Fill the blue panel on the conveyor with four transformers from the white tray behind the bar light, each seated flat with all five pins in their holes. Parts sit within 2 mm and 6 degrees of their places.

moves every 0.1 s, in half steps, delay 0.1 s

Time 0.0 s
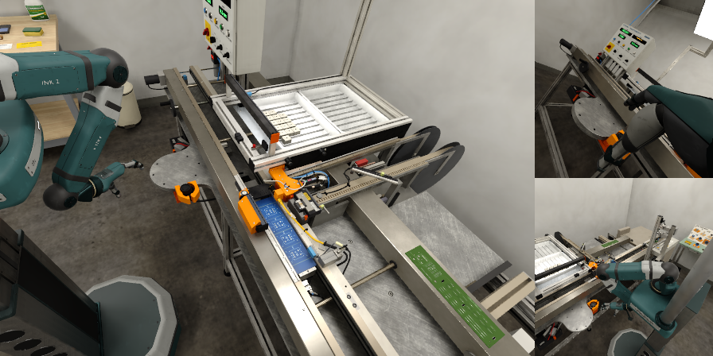C547 R395687412520588543545453576096t515488623i521606624m504606625e405591421

hold
Rm500498500
Ri498500500m500481499
Ri496500500m500456485
Ri495500500m501445462
Rm502459456
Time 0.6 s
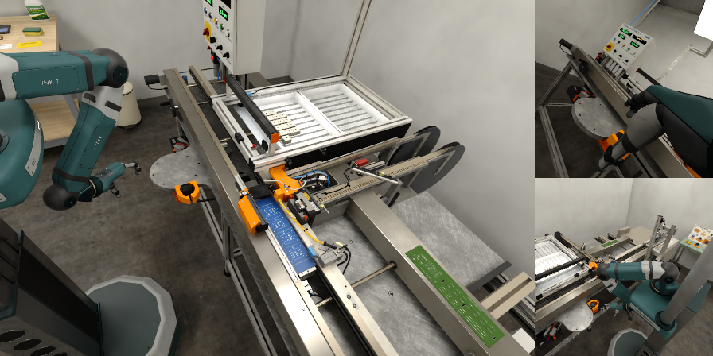C547 R395687412520588543545453576085t515488623i518605624m504572617e405591421

Ri498500500m502483469
hold
Rm500499494
Rt500501500i500499500m500500496
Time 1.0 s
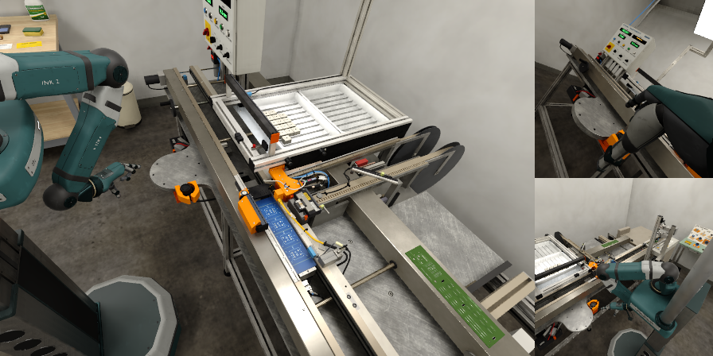C547 R395687412520588543545453576072t515488623i516605624m506544578e405591421

R511488506500502500500t500510501i500491501m500500497
R528472517499506502500t500508502i500492502m500500498
R550450530496512502500t500518503i500483503m500500497
R570430540495514503500t500506501i500493501m500500499
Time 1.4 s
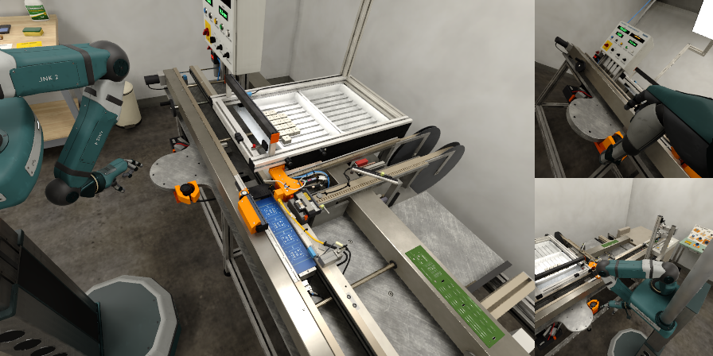C547 R399683414520589542548454575059t515496625i516597626m506544574e407586421

R587412548495516503500t500512501i500488501m500500498
R599402553493518505500t500493499i500507499m500500501
R608394544492518504500t500494499
R616390528491520505500m500500502
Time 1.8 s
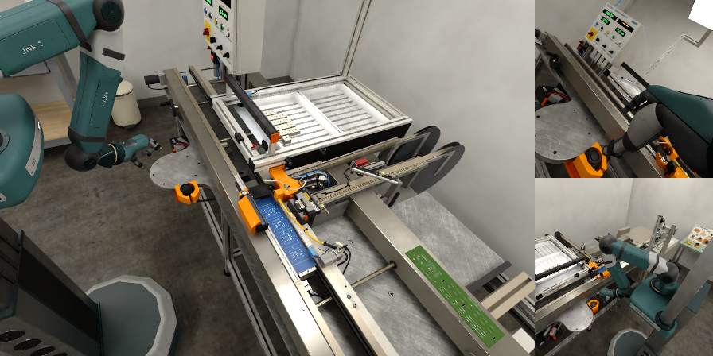C547 R418665425522591535558459570050t515502626i516591627m506544573e415553415

R618392502491524505500i500503499
R620394480492528507500t500499499
R617398455491530508500
R609404433491532508500
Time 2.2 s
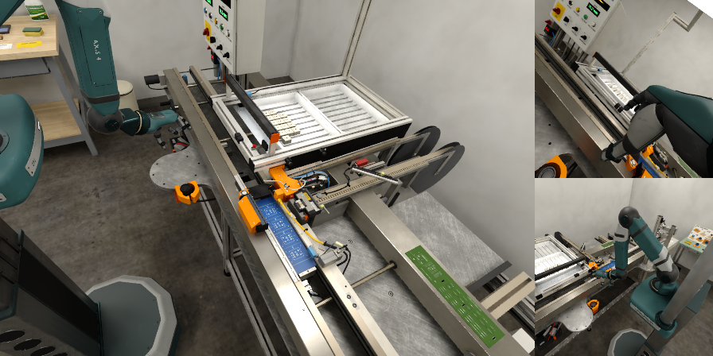C547 R443642424523594526572466561057t515498625i516596626m506544574e413518393

R598412409491534508500
R590420390493536509500
R578430373493536509500
R566438361493538509500
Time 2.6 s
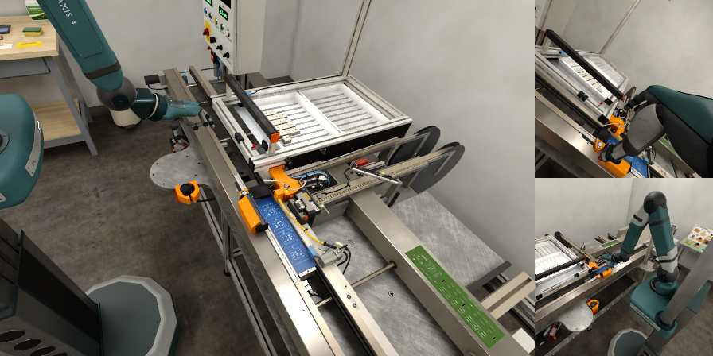C547 R462624405521597515587474543057t515498624i516596626m506544574e404499370

R554448351494540511500
R542456344494540511500
R530464340494540511500
R522470334495540509500
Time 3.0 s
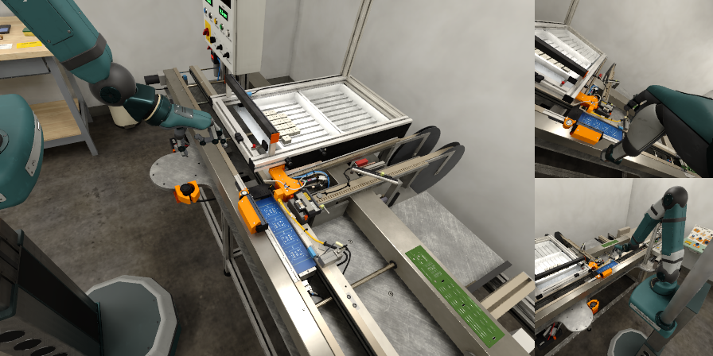C547 R471614375516598506597483517057t515498624i516596626m506544574e393492354

R519478331495542509500
R517484330497542510500
R513488329498542509500
R504490327497542508500
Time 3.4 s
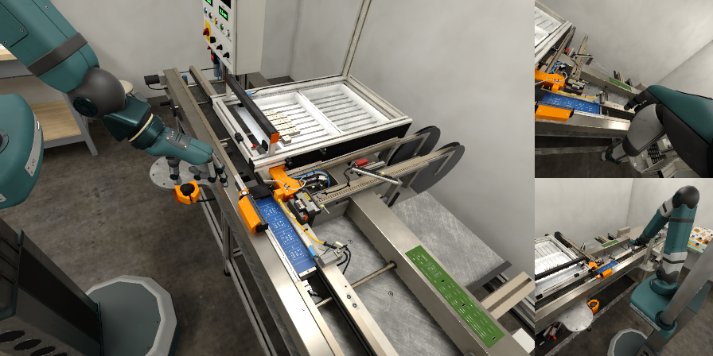C547 R475609342510599502599490488057t515498624i516596626m506544574e388489346

R491494327498540506500
R478496327499540507500
R464498329499540507500
R451500334499540504500
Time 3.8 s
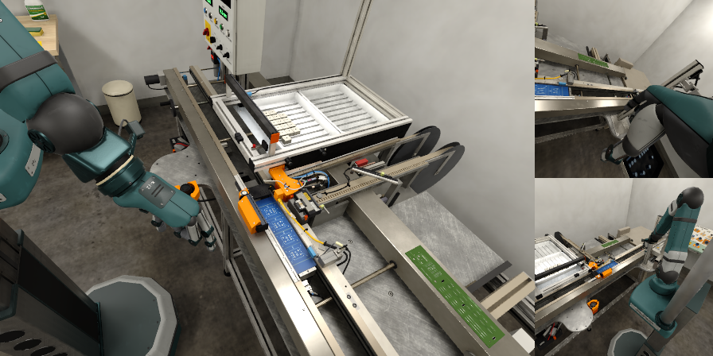C547 R473607308505600500591495460057t515498624i516596626m506544574e388490339

R436502340499538504500
R423502345499538504500
R410502352499538504500
R398502361500538503500
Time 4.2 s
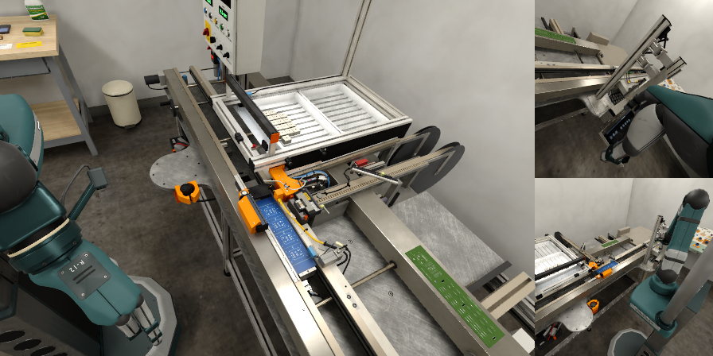C547 R459607277502600500577498436057t515498624i516596626m506544574e387491332

R391502373500538503500
R386504387499536502500
R390504403499532502500
R400502421499528502500
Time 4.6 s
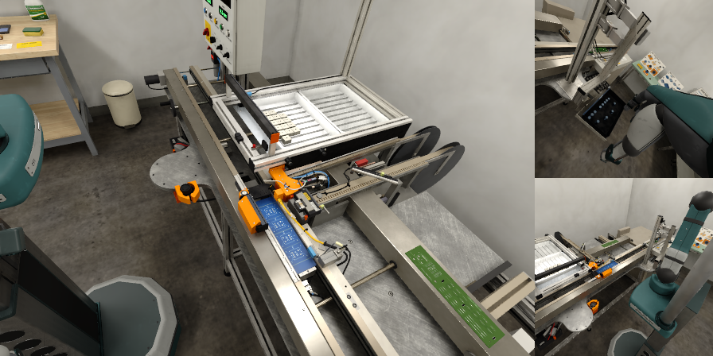C547 R438607253501600501557500418057t515498624i516596626m506544574e383491325

R414502437499522502500
R430504453499516502500
R454504468499510502500
R477504484
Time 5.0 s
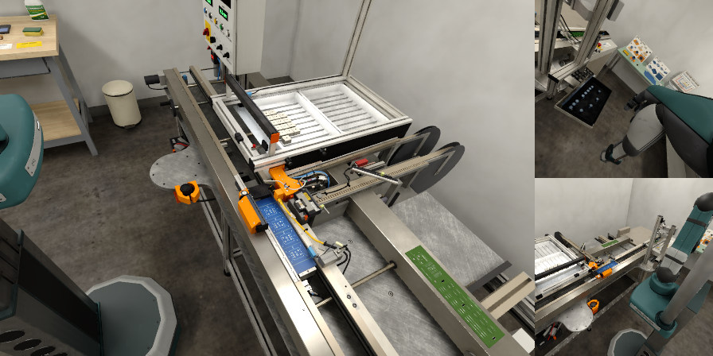C547 R423607242500600500544500410057t515498624i516596626m506544574e379492322

hold
hold
hold
hold
B501500501
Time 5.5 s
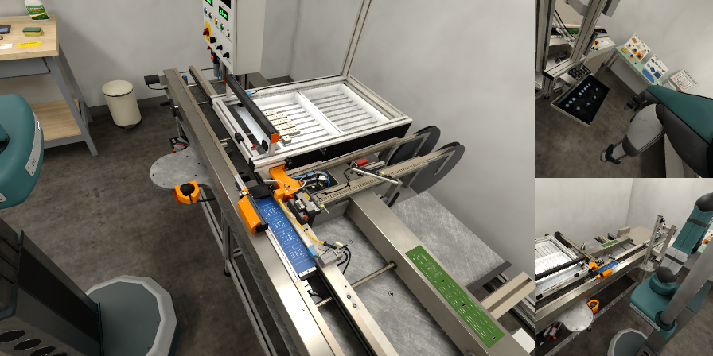C547 R421607241500600500543500410057t515498624i516596626m506544574e378492321

B508500507
B519500519
B532501532
B544502544
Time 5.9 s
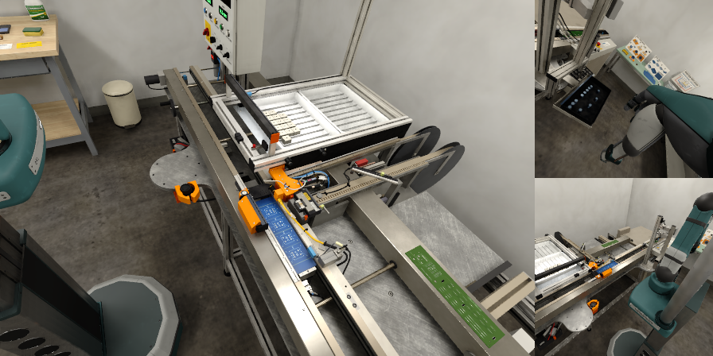C547 R426607243500600500545500411057t515498624i516596626m506544574e382492323

R505500504 B554502552
B560503557
R500498503 B564504563
B565504564
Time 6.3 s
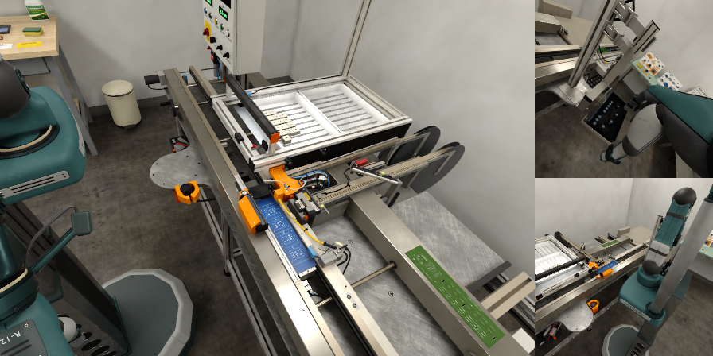C547 R458607266500600500558500418057t515498624i516596626m506544574e403492338

B564504560
B559503555
B551502548
B540502539
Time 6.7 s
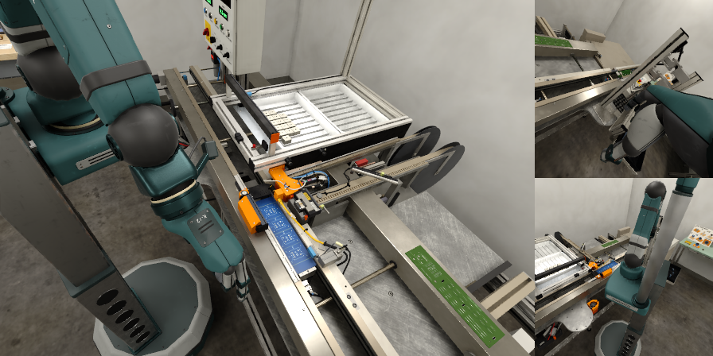C547 R494607301500600500572500430057t515498624i516596626m506544574e426492361

B529501528
B516501514
R497500495 B505500506
R497500495 B499500508
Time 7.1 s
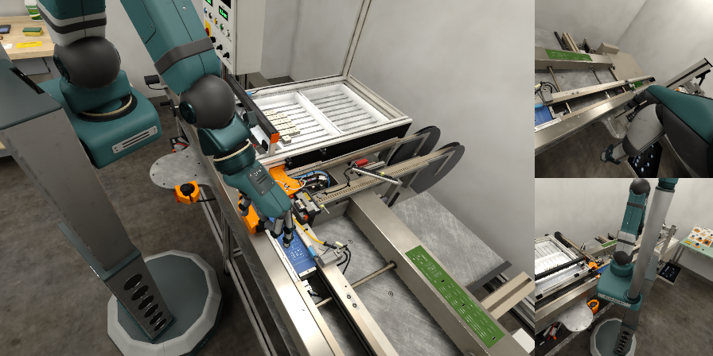C547 R508607320500600500577500437057t515498624i516596626m506544574e435492374

B499500517
B499500527
R503500505 B499500536
B499500544
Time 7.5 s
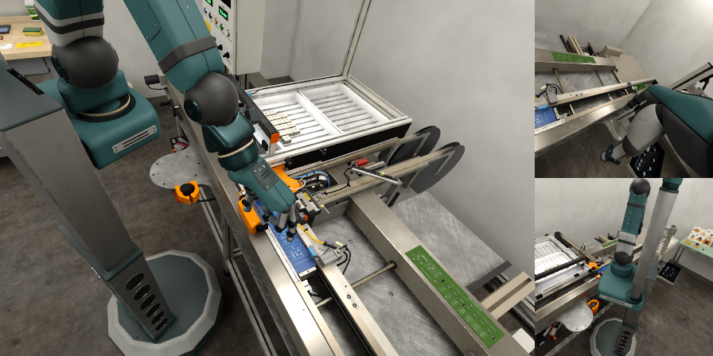C547 R510607323500600500580500440057t515498624i516596626m506544574e435492375

R498500499 B498500551
B498500558
B498500565
B498500570
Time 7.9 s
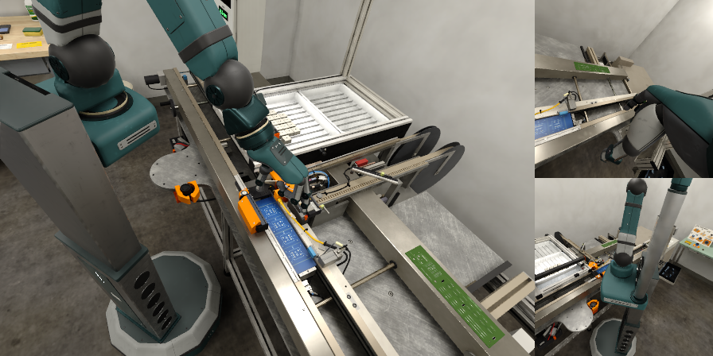C547 R517607339500600500588500452057t515498624i516596626m506544574e435492379

B498500575
R500500500 B498500578
B498500581
B497500583
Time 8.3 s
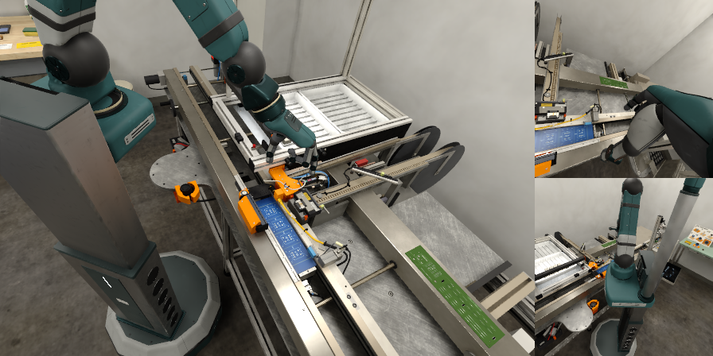C547 R523607364500600500596500473057t515498624i516596626m506544574e434492386

B497500585
B498500585
B498500584
B498500582
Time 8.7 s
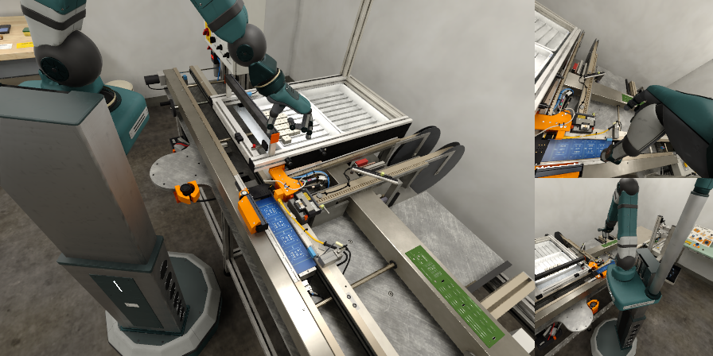C547 R522607393500600500600500497057t515498624i516596626m506544574e432492392

B497500578
B497500575
B498500570
B499500564
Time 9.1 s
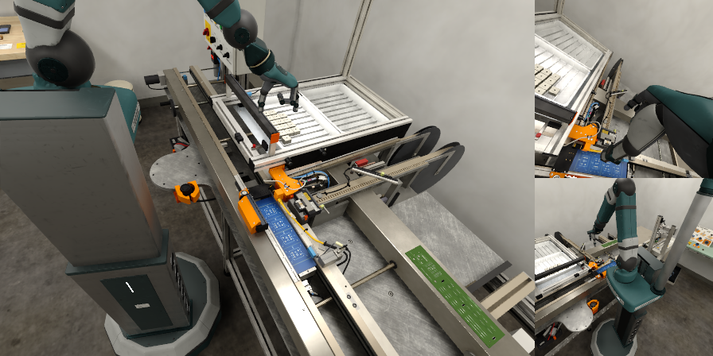C547 R516607420500600500598500520057t515498624i516596626m506544574e428492398

B498500557
B498500550
B499500543
R501500498 B499500534
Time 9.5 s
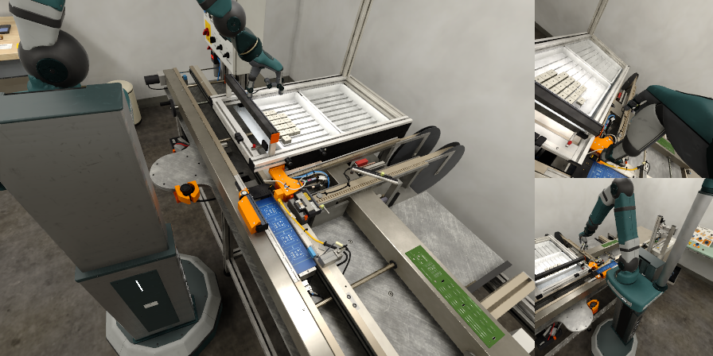C547 R507607438500600500593500537057t515498624i516596626m506544574e424492401

R500500500 B499500526
B499500517
B500500508
hold
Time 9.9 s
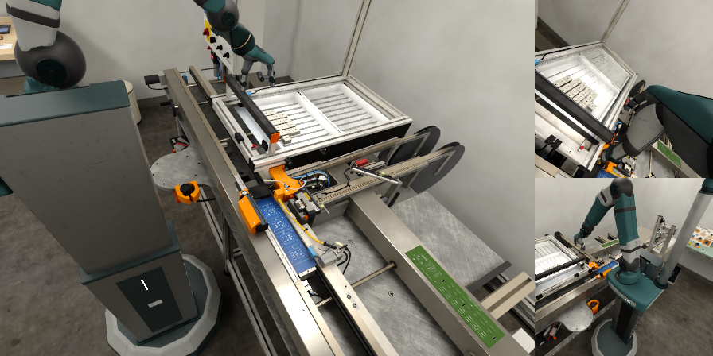C547 R502607446500600500590500544057t515498624i516596626m506544574e422492402

R500500500
hold
hold
R516494515
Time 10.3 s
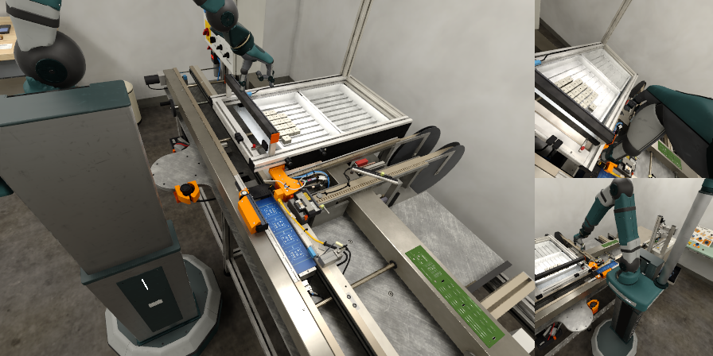C547 R502607446500600500590500544057t515498624i516596626m506544574e422492403

R534486534504500501500
R552478554504502501500
R562474564506502502500
R568472569506504502500
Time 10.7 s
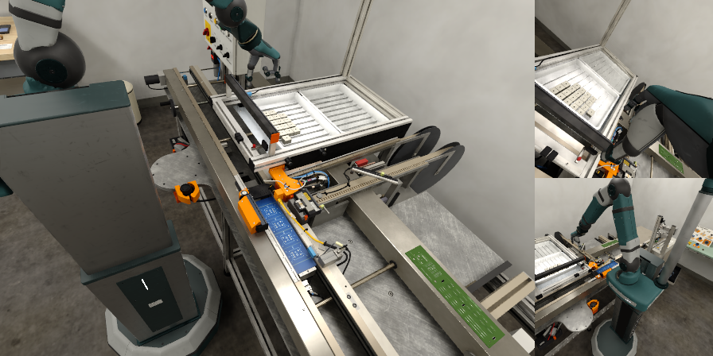C547 R508605452499600502590500544057t515498624i516596626m506544574e426493405

R569470570506504502500
R570470573507504501500
R569470575507504501500
R567472573507504501500
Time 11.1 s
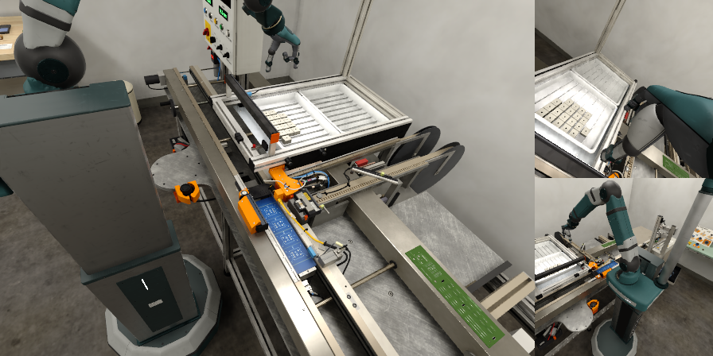C547 R523598467497600506591500542057t515498624i516596626m506544574e434499412

R568470572507504501500
R568472569507504501500
R563474565506504502500
R554476558506504502500
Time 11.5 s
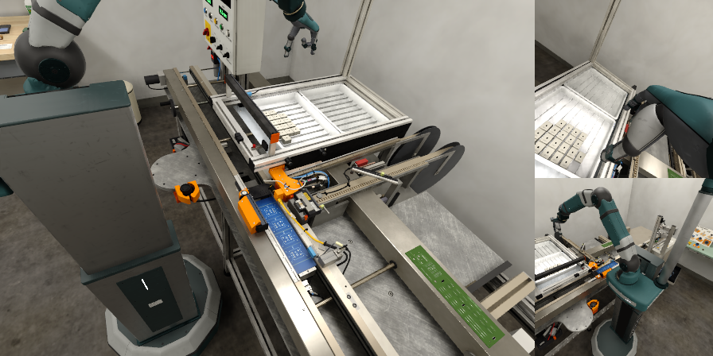C547 R537592482496599510592500539057t515498624i516596626m506544574e444508419

R542480546506504499500
R531486532
R521490522503502500500
hold
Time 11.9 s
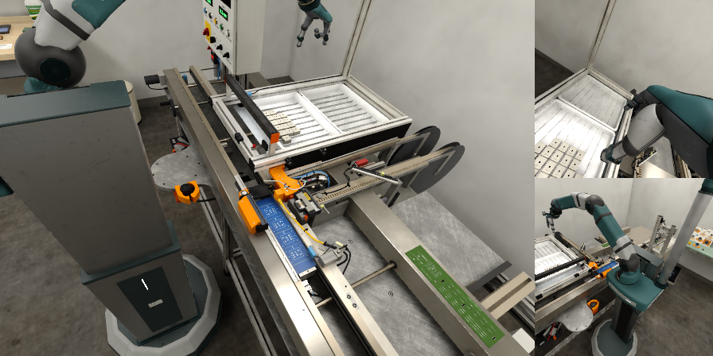C547 R547588493495599514593500537057t515498624i516596626m506544574e451517425

hold
R500500500
hold
hold
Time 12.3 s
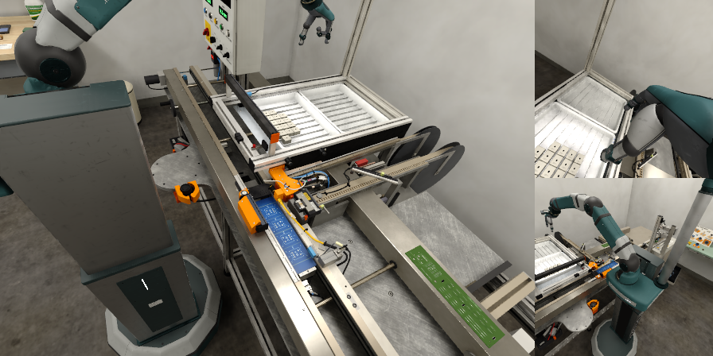C547 R548588494495599514593500536057t515498624i516596626m506544574e452519426

R500504500
R500512500e500512500
R500522500e500524500
R500530500e498532499
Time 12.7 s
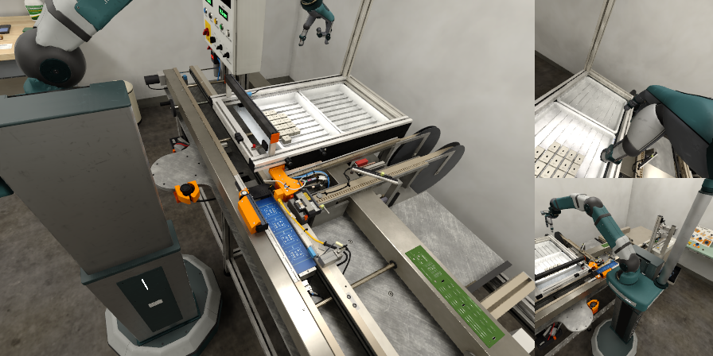C547 R548589494495599514593500536057t515498624i516596626m506544574e452520426

R500536500e498536499
R498546499e500540500
R498550499e500542500
R500548500e500544500
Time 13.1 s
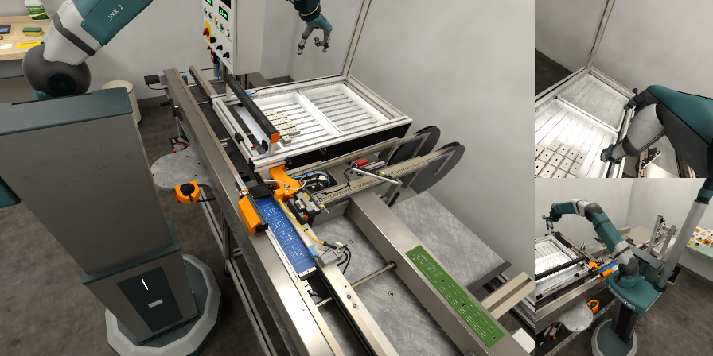C547 R548597494495599514593500536057t515498624i516596626m506544574e452527426

R500544500e500544500
R500544500e500544500
R500544500e500542500
R500540500e500540500
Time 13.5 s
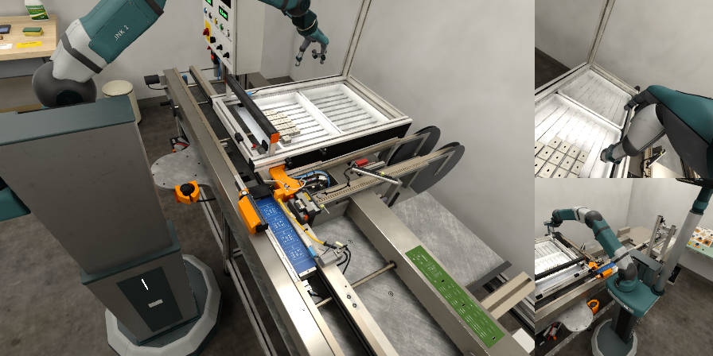C547 R548607494495599514593500536057t515498624i516596626m506544574e452537426

R500538500e500540500
R500540500e500540500
R500542500e500540500
R500536500e498538499
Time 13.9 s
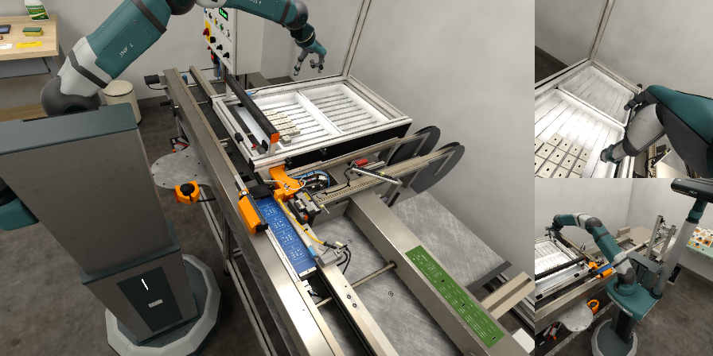C547 R548616494495599514593500536057t515498624i516596626m506544574e452545426

R500538500e498540499
R500540500e498540499
R498540499e500540500
R500538500e498540499
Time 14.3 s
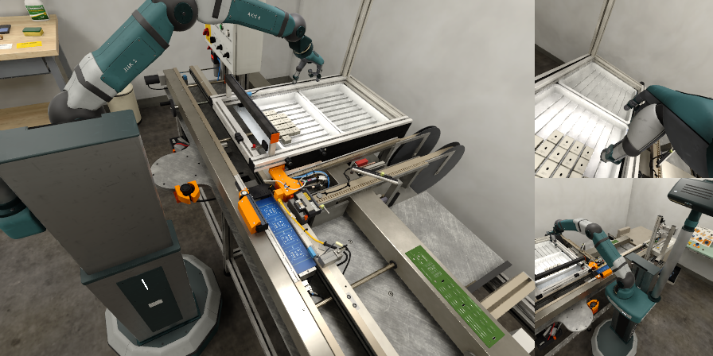C547 R548624494495599514593500536057t515498624i516596626m506544574e452554426

R500540500e500542500
R500544500e500542500
R500542500e500540500
R500538500e498538499
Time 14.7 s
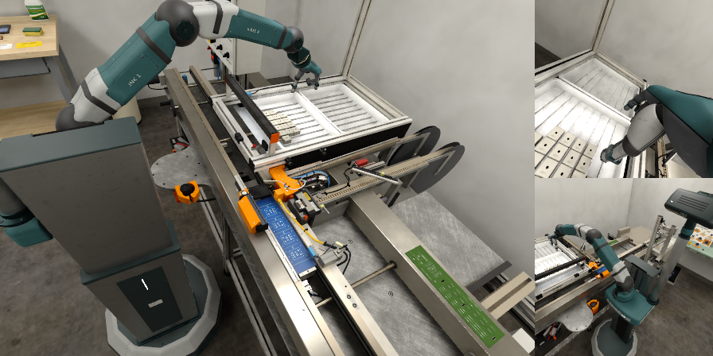C547 R548633494495599514593500536057t515498624i516596626m506544574e452563426

R500536500e498538499
R500538500e498540499
R500540500e500540500
R500538500e498538499
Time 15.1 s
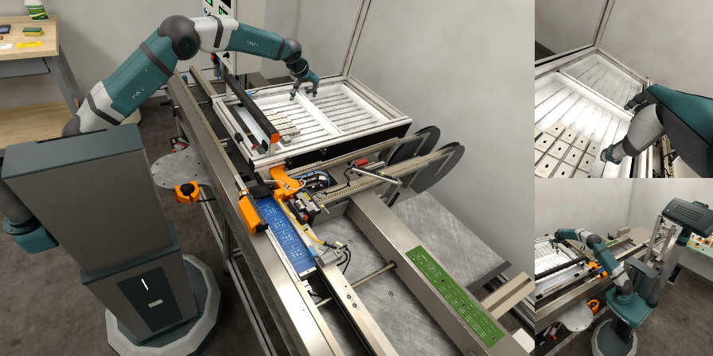C547 R548641494495599514593500536057t515498624i516596626m506544574e452571426

R498538499e498538499
R498542499e498542499
R500542500e500544500
R500536500e500542500
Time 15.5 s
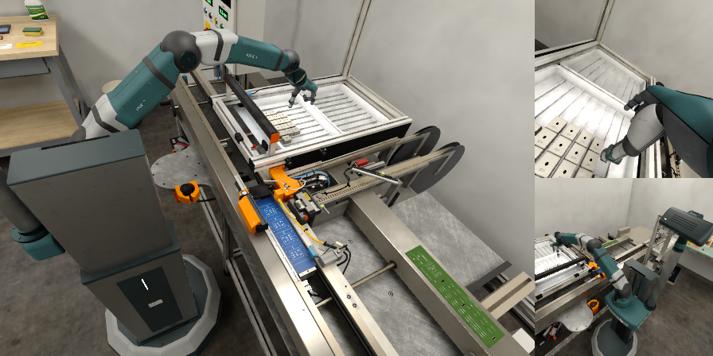C547 R548650494495599514593500536057t515498624i516596626m506544574e452579426

R500526500e498536499
R500516500e498524499
R500508500e500512500
hold
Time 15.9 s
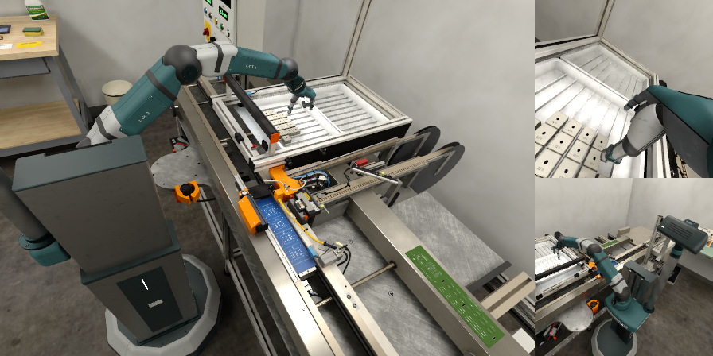C547 R548655494495599514593500536057t515498624i516596626m506544574e452587426

hold
hold
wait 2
R512522504
R525546510501502498500
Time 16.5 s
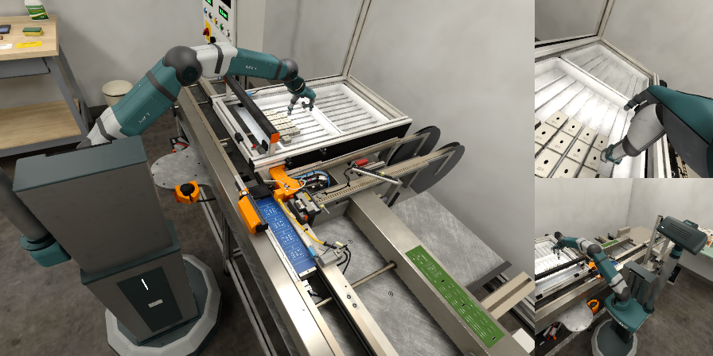C547 R548656494495599514593500536057t515498624i516596626m506544574e452587426

R537568514
R537572514
R527564508
R513552503
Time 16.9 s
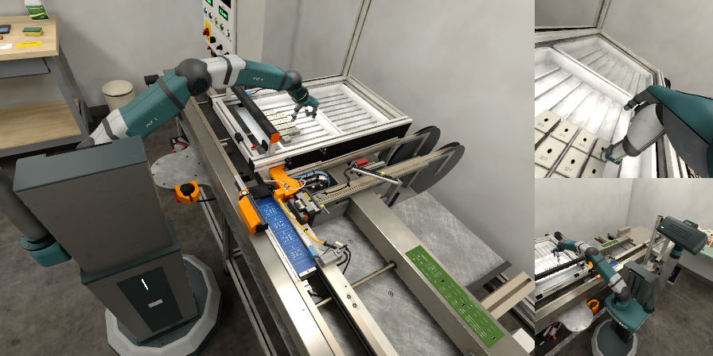C547 R555668497495599515593499535057t515498624i516596626m506544574e458598429

R503538500501500498500
R502526501
R512516507
R526508513
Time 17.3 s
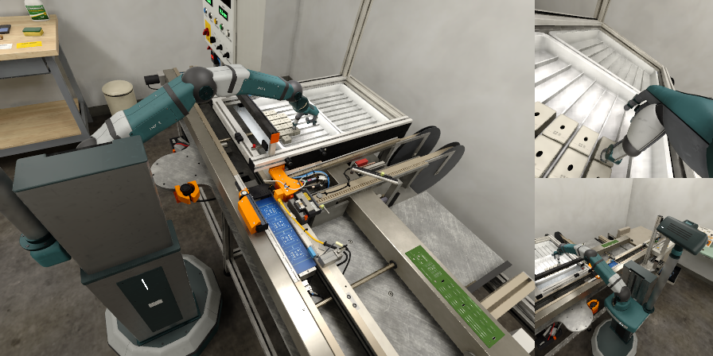C547 R556676497496599515594499535058t515497624i516596626m506544574e461602430

R535508517
R533504516t500504501
R521490509t500505501
R504478501t500506502
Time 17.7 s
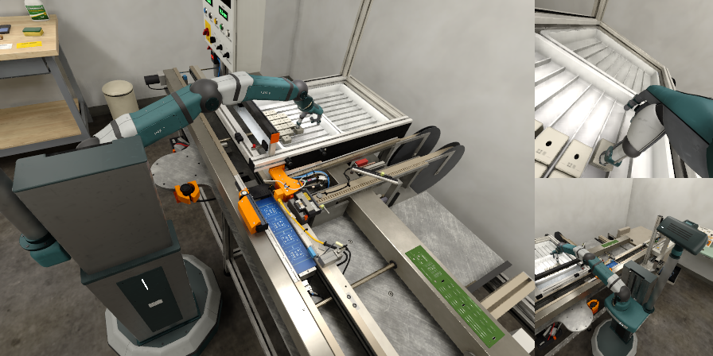C547 R562677500495599514594499535061t515494624i516596626m506544574e465613433

R479478488t500502501
R455488477
R444498471500500500500t500499499
R445502472499500502500
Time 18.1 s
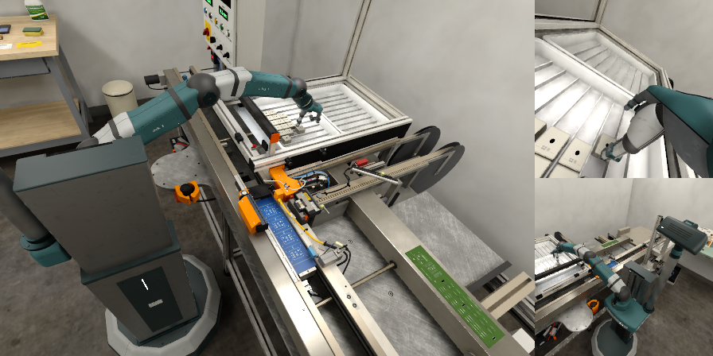C547 R559673498496599515594498535056t515499625i516596626m506544574e461604431

R456502478
R467500484
R482502491
R494502498499500502500
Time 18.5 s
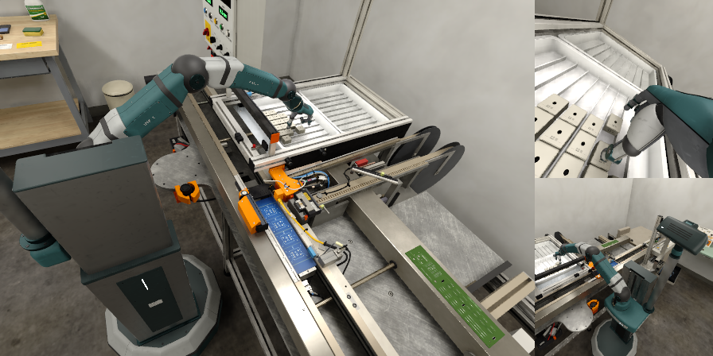C547 R549674493496599515593499535057t516498624i516596626m506544574e456592427

hold
hold
Rt500509500i506501500
Rt499523501
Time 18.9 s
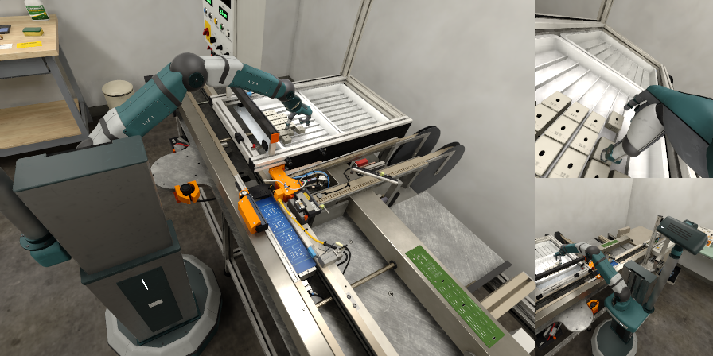C547 R548674493495599515593499536057t515498624i516596626m506544574e455592427

Rt497523501i504501500
Rt498520500
Rt500519499
Rt502518498
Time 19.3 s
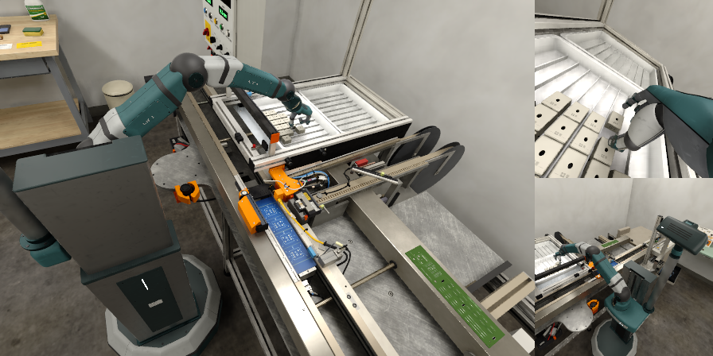C547 R548674493495599515593500536034t513521625i521597626m506544574e455592427

Rt503518498
Rt502511498
Rt501506499
Rt500501500
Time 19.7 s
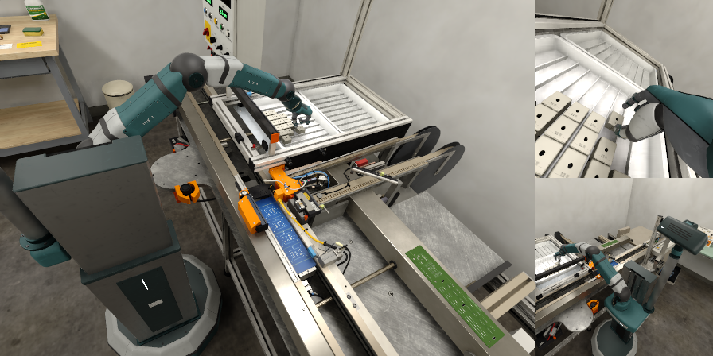C547 R548674493495599515593500536014t516542623i521598626m506544574e455592427

hold
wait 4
R498512499t500501500
R497524498
R498528499
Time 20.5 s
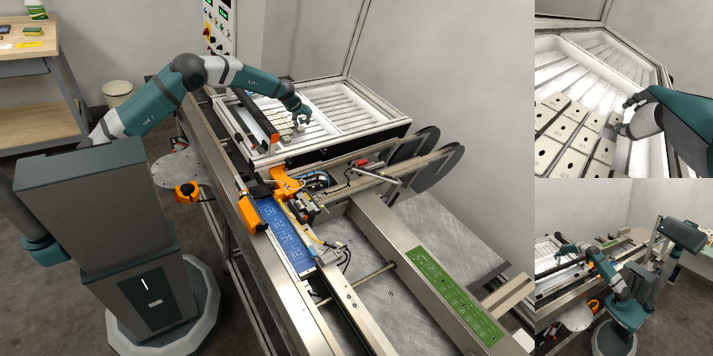C547 R548675493495599515593499536012t516543623i521598626m506544574e455592427

R500524500
R500516500
hold
hold
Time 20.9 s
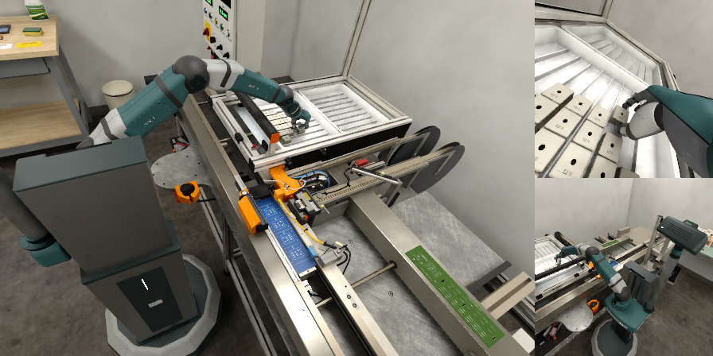C547 R548680493495599515593500536012t516544623i521598626m506544574e456594428

hold
Rt500501499i500493501
Ri500491501
Ri500492501
Rt500501500i500494500
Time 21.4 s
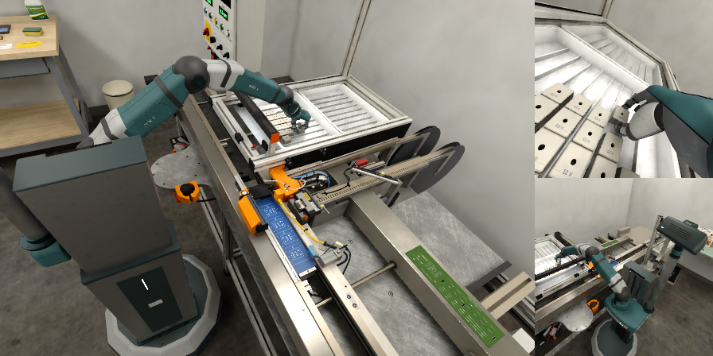C547 R548680493495599515593500536008t516545622i521591626m506544574e456594428

Rt501503499i500493500
Rt502505498i501491500
Ri501491500
Ri500491500
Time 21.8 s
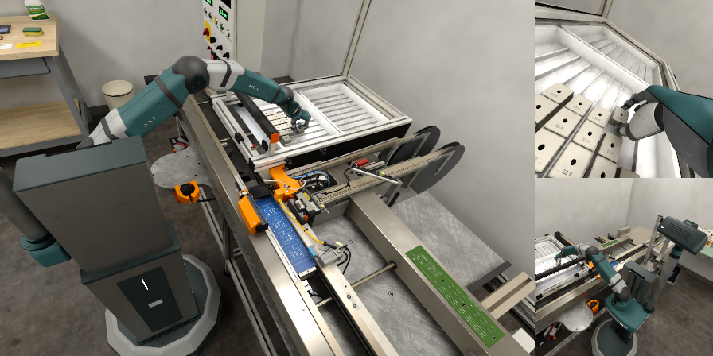C547 R548680493495599515593500535007t516544623i522588626m506544574e456594428

Rt501507497
Rt500508497
hold
hold
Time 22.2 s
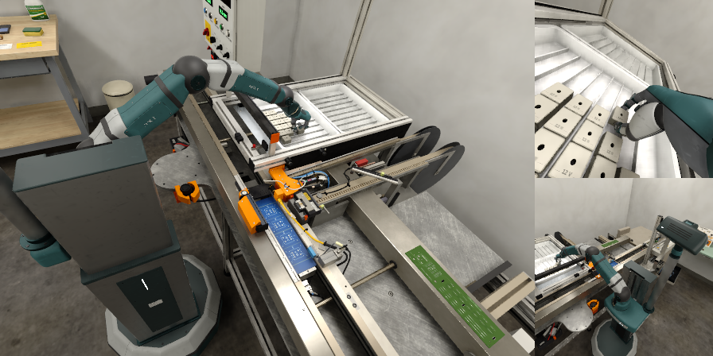C547 R548680493495599515594500535006t516544622i522587626m506544574e456594428

R498476499
R498452499
R498432499
R498426499
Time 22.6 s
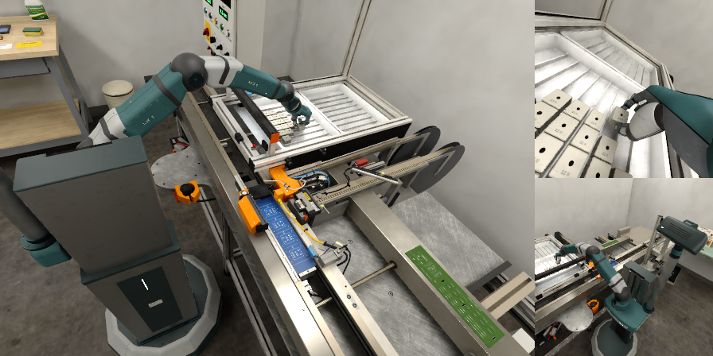C547 R548673493495599515593499535006t516544622i522587626m506544574e455592427

R498424499
R497432498
R496446499
R497464500
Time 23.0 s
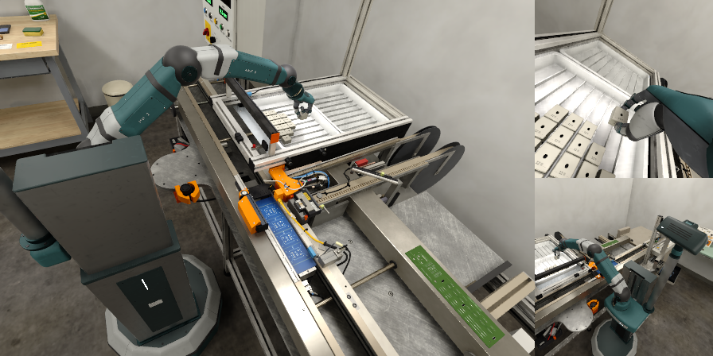C547 R547659492495599515594499535006t515544622i522587626m506544574e452587425

R500482500
R500494500
hold
hold
R501500498 B497500501
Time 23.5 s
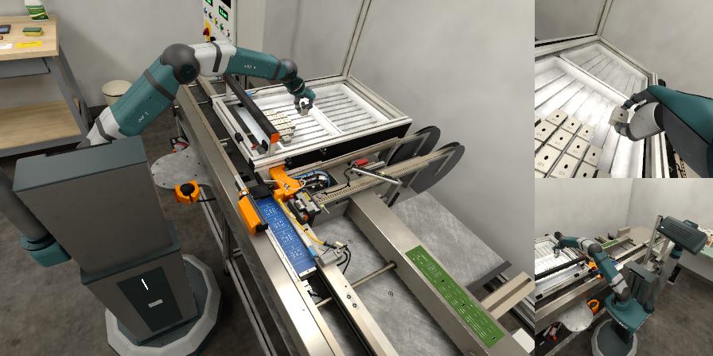C547 R547655492495599515593500535006t515544622i522587626m506544574e451585425

B488500501
B475500500
B462500500
B451500500
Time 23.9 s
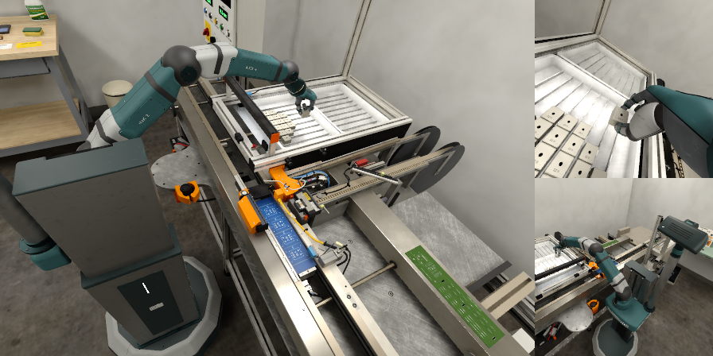C547 R549655488495599514593500536006t515544622i522587626m506544574e453586420

B443500500
B438500500
B435500500
B435500500
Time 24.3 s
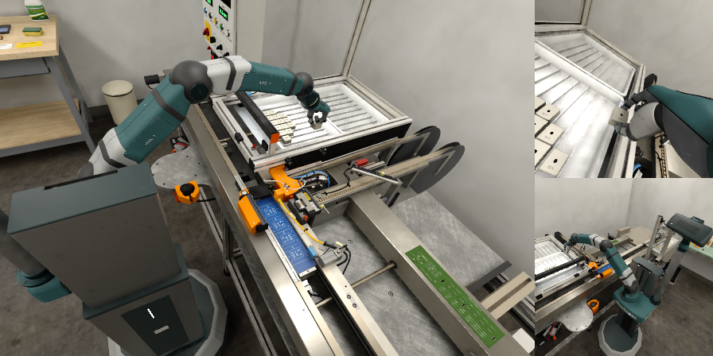C547 R560655467495599514593500536006t515544622i522587626m506544574e464586400

B439500500
B446500500
B455500500
B467500500
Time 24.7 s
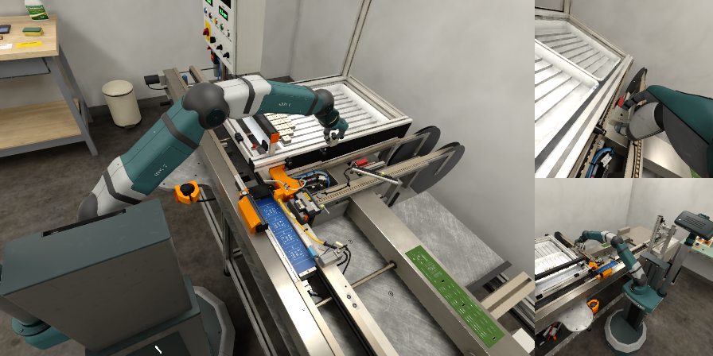C547 R571655444495599515593500536006t515544622i522587626m506544574e475586377

B480500500
hold
hold
hold
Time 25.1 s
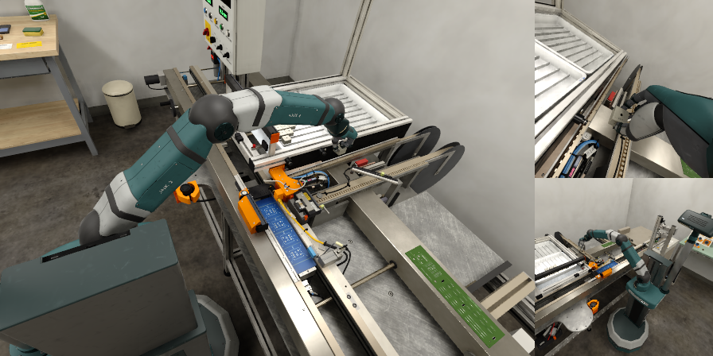C547 R576655435495599515593500536006t515544622i522587626m506544574e479586368

hold
hold
hold
hold
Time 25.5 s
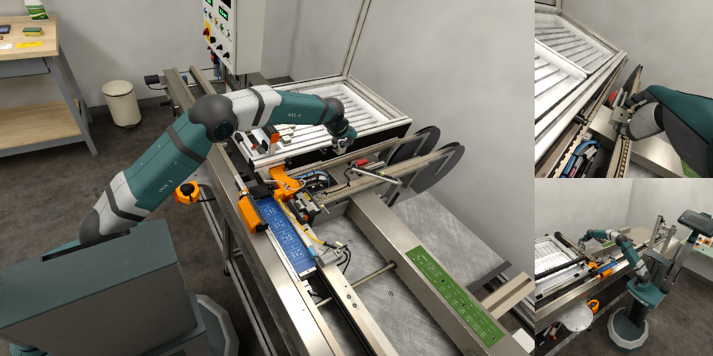C547 R575655436495599515593500536006t515544622i522587626m506544574e479586368

hold
R480502484
R455506467500502500500
R428506446
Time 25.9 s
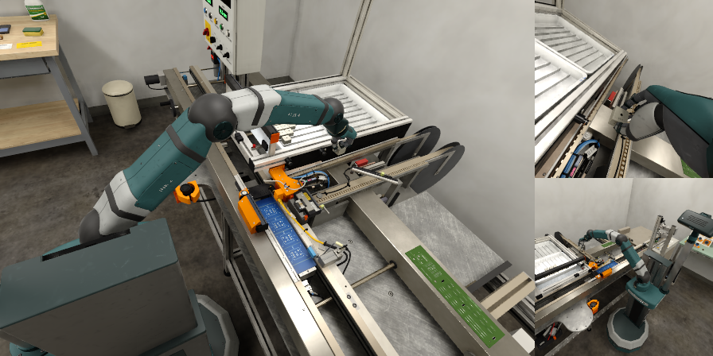C547 R574656435495599514593500536006t515544622i522587626m506544574e478584367

R411510432502504501500
R400514426
R397514424500504503500
R396514423
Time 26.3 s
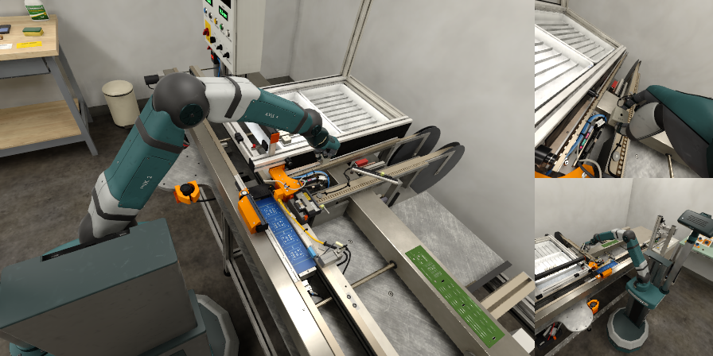C547 R557658422496599516594499533006t515544622i522587626m506544574e465570358

R396516423499504502500
R397522424500504503500
R402530428500504503500
R413546439
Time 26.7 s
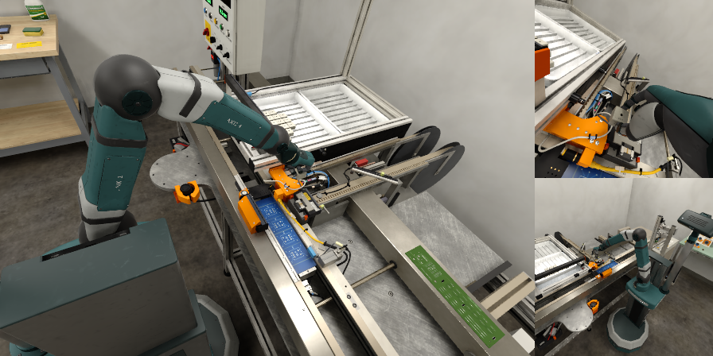C547 R535662405496598517595499531006t515544622i522587626m506544574e449560348

R428560453
R446566468
R462564480
R479554488499500502500
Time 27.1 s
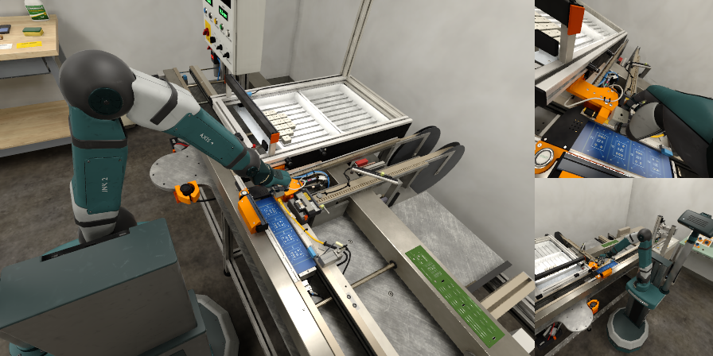C547 R519673395496598517596499529006t515544622i522587626m506544574e443558344

R491538495
R497520498
hold
R500500500
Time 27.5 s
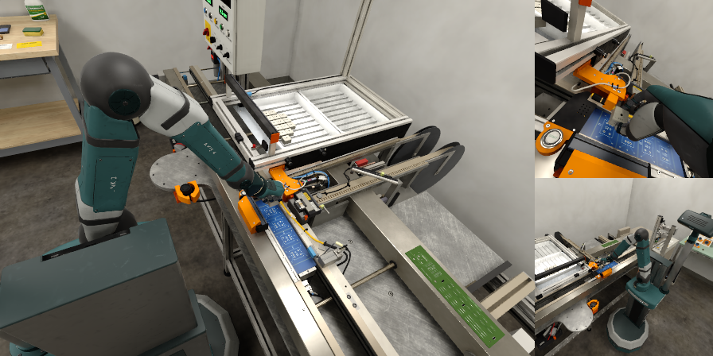C547 R516682393495599516596500530006t515544622i522587626m506544574e448559347

hold
hold
hold
hold
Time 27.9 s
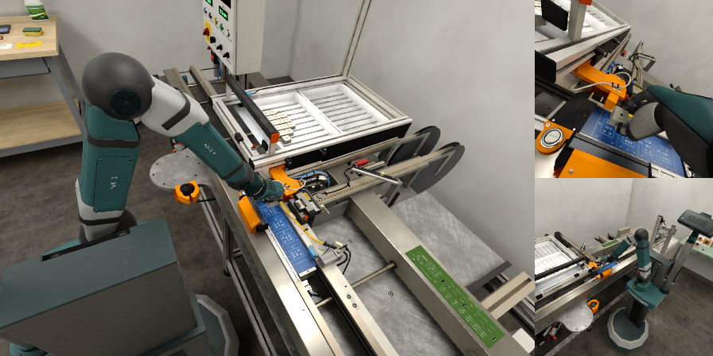C547 R516682393495599516596500530006t515544622i522587626m506544574e448560347

hold
R500512500
R501526498502502501500
R503534500
R502532501
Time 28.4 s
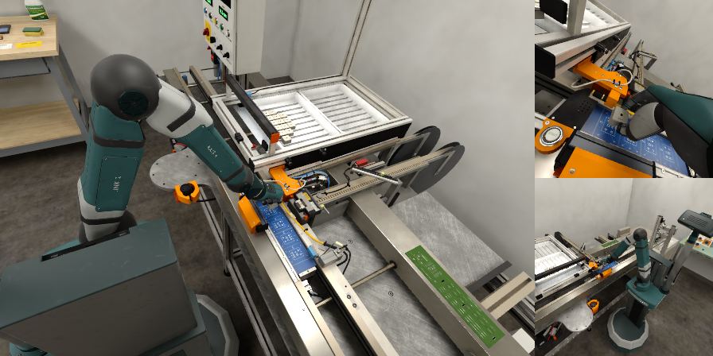C547 R516686393494598517596501529006t515544622i522587626m506544574e450560348

R498528499
R498524499
hold
R500504500
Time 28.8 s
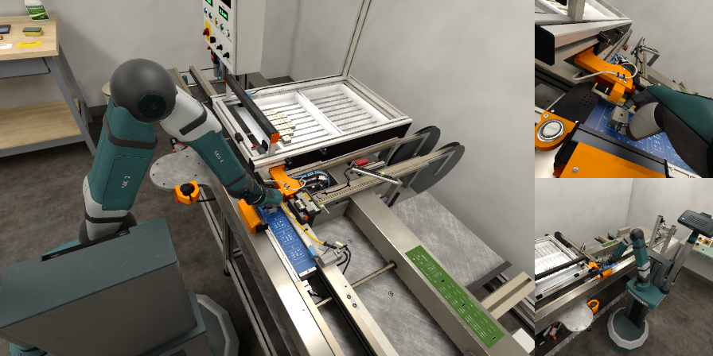C547 R516691393494598517596501529006t515544622i522587626m506544574e455563351

hold
hold
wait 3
R500502500498498499500
R500506500
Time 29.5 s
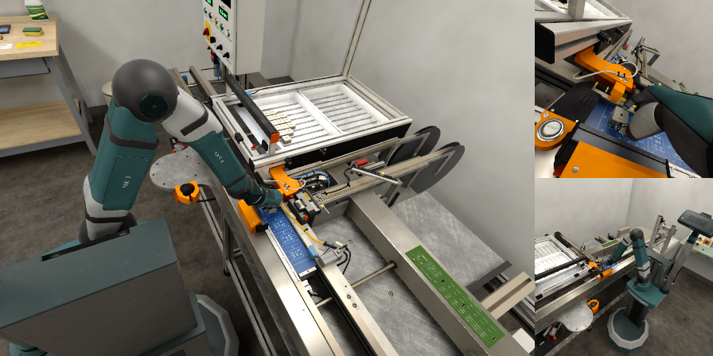C547 R516692393494598517596500529006t515544622i522587626m506544574e456563351

R500508500
R500508500
R500506500
R500506500
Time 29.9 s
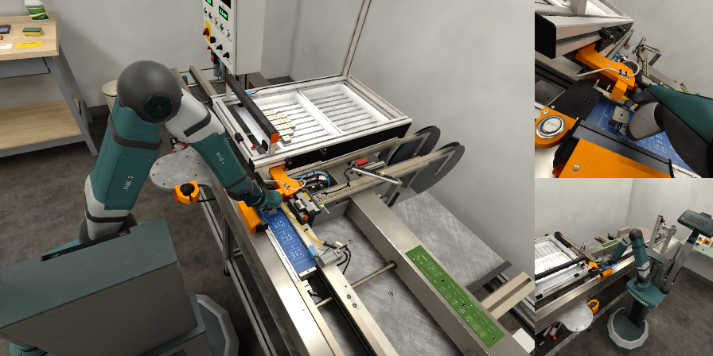C547 R516693393495599516596500530006t515544622i522587626m506544574e457564352

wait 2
R500500500
hold
Rt500494502i498503499
Rt500491503i497504498
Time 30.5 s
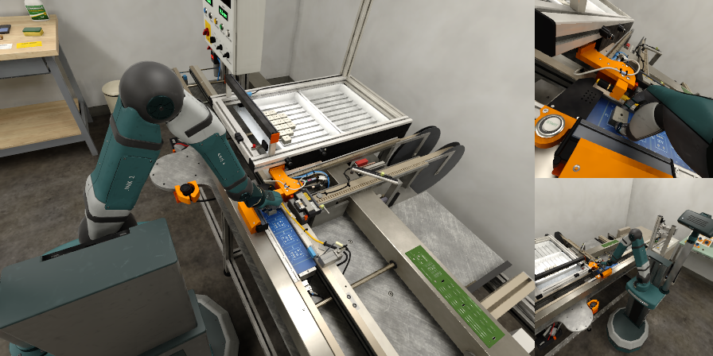C547 R516694393495599516596500530006t515544622i522587626m506544574e458564353

Rt501488503
Rt500495501i498504498
Rt501499500i500507499
Rt500503499i502508499
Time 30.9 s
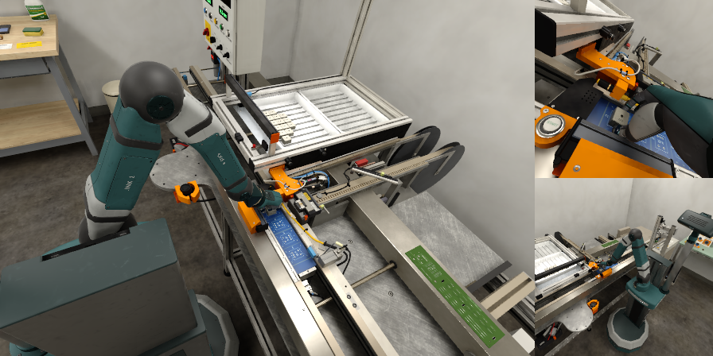C547 R516694393495599516596500530013t516537625i519586625m506544574e458564353

R501500498500500500500t500505499i504507500
Rt499505498i504506500
Rt499504498i504504500
Rt500500499i504503500
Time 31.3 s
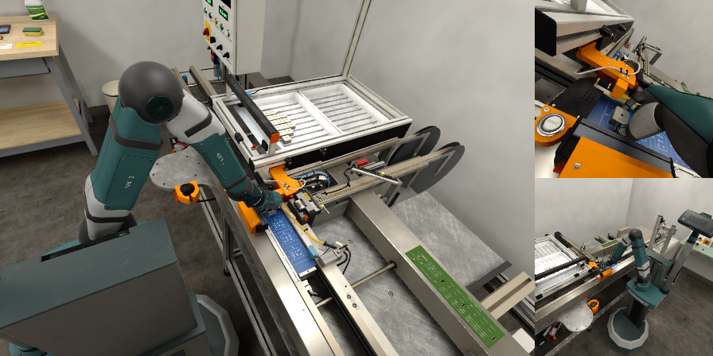C547 R516694393494599516596501529009t516542623i521589625m506544574e458564352

R503500502t500498501i502503501
Rt500496501i500503500
Rt501495502i498504500
R500498503t501495502i496504499
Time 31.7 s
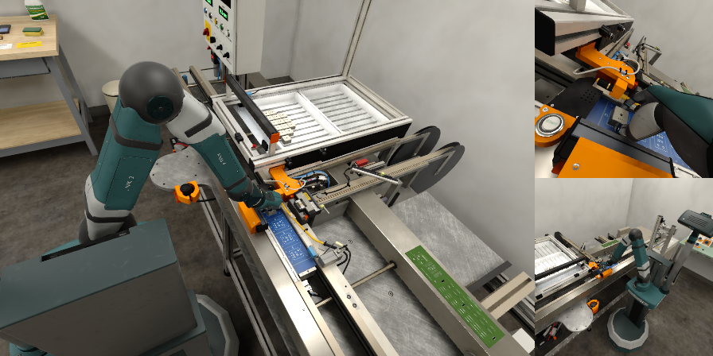C547 R516694393495599516596501529010t515541623i523589626m506544574e458564352

R502484501i496505498
R502468501t500499500i496504498
R501456498t500502499i499504498
R500456500t499503499i501500500
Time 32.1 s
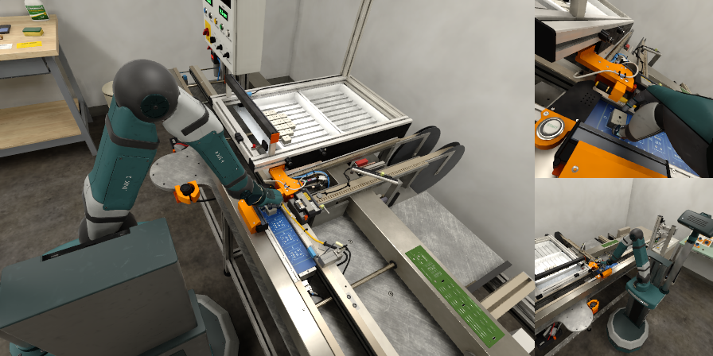C547 R516691393495599516596500530015t516537625i519591625m506544574e455563351

R500456500i503498501
R500458500i502497501
R500474500
R500490500
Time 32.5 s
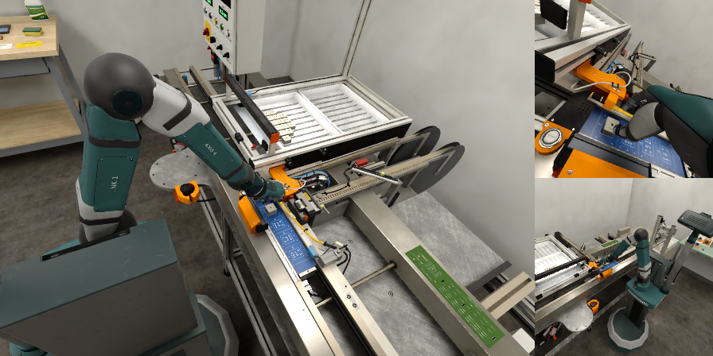C547 R516681393495599516596500530012t515540624i520591625m506544574e447559347

hold
hold
hold
hold
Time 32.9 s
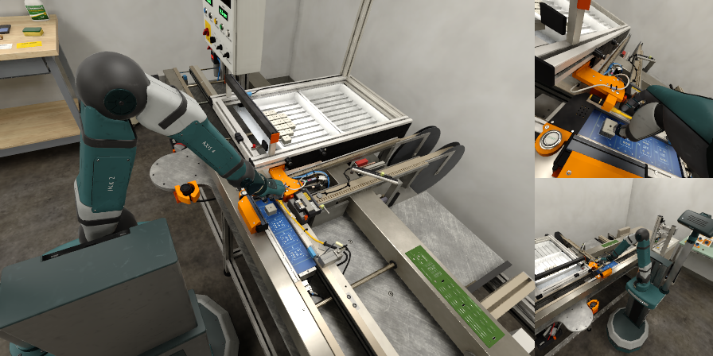C547 R516680393495599516596500530012t515540624i521590625m506544574e446559346

hold
R511480506t500473501i495494501
R524458511t501463501i495506500
R539438521t500463499
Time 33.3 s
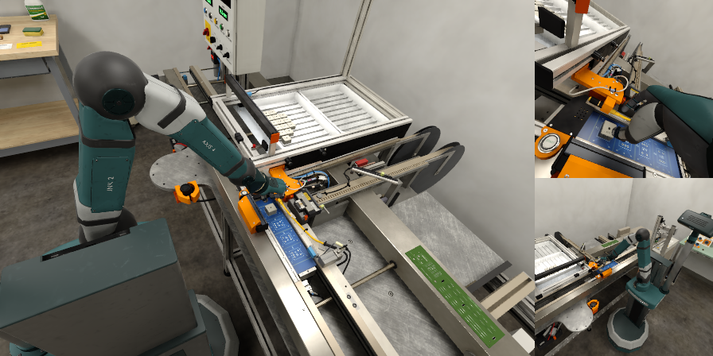C547 R518678394495599516596501530023t515527625i518587625m506544574e446559346

R552430528t500478499
R571438539
R587452548498498499500
R596468556
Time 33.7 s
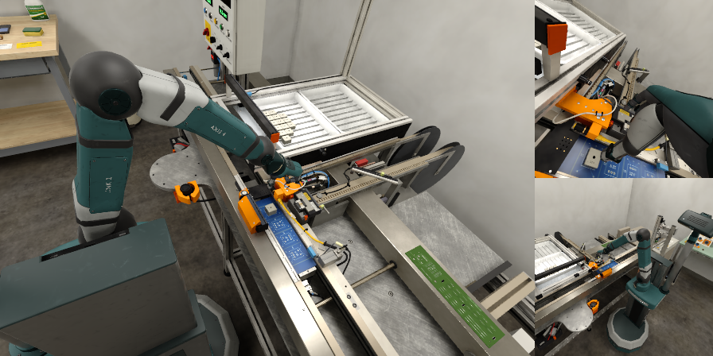C547 R530664401494599516596501530057t515498625i516595625m506544574e445559345

R603478561498498499500
R605484560498498499500
R605484560498496499500
R603484561498496499500
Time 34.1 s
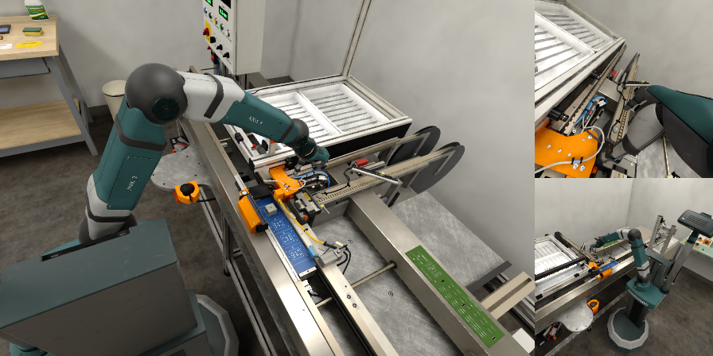C547 R552660413494599514595502532057t515497625i516596625m506544574e459565353

R597484558
R586486550500498497500
R573488543
R558492533500498497500
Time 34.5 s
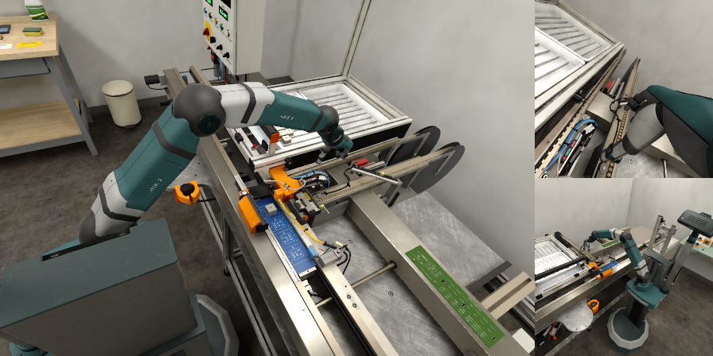C547 R571656425494599512594502534057t515497625i516596625m506544574e474578362

R543494523
R523496513
hold
R500500500
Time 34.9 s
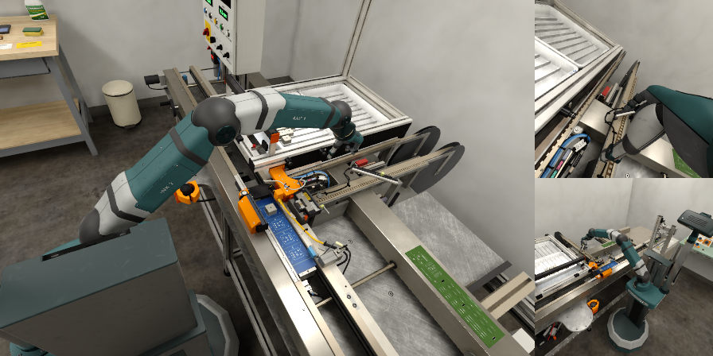C547 R579655429494599512594502534057t515497625i516596625m506544574e481586366

hold
B501500500
B508500500
B522500501
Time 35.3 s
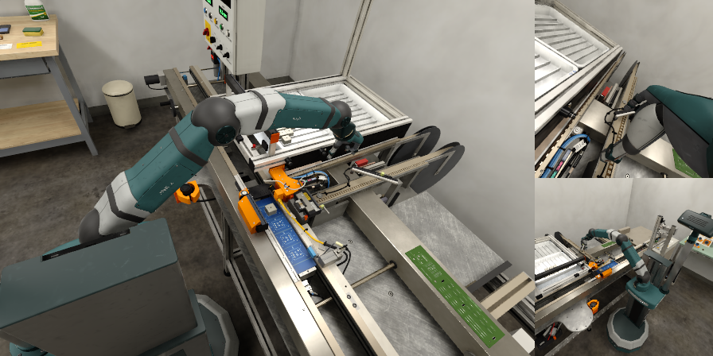C547 R579655429494599512594501534057t515497625i516596625m506544574e481586366

B537500502
B550500502
B557500502
B559500502
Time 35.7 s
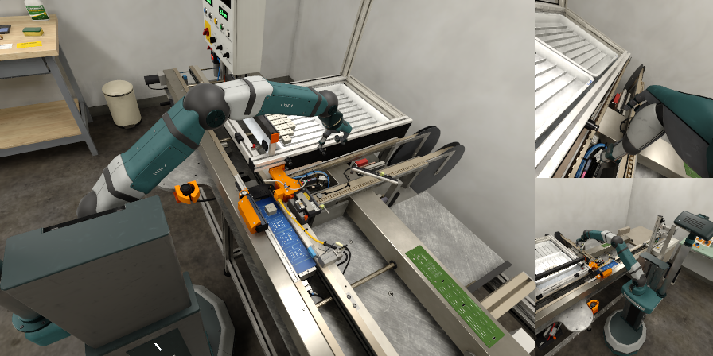C547 R571655445494599512594501535057t515497625i516596625m506544574e474586379

B556500502
B549500502
B536500502
B521500501
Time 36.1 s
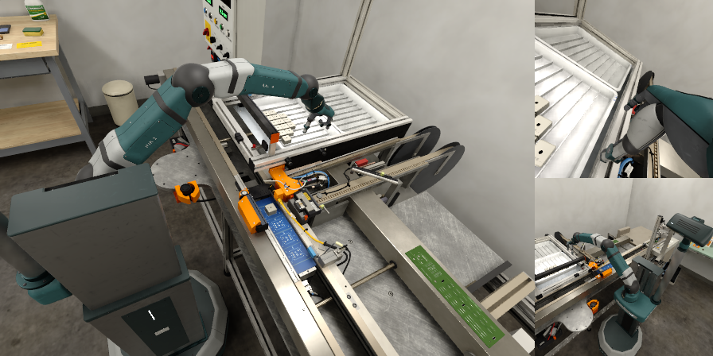C547 R560655466495599512594501535057t515497625i516596625m506544574e464586400

hold
hold
hold
hold
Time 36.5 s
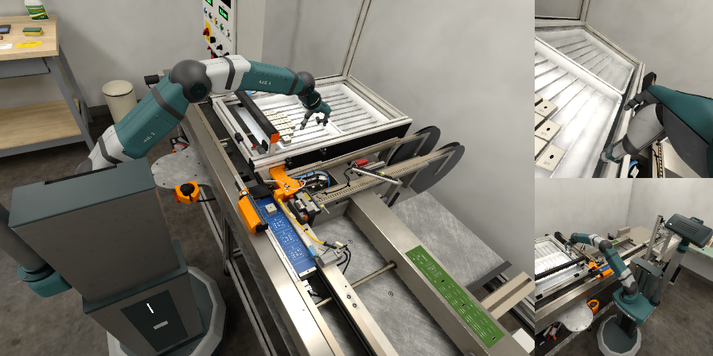C547 R559655468494599512594501535057t515497625i516596625m506544574e461586405

hold
hold
hold
hold
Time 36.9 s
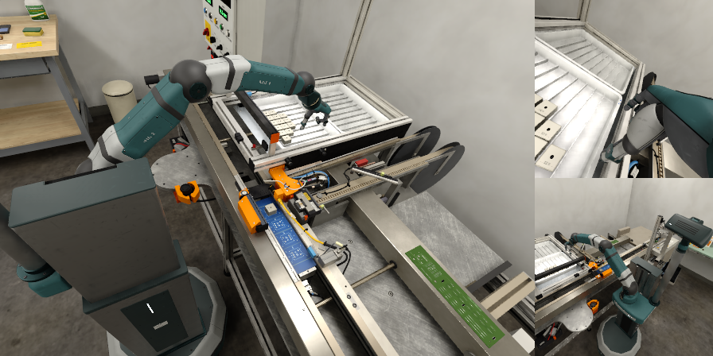C547 R559655468494599512594501535057t515497625i516596625m506544574e461586405

hold
R487514513500498500500
R472528526501494498500
R458544541501490498500
R452552548502490497500
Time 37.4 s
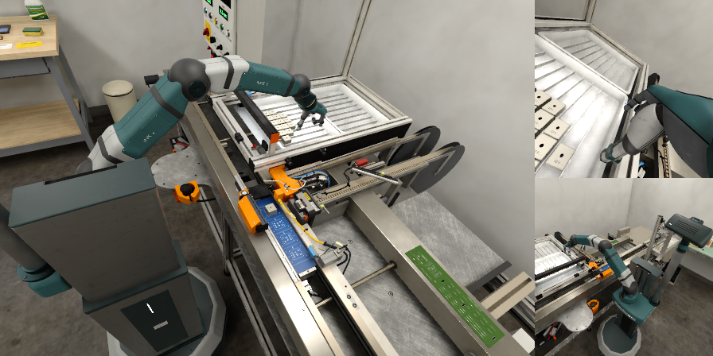C547 R555659472495599512593500538057t515497625i516596625m506544574e460586405

R453554547502490497500
R460550537501492498500
R476546524501494498500
R487542513
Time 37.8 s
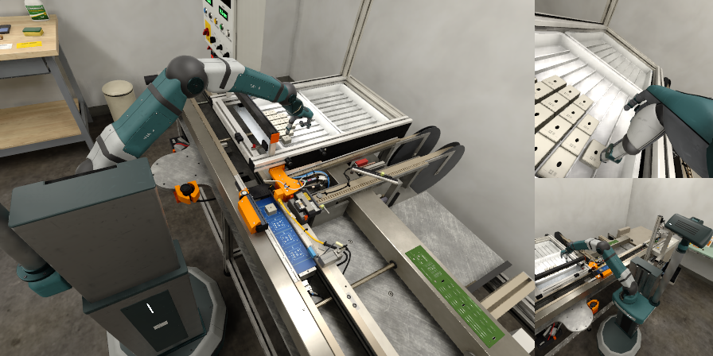C547 R546670481495599513590498544057t515497625i516596625m506544574e458586409

R496534505
R500524503
R511512506
R523508510
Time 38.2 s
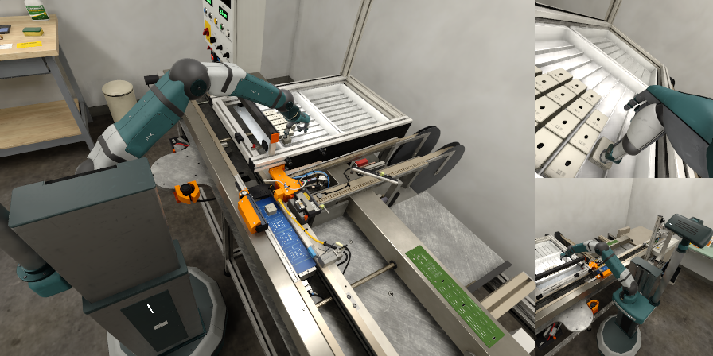C547 R546676482496599513590498544059t515496624i516596625m506544574e459588411

R530506514500502500500t500503500
R528506512
R519504508t500506501
R508504503t500507501
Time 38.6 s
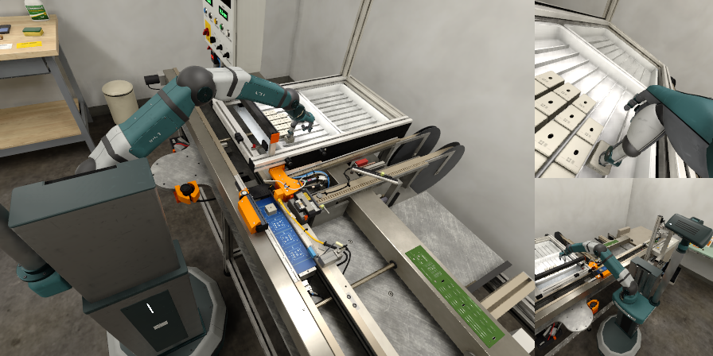C547 R551677484495599513590499544061t515494624i516596625m506544574e462593413

Rt499507501
Rt499507501
Rt500507501
R501500498t500514500i500487500
R500486497i499486500
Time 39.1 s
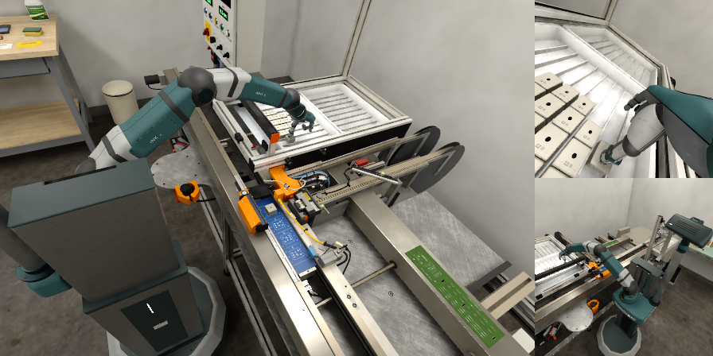C547 R551676485495599513590499544058t515496624i516596625m506544574e463594413

R491480495t500513500i500487500
R477482490500498500500t500511500i500494500
R467492484499498502500t500505500i500495500
R464498481498498503500t500503500i500496500
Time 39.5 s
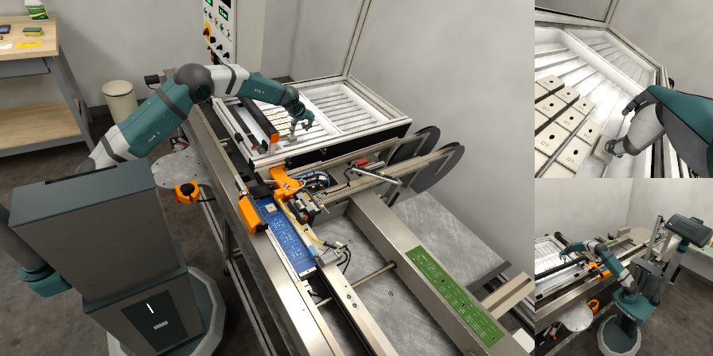C547 R549674484495599513590499544035t515512624i515580625m506544574e461591412

R465502483t500502500
R472502488498500503500t500501500i500498500
R483500492t500507499i500493499m500500498
R492500497t500502500i500498500m500500499
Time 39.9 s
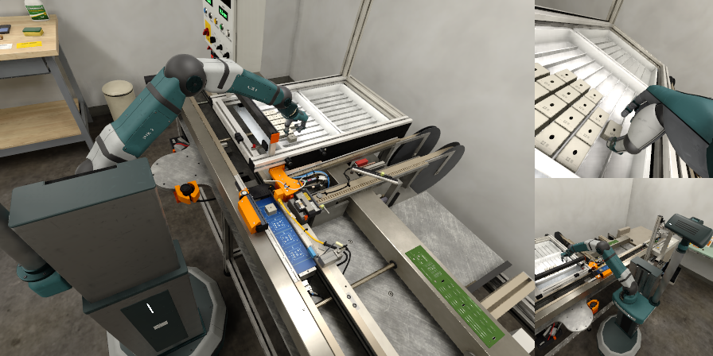C547 R542674480494599512589501545029t515516624i515576625m506544574e457585410

Rt500507500i500494500m500500498
Rt500498501i500503501m500500501
hold
Ri500504500
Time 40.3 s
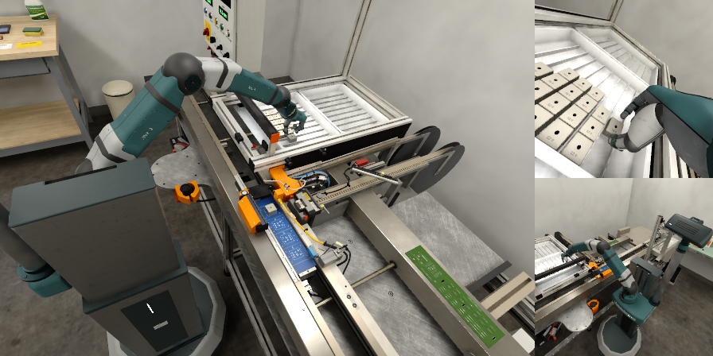C547 R541674480493599511589501545022t515521624i515572625m506544573e456584410

hold
R500500500
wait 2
R503512502
R506526505
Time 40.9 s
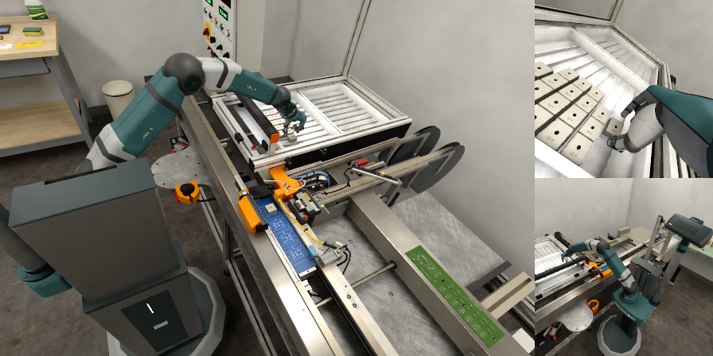C547 R541674480493599511589501545027t515517625i515576625m506544574e456585410

R505530504
R502526501
R500514500
hold
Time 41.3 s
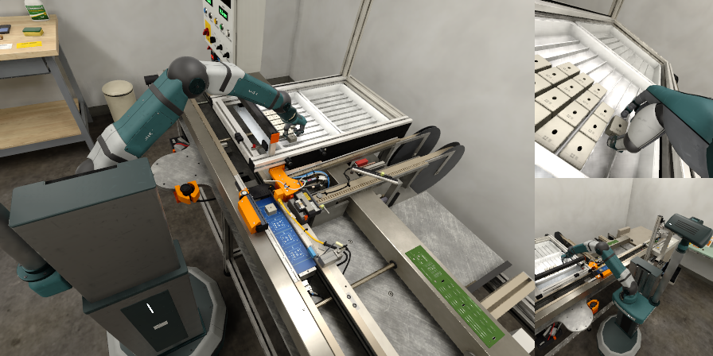C547 R542679480493599511589502545027t515517625i515576625m506544574e458587411

hold
hold
R498500499t500507499i500495500
hold
Rt500506500
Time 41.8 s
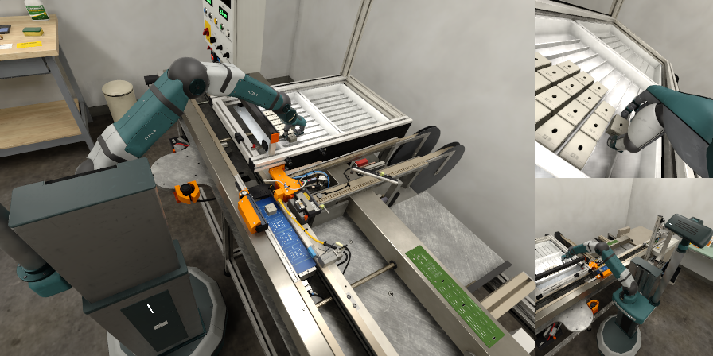C547 R542680480493599511589501545026t515519625i515575625m506544574e458588411

Rt500503500i500496500
Rt500503500i500496500
Rt500504500i500496500
Rt500501500i500498500
Rt501506499i501493499m500500498
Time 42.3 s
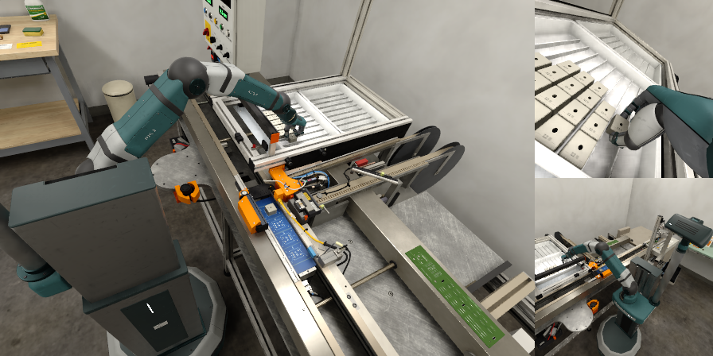C547 R542680480493599511589501545017t515525625i515570626m506544574e458588411

Rt501511497i501488497m500500497
Rt501512497i501487497m500500497
R500498500t501514497i501486497m500500497
R500482500m500500497
R502462501m500500497
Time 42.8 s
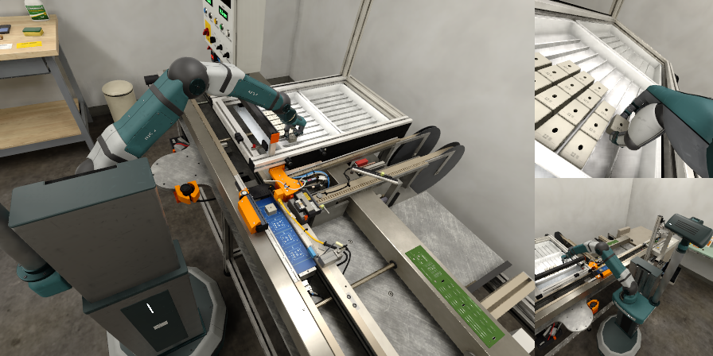C547 R542679480493599511589502545015t515526624i515569626m506544570e458588411

R505448504m500500497
R511440506
R524436511m500500497
R532436515
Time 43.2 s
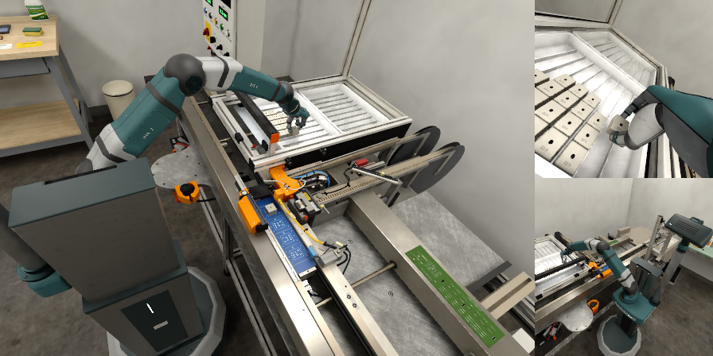C547 R544668481493599511589501545015t515526624i515569626m506544567e457585410

R530444516m500500497
R526454513
R518466509
R512478507i502486496m500501499
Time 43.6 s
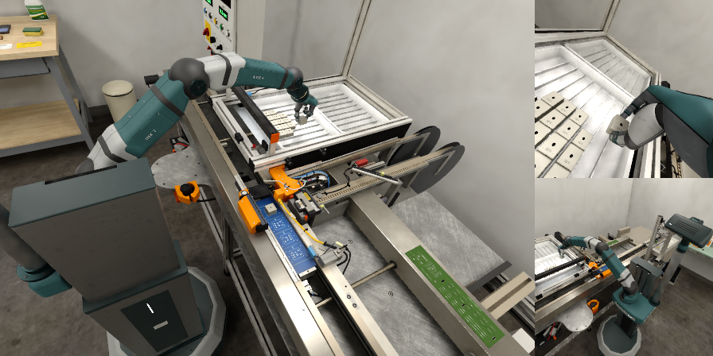C547 R550657484493599511589501545015t515526624i515569626m506544563e459588411

R506490505
R502496501
hold
hold
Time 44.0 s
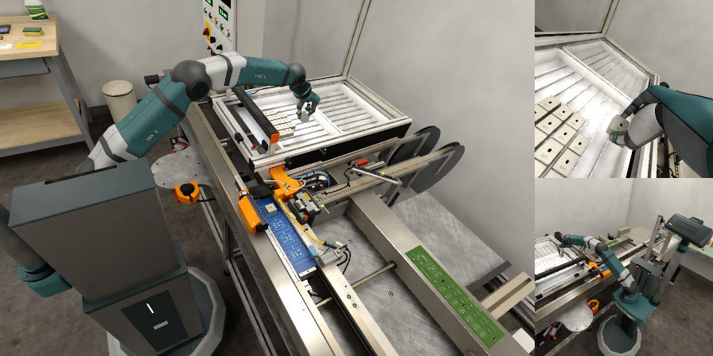C547 R551655485493599511590501545016t515526625i515568625m506545563e460589411

R500498500
B493500500
Rt500513497 B480500500
B466500499
B454500498
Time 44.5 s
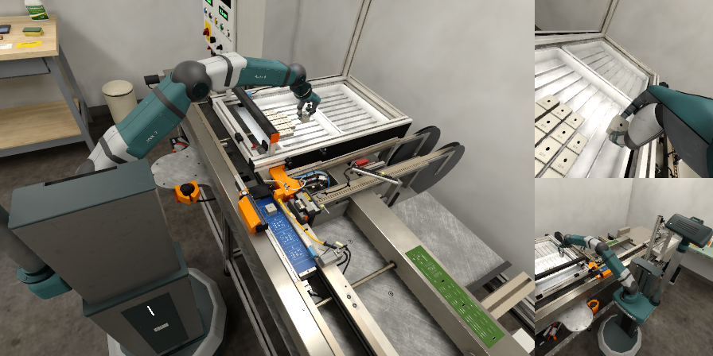C547 R552655483493599510589501545016t515526625i515568625m506545563e461589408

B444500497
B439500497
B437500497
B439500498
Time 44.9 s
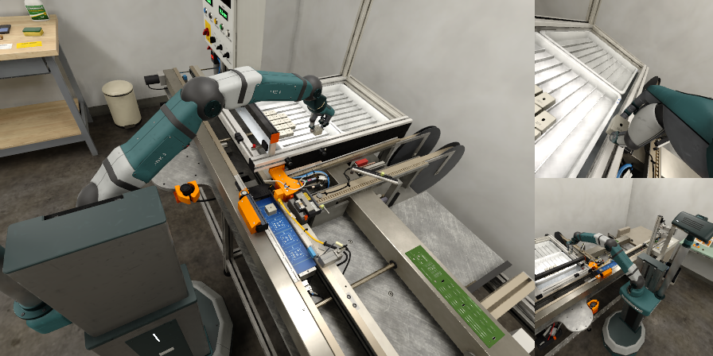C547 R563655461493599511590501544016t515526625i515568625m506545563e472589388

B444500498
B453500498
B464500498
B478500499
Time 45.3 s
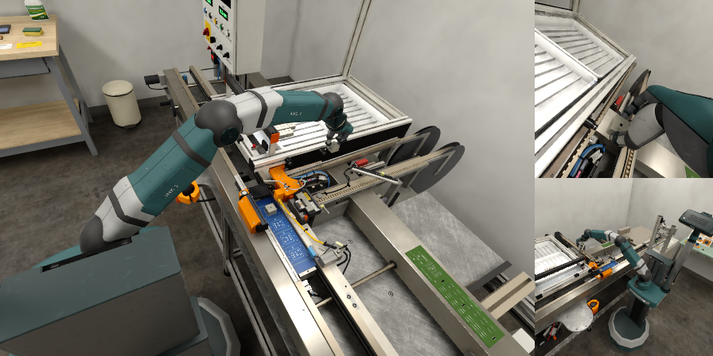C547 R575655439493599511590501544016t515526625i515568625m506545563e482589367

hold
hold
hold
hold
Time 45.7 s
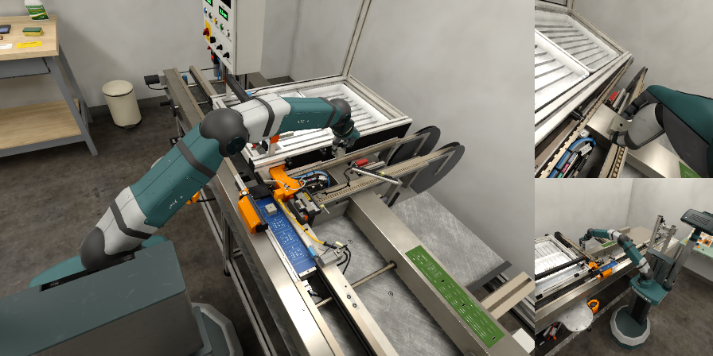C547 R577655434493599511590501543016t515526625i515568625m506545563e485589362

hold
hold
R491502495490488500500
R483502486479474501500
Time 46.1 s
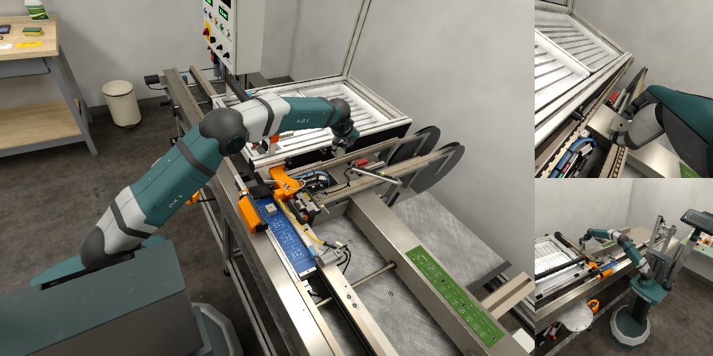C547 R577655434493599511590501543016t515526625i515568625m506545563e485589362

R476504479469460501500
R467508474460448502500
R462510470459440503500
R461510469458436505500
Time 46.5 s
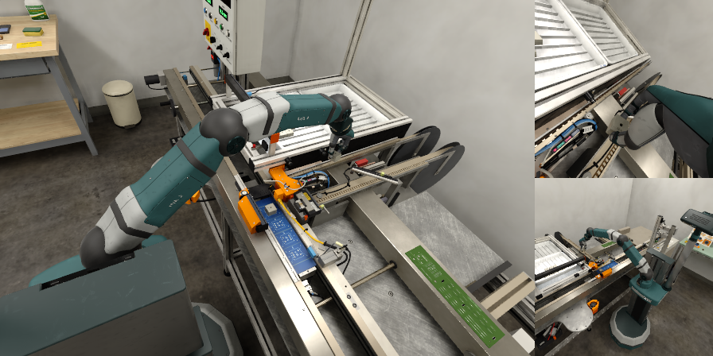C547 R572656429493599488575513565016t515526625i515568625m506545563e485590363

R459510468461434507500
R458512467461432510500
R459512465464430513500t499514497
R457512464469430514500
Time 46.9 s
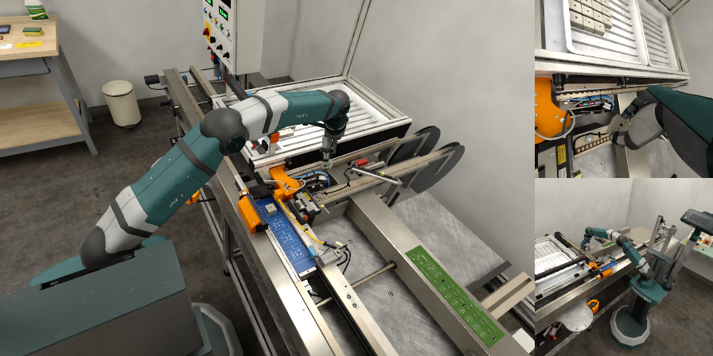C547 R564659421503591459537537585016t515526625i515568625m506545563e485591364

R457510464472430516500
R456510462474428517500
R457512461477428520500
R457512458479428524500t502514496
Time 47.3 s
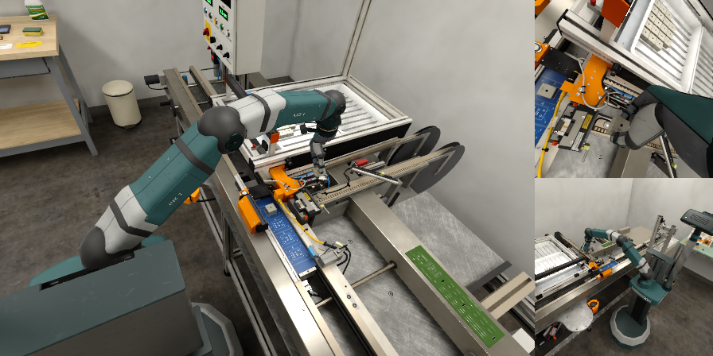C547 R556661413519582446488556582016t513526625i515568625m506545563e484590364

R457510458482428526500
R458508459486428527500
R459508458489430530500
R459508455491430534500
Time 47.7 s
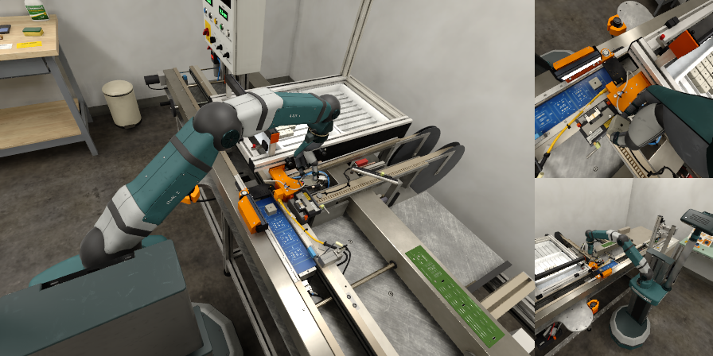C547 R548663405534580450440559554016t513526624i515568625m506545563e482587364

R459508455494432536500
R459508455497434539500
R460508453501434541500
R462508452504436544500
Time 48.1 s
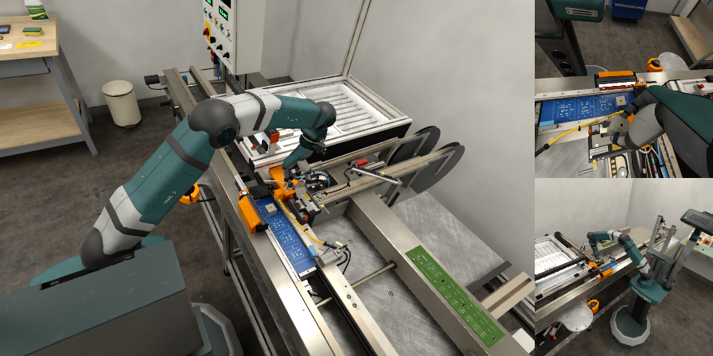C547 R539665396535587465410541513016t513526624i515568625m506545563e480584362

R463510453507438546500
R463514456511442547500
R464538461510456539500
R470562471507472526500
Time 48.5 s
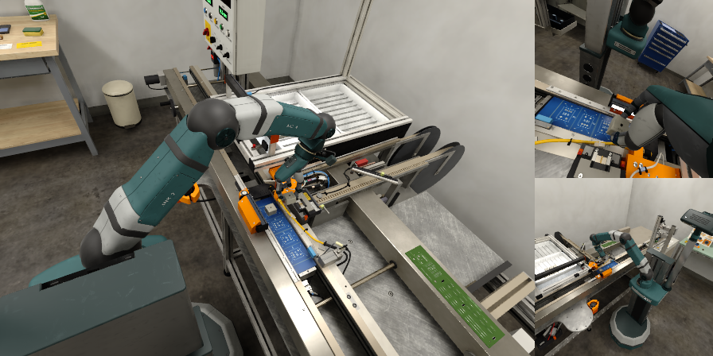C547 R531667387517597483405511471016t513526624i515568625m506545563e481583359

R480570484504486514500
R489566494
R494558498
R497552500
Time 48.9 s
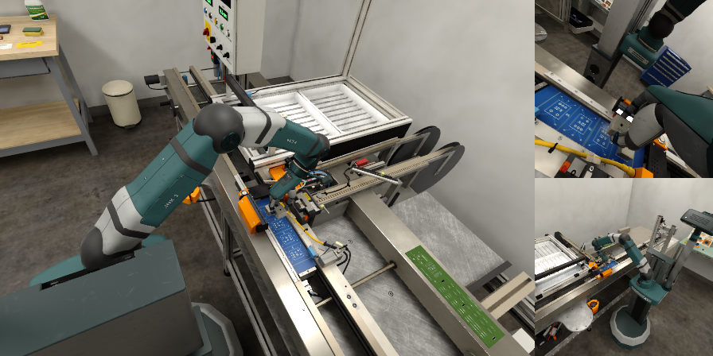C547 R526681383507599488409501459016t513526624i515568625m506545563e483586360

R500542500500500500500
R500534500t503514497i502487497
R500518500
R500506500
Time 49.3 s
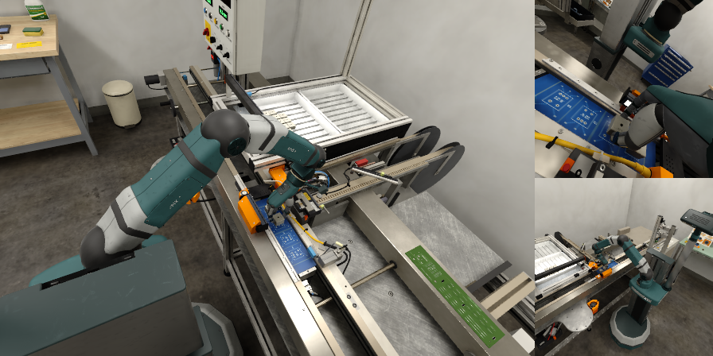C547 R526691383506599488409501459016t514526624i515568625m506545563e486590362

hold
hold
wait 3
R504498498
R507498498501500498500
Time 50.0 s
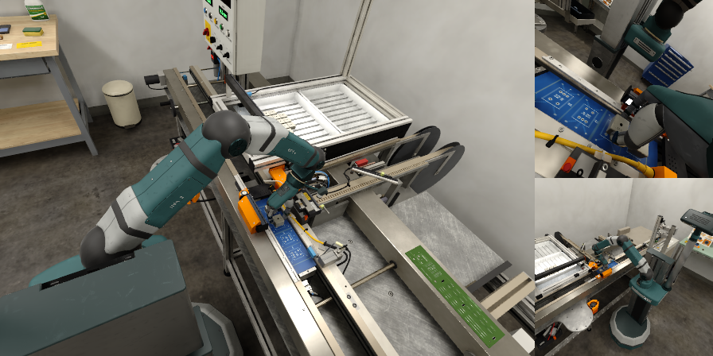C547 R526692383507599488409501459016t515526624i515569625m506545563e486591362

hold
R503498500500500500500
hold
R500500500
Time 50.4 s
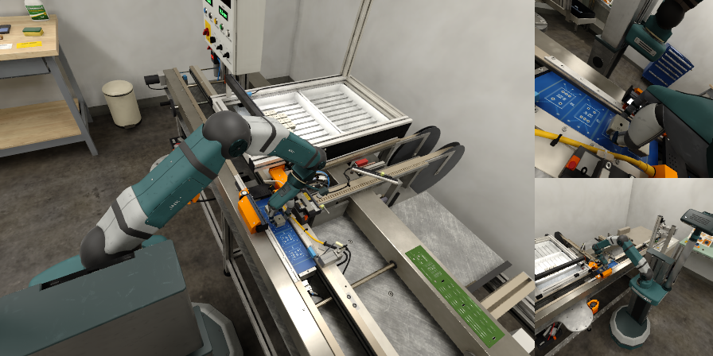C547 R527691383507599488409502459016t515526624i515569625m506545563e487591362

hold
R498504499
R498506499498502499500
R500508500
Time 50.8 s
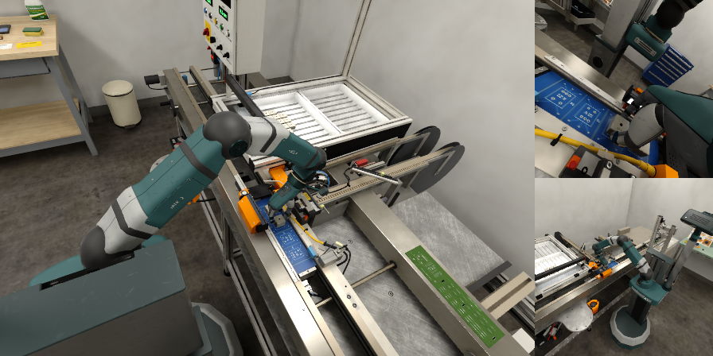C547 R527692383507599488409501459016t515526624i515569625m506545563e487591362

R500508500
R500508500
R498508499
R500506500t500513497
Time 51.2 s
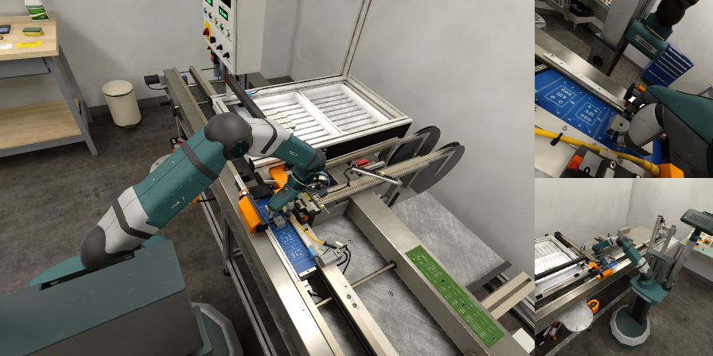C547 R527694383507599488408502460016t515526624i515569625m506545563e487592362

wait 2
Rt500507499i501493499
R500502500t501500500i500499500
Rt500498500i500502500
Rt500496500i500504500
Rt500494500i500505500m500499503
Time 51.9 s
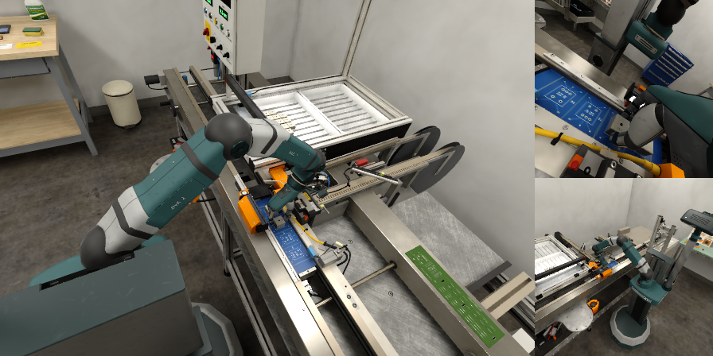C547 R527694383507599488408502460019t515524625i515571626m506545563e487592362

Rm500499506
R498498499t500497500
Rt500496500i500504500m500500506
R500490500t500485500i500515500m500500506
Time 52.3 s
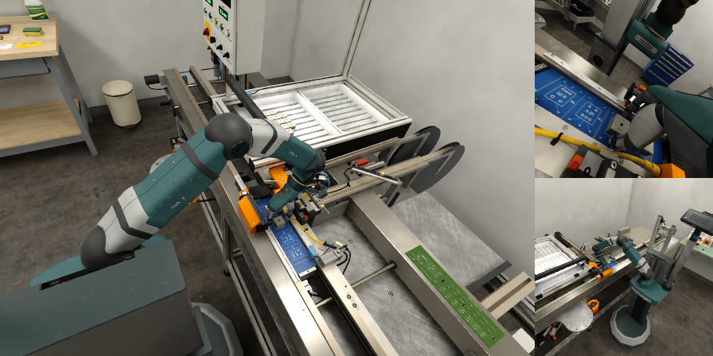C547 R527694383507599488408502460025t515519625i515575626m506544568e487592362

R500480500t500479500i500520500
R500466500i500517500
R500456500t499483499i500517499m500500501
R502444501t499484498i501514498
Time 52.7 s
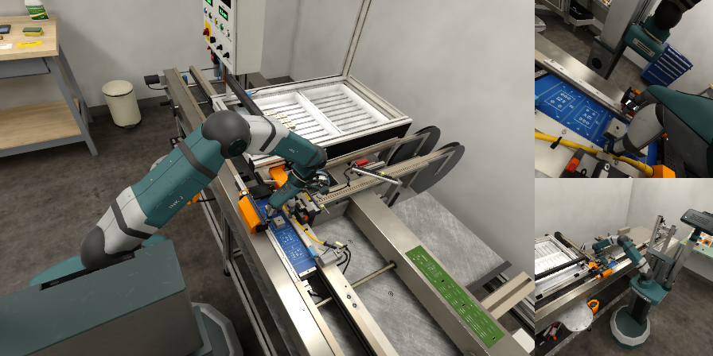C547 R527689383507599488408502460047t516505625i515590627m506544574e486590361

R502436501t500495499i501506498
R504422501t500501500
R512412504498504496500t500503500i500500499
R527422514494522482500i500497500
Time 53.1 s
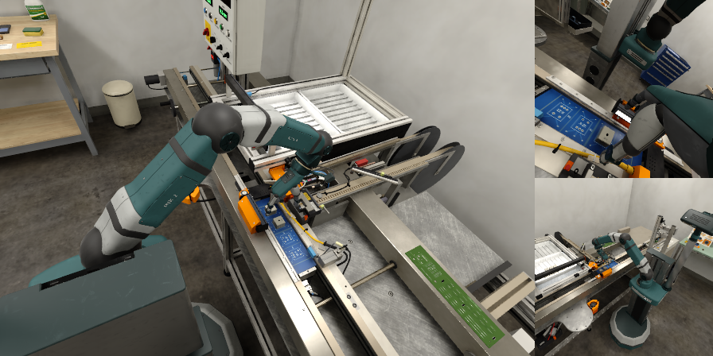C547 R528674383507599488408502460060t515496624i516599625m506543574e483585359

R539440521489542466500
R547466524488556457500
R550484527490564454500
R551494525492568455500
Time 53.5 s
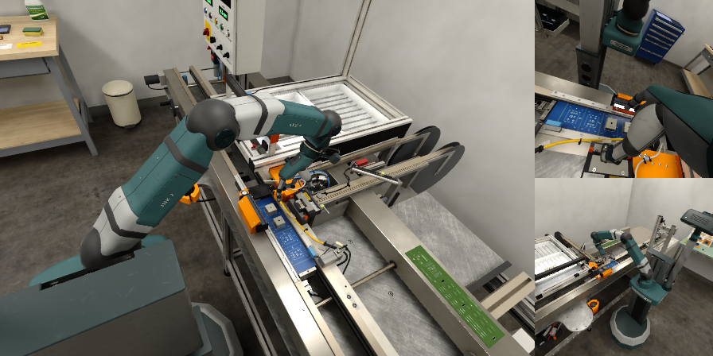C547 R537663387526593475403524490057t515497624i516596625m506543574e481582358

R551494525496570456500
R553494524499572459500
R554494525504574462500
R555496523507574465500
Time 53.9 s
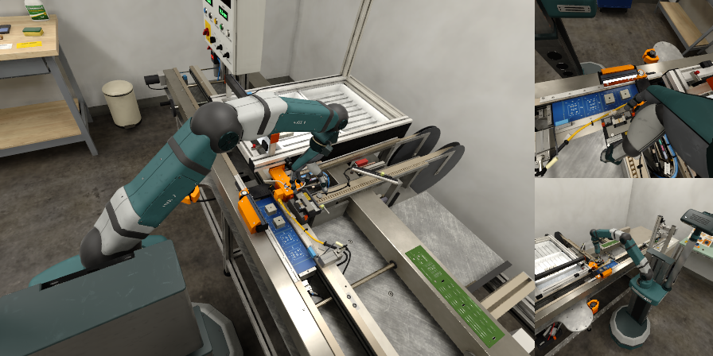C547 R548661391534583456422551536057t515497624i516596625m506543574e482584358

R557494522510574467500
R555492521515576468500
R555492521518576471500
R555492521521576473500
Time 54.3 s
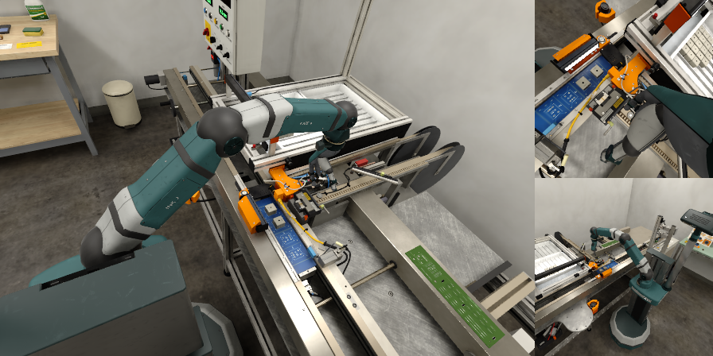C547 R560660396525580445467560573057t515497624i516596625m506543574e485586358

R556492519524576476500
R556492519526574477500
R555490518529574480500
R556492516533574480500
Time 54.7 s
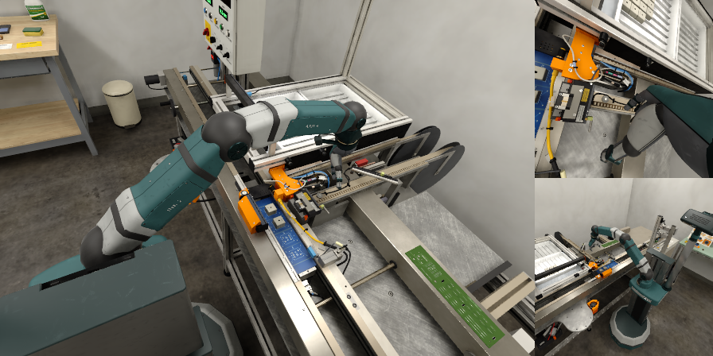C547 R571658400509586450521547586057t515497624i516596625m506543574e487588357

R554492515536572483500
R553490514538568484500
R551492512541566487500
R544494509540558488500
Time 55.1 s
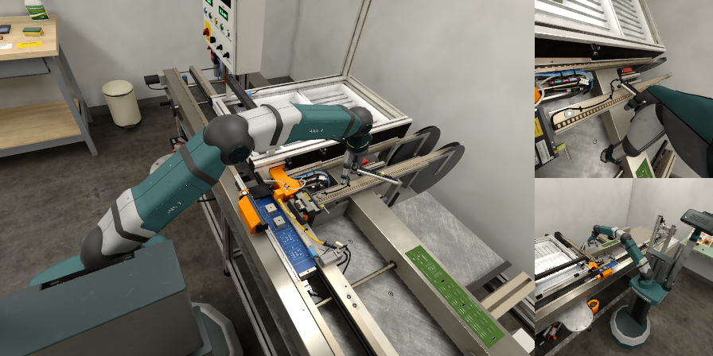C547 R582656404498596473567521571057t515497624i516596625m506543574e488588354

R537494509536548490500
R528496507529536492500
R522496505522526495500
R512498501512514497500
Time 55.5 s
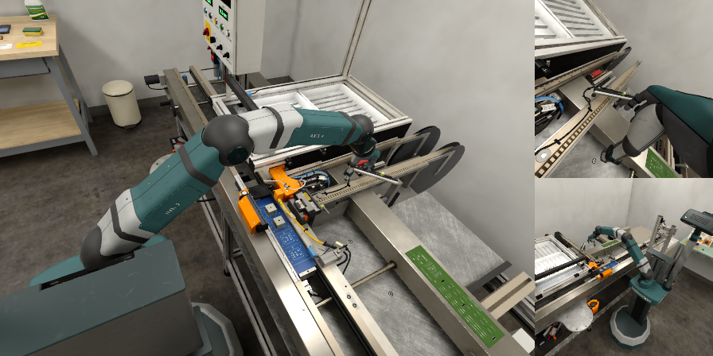C547 R589655407499600497588503548057t515497624i516596625m506543574e488586352

hold
hold
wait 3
R501502498
hold
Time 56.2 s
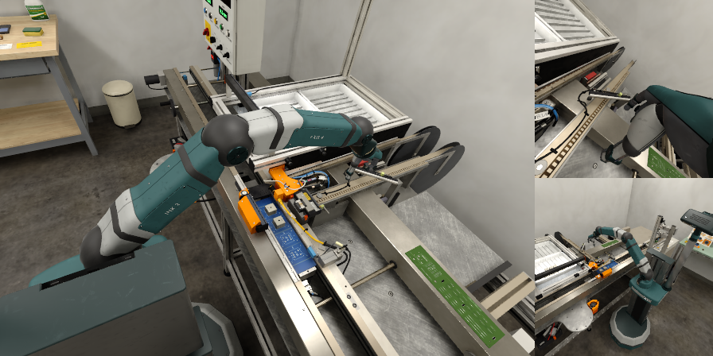C547 R590655407500600500589500545057t515497624i516596625m506543574e488586352

hold
hold
hold
B505500500
B514500500
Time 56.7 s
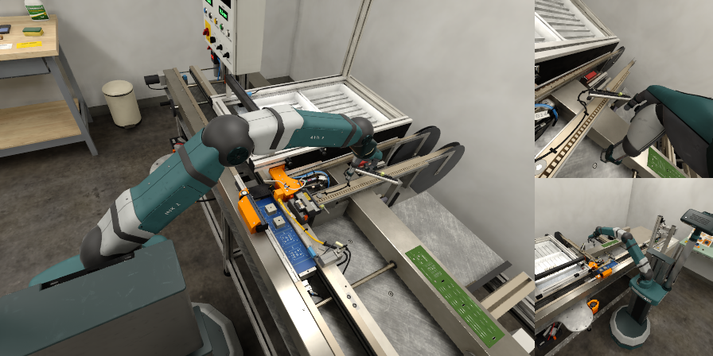C547 R590655407500600500589500545057t515497624i516596625m506543574e488586352

B525500500
R496500505 B535500501
B544500502
B552500502
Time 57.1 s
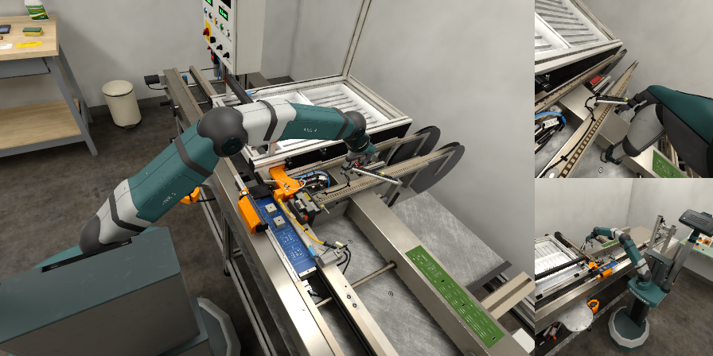C547 R586655415500600500589500545057t515497624i516596625m506543574e484586360

B559500502
B564500502
B567500502
B570500502
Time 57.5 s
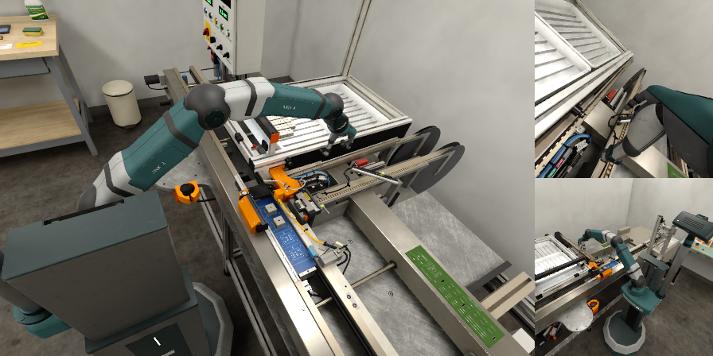C547 R575655438500600500589500545057t515497624i516596625m506543574e473586382

B570500502
B568500502
B566500502
B561500502
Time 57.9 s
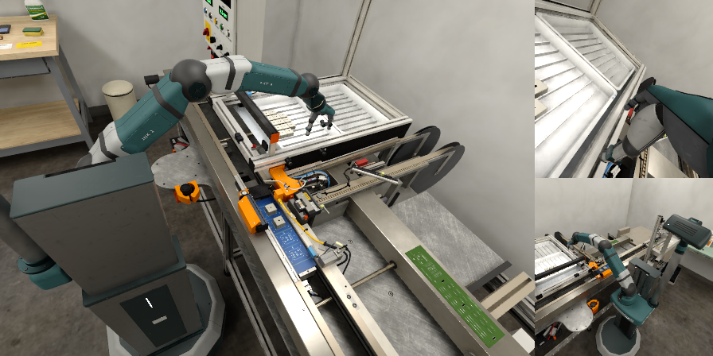C547 R561655465500600500589500546057t515497624i516596625m506543574e460586409

B555500502
B548500501
B540500501
B530500501
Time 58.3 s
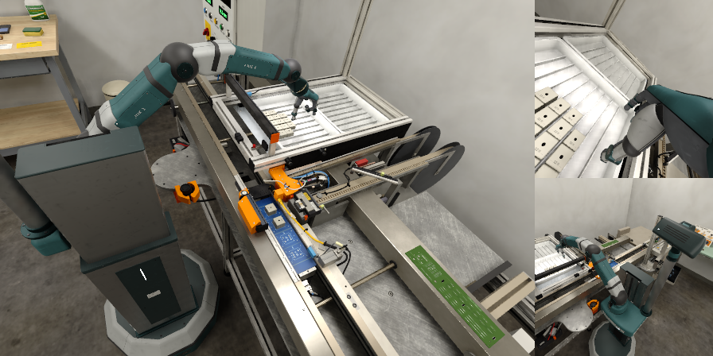C547 R550655487500600500589500546057t515497624i516596625m506543574e449586430

B520500501
B509500500
hold
hold
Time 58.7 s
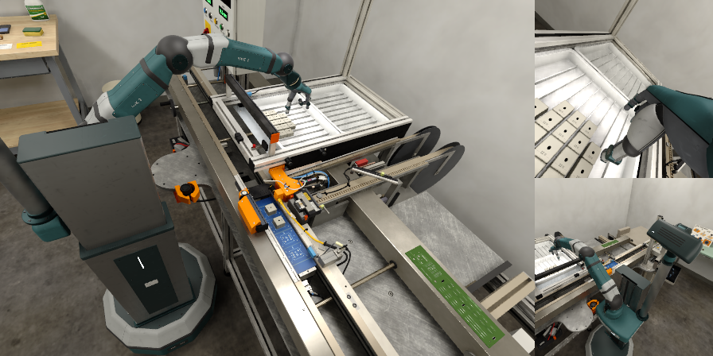C547 R545655496500600500589500546057t515497624i516596625m506543574e445586438

B500500500
R499500502
hold
hold
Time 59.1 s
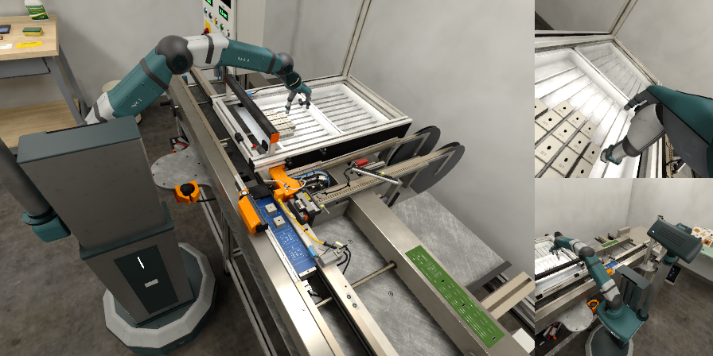C547 R545655496500600500589500546057t515497624i516596625m506543574e444586438

R504524498501500498500
R508550499
R512568497502502497500
R512570497504502495500
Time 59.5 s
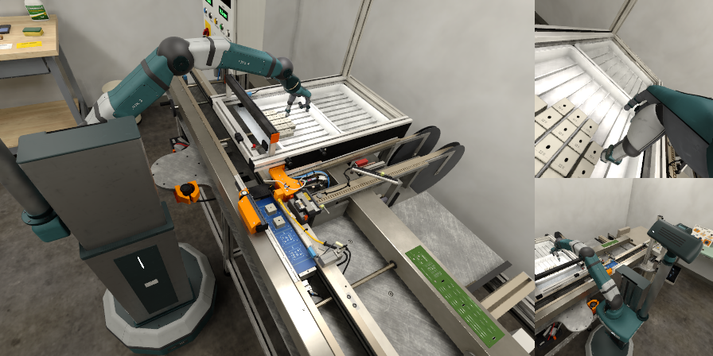C547 R546660495500600500589500546057t515497624i516596625m506543574e446588439

R505564497
R503550500
R503536500
R504524501
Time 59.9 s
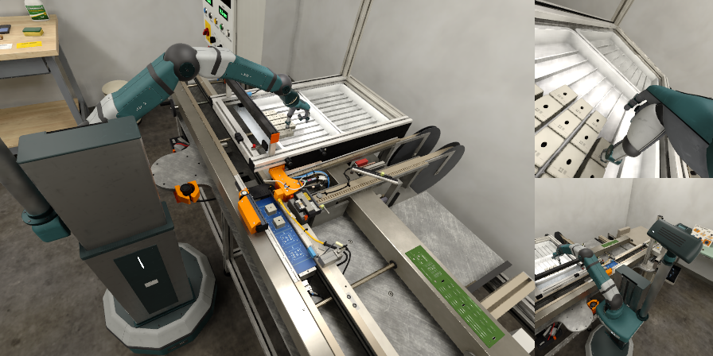C547 R548674495502600502589497545057t515497624i516596625m506543574e449592440

R513514506
R524506511
R530506516t500503501
R530504516t500504501
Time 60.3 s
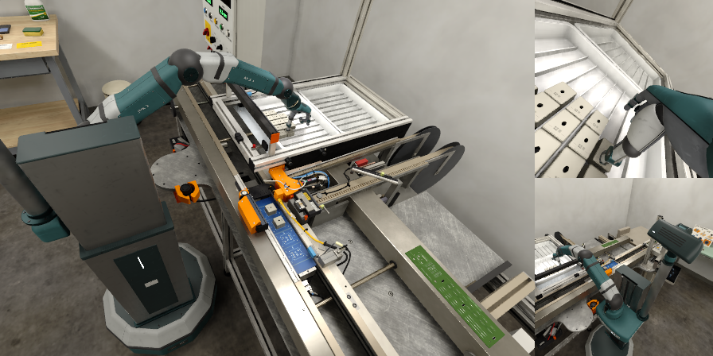C547 R551676496502600501589497545060t515495624i516596625m506543574e451596441

R518504509t500506501
R508504503
Rt500507502
hold
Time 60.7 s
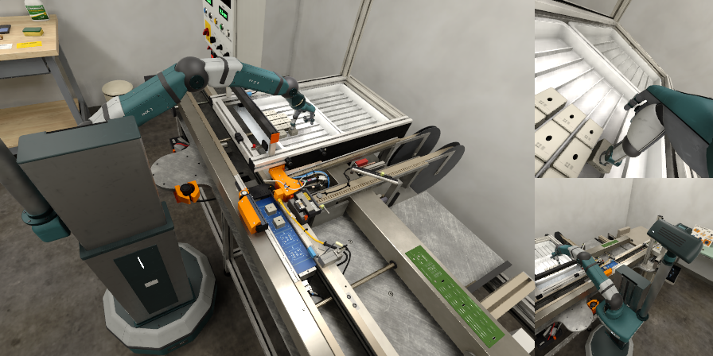C547 R554676498502600501589498545060t515495624i516596625m506543574e454601442

Rt500507501
R500498500t500513500i499485501
R498484499t500511500
R491480495t500510500i500487500
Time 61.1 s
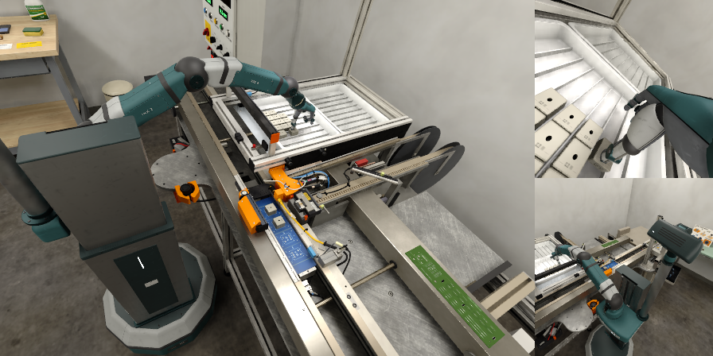C547 R554676498502600501589498545053t515500625i515593625m506543574e453601442

R474484487500500500500t500510500i500491500
R465494483499500502500t500510500i500495500
R464498481498500503500t501500500
R468502482t501504499i501492499m500500499
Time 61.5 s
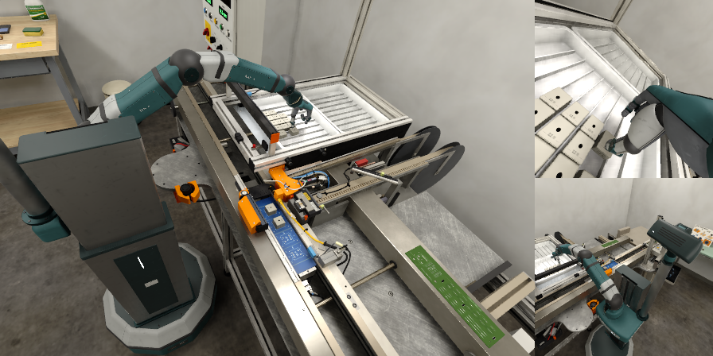C547 R550673496502600501589498545032t515513625i515577626m506543574e450594441

R476502486498500503500t500503500i500499500m500500501
R483500492m500500501
hold
hold
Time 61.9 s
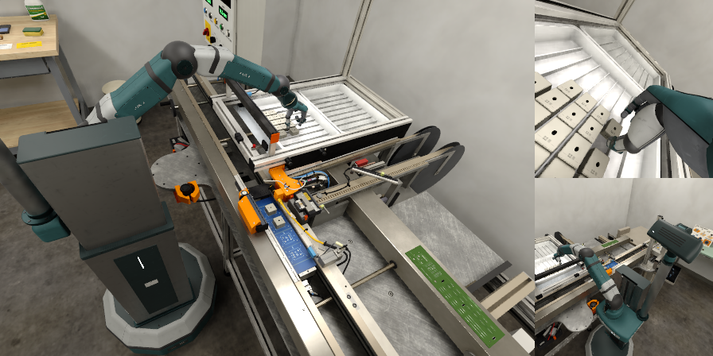C547 R545674493500600500589500545027t515517625i515575626m506543574e447589439

hold
hold
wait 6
R503512500
R507524498
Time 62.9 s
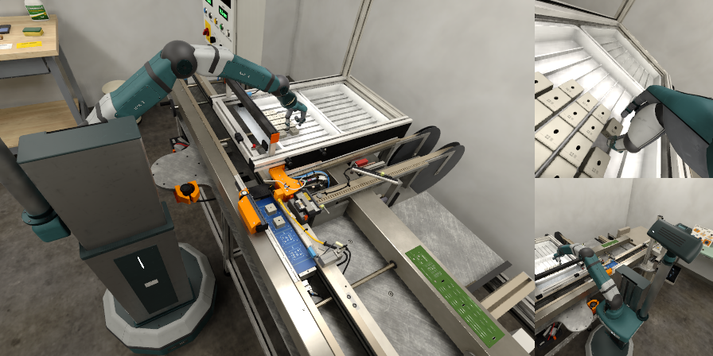C547 R544674493500600500589500545027t515517625i515576626m506543575e447589439

R506530499
R503526500
R500514500
hold
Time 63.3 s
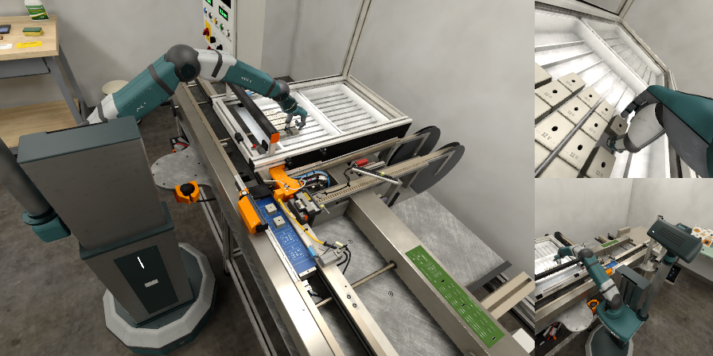C547 R545679493500600500589500545027t515517625i515576626m506543575e449592440

hold
Rt500505500i500494500
hold
Rt500505500i500494500
Rt500505500i500493500
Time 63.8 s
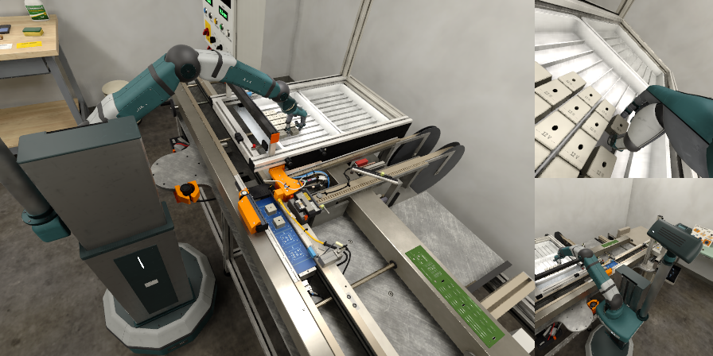C547 R545679493500600500589500545022t515520625i515572626m506543575e449592440

Rt500505500i500494500
Rt500502500i500498500
Rt500505498i501494498m500500499
Rt501510497i502489497m500500497
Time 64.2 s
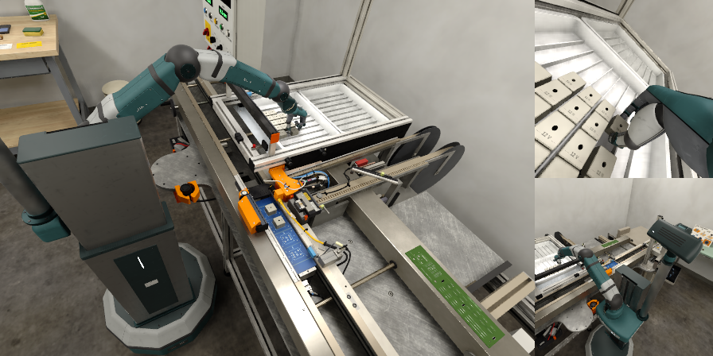C547 R545679493500600500589500545018t515523625i515568626m506543575e449592440

R498498499t501514497i502485496
R498478499t501514497m500500497
R500454500m500500497
R502432501m500500497
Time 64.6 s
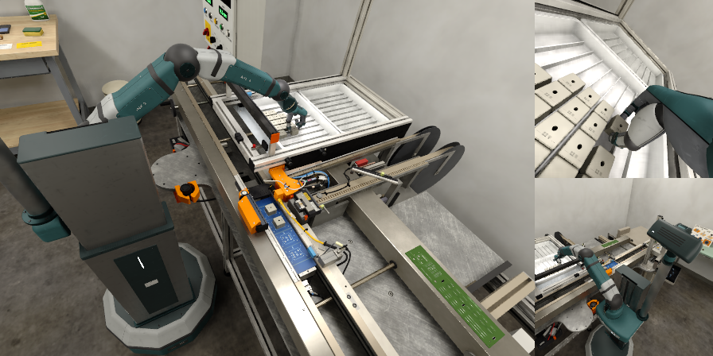C547 R545677493500600500589500545016t515524624i515566625m507544571e448591439

R503424502m500500497
R506424502
R508432503m500500497
R505448504
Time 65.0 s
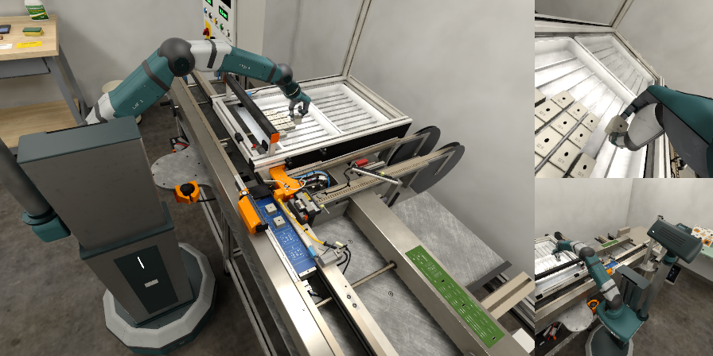C547 R546662493500600500589500545016t515524624i515566625m507544568e446587438

R503464502m500500497
R502480501
Rm500501498
hold
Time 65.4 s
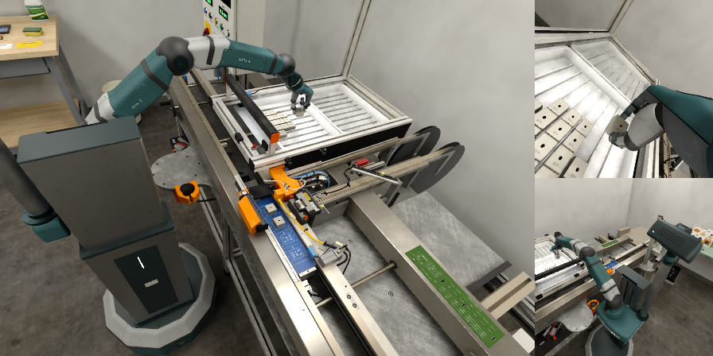C547 R547655493500600500589500545016t515524624i515566625m507544564e445586438

hold
B498500500
B492500500
B482500499
B472500499
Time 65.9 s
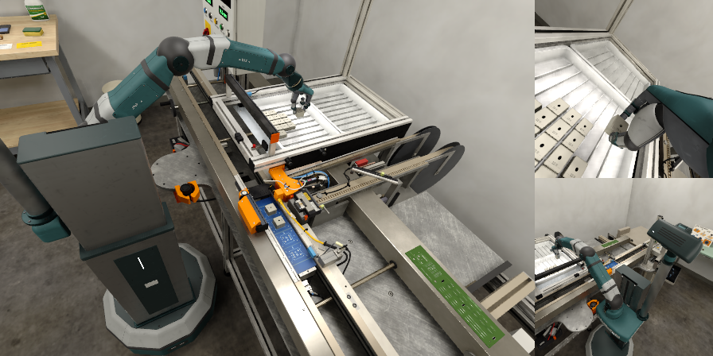C547 R547655493500600500589500545017t516524624i515566625m507545564e446586437

B463500499
B455500498
B448500498
B442500498
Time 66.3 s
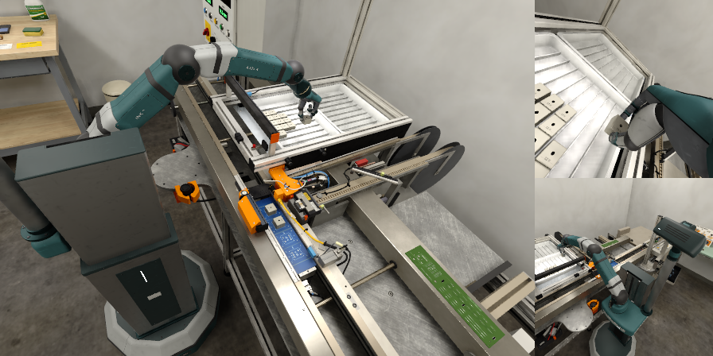C547 R554655479500600500589500545017t516524624i515566625m507545564e453586423

B436500498
B433500497
B430500497
B429500497
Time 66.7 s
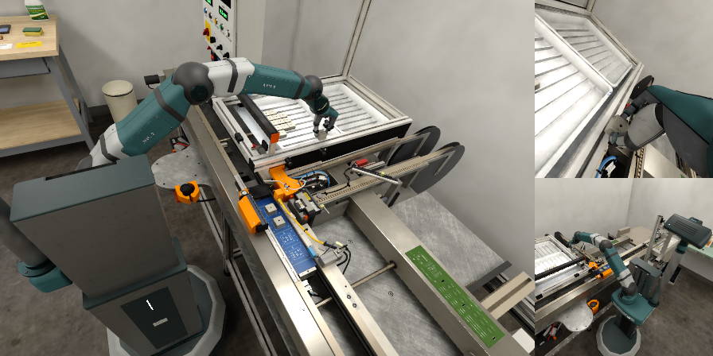C547 R567655455500600500590500545017t516524624i515566625m507545564e465586400

B429500498
B431500498
B433500498
B439500497
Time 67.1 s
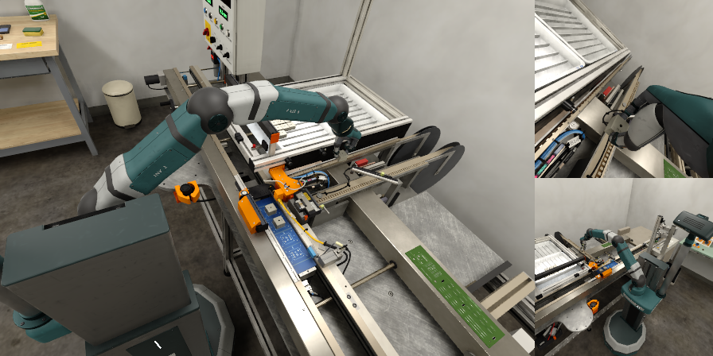C547 R581655427500600500590500544017t516524624i515566625m507545564e478586373

B444500497
B451500498
B458500499
B467500499
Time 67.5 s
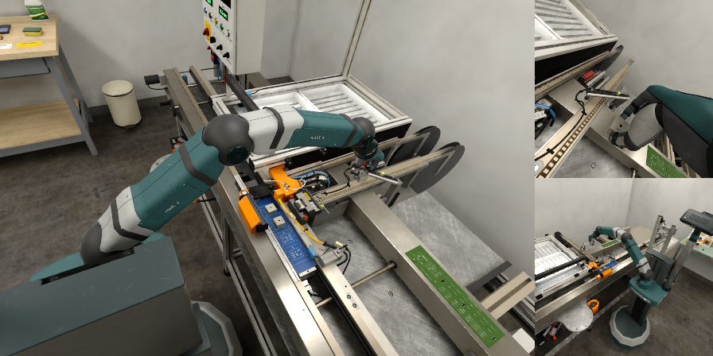C547 R592655404500600500590500543017t515524624i515566625m507545564e489586351

B476500499
B486500500
hold
hold
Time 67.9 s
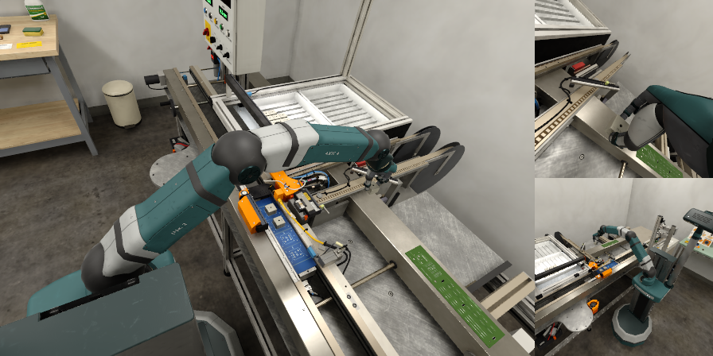C547 R597655394500600500590500543017t515524624i515566625m507545564e494586341

hold
hold
hold
hold
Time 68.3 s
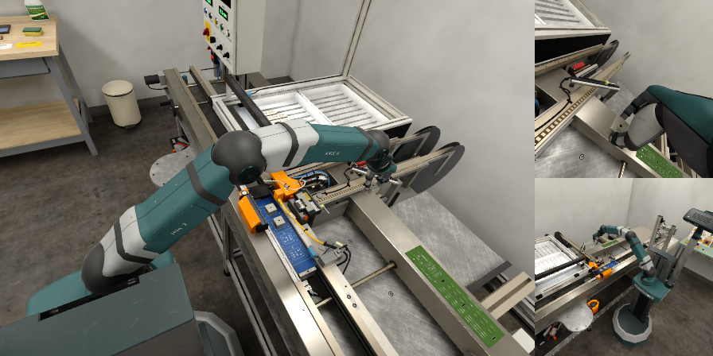C547 R597655394500600500590500543017t515524624i515566625m507545564e494586341

R478502493
R452506483
R427508473500498500500
R408510468
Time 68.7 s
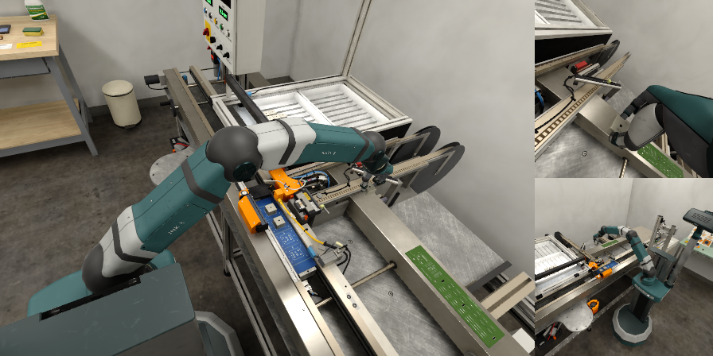C547 R593656392500600500590500543017t515524624i515566625m507545564e491582339

R396514464500496500500
R391514460
R387514459499496502500
R387516459
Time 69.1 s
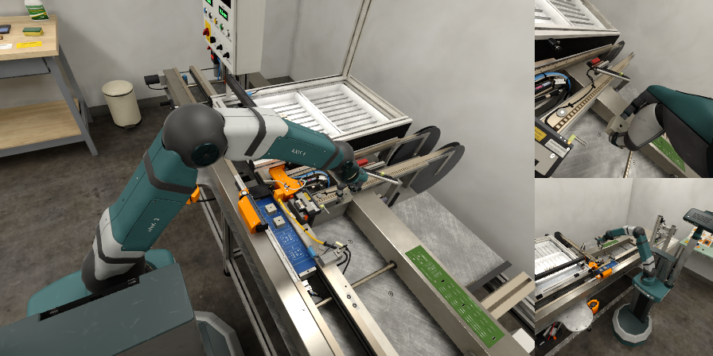C547 R572659385501600500589499545017t515524624i515566625m507545564e476569333

R391520460499496502500
R396528461
R406540464499498502500
R420552470499498502500
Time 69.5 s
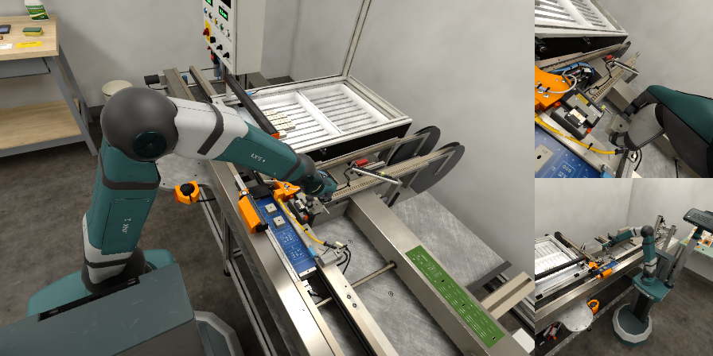C547 R549663376502600500588499547017t515524624i515566625m507545564e461560326

R440562476
R456568481
R474564487
R487558494499500502500
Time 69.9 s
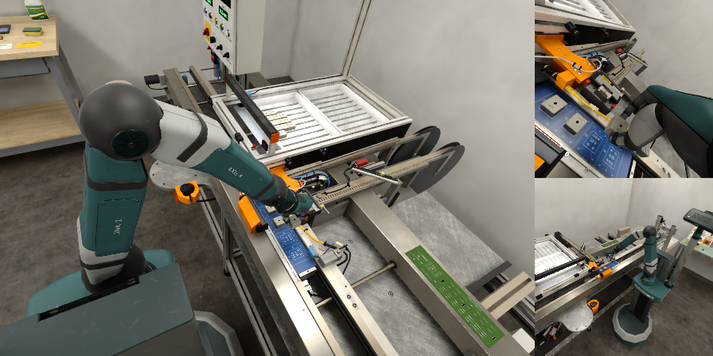C547 R535676371501600500588499548017t515524624i515566625m507545564e458559325

R496552499
R500546500
R500538500
R500530500
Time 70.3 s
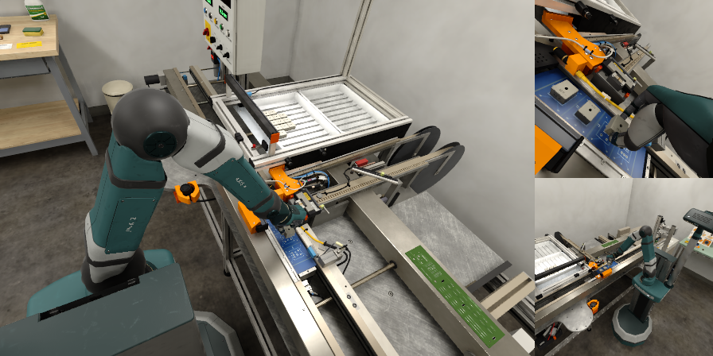C547 R534687370501600499588500548017t515524624i515566625m507545564e465562329

R500518500
hold
hold
hold
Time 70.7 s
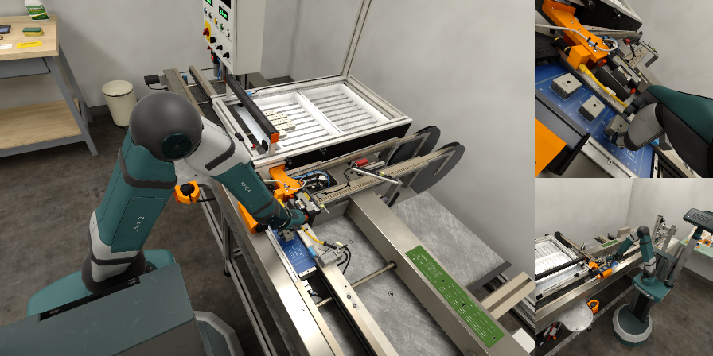C547 R534691370501600499588500548017t515524624i515566625m507545564e469564331

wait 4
R503500500
hold
hold
hold
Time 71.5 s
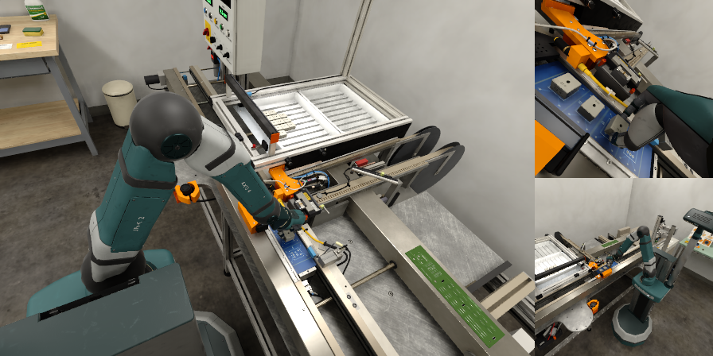C547 R534692370501600499588500548017t515524624i515566625m507545564e469564331

R498500499
R498504499
R500508500
R500508500
R500508500
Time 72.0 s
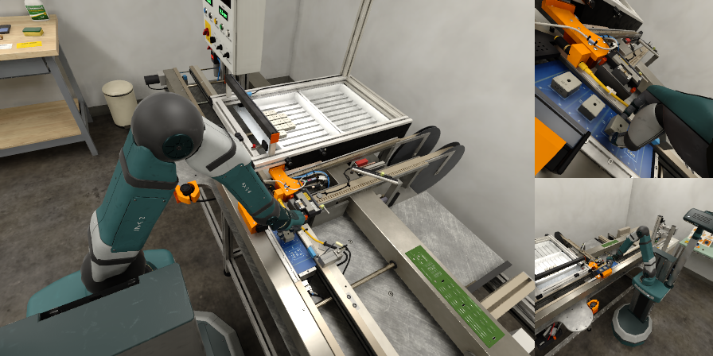C547 R534692370501600499588500548017t515524624i515566625m507545564e469565331

R500508500
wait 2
Rt501510498i501490498m500500499
Rt500503499i500497499
R500500500t500499500i500501500m500500501
Rt500497500i500503500m500500501
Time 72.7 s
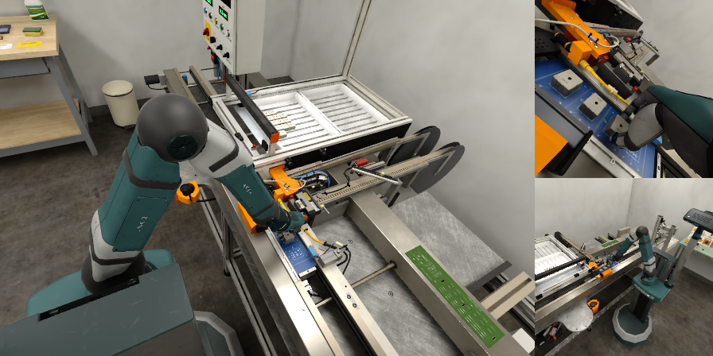C547 R534694370501600499588500548018t515523624i515567625m507545563e471565332

Rt500495500i500505500
Rt500495500i500507500m500499505
Rt500498500i500505500m500499507
R500496500t500494500i500508500m500499507
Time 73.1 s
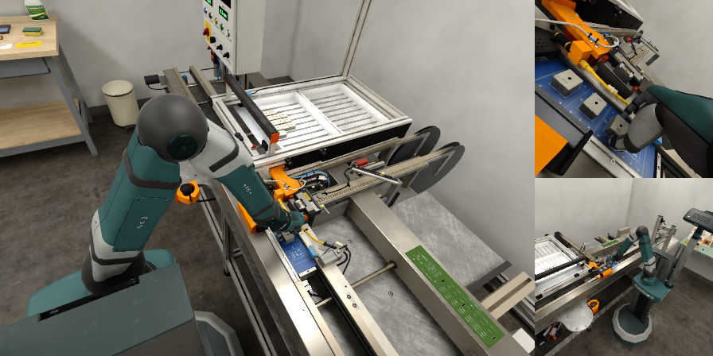C547 R534694370501600499588500548025t515518624i515574626m507544567e471565332

R500488500t500483500i500518500m500500505
R500476500t500480500i500520500m500500503
R500464500i500516500m500500502
R500454500t500487499i500510499
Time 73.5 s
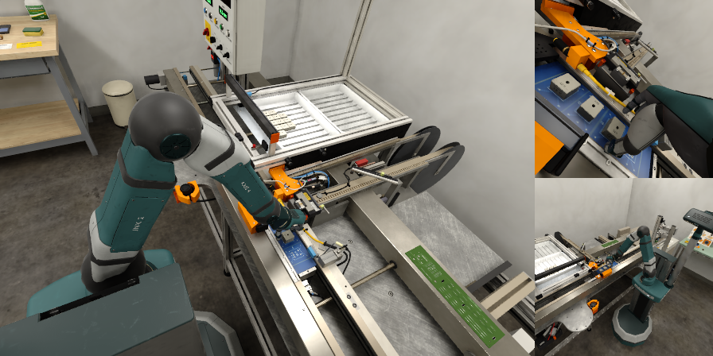C547 R534690370501600499588500548049t515503625i515592626m507543573e469564330

R502442501t500496499i500502499
R511434506t500499500
R526426513t500501500
R543422523
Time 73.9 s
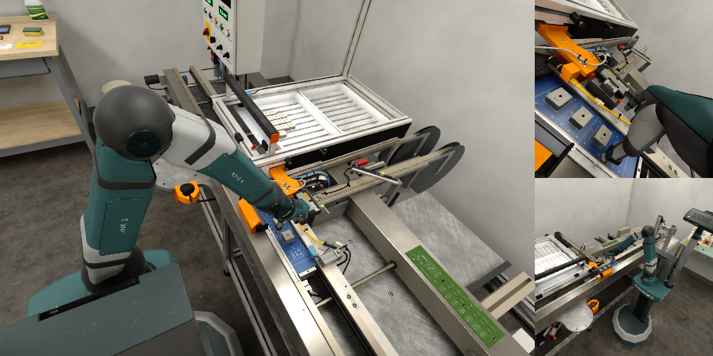C547 R535678370501600499588500548058t515497624i515596625m507543574e460560326

R561426536502502501500
R575440547503504502500
R588458559505506504500
R596472568508508503500
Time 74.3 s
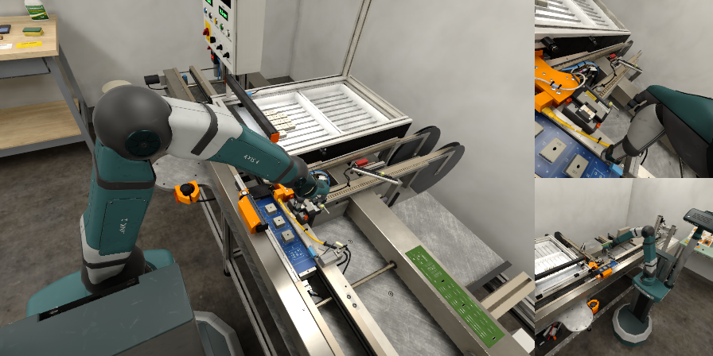C547 R549663379499600501589500547057t515498624i515596625m507543574e460560326

R601480572509510502500
R601482572509510502500
R599482571508510503500
R592484568508510503500
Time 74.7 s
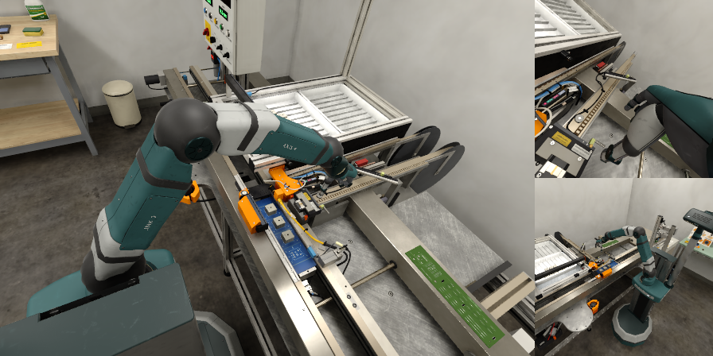C547 R570659394496600506591501540057t515498624i515596625m507543574e475569335

R581486559507508501500
R566488549507506501500
R551490538506506499500
R536494526
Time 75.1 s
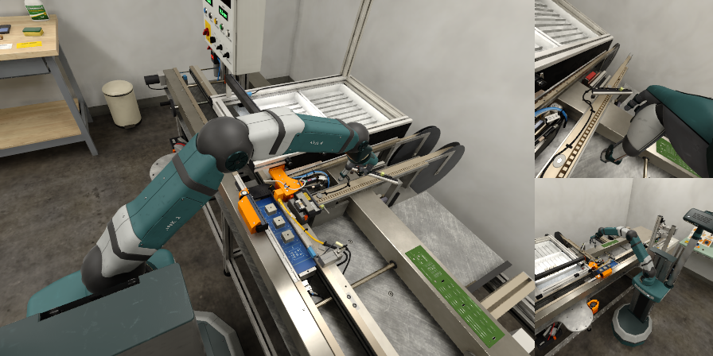C547 R586656406494599510594502535057t515498624i515596625m507543574e488581343

R519498512503502500500
hold
hold
hold
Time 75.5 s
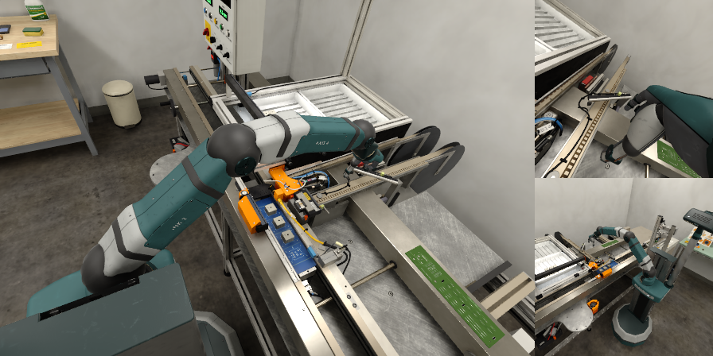C547 R589655408494599512594502534057t515498624i515596625m507543574e492586345

hold
hold
hold
R501500498
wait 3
B502500500
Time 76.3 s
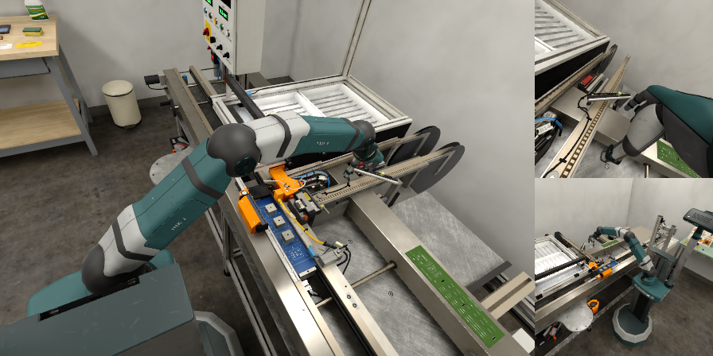C547 R590655408494599512594501534057t515498624i515596625m507543574e492586345

B509500500
B520500501
B532500502
B543500502
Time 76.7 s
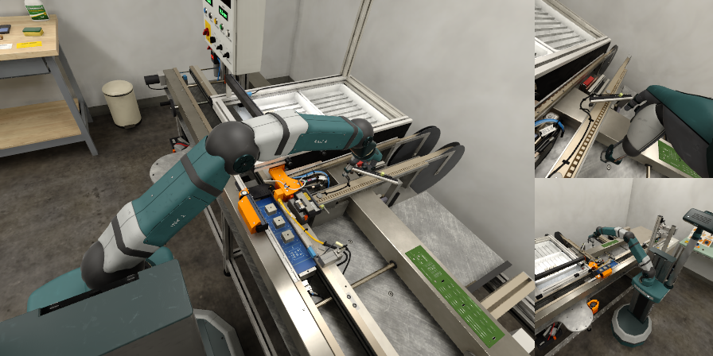C547 R588655411494599512594501534057t515498624i515596625m507543574e490586349

B552500503
B559500503
B564500504
B567500503
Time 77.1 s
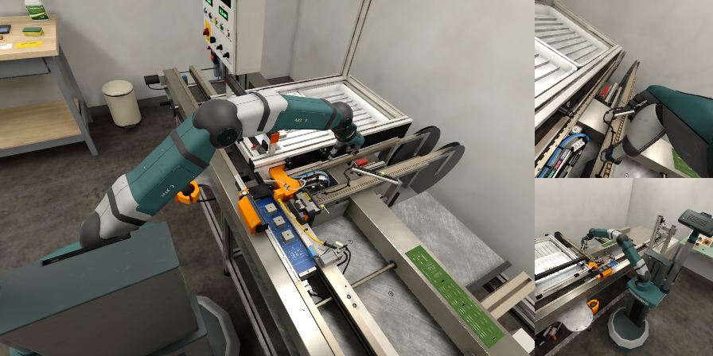C547 R578655431494599512594501535057t515498624i515596625m507543574e480586368

B568500504
B565500503
B561500503
B554500503
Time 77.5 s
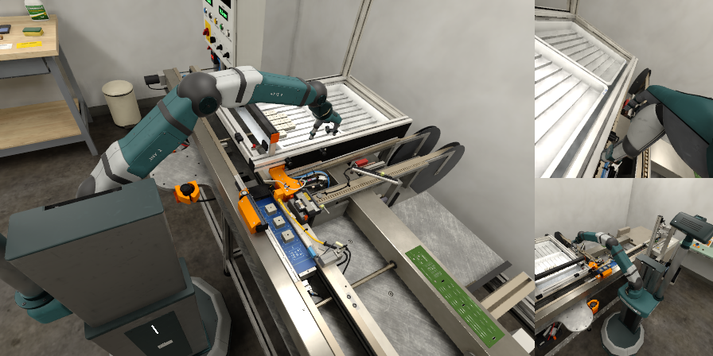C547 R564655458494599512593501535057t515498624i515596625m507543574e467586393

B545500503
B534500502
B523500501
B511500500
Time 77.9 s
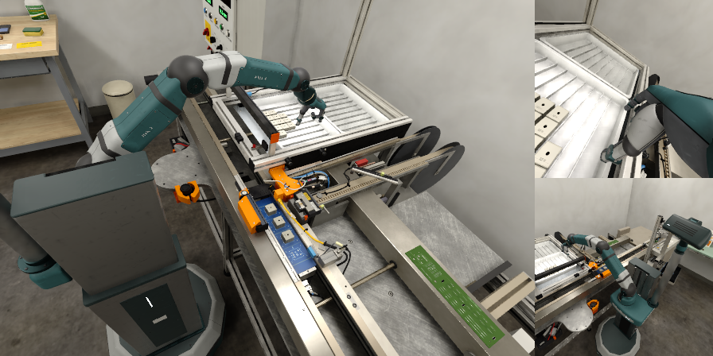C547 R555655476494599512593501536057t515498624i515596625m507543574e458586411

hold
hold
hold
hold
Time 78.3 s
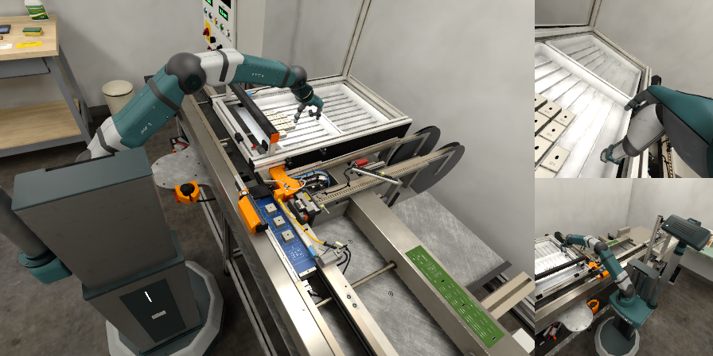C547 R553655479494599512593501536057t515498624i515596625m507543574e457586414

hold
hold
hold
hold
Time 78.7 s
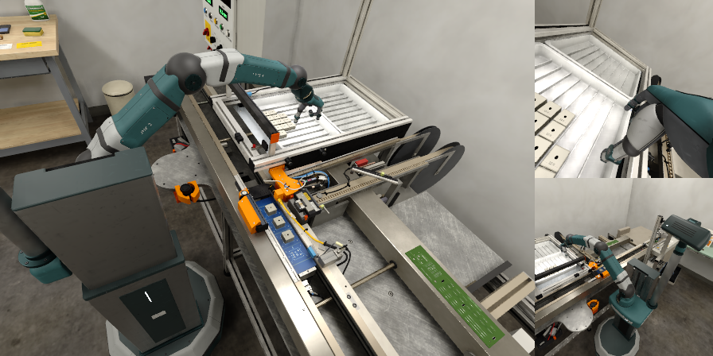C547 R553655479494599512593501536057t515498624i515596625m507543574e457586414

hold
hold
hold
R499500502
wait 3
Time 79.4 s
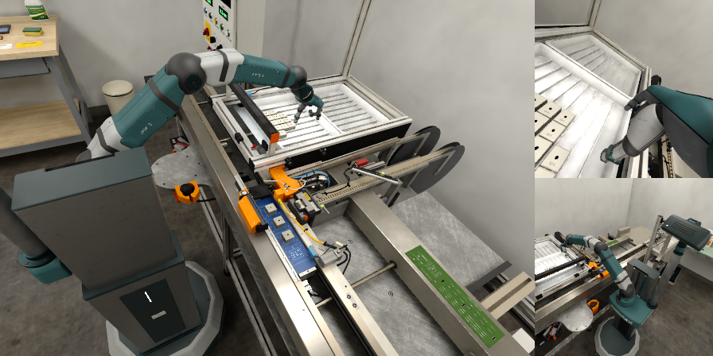C547 R553655479494599512593501536057t515498624i515596625m507543574e457586414

R486514512500498500500
R472530526501494498500
R458544541502490497500
R451554546502490497500
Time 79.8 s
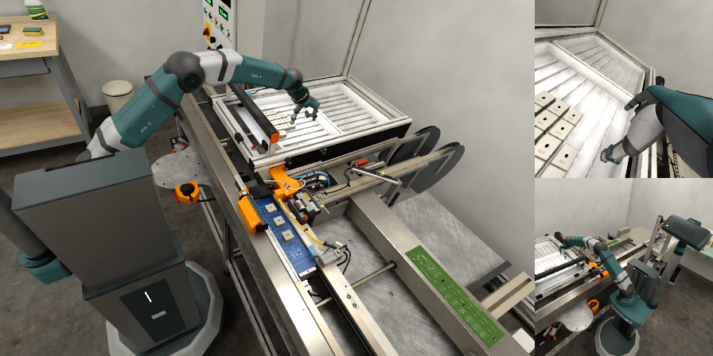C547 R550660482494599512592500539057t515498624i515596625m507543574e456586415

R455556541502490497500
R464552536501492498500
R478546521
R490540510
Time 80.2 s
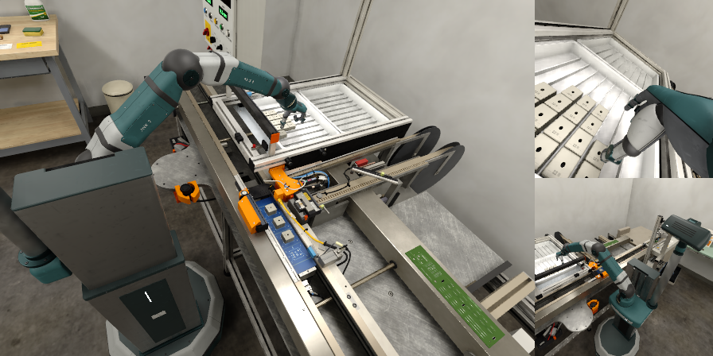C547 R541671490495599513590499545057t515498624i515596625m507543574e454586418

R498530503
R505522504
R515512507
R524506511
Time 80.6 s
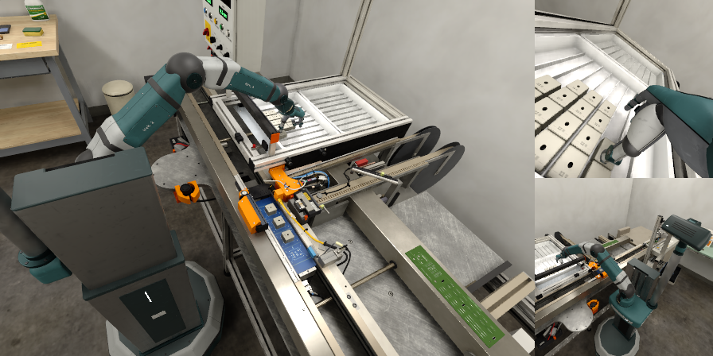C547 R541676491495599513589499545059t515495624i515596625m507543574e455589420

R532504515t500503501
R530504514t500505501
R519504508
Rt500507501
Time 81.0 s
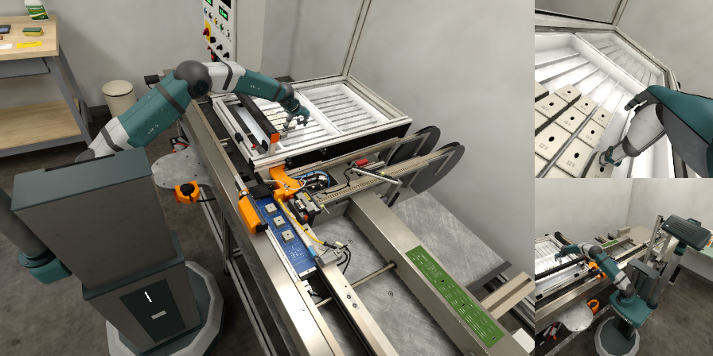C547 R547676494495599512590499544061t515494624i515596625m507543574e458594422

hold
Rt500507501
hold
R500500500t500514500i501488500
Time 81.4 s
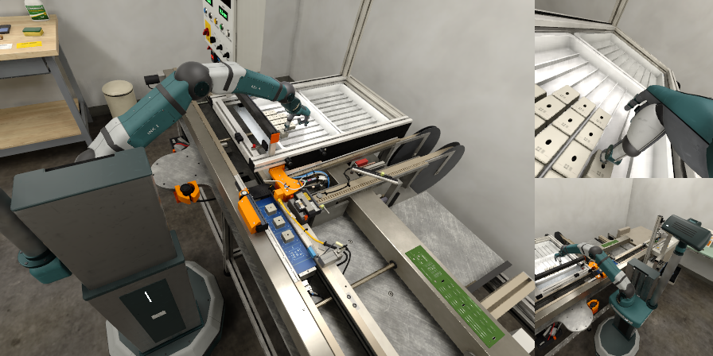C547 R547676494495599512590499544057t515497624i515596625m507543574e459595422

R498488499t500513500i501486500
R491480495t500512500i500487500
R477482487t499500500i500498500
R465492483499500502500t500504500i500495500
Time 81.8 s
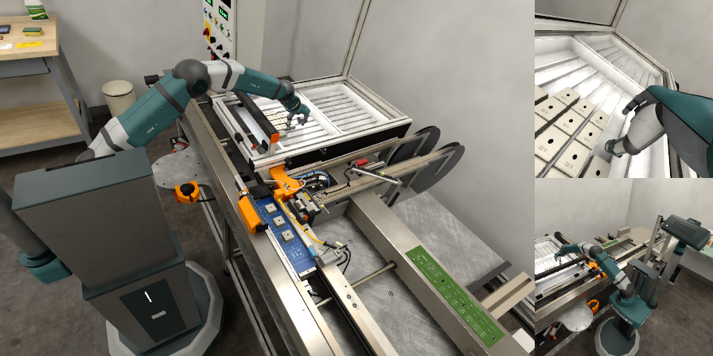C547 R546674493495599513590499544036t515511624i515582625m507543574e458593422

R461500482498498503500t500502500
R467502484t500504500i500495500
R474500487t500504500i500497500
R483500492499500502500t500504500
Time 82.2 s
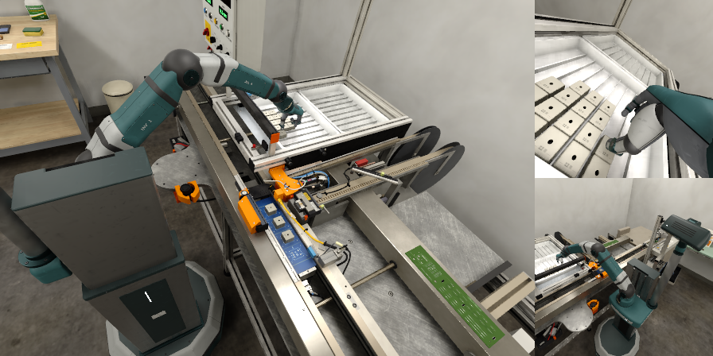C547 R538674490494599512589500545032t515514624i515578625m507543574e453586419

Ri500497500
Ri500499500
Rt500504500i500496500
Rt500501500i500501500
hold
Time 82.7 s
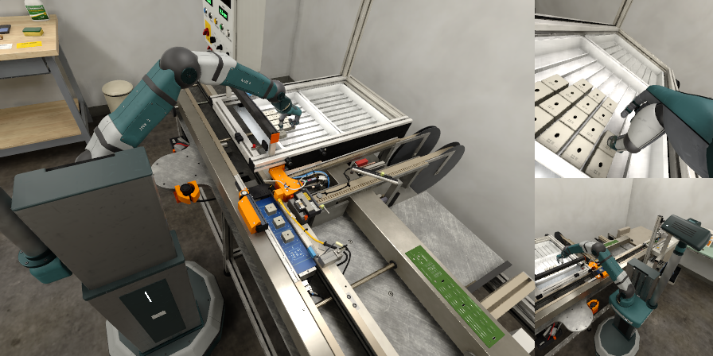C547 R537674489493599511589501545025t515518624i515574625m507543574e452585418

hold
Rt500499500
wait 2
R512496517t500489500i500511500
R527492534501498498500t500480500i500520500
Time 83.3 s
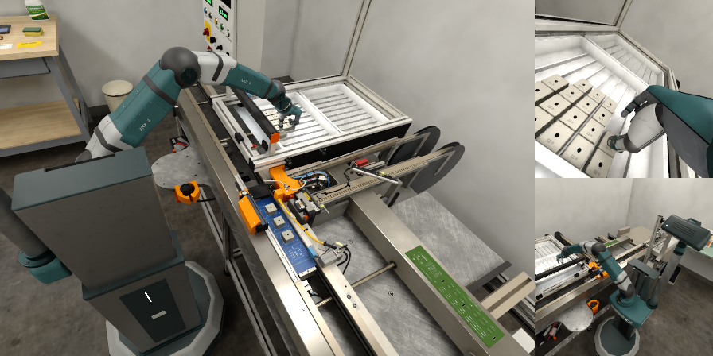C547 R537674489493599511589501545027t515518624i515576625m507543574e452585418

R542488551
R548486558501498498500i500509500
R544488558502498497500
R536490549502498497500
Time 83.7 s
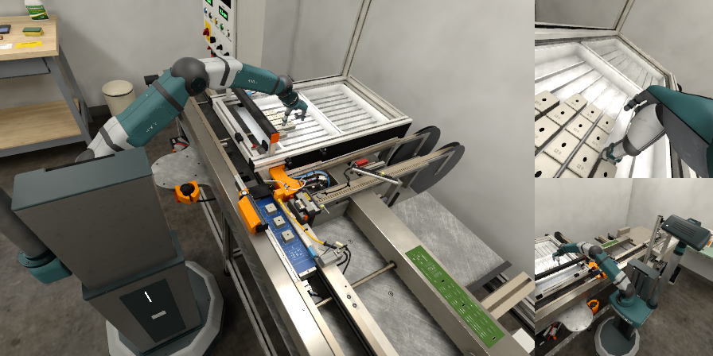C547 R545671499493599512589501546056t515499625i515596625m507543574e457595424

R527492534502498497500
R518494522
hold
R502498504
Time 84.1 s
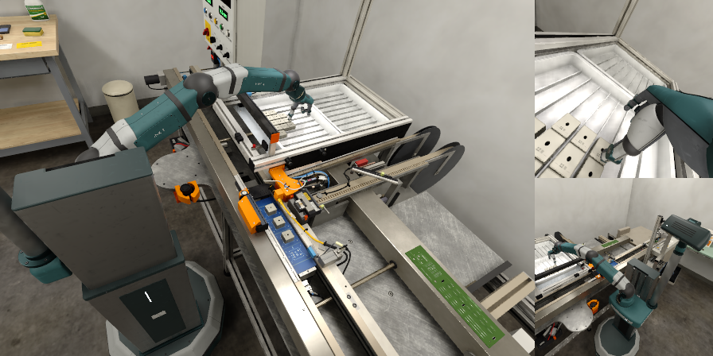C547 R551670506495599513588499548057t515498624i515596626m507543574e462606428

R500500500
hold
B501500500
B509500500
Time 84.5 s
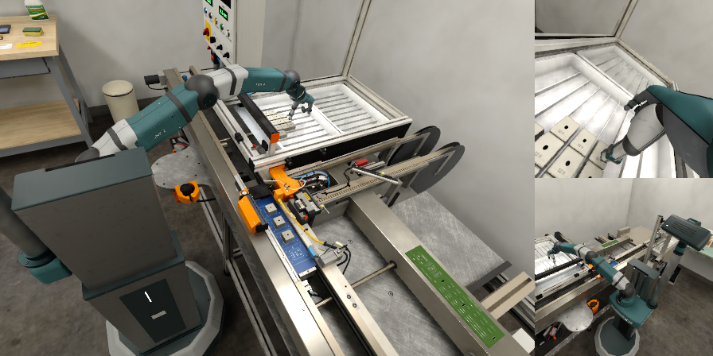C547 R551670507495599513588498548057t515498624i515596626m507543574e462607428

B522500500
B531500501
B528500501
B514500501
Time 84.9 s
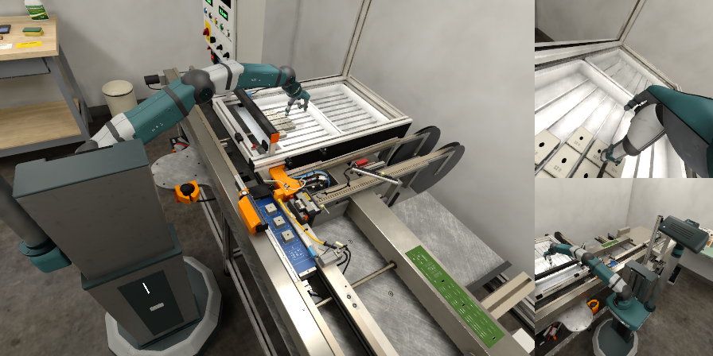C547 R547670516495599513588498548057t515498624i515596626m507543574e458607435

hold
hold
hold
hold
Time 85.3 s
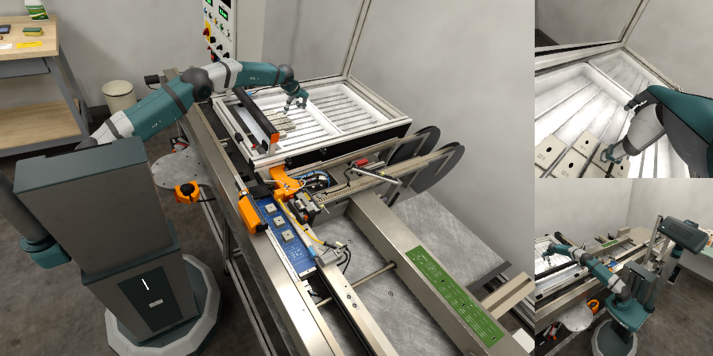C547 R546670517495599513588498548057t515497624i515596626m507543574e457607438

hold
hold
hold
hold
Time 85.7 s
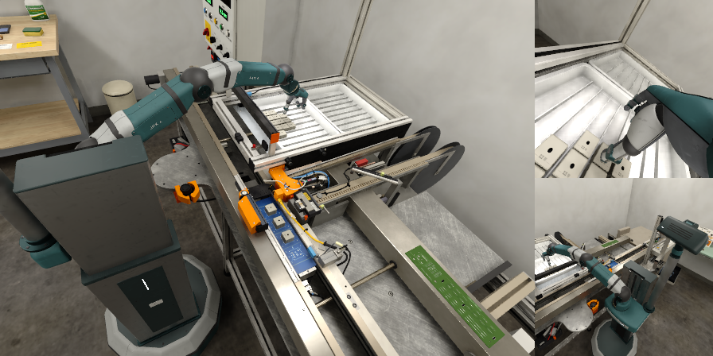C547 R546670517495599513588498548057t515497624i515596626m507543574e457607438

hold
R511500480500502500500
R521500461500506500500
R525506449500508500500
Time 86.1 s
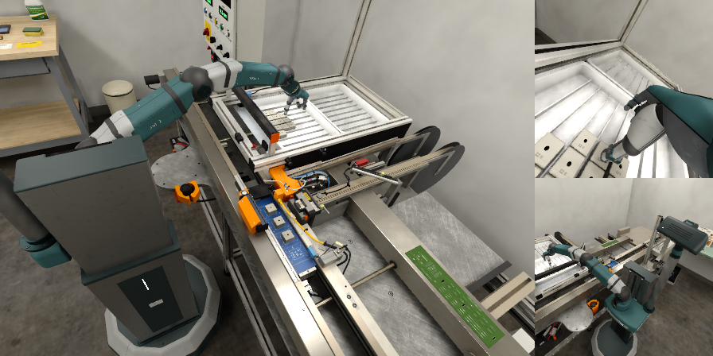C547 R547670514495599513588498547057t515497624i515596626m507543574e457606438

R523514452500508500500
R516524470
R508530486
R505530497
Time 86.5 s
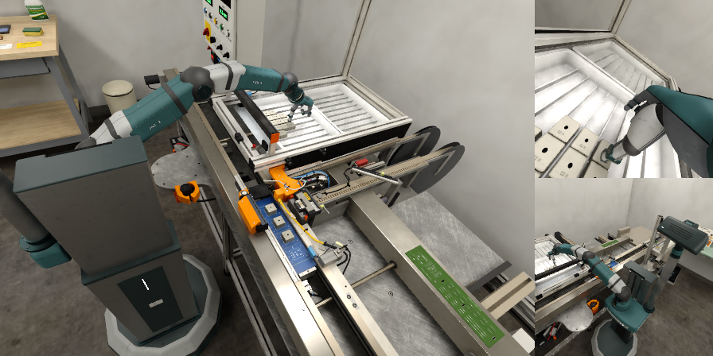C547 R551673507496599513590498543057t515497624i515596626m507543574e458604434

R507520501
R515510507
R524506511
R532506515500502500500
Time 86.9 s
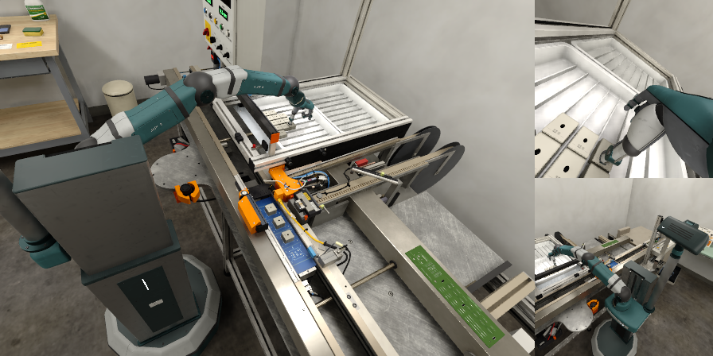C547 R554676507496599513590498543060t515495624i515596626m507543574e460608435

R530506514t500504501
R517504508t500505501
Rt500506501
Rt500507501
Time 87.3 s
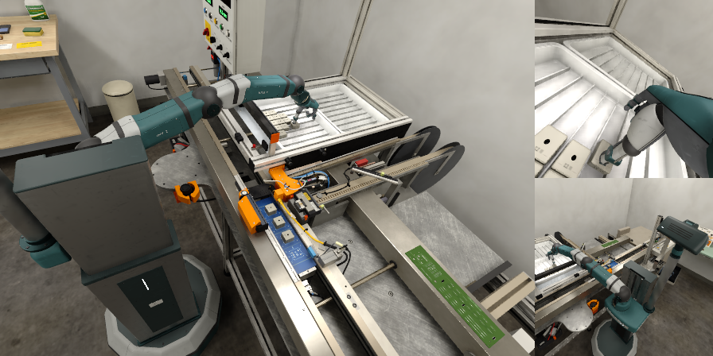C547 R558676509495599513591499542060t515495624i515596626m507543574e463620437

hold
Rt500506501
R502498501t500513500i500489500
R500484500
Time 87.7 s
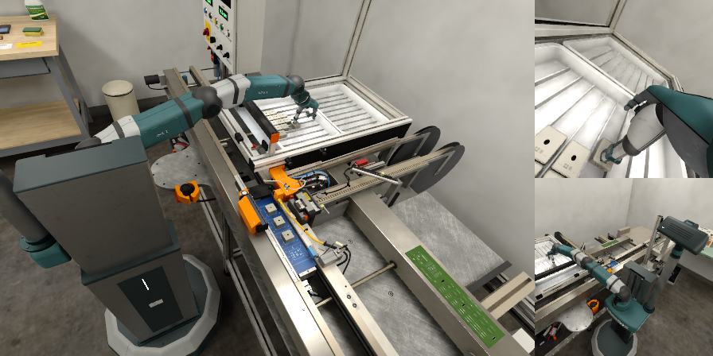C547 R558676509495599513591499542057t515498624i515595626m507543574e463620437

R491478498t500511500i500490500
R475484490500498500500t500511500i500489500
R464492484499498502500t500502500i500498500
R461498482t500506499i500494499m500500498
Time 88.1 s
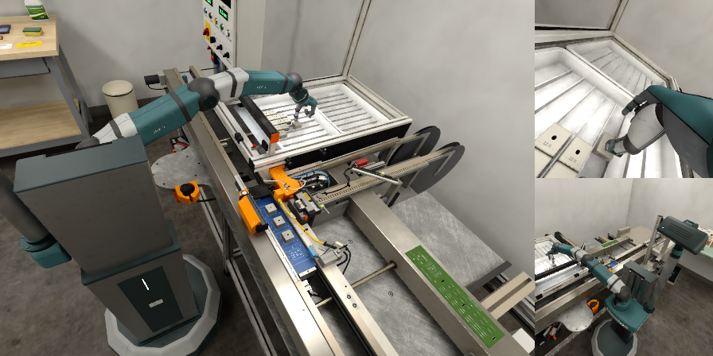C547 R555673508495599513590499543033t515513625i515580626m507543574e461613436

R467502484498500503500t500502500i500496500m500500501
R474502487t500503500i500496500
R483502492t500502500i500497500m500500501
Rt501508499i501492499m500500498
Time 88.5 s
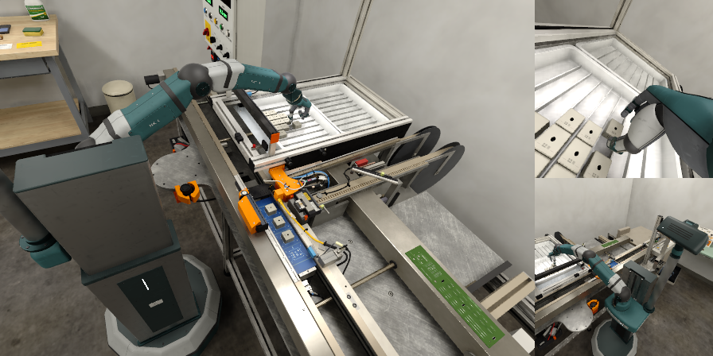C547 R548674505494599512590500543029t515516624i515576626m507543574e457601433

R497500500t500501500i500501500m499500500
Ri500503500
Rm500500501
hold
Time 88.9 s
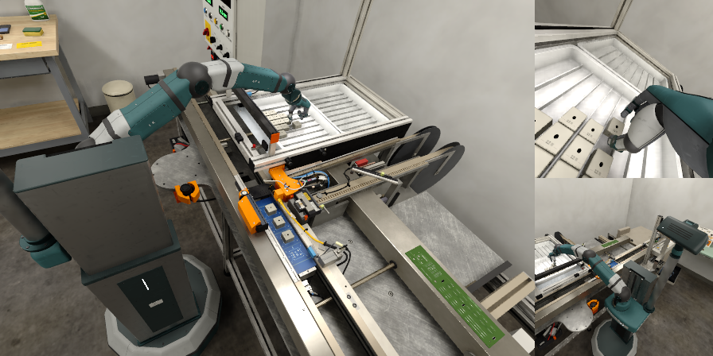C547 R548674505494599512590501543026t515518624i516576625m506543574e457600433

hold
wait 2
R504512501
R509524502
R509530502
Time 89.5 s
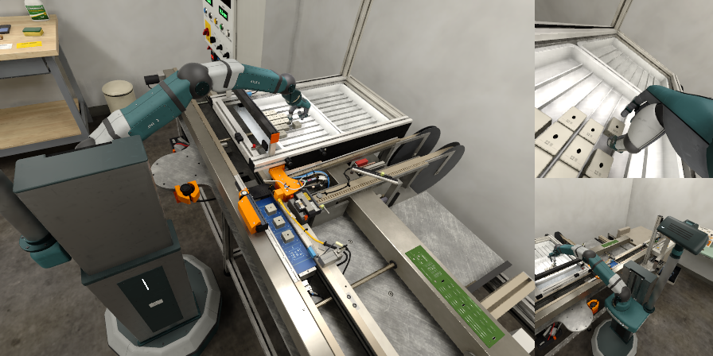C547 R548675505494599512590501543027t515517624i515576625m506543574e457601433

R504526501
R500514500500500500500
R498506499
hold
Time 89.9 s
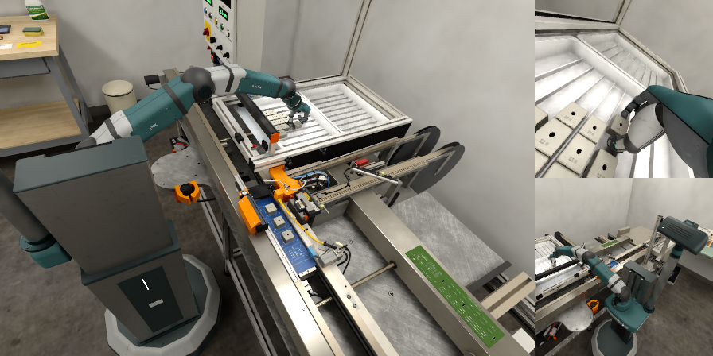C547 R549680505493599511590501543027t515517624i515576625m506543574e458604434

hold
Rt500506500i500496500
hold
Ri500496500
Rt500504500i500496500
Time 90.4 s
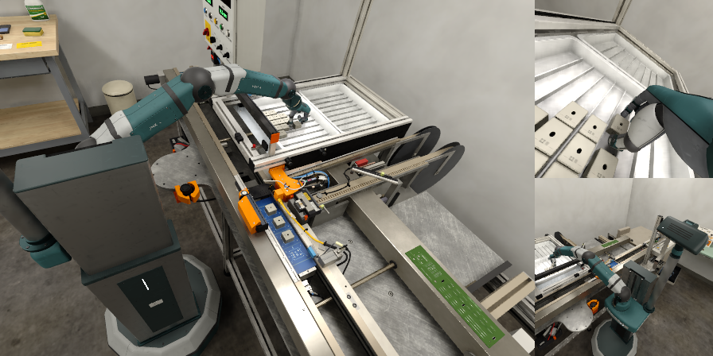C547 R549680505493599511590501543022t515521624i516574625m506543574e458604434

Rt500504500i500496500
Rt500504500i500496500
Rt500500499i499500500
Rt500504499i500495499m500500499
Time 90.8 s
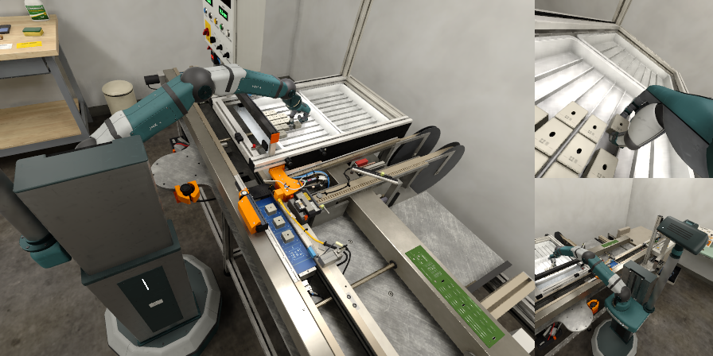C547 R549680505493599511590501543017t515525625i515571625m506543574e458604434

Rt501510498i501490498m500500497
Rt501513497i502487497
R500496500m500500497
R500476500t501513497i502487497m500500497
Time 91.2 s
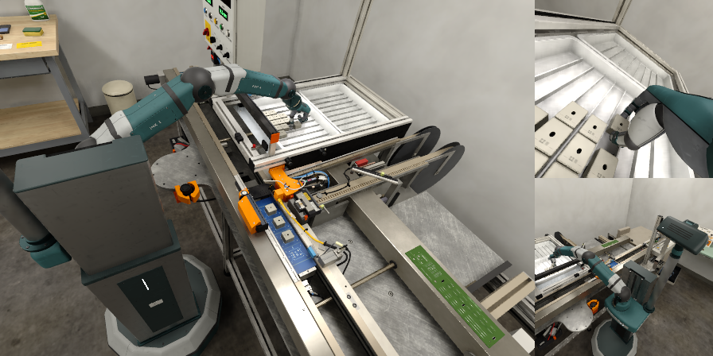C547 R549680505493599511590501543015t515526624i515569625m506543572e458604434

R498452499i501487497m500500497
R491432495m500500497
R482424491m500500497
R474424487
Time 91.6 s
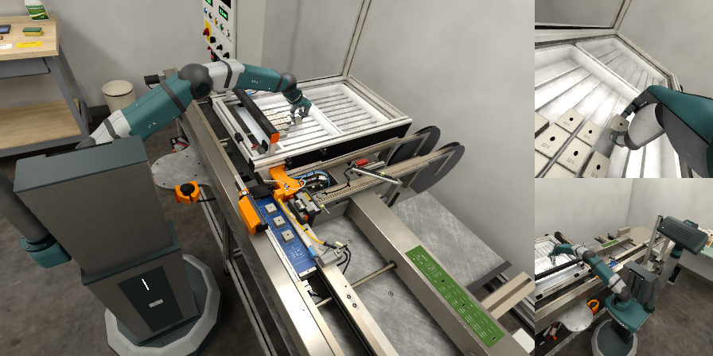C547 R549671505494599512590501543015t515526624i515569625m507543568e457600433

R474432487m500500497
R479448491
R485466493
R492482497m500501498
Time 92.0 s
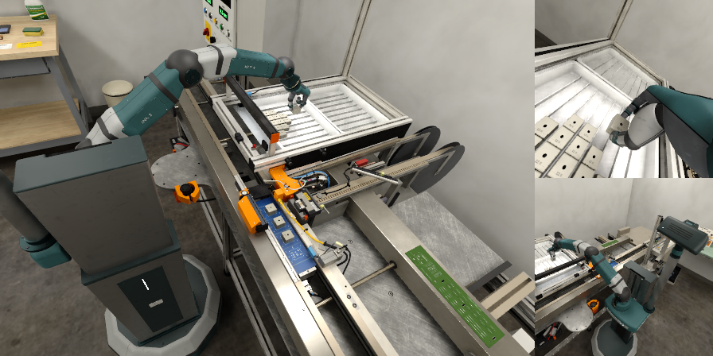C547 R544657502494599512590501543015t515526624i515569625m507543564e452590430

hold
hold
hold
B498500500
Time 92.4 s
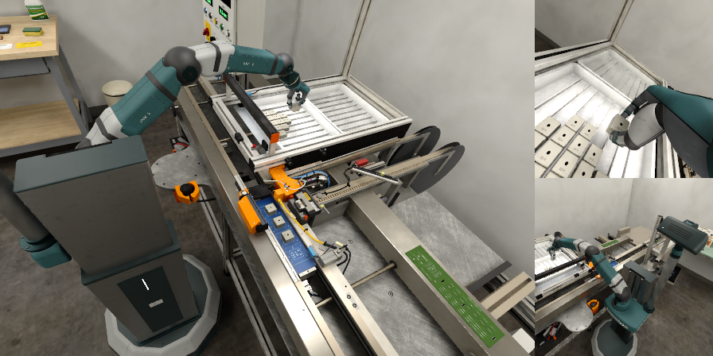C547 R543655502493599512590501543015t515526624i515569625m507544563e451589429

B492500500
B482500500
B472500499
R501498496500500500500 B463500498
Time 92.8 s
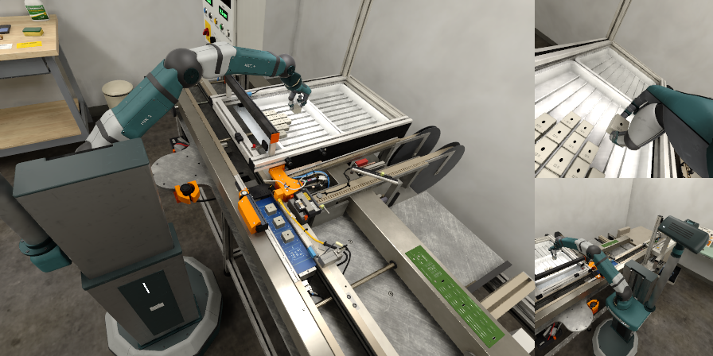C547 R545655498493599511590501543015t515526624i515569625m507544563e452589426

B455500498
B447500498
Rt500512497m500501500 B441500498
B436500497
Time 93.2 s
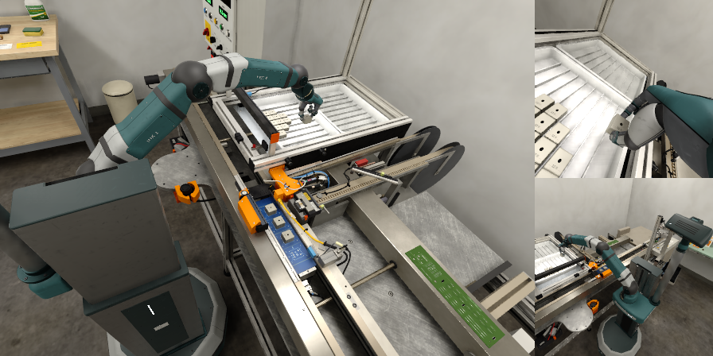C547 R555655479493599511590501543015t515526624i515569625m507544563e461589410

B432500497
B429500497
B429500497
B429500497
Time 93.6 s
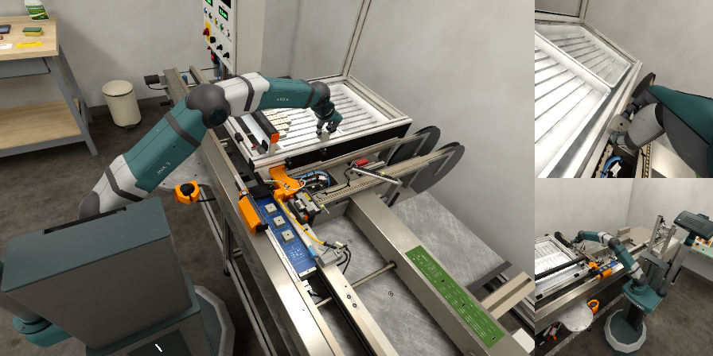C547 R569655452493599512591501542016t515526624i515569625m507545563e474589384

B431500497
B434500498
B438500498
B444500498
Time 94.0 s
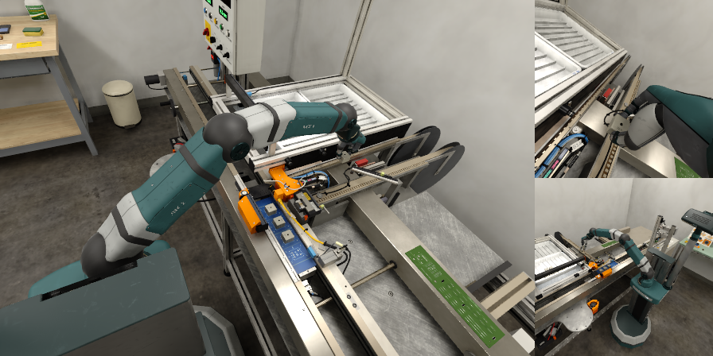C547 R582655425493599512591501541016t515526624i515569625m507545563e488589357

B451500498
B459500498
B468500499
B477500499
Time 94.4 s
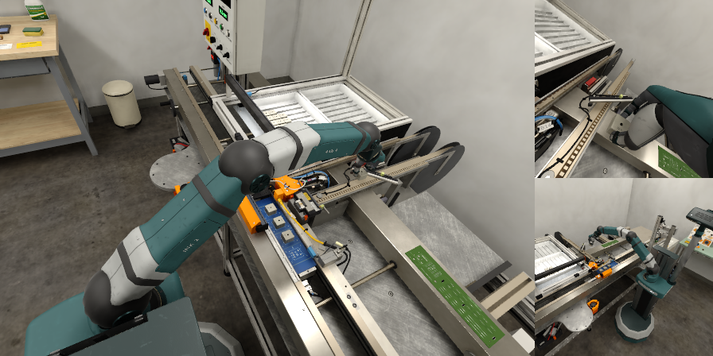C547 R592655407493599512591501541016t515526624i515569625m507545563e497589338

B487500500
hold
hold
hold
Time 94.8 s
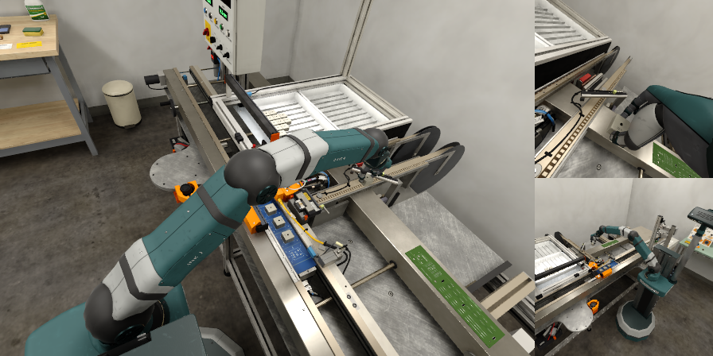C547 R594655402494599512591501541016t515526624i515569625m507545563e500589332

hold
hold
hold
R491500495490488500500
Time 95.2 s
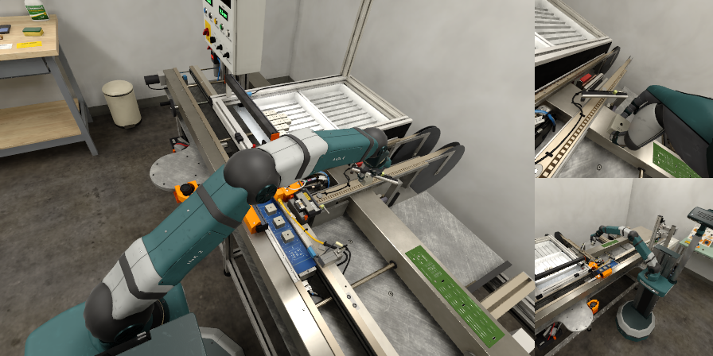C547 R594655403494599512591501541016t515526624i515569625m507545563e500589332

R483502489479474501500
R474506482469460501500
R467508477460448502500
R461508475458440505500
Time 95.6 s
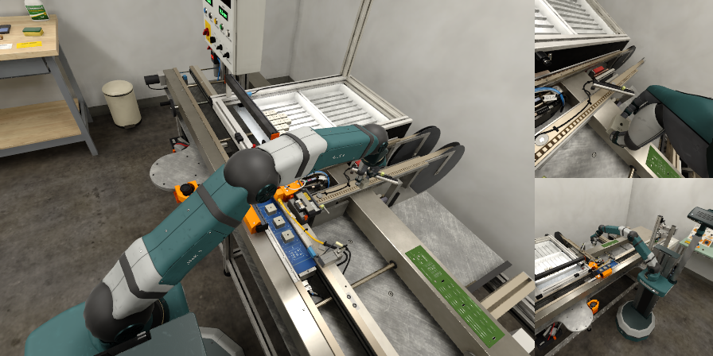C547 R590656399493599493580510559016t515526624i515569625m507545563e500589333

R458510472458436508500
R457512471460432509500
R457512471464430510500
R458512469466430511500
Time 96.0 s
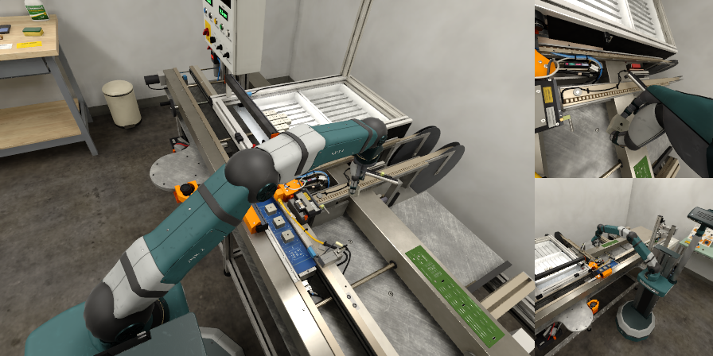C547 R581658392500592462545534583016t515526624i515569625m507545563e500591334

R456510468469430514500
R455510467472430516500
R455510467474428517500
R456512465475428521500
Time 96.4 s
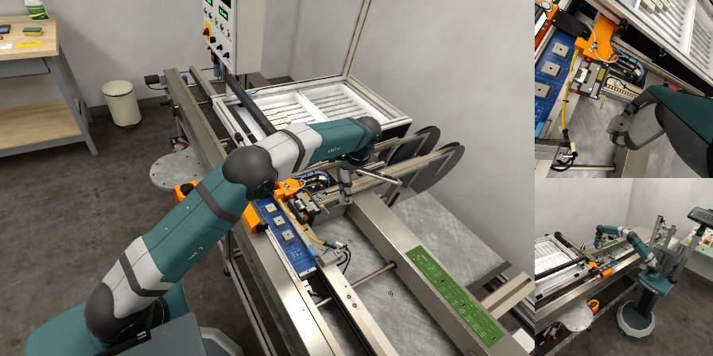C547 R573660385516583447496554584016t515526624i515569625m507545563e499590335

R456512462479428524500
R456510462483428525500
R457508461486428527500
R457508461488428531500
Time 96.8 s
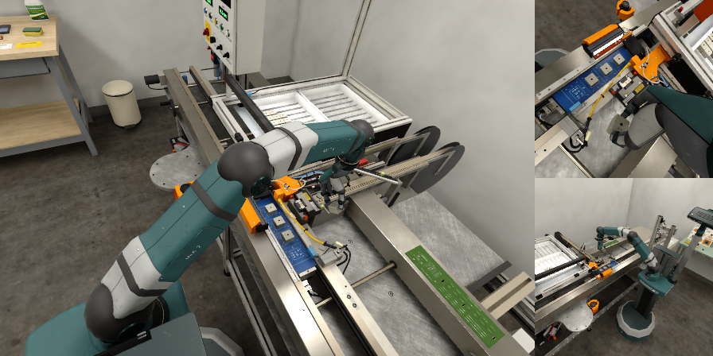C547 R564662377532580448447560560016t515526624i515569625m507545563e497588335

R457510461491428534500
R458510459494430536500
R457508458497432539500
R459508458501434541500
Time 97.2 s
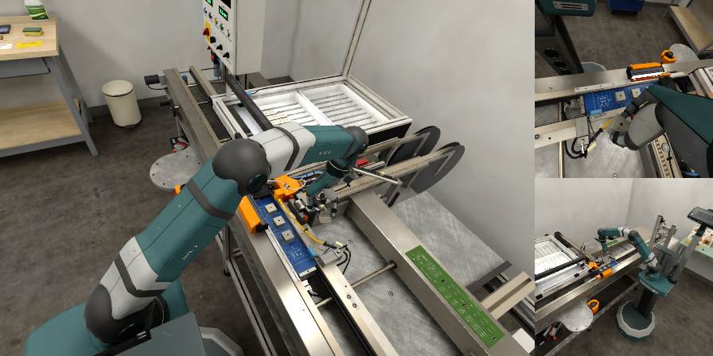C547 R556665369536585462413545519016t515526624i515569625m507545563e495586334

R459508458505436542500
R461508456508436545500
R462514457510442546500
R464536464509454540500
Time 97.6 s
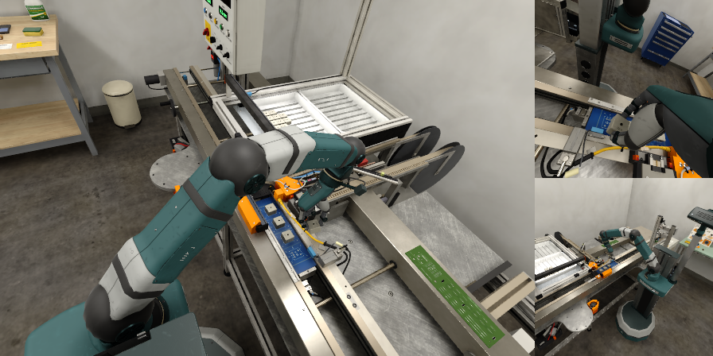C547 R547667361521596481404517476016t515526624i515569625m507545563e495583332

R468560472508468529500
R478570483503484515500
R486566492
R494558498
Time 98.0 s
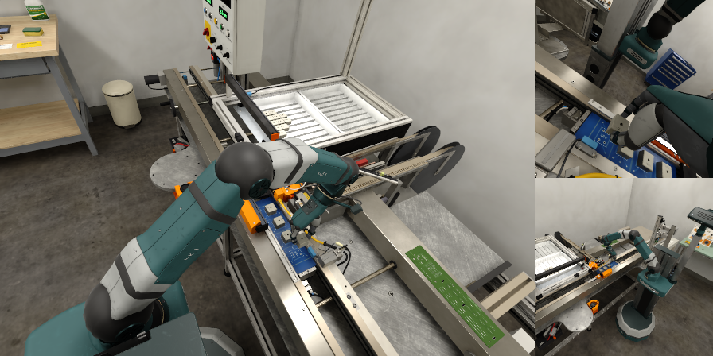C547 R541679356507599488409502458016t515526624i515569625m507545563e497585332

R498552499
R500544500
R500534500
R500518500
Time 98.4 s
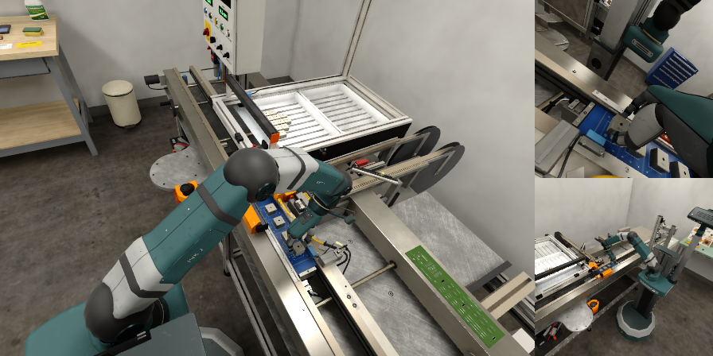C547 R540690356507599488409501458016t515526624i515569625m507545563e500590334

hold
R501500498
hold
hold
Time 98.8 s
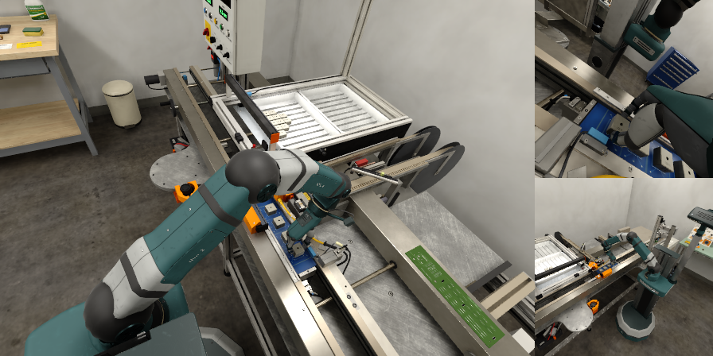C547 R541691356507599488409501458016t515526624i515569625m507545563e500591334

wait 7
R501502498
R501506498
R500508500500502500500
R500508500
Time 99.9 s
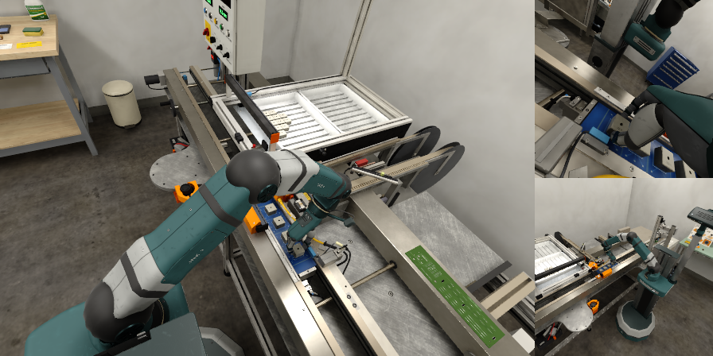C547 R541692356507599488409501458016t515526624i515569625m507545563e501592334

R500508500
R500510500500500500500
hold
hold
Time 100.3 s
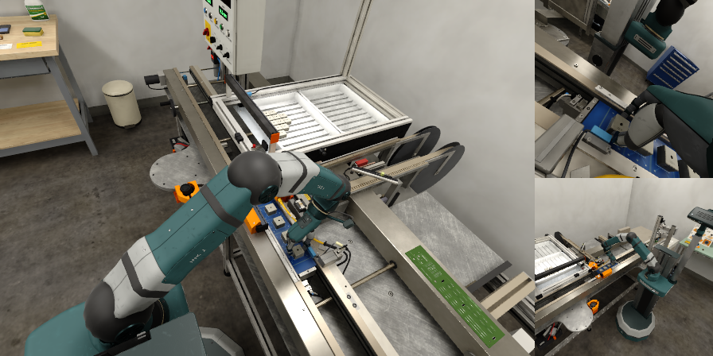C547 R541694356507599487409502459016t515526624i515569625m507545563e501593335

Rt500509498i502490498
R500500500t500503499i501497499
Rt500499500i500501500
Rt500497500i499503500
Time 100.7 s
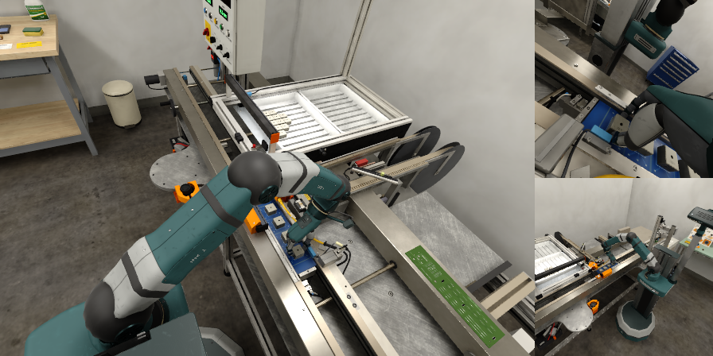C547 R541694356507599487409502459017t515525624i515570625m507545563e501593335

Rt500496500i499504500
Ri500503500
Rt500497500m500499503
R498496499m500499506
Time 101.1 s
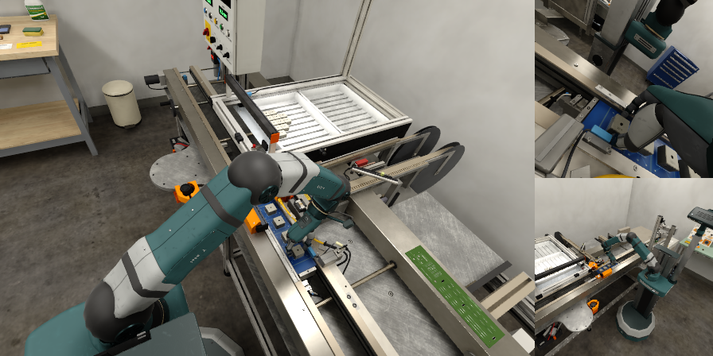C547 R541694356507599487409502459023t514522624i515574625m507545563e501593335

R498488499
R500478500t501499500m500500506
R500472500t501499500m500500505
R500464500m500499505
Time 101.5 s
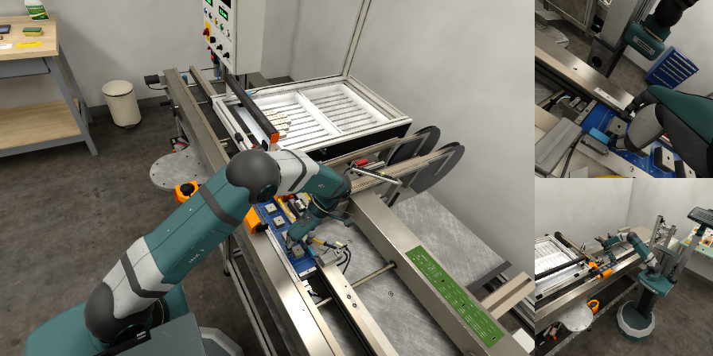C547 R541691356507599487409502459024t515520624i515574625m507544570e501591334

R500456500
R500462500
R500480500
hold
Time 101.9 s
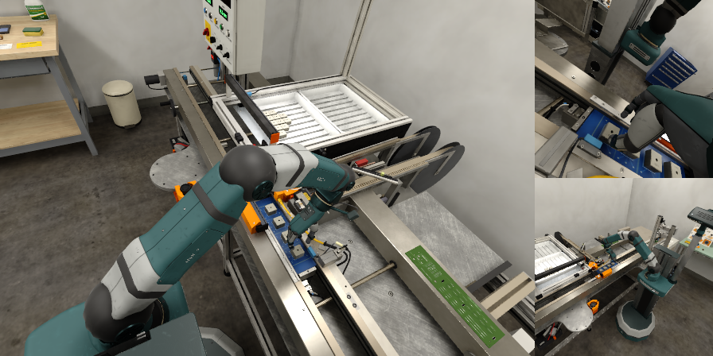C547 R541683356508599487409502459024t515520624i515574625m507543574e498588333

hold
hold
R497476500t500487500i500512500
R494450498t500478500i500522500
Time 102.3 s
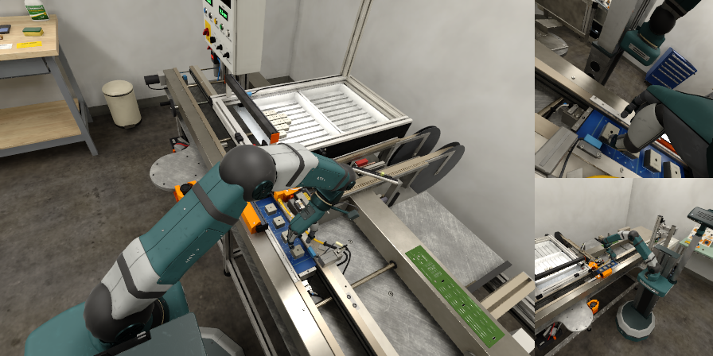C547 R541683356507599487409501459024t515519624i515574625m507543574e498587333

R483430492
R473424486500498500500
R465424483t500496500
R464430481
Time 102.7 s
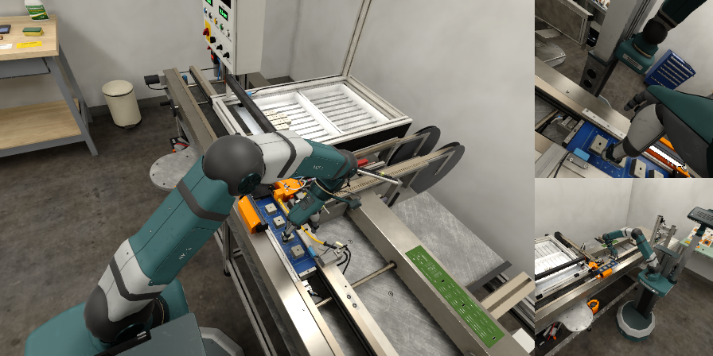C547 R537668354508599488409502458056t515499624i515596625m507543574e493580329

R470442484
R479456488
R487476494499498502500
hold
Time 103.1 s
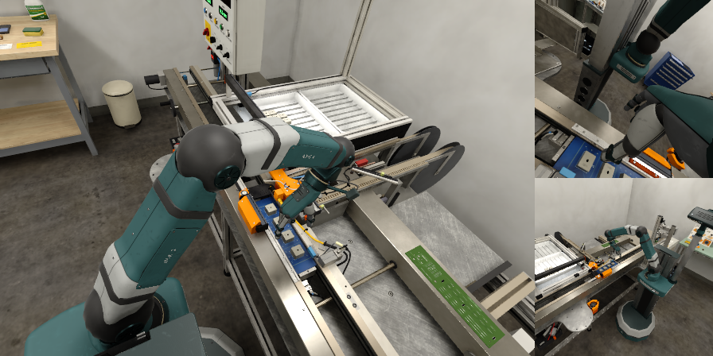C547 R531657351508599488409502458057t515498624i515596625m507543574e485572324

R500500500
R503502500500500500500
hold
hold
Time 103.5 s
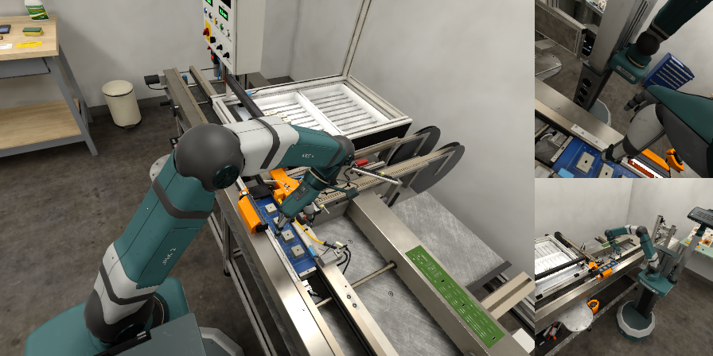C547 R531657351508599488410502457057t515498624i515596625m507543574e484572324

hold
hold
hold
hold
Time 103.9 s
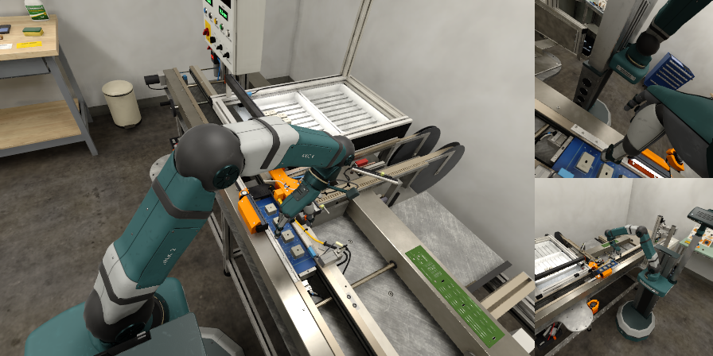C547 R531657351508599488410502457057t515498624i515596625m507543574e484572324

hold
hold
hold
hold
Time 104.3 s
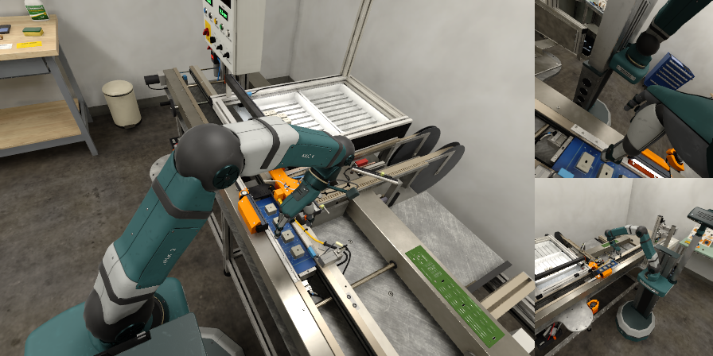C547 R531657351508599488410502457057t515498624i515596625m507543574e484572324

done
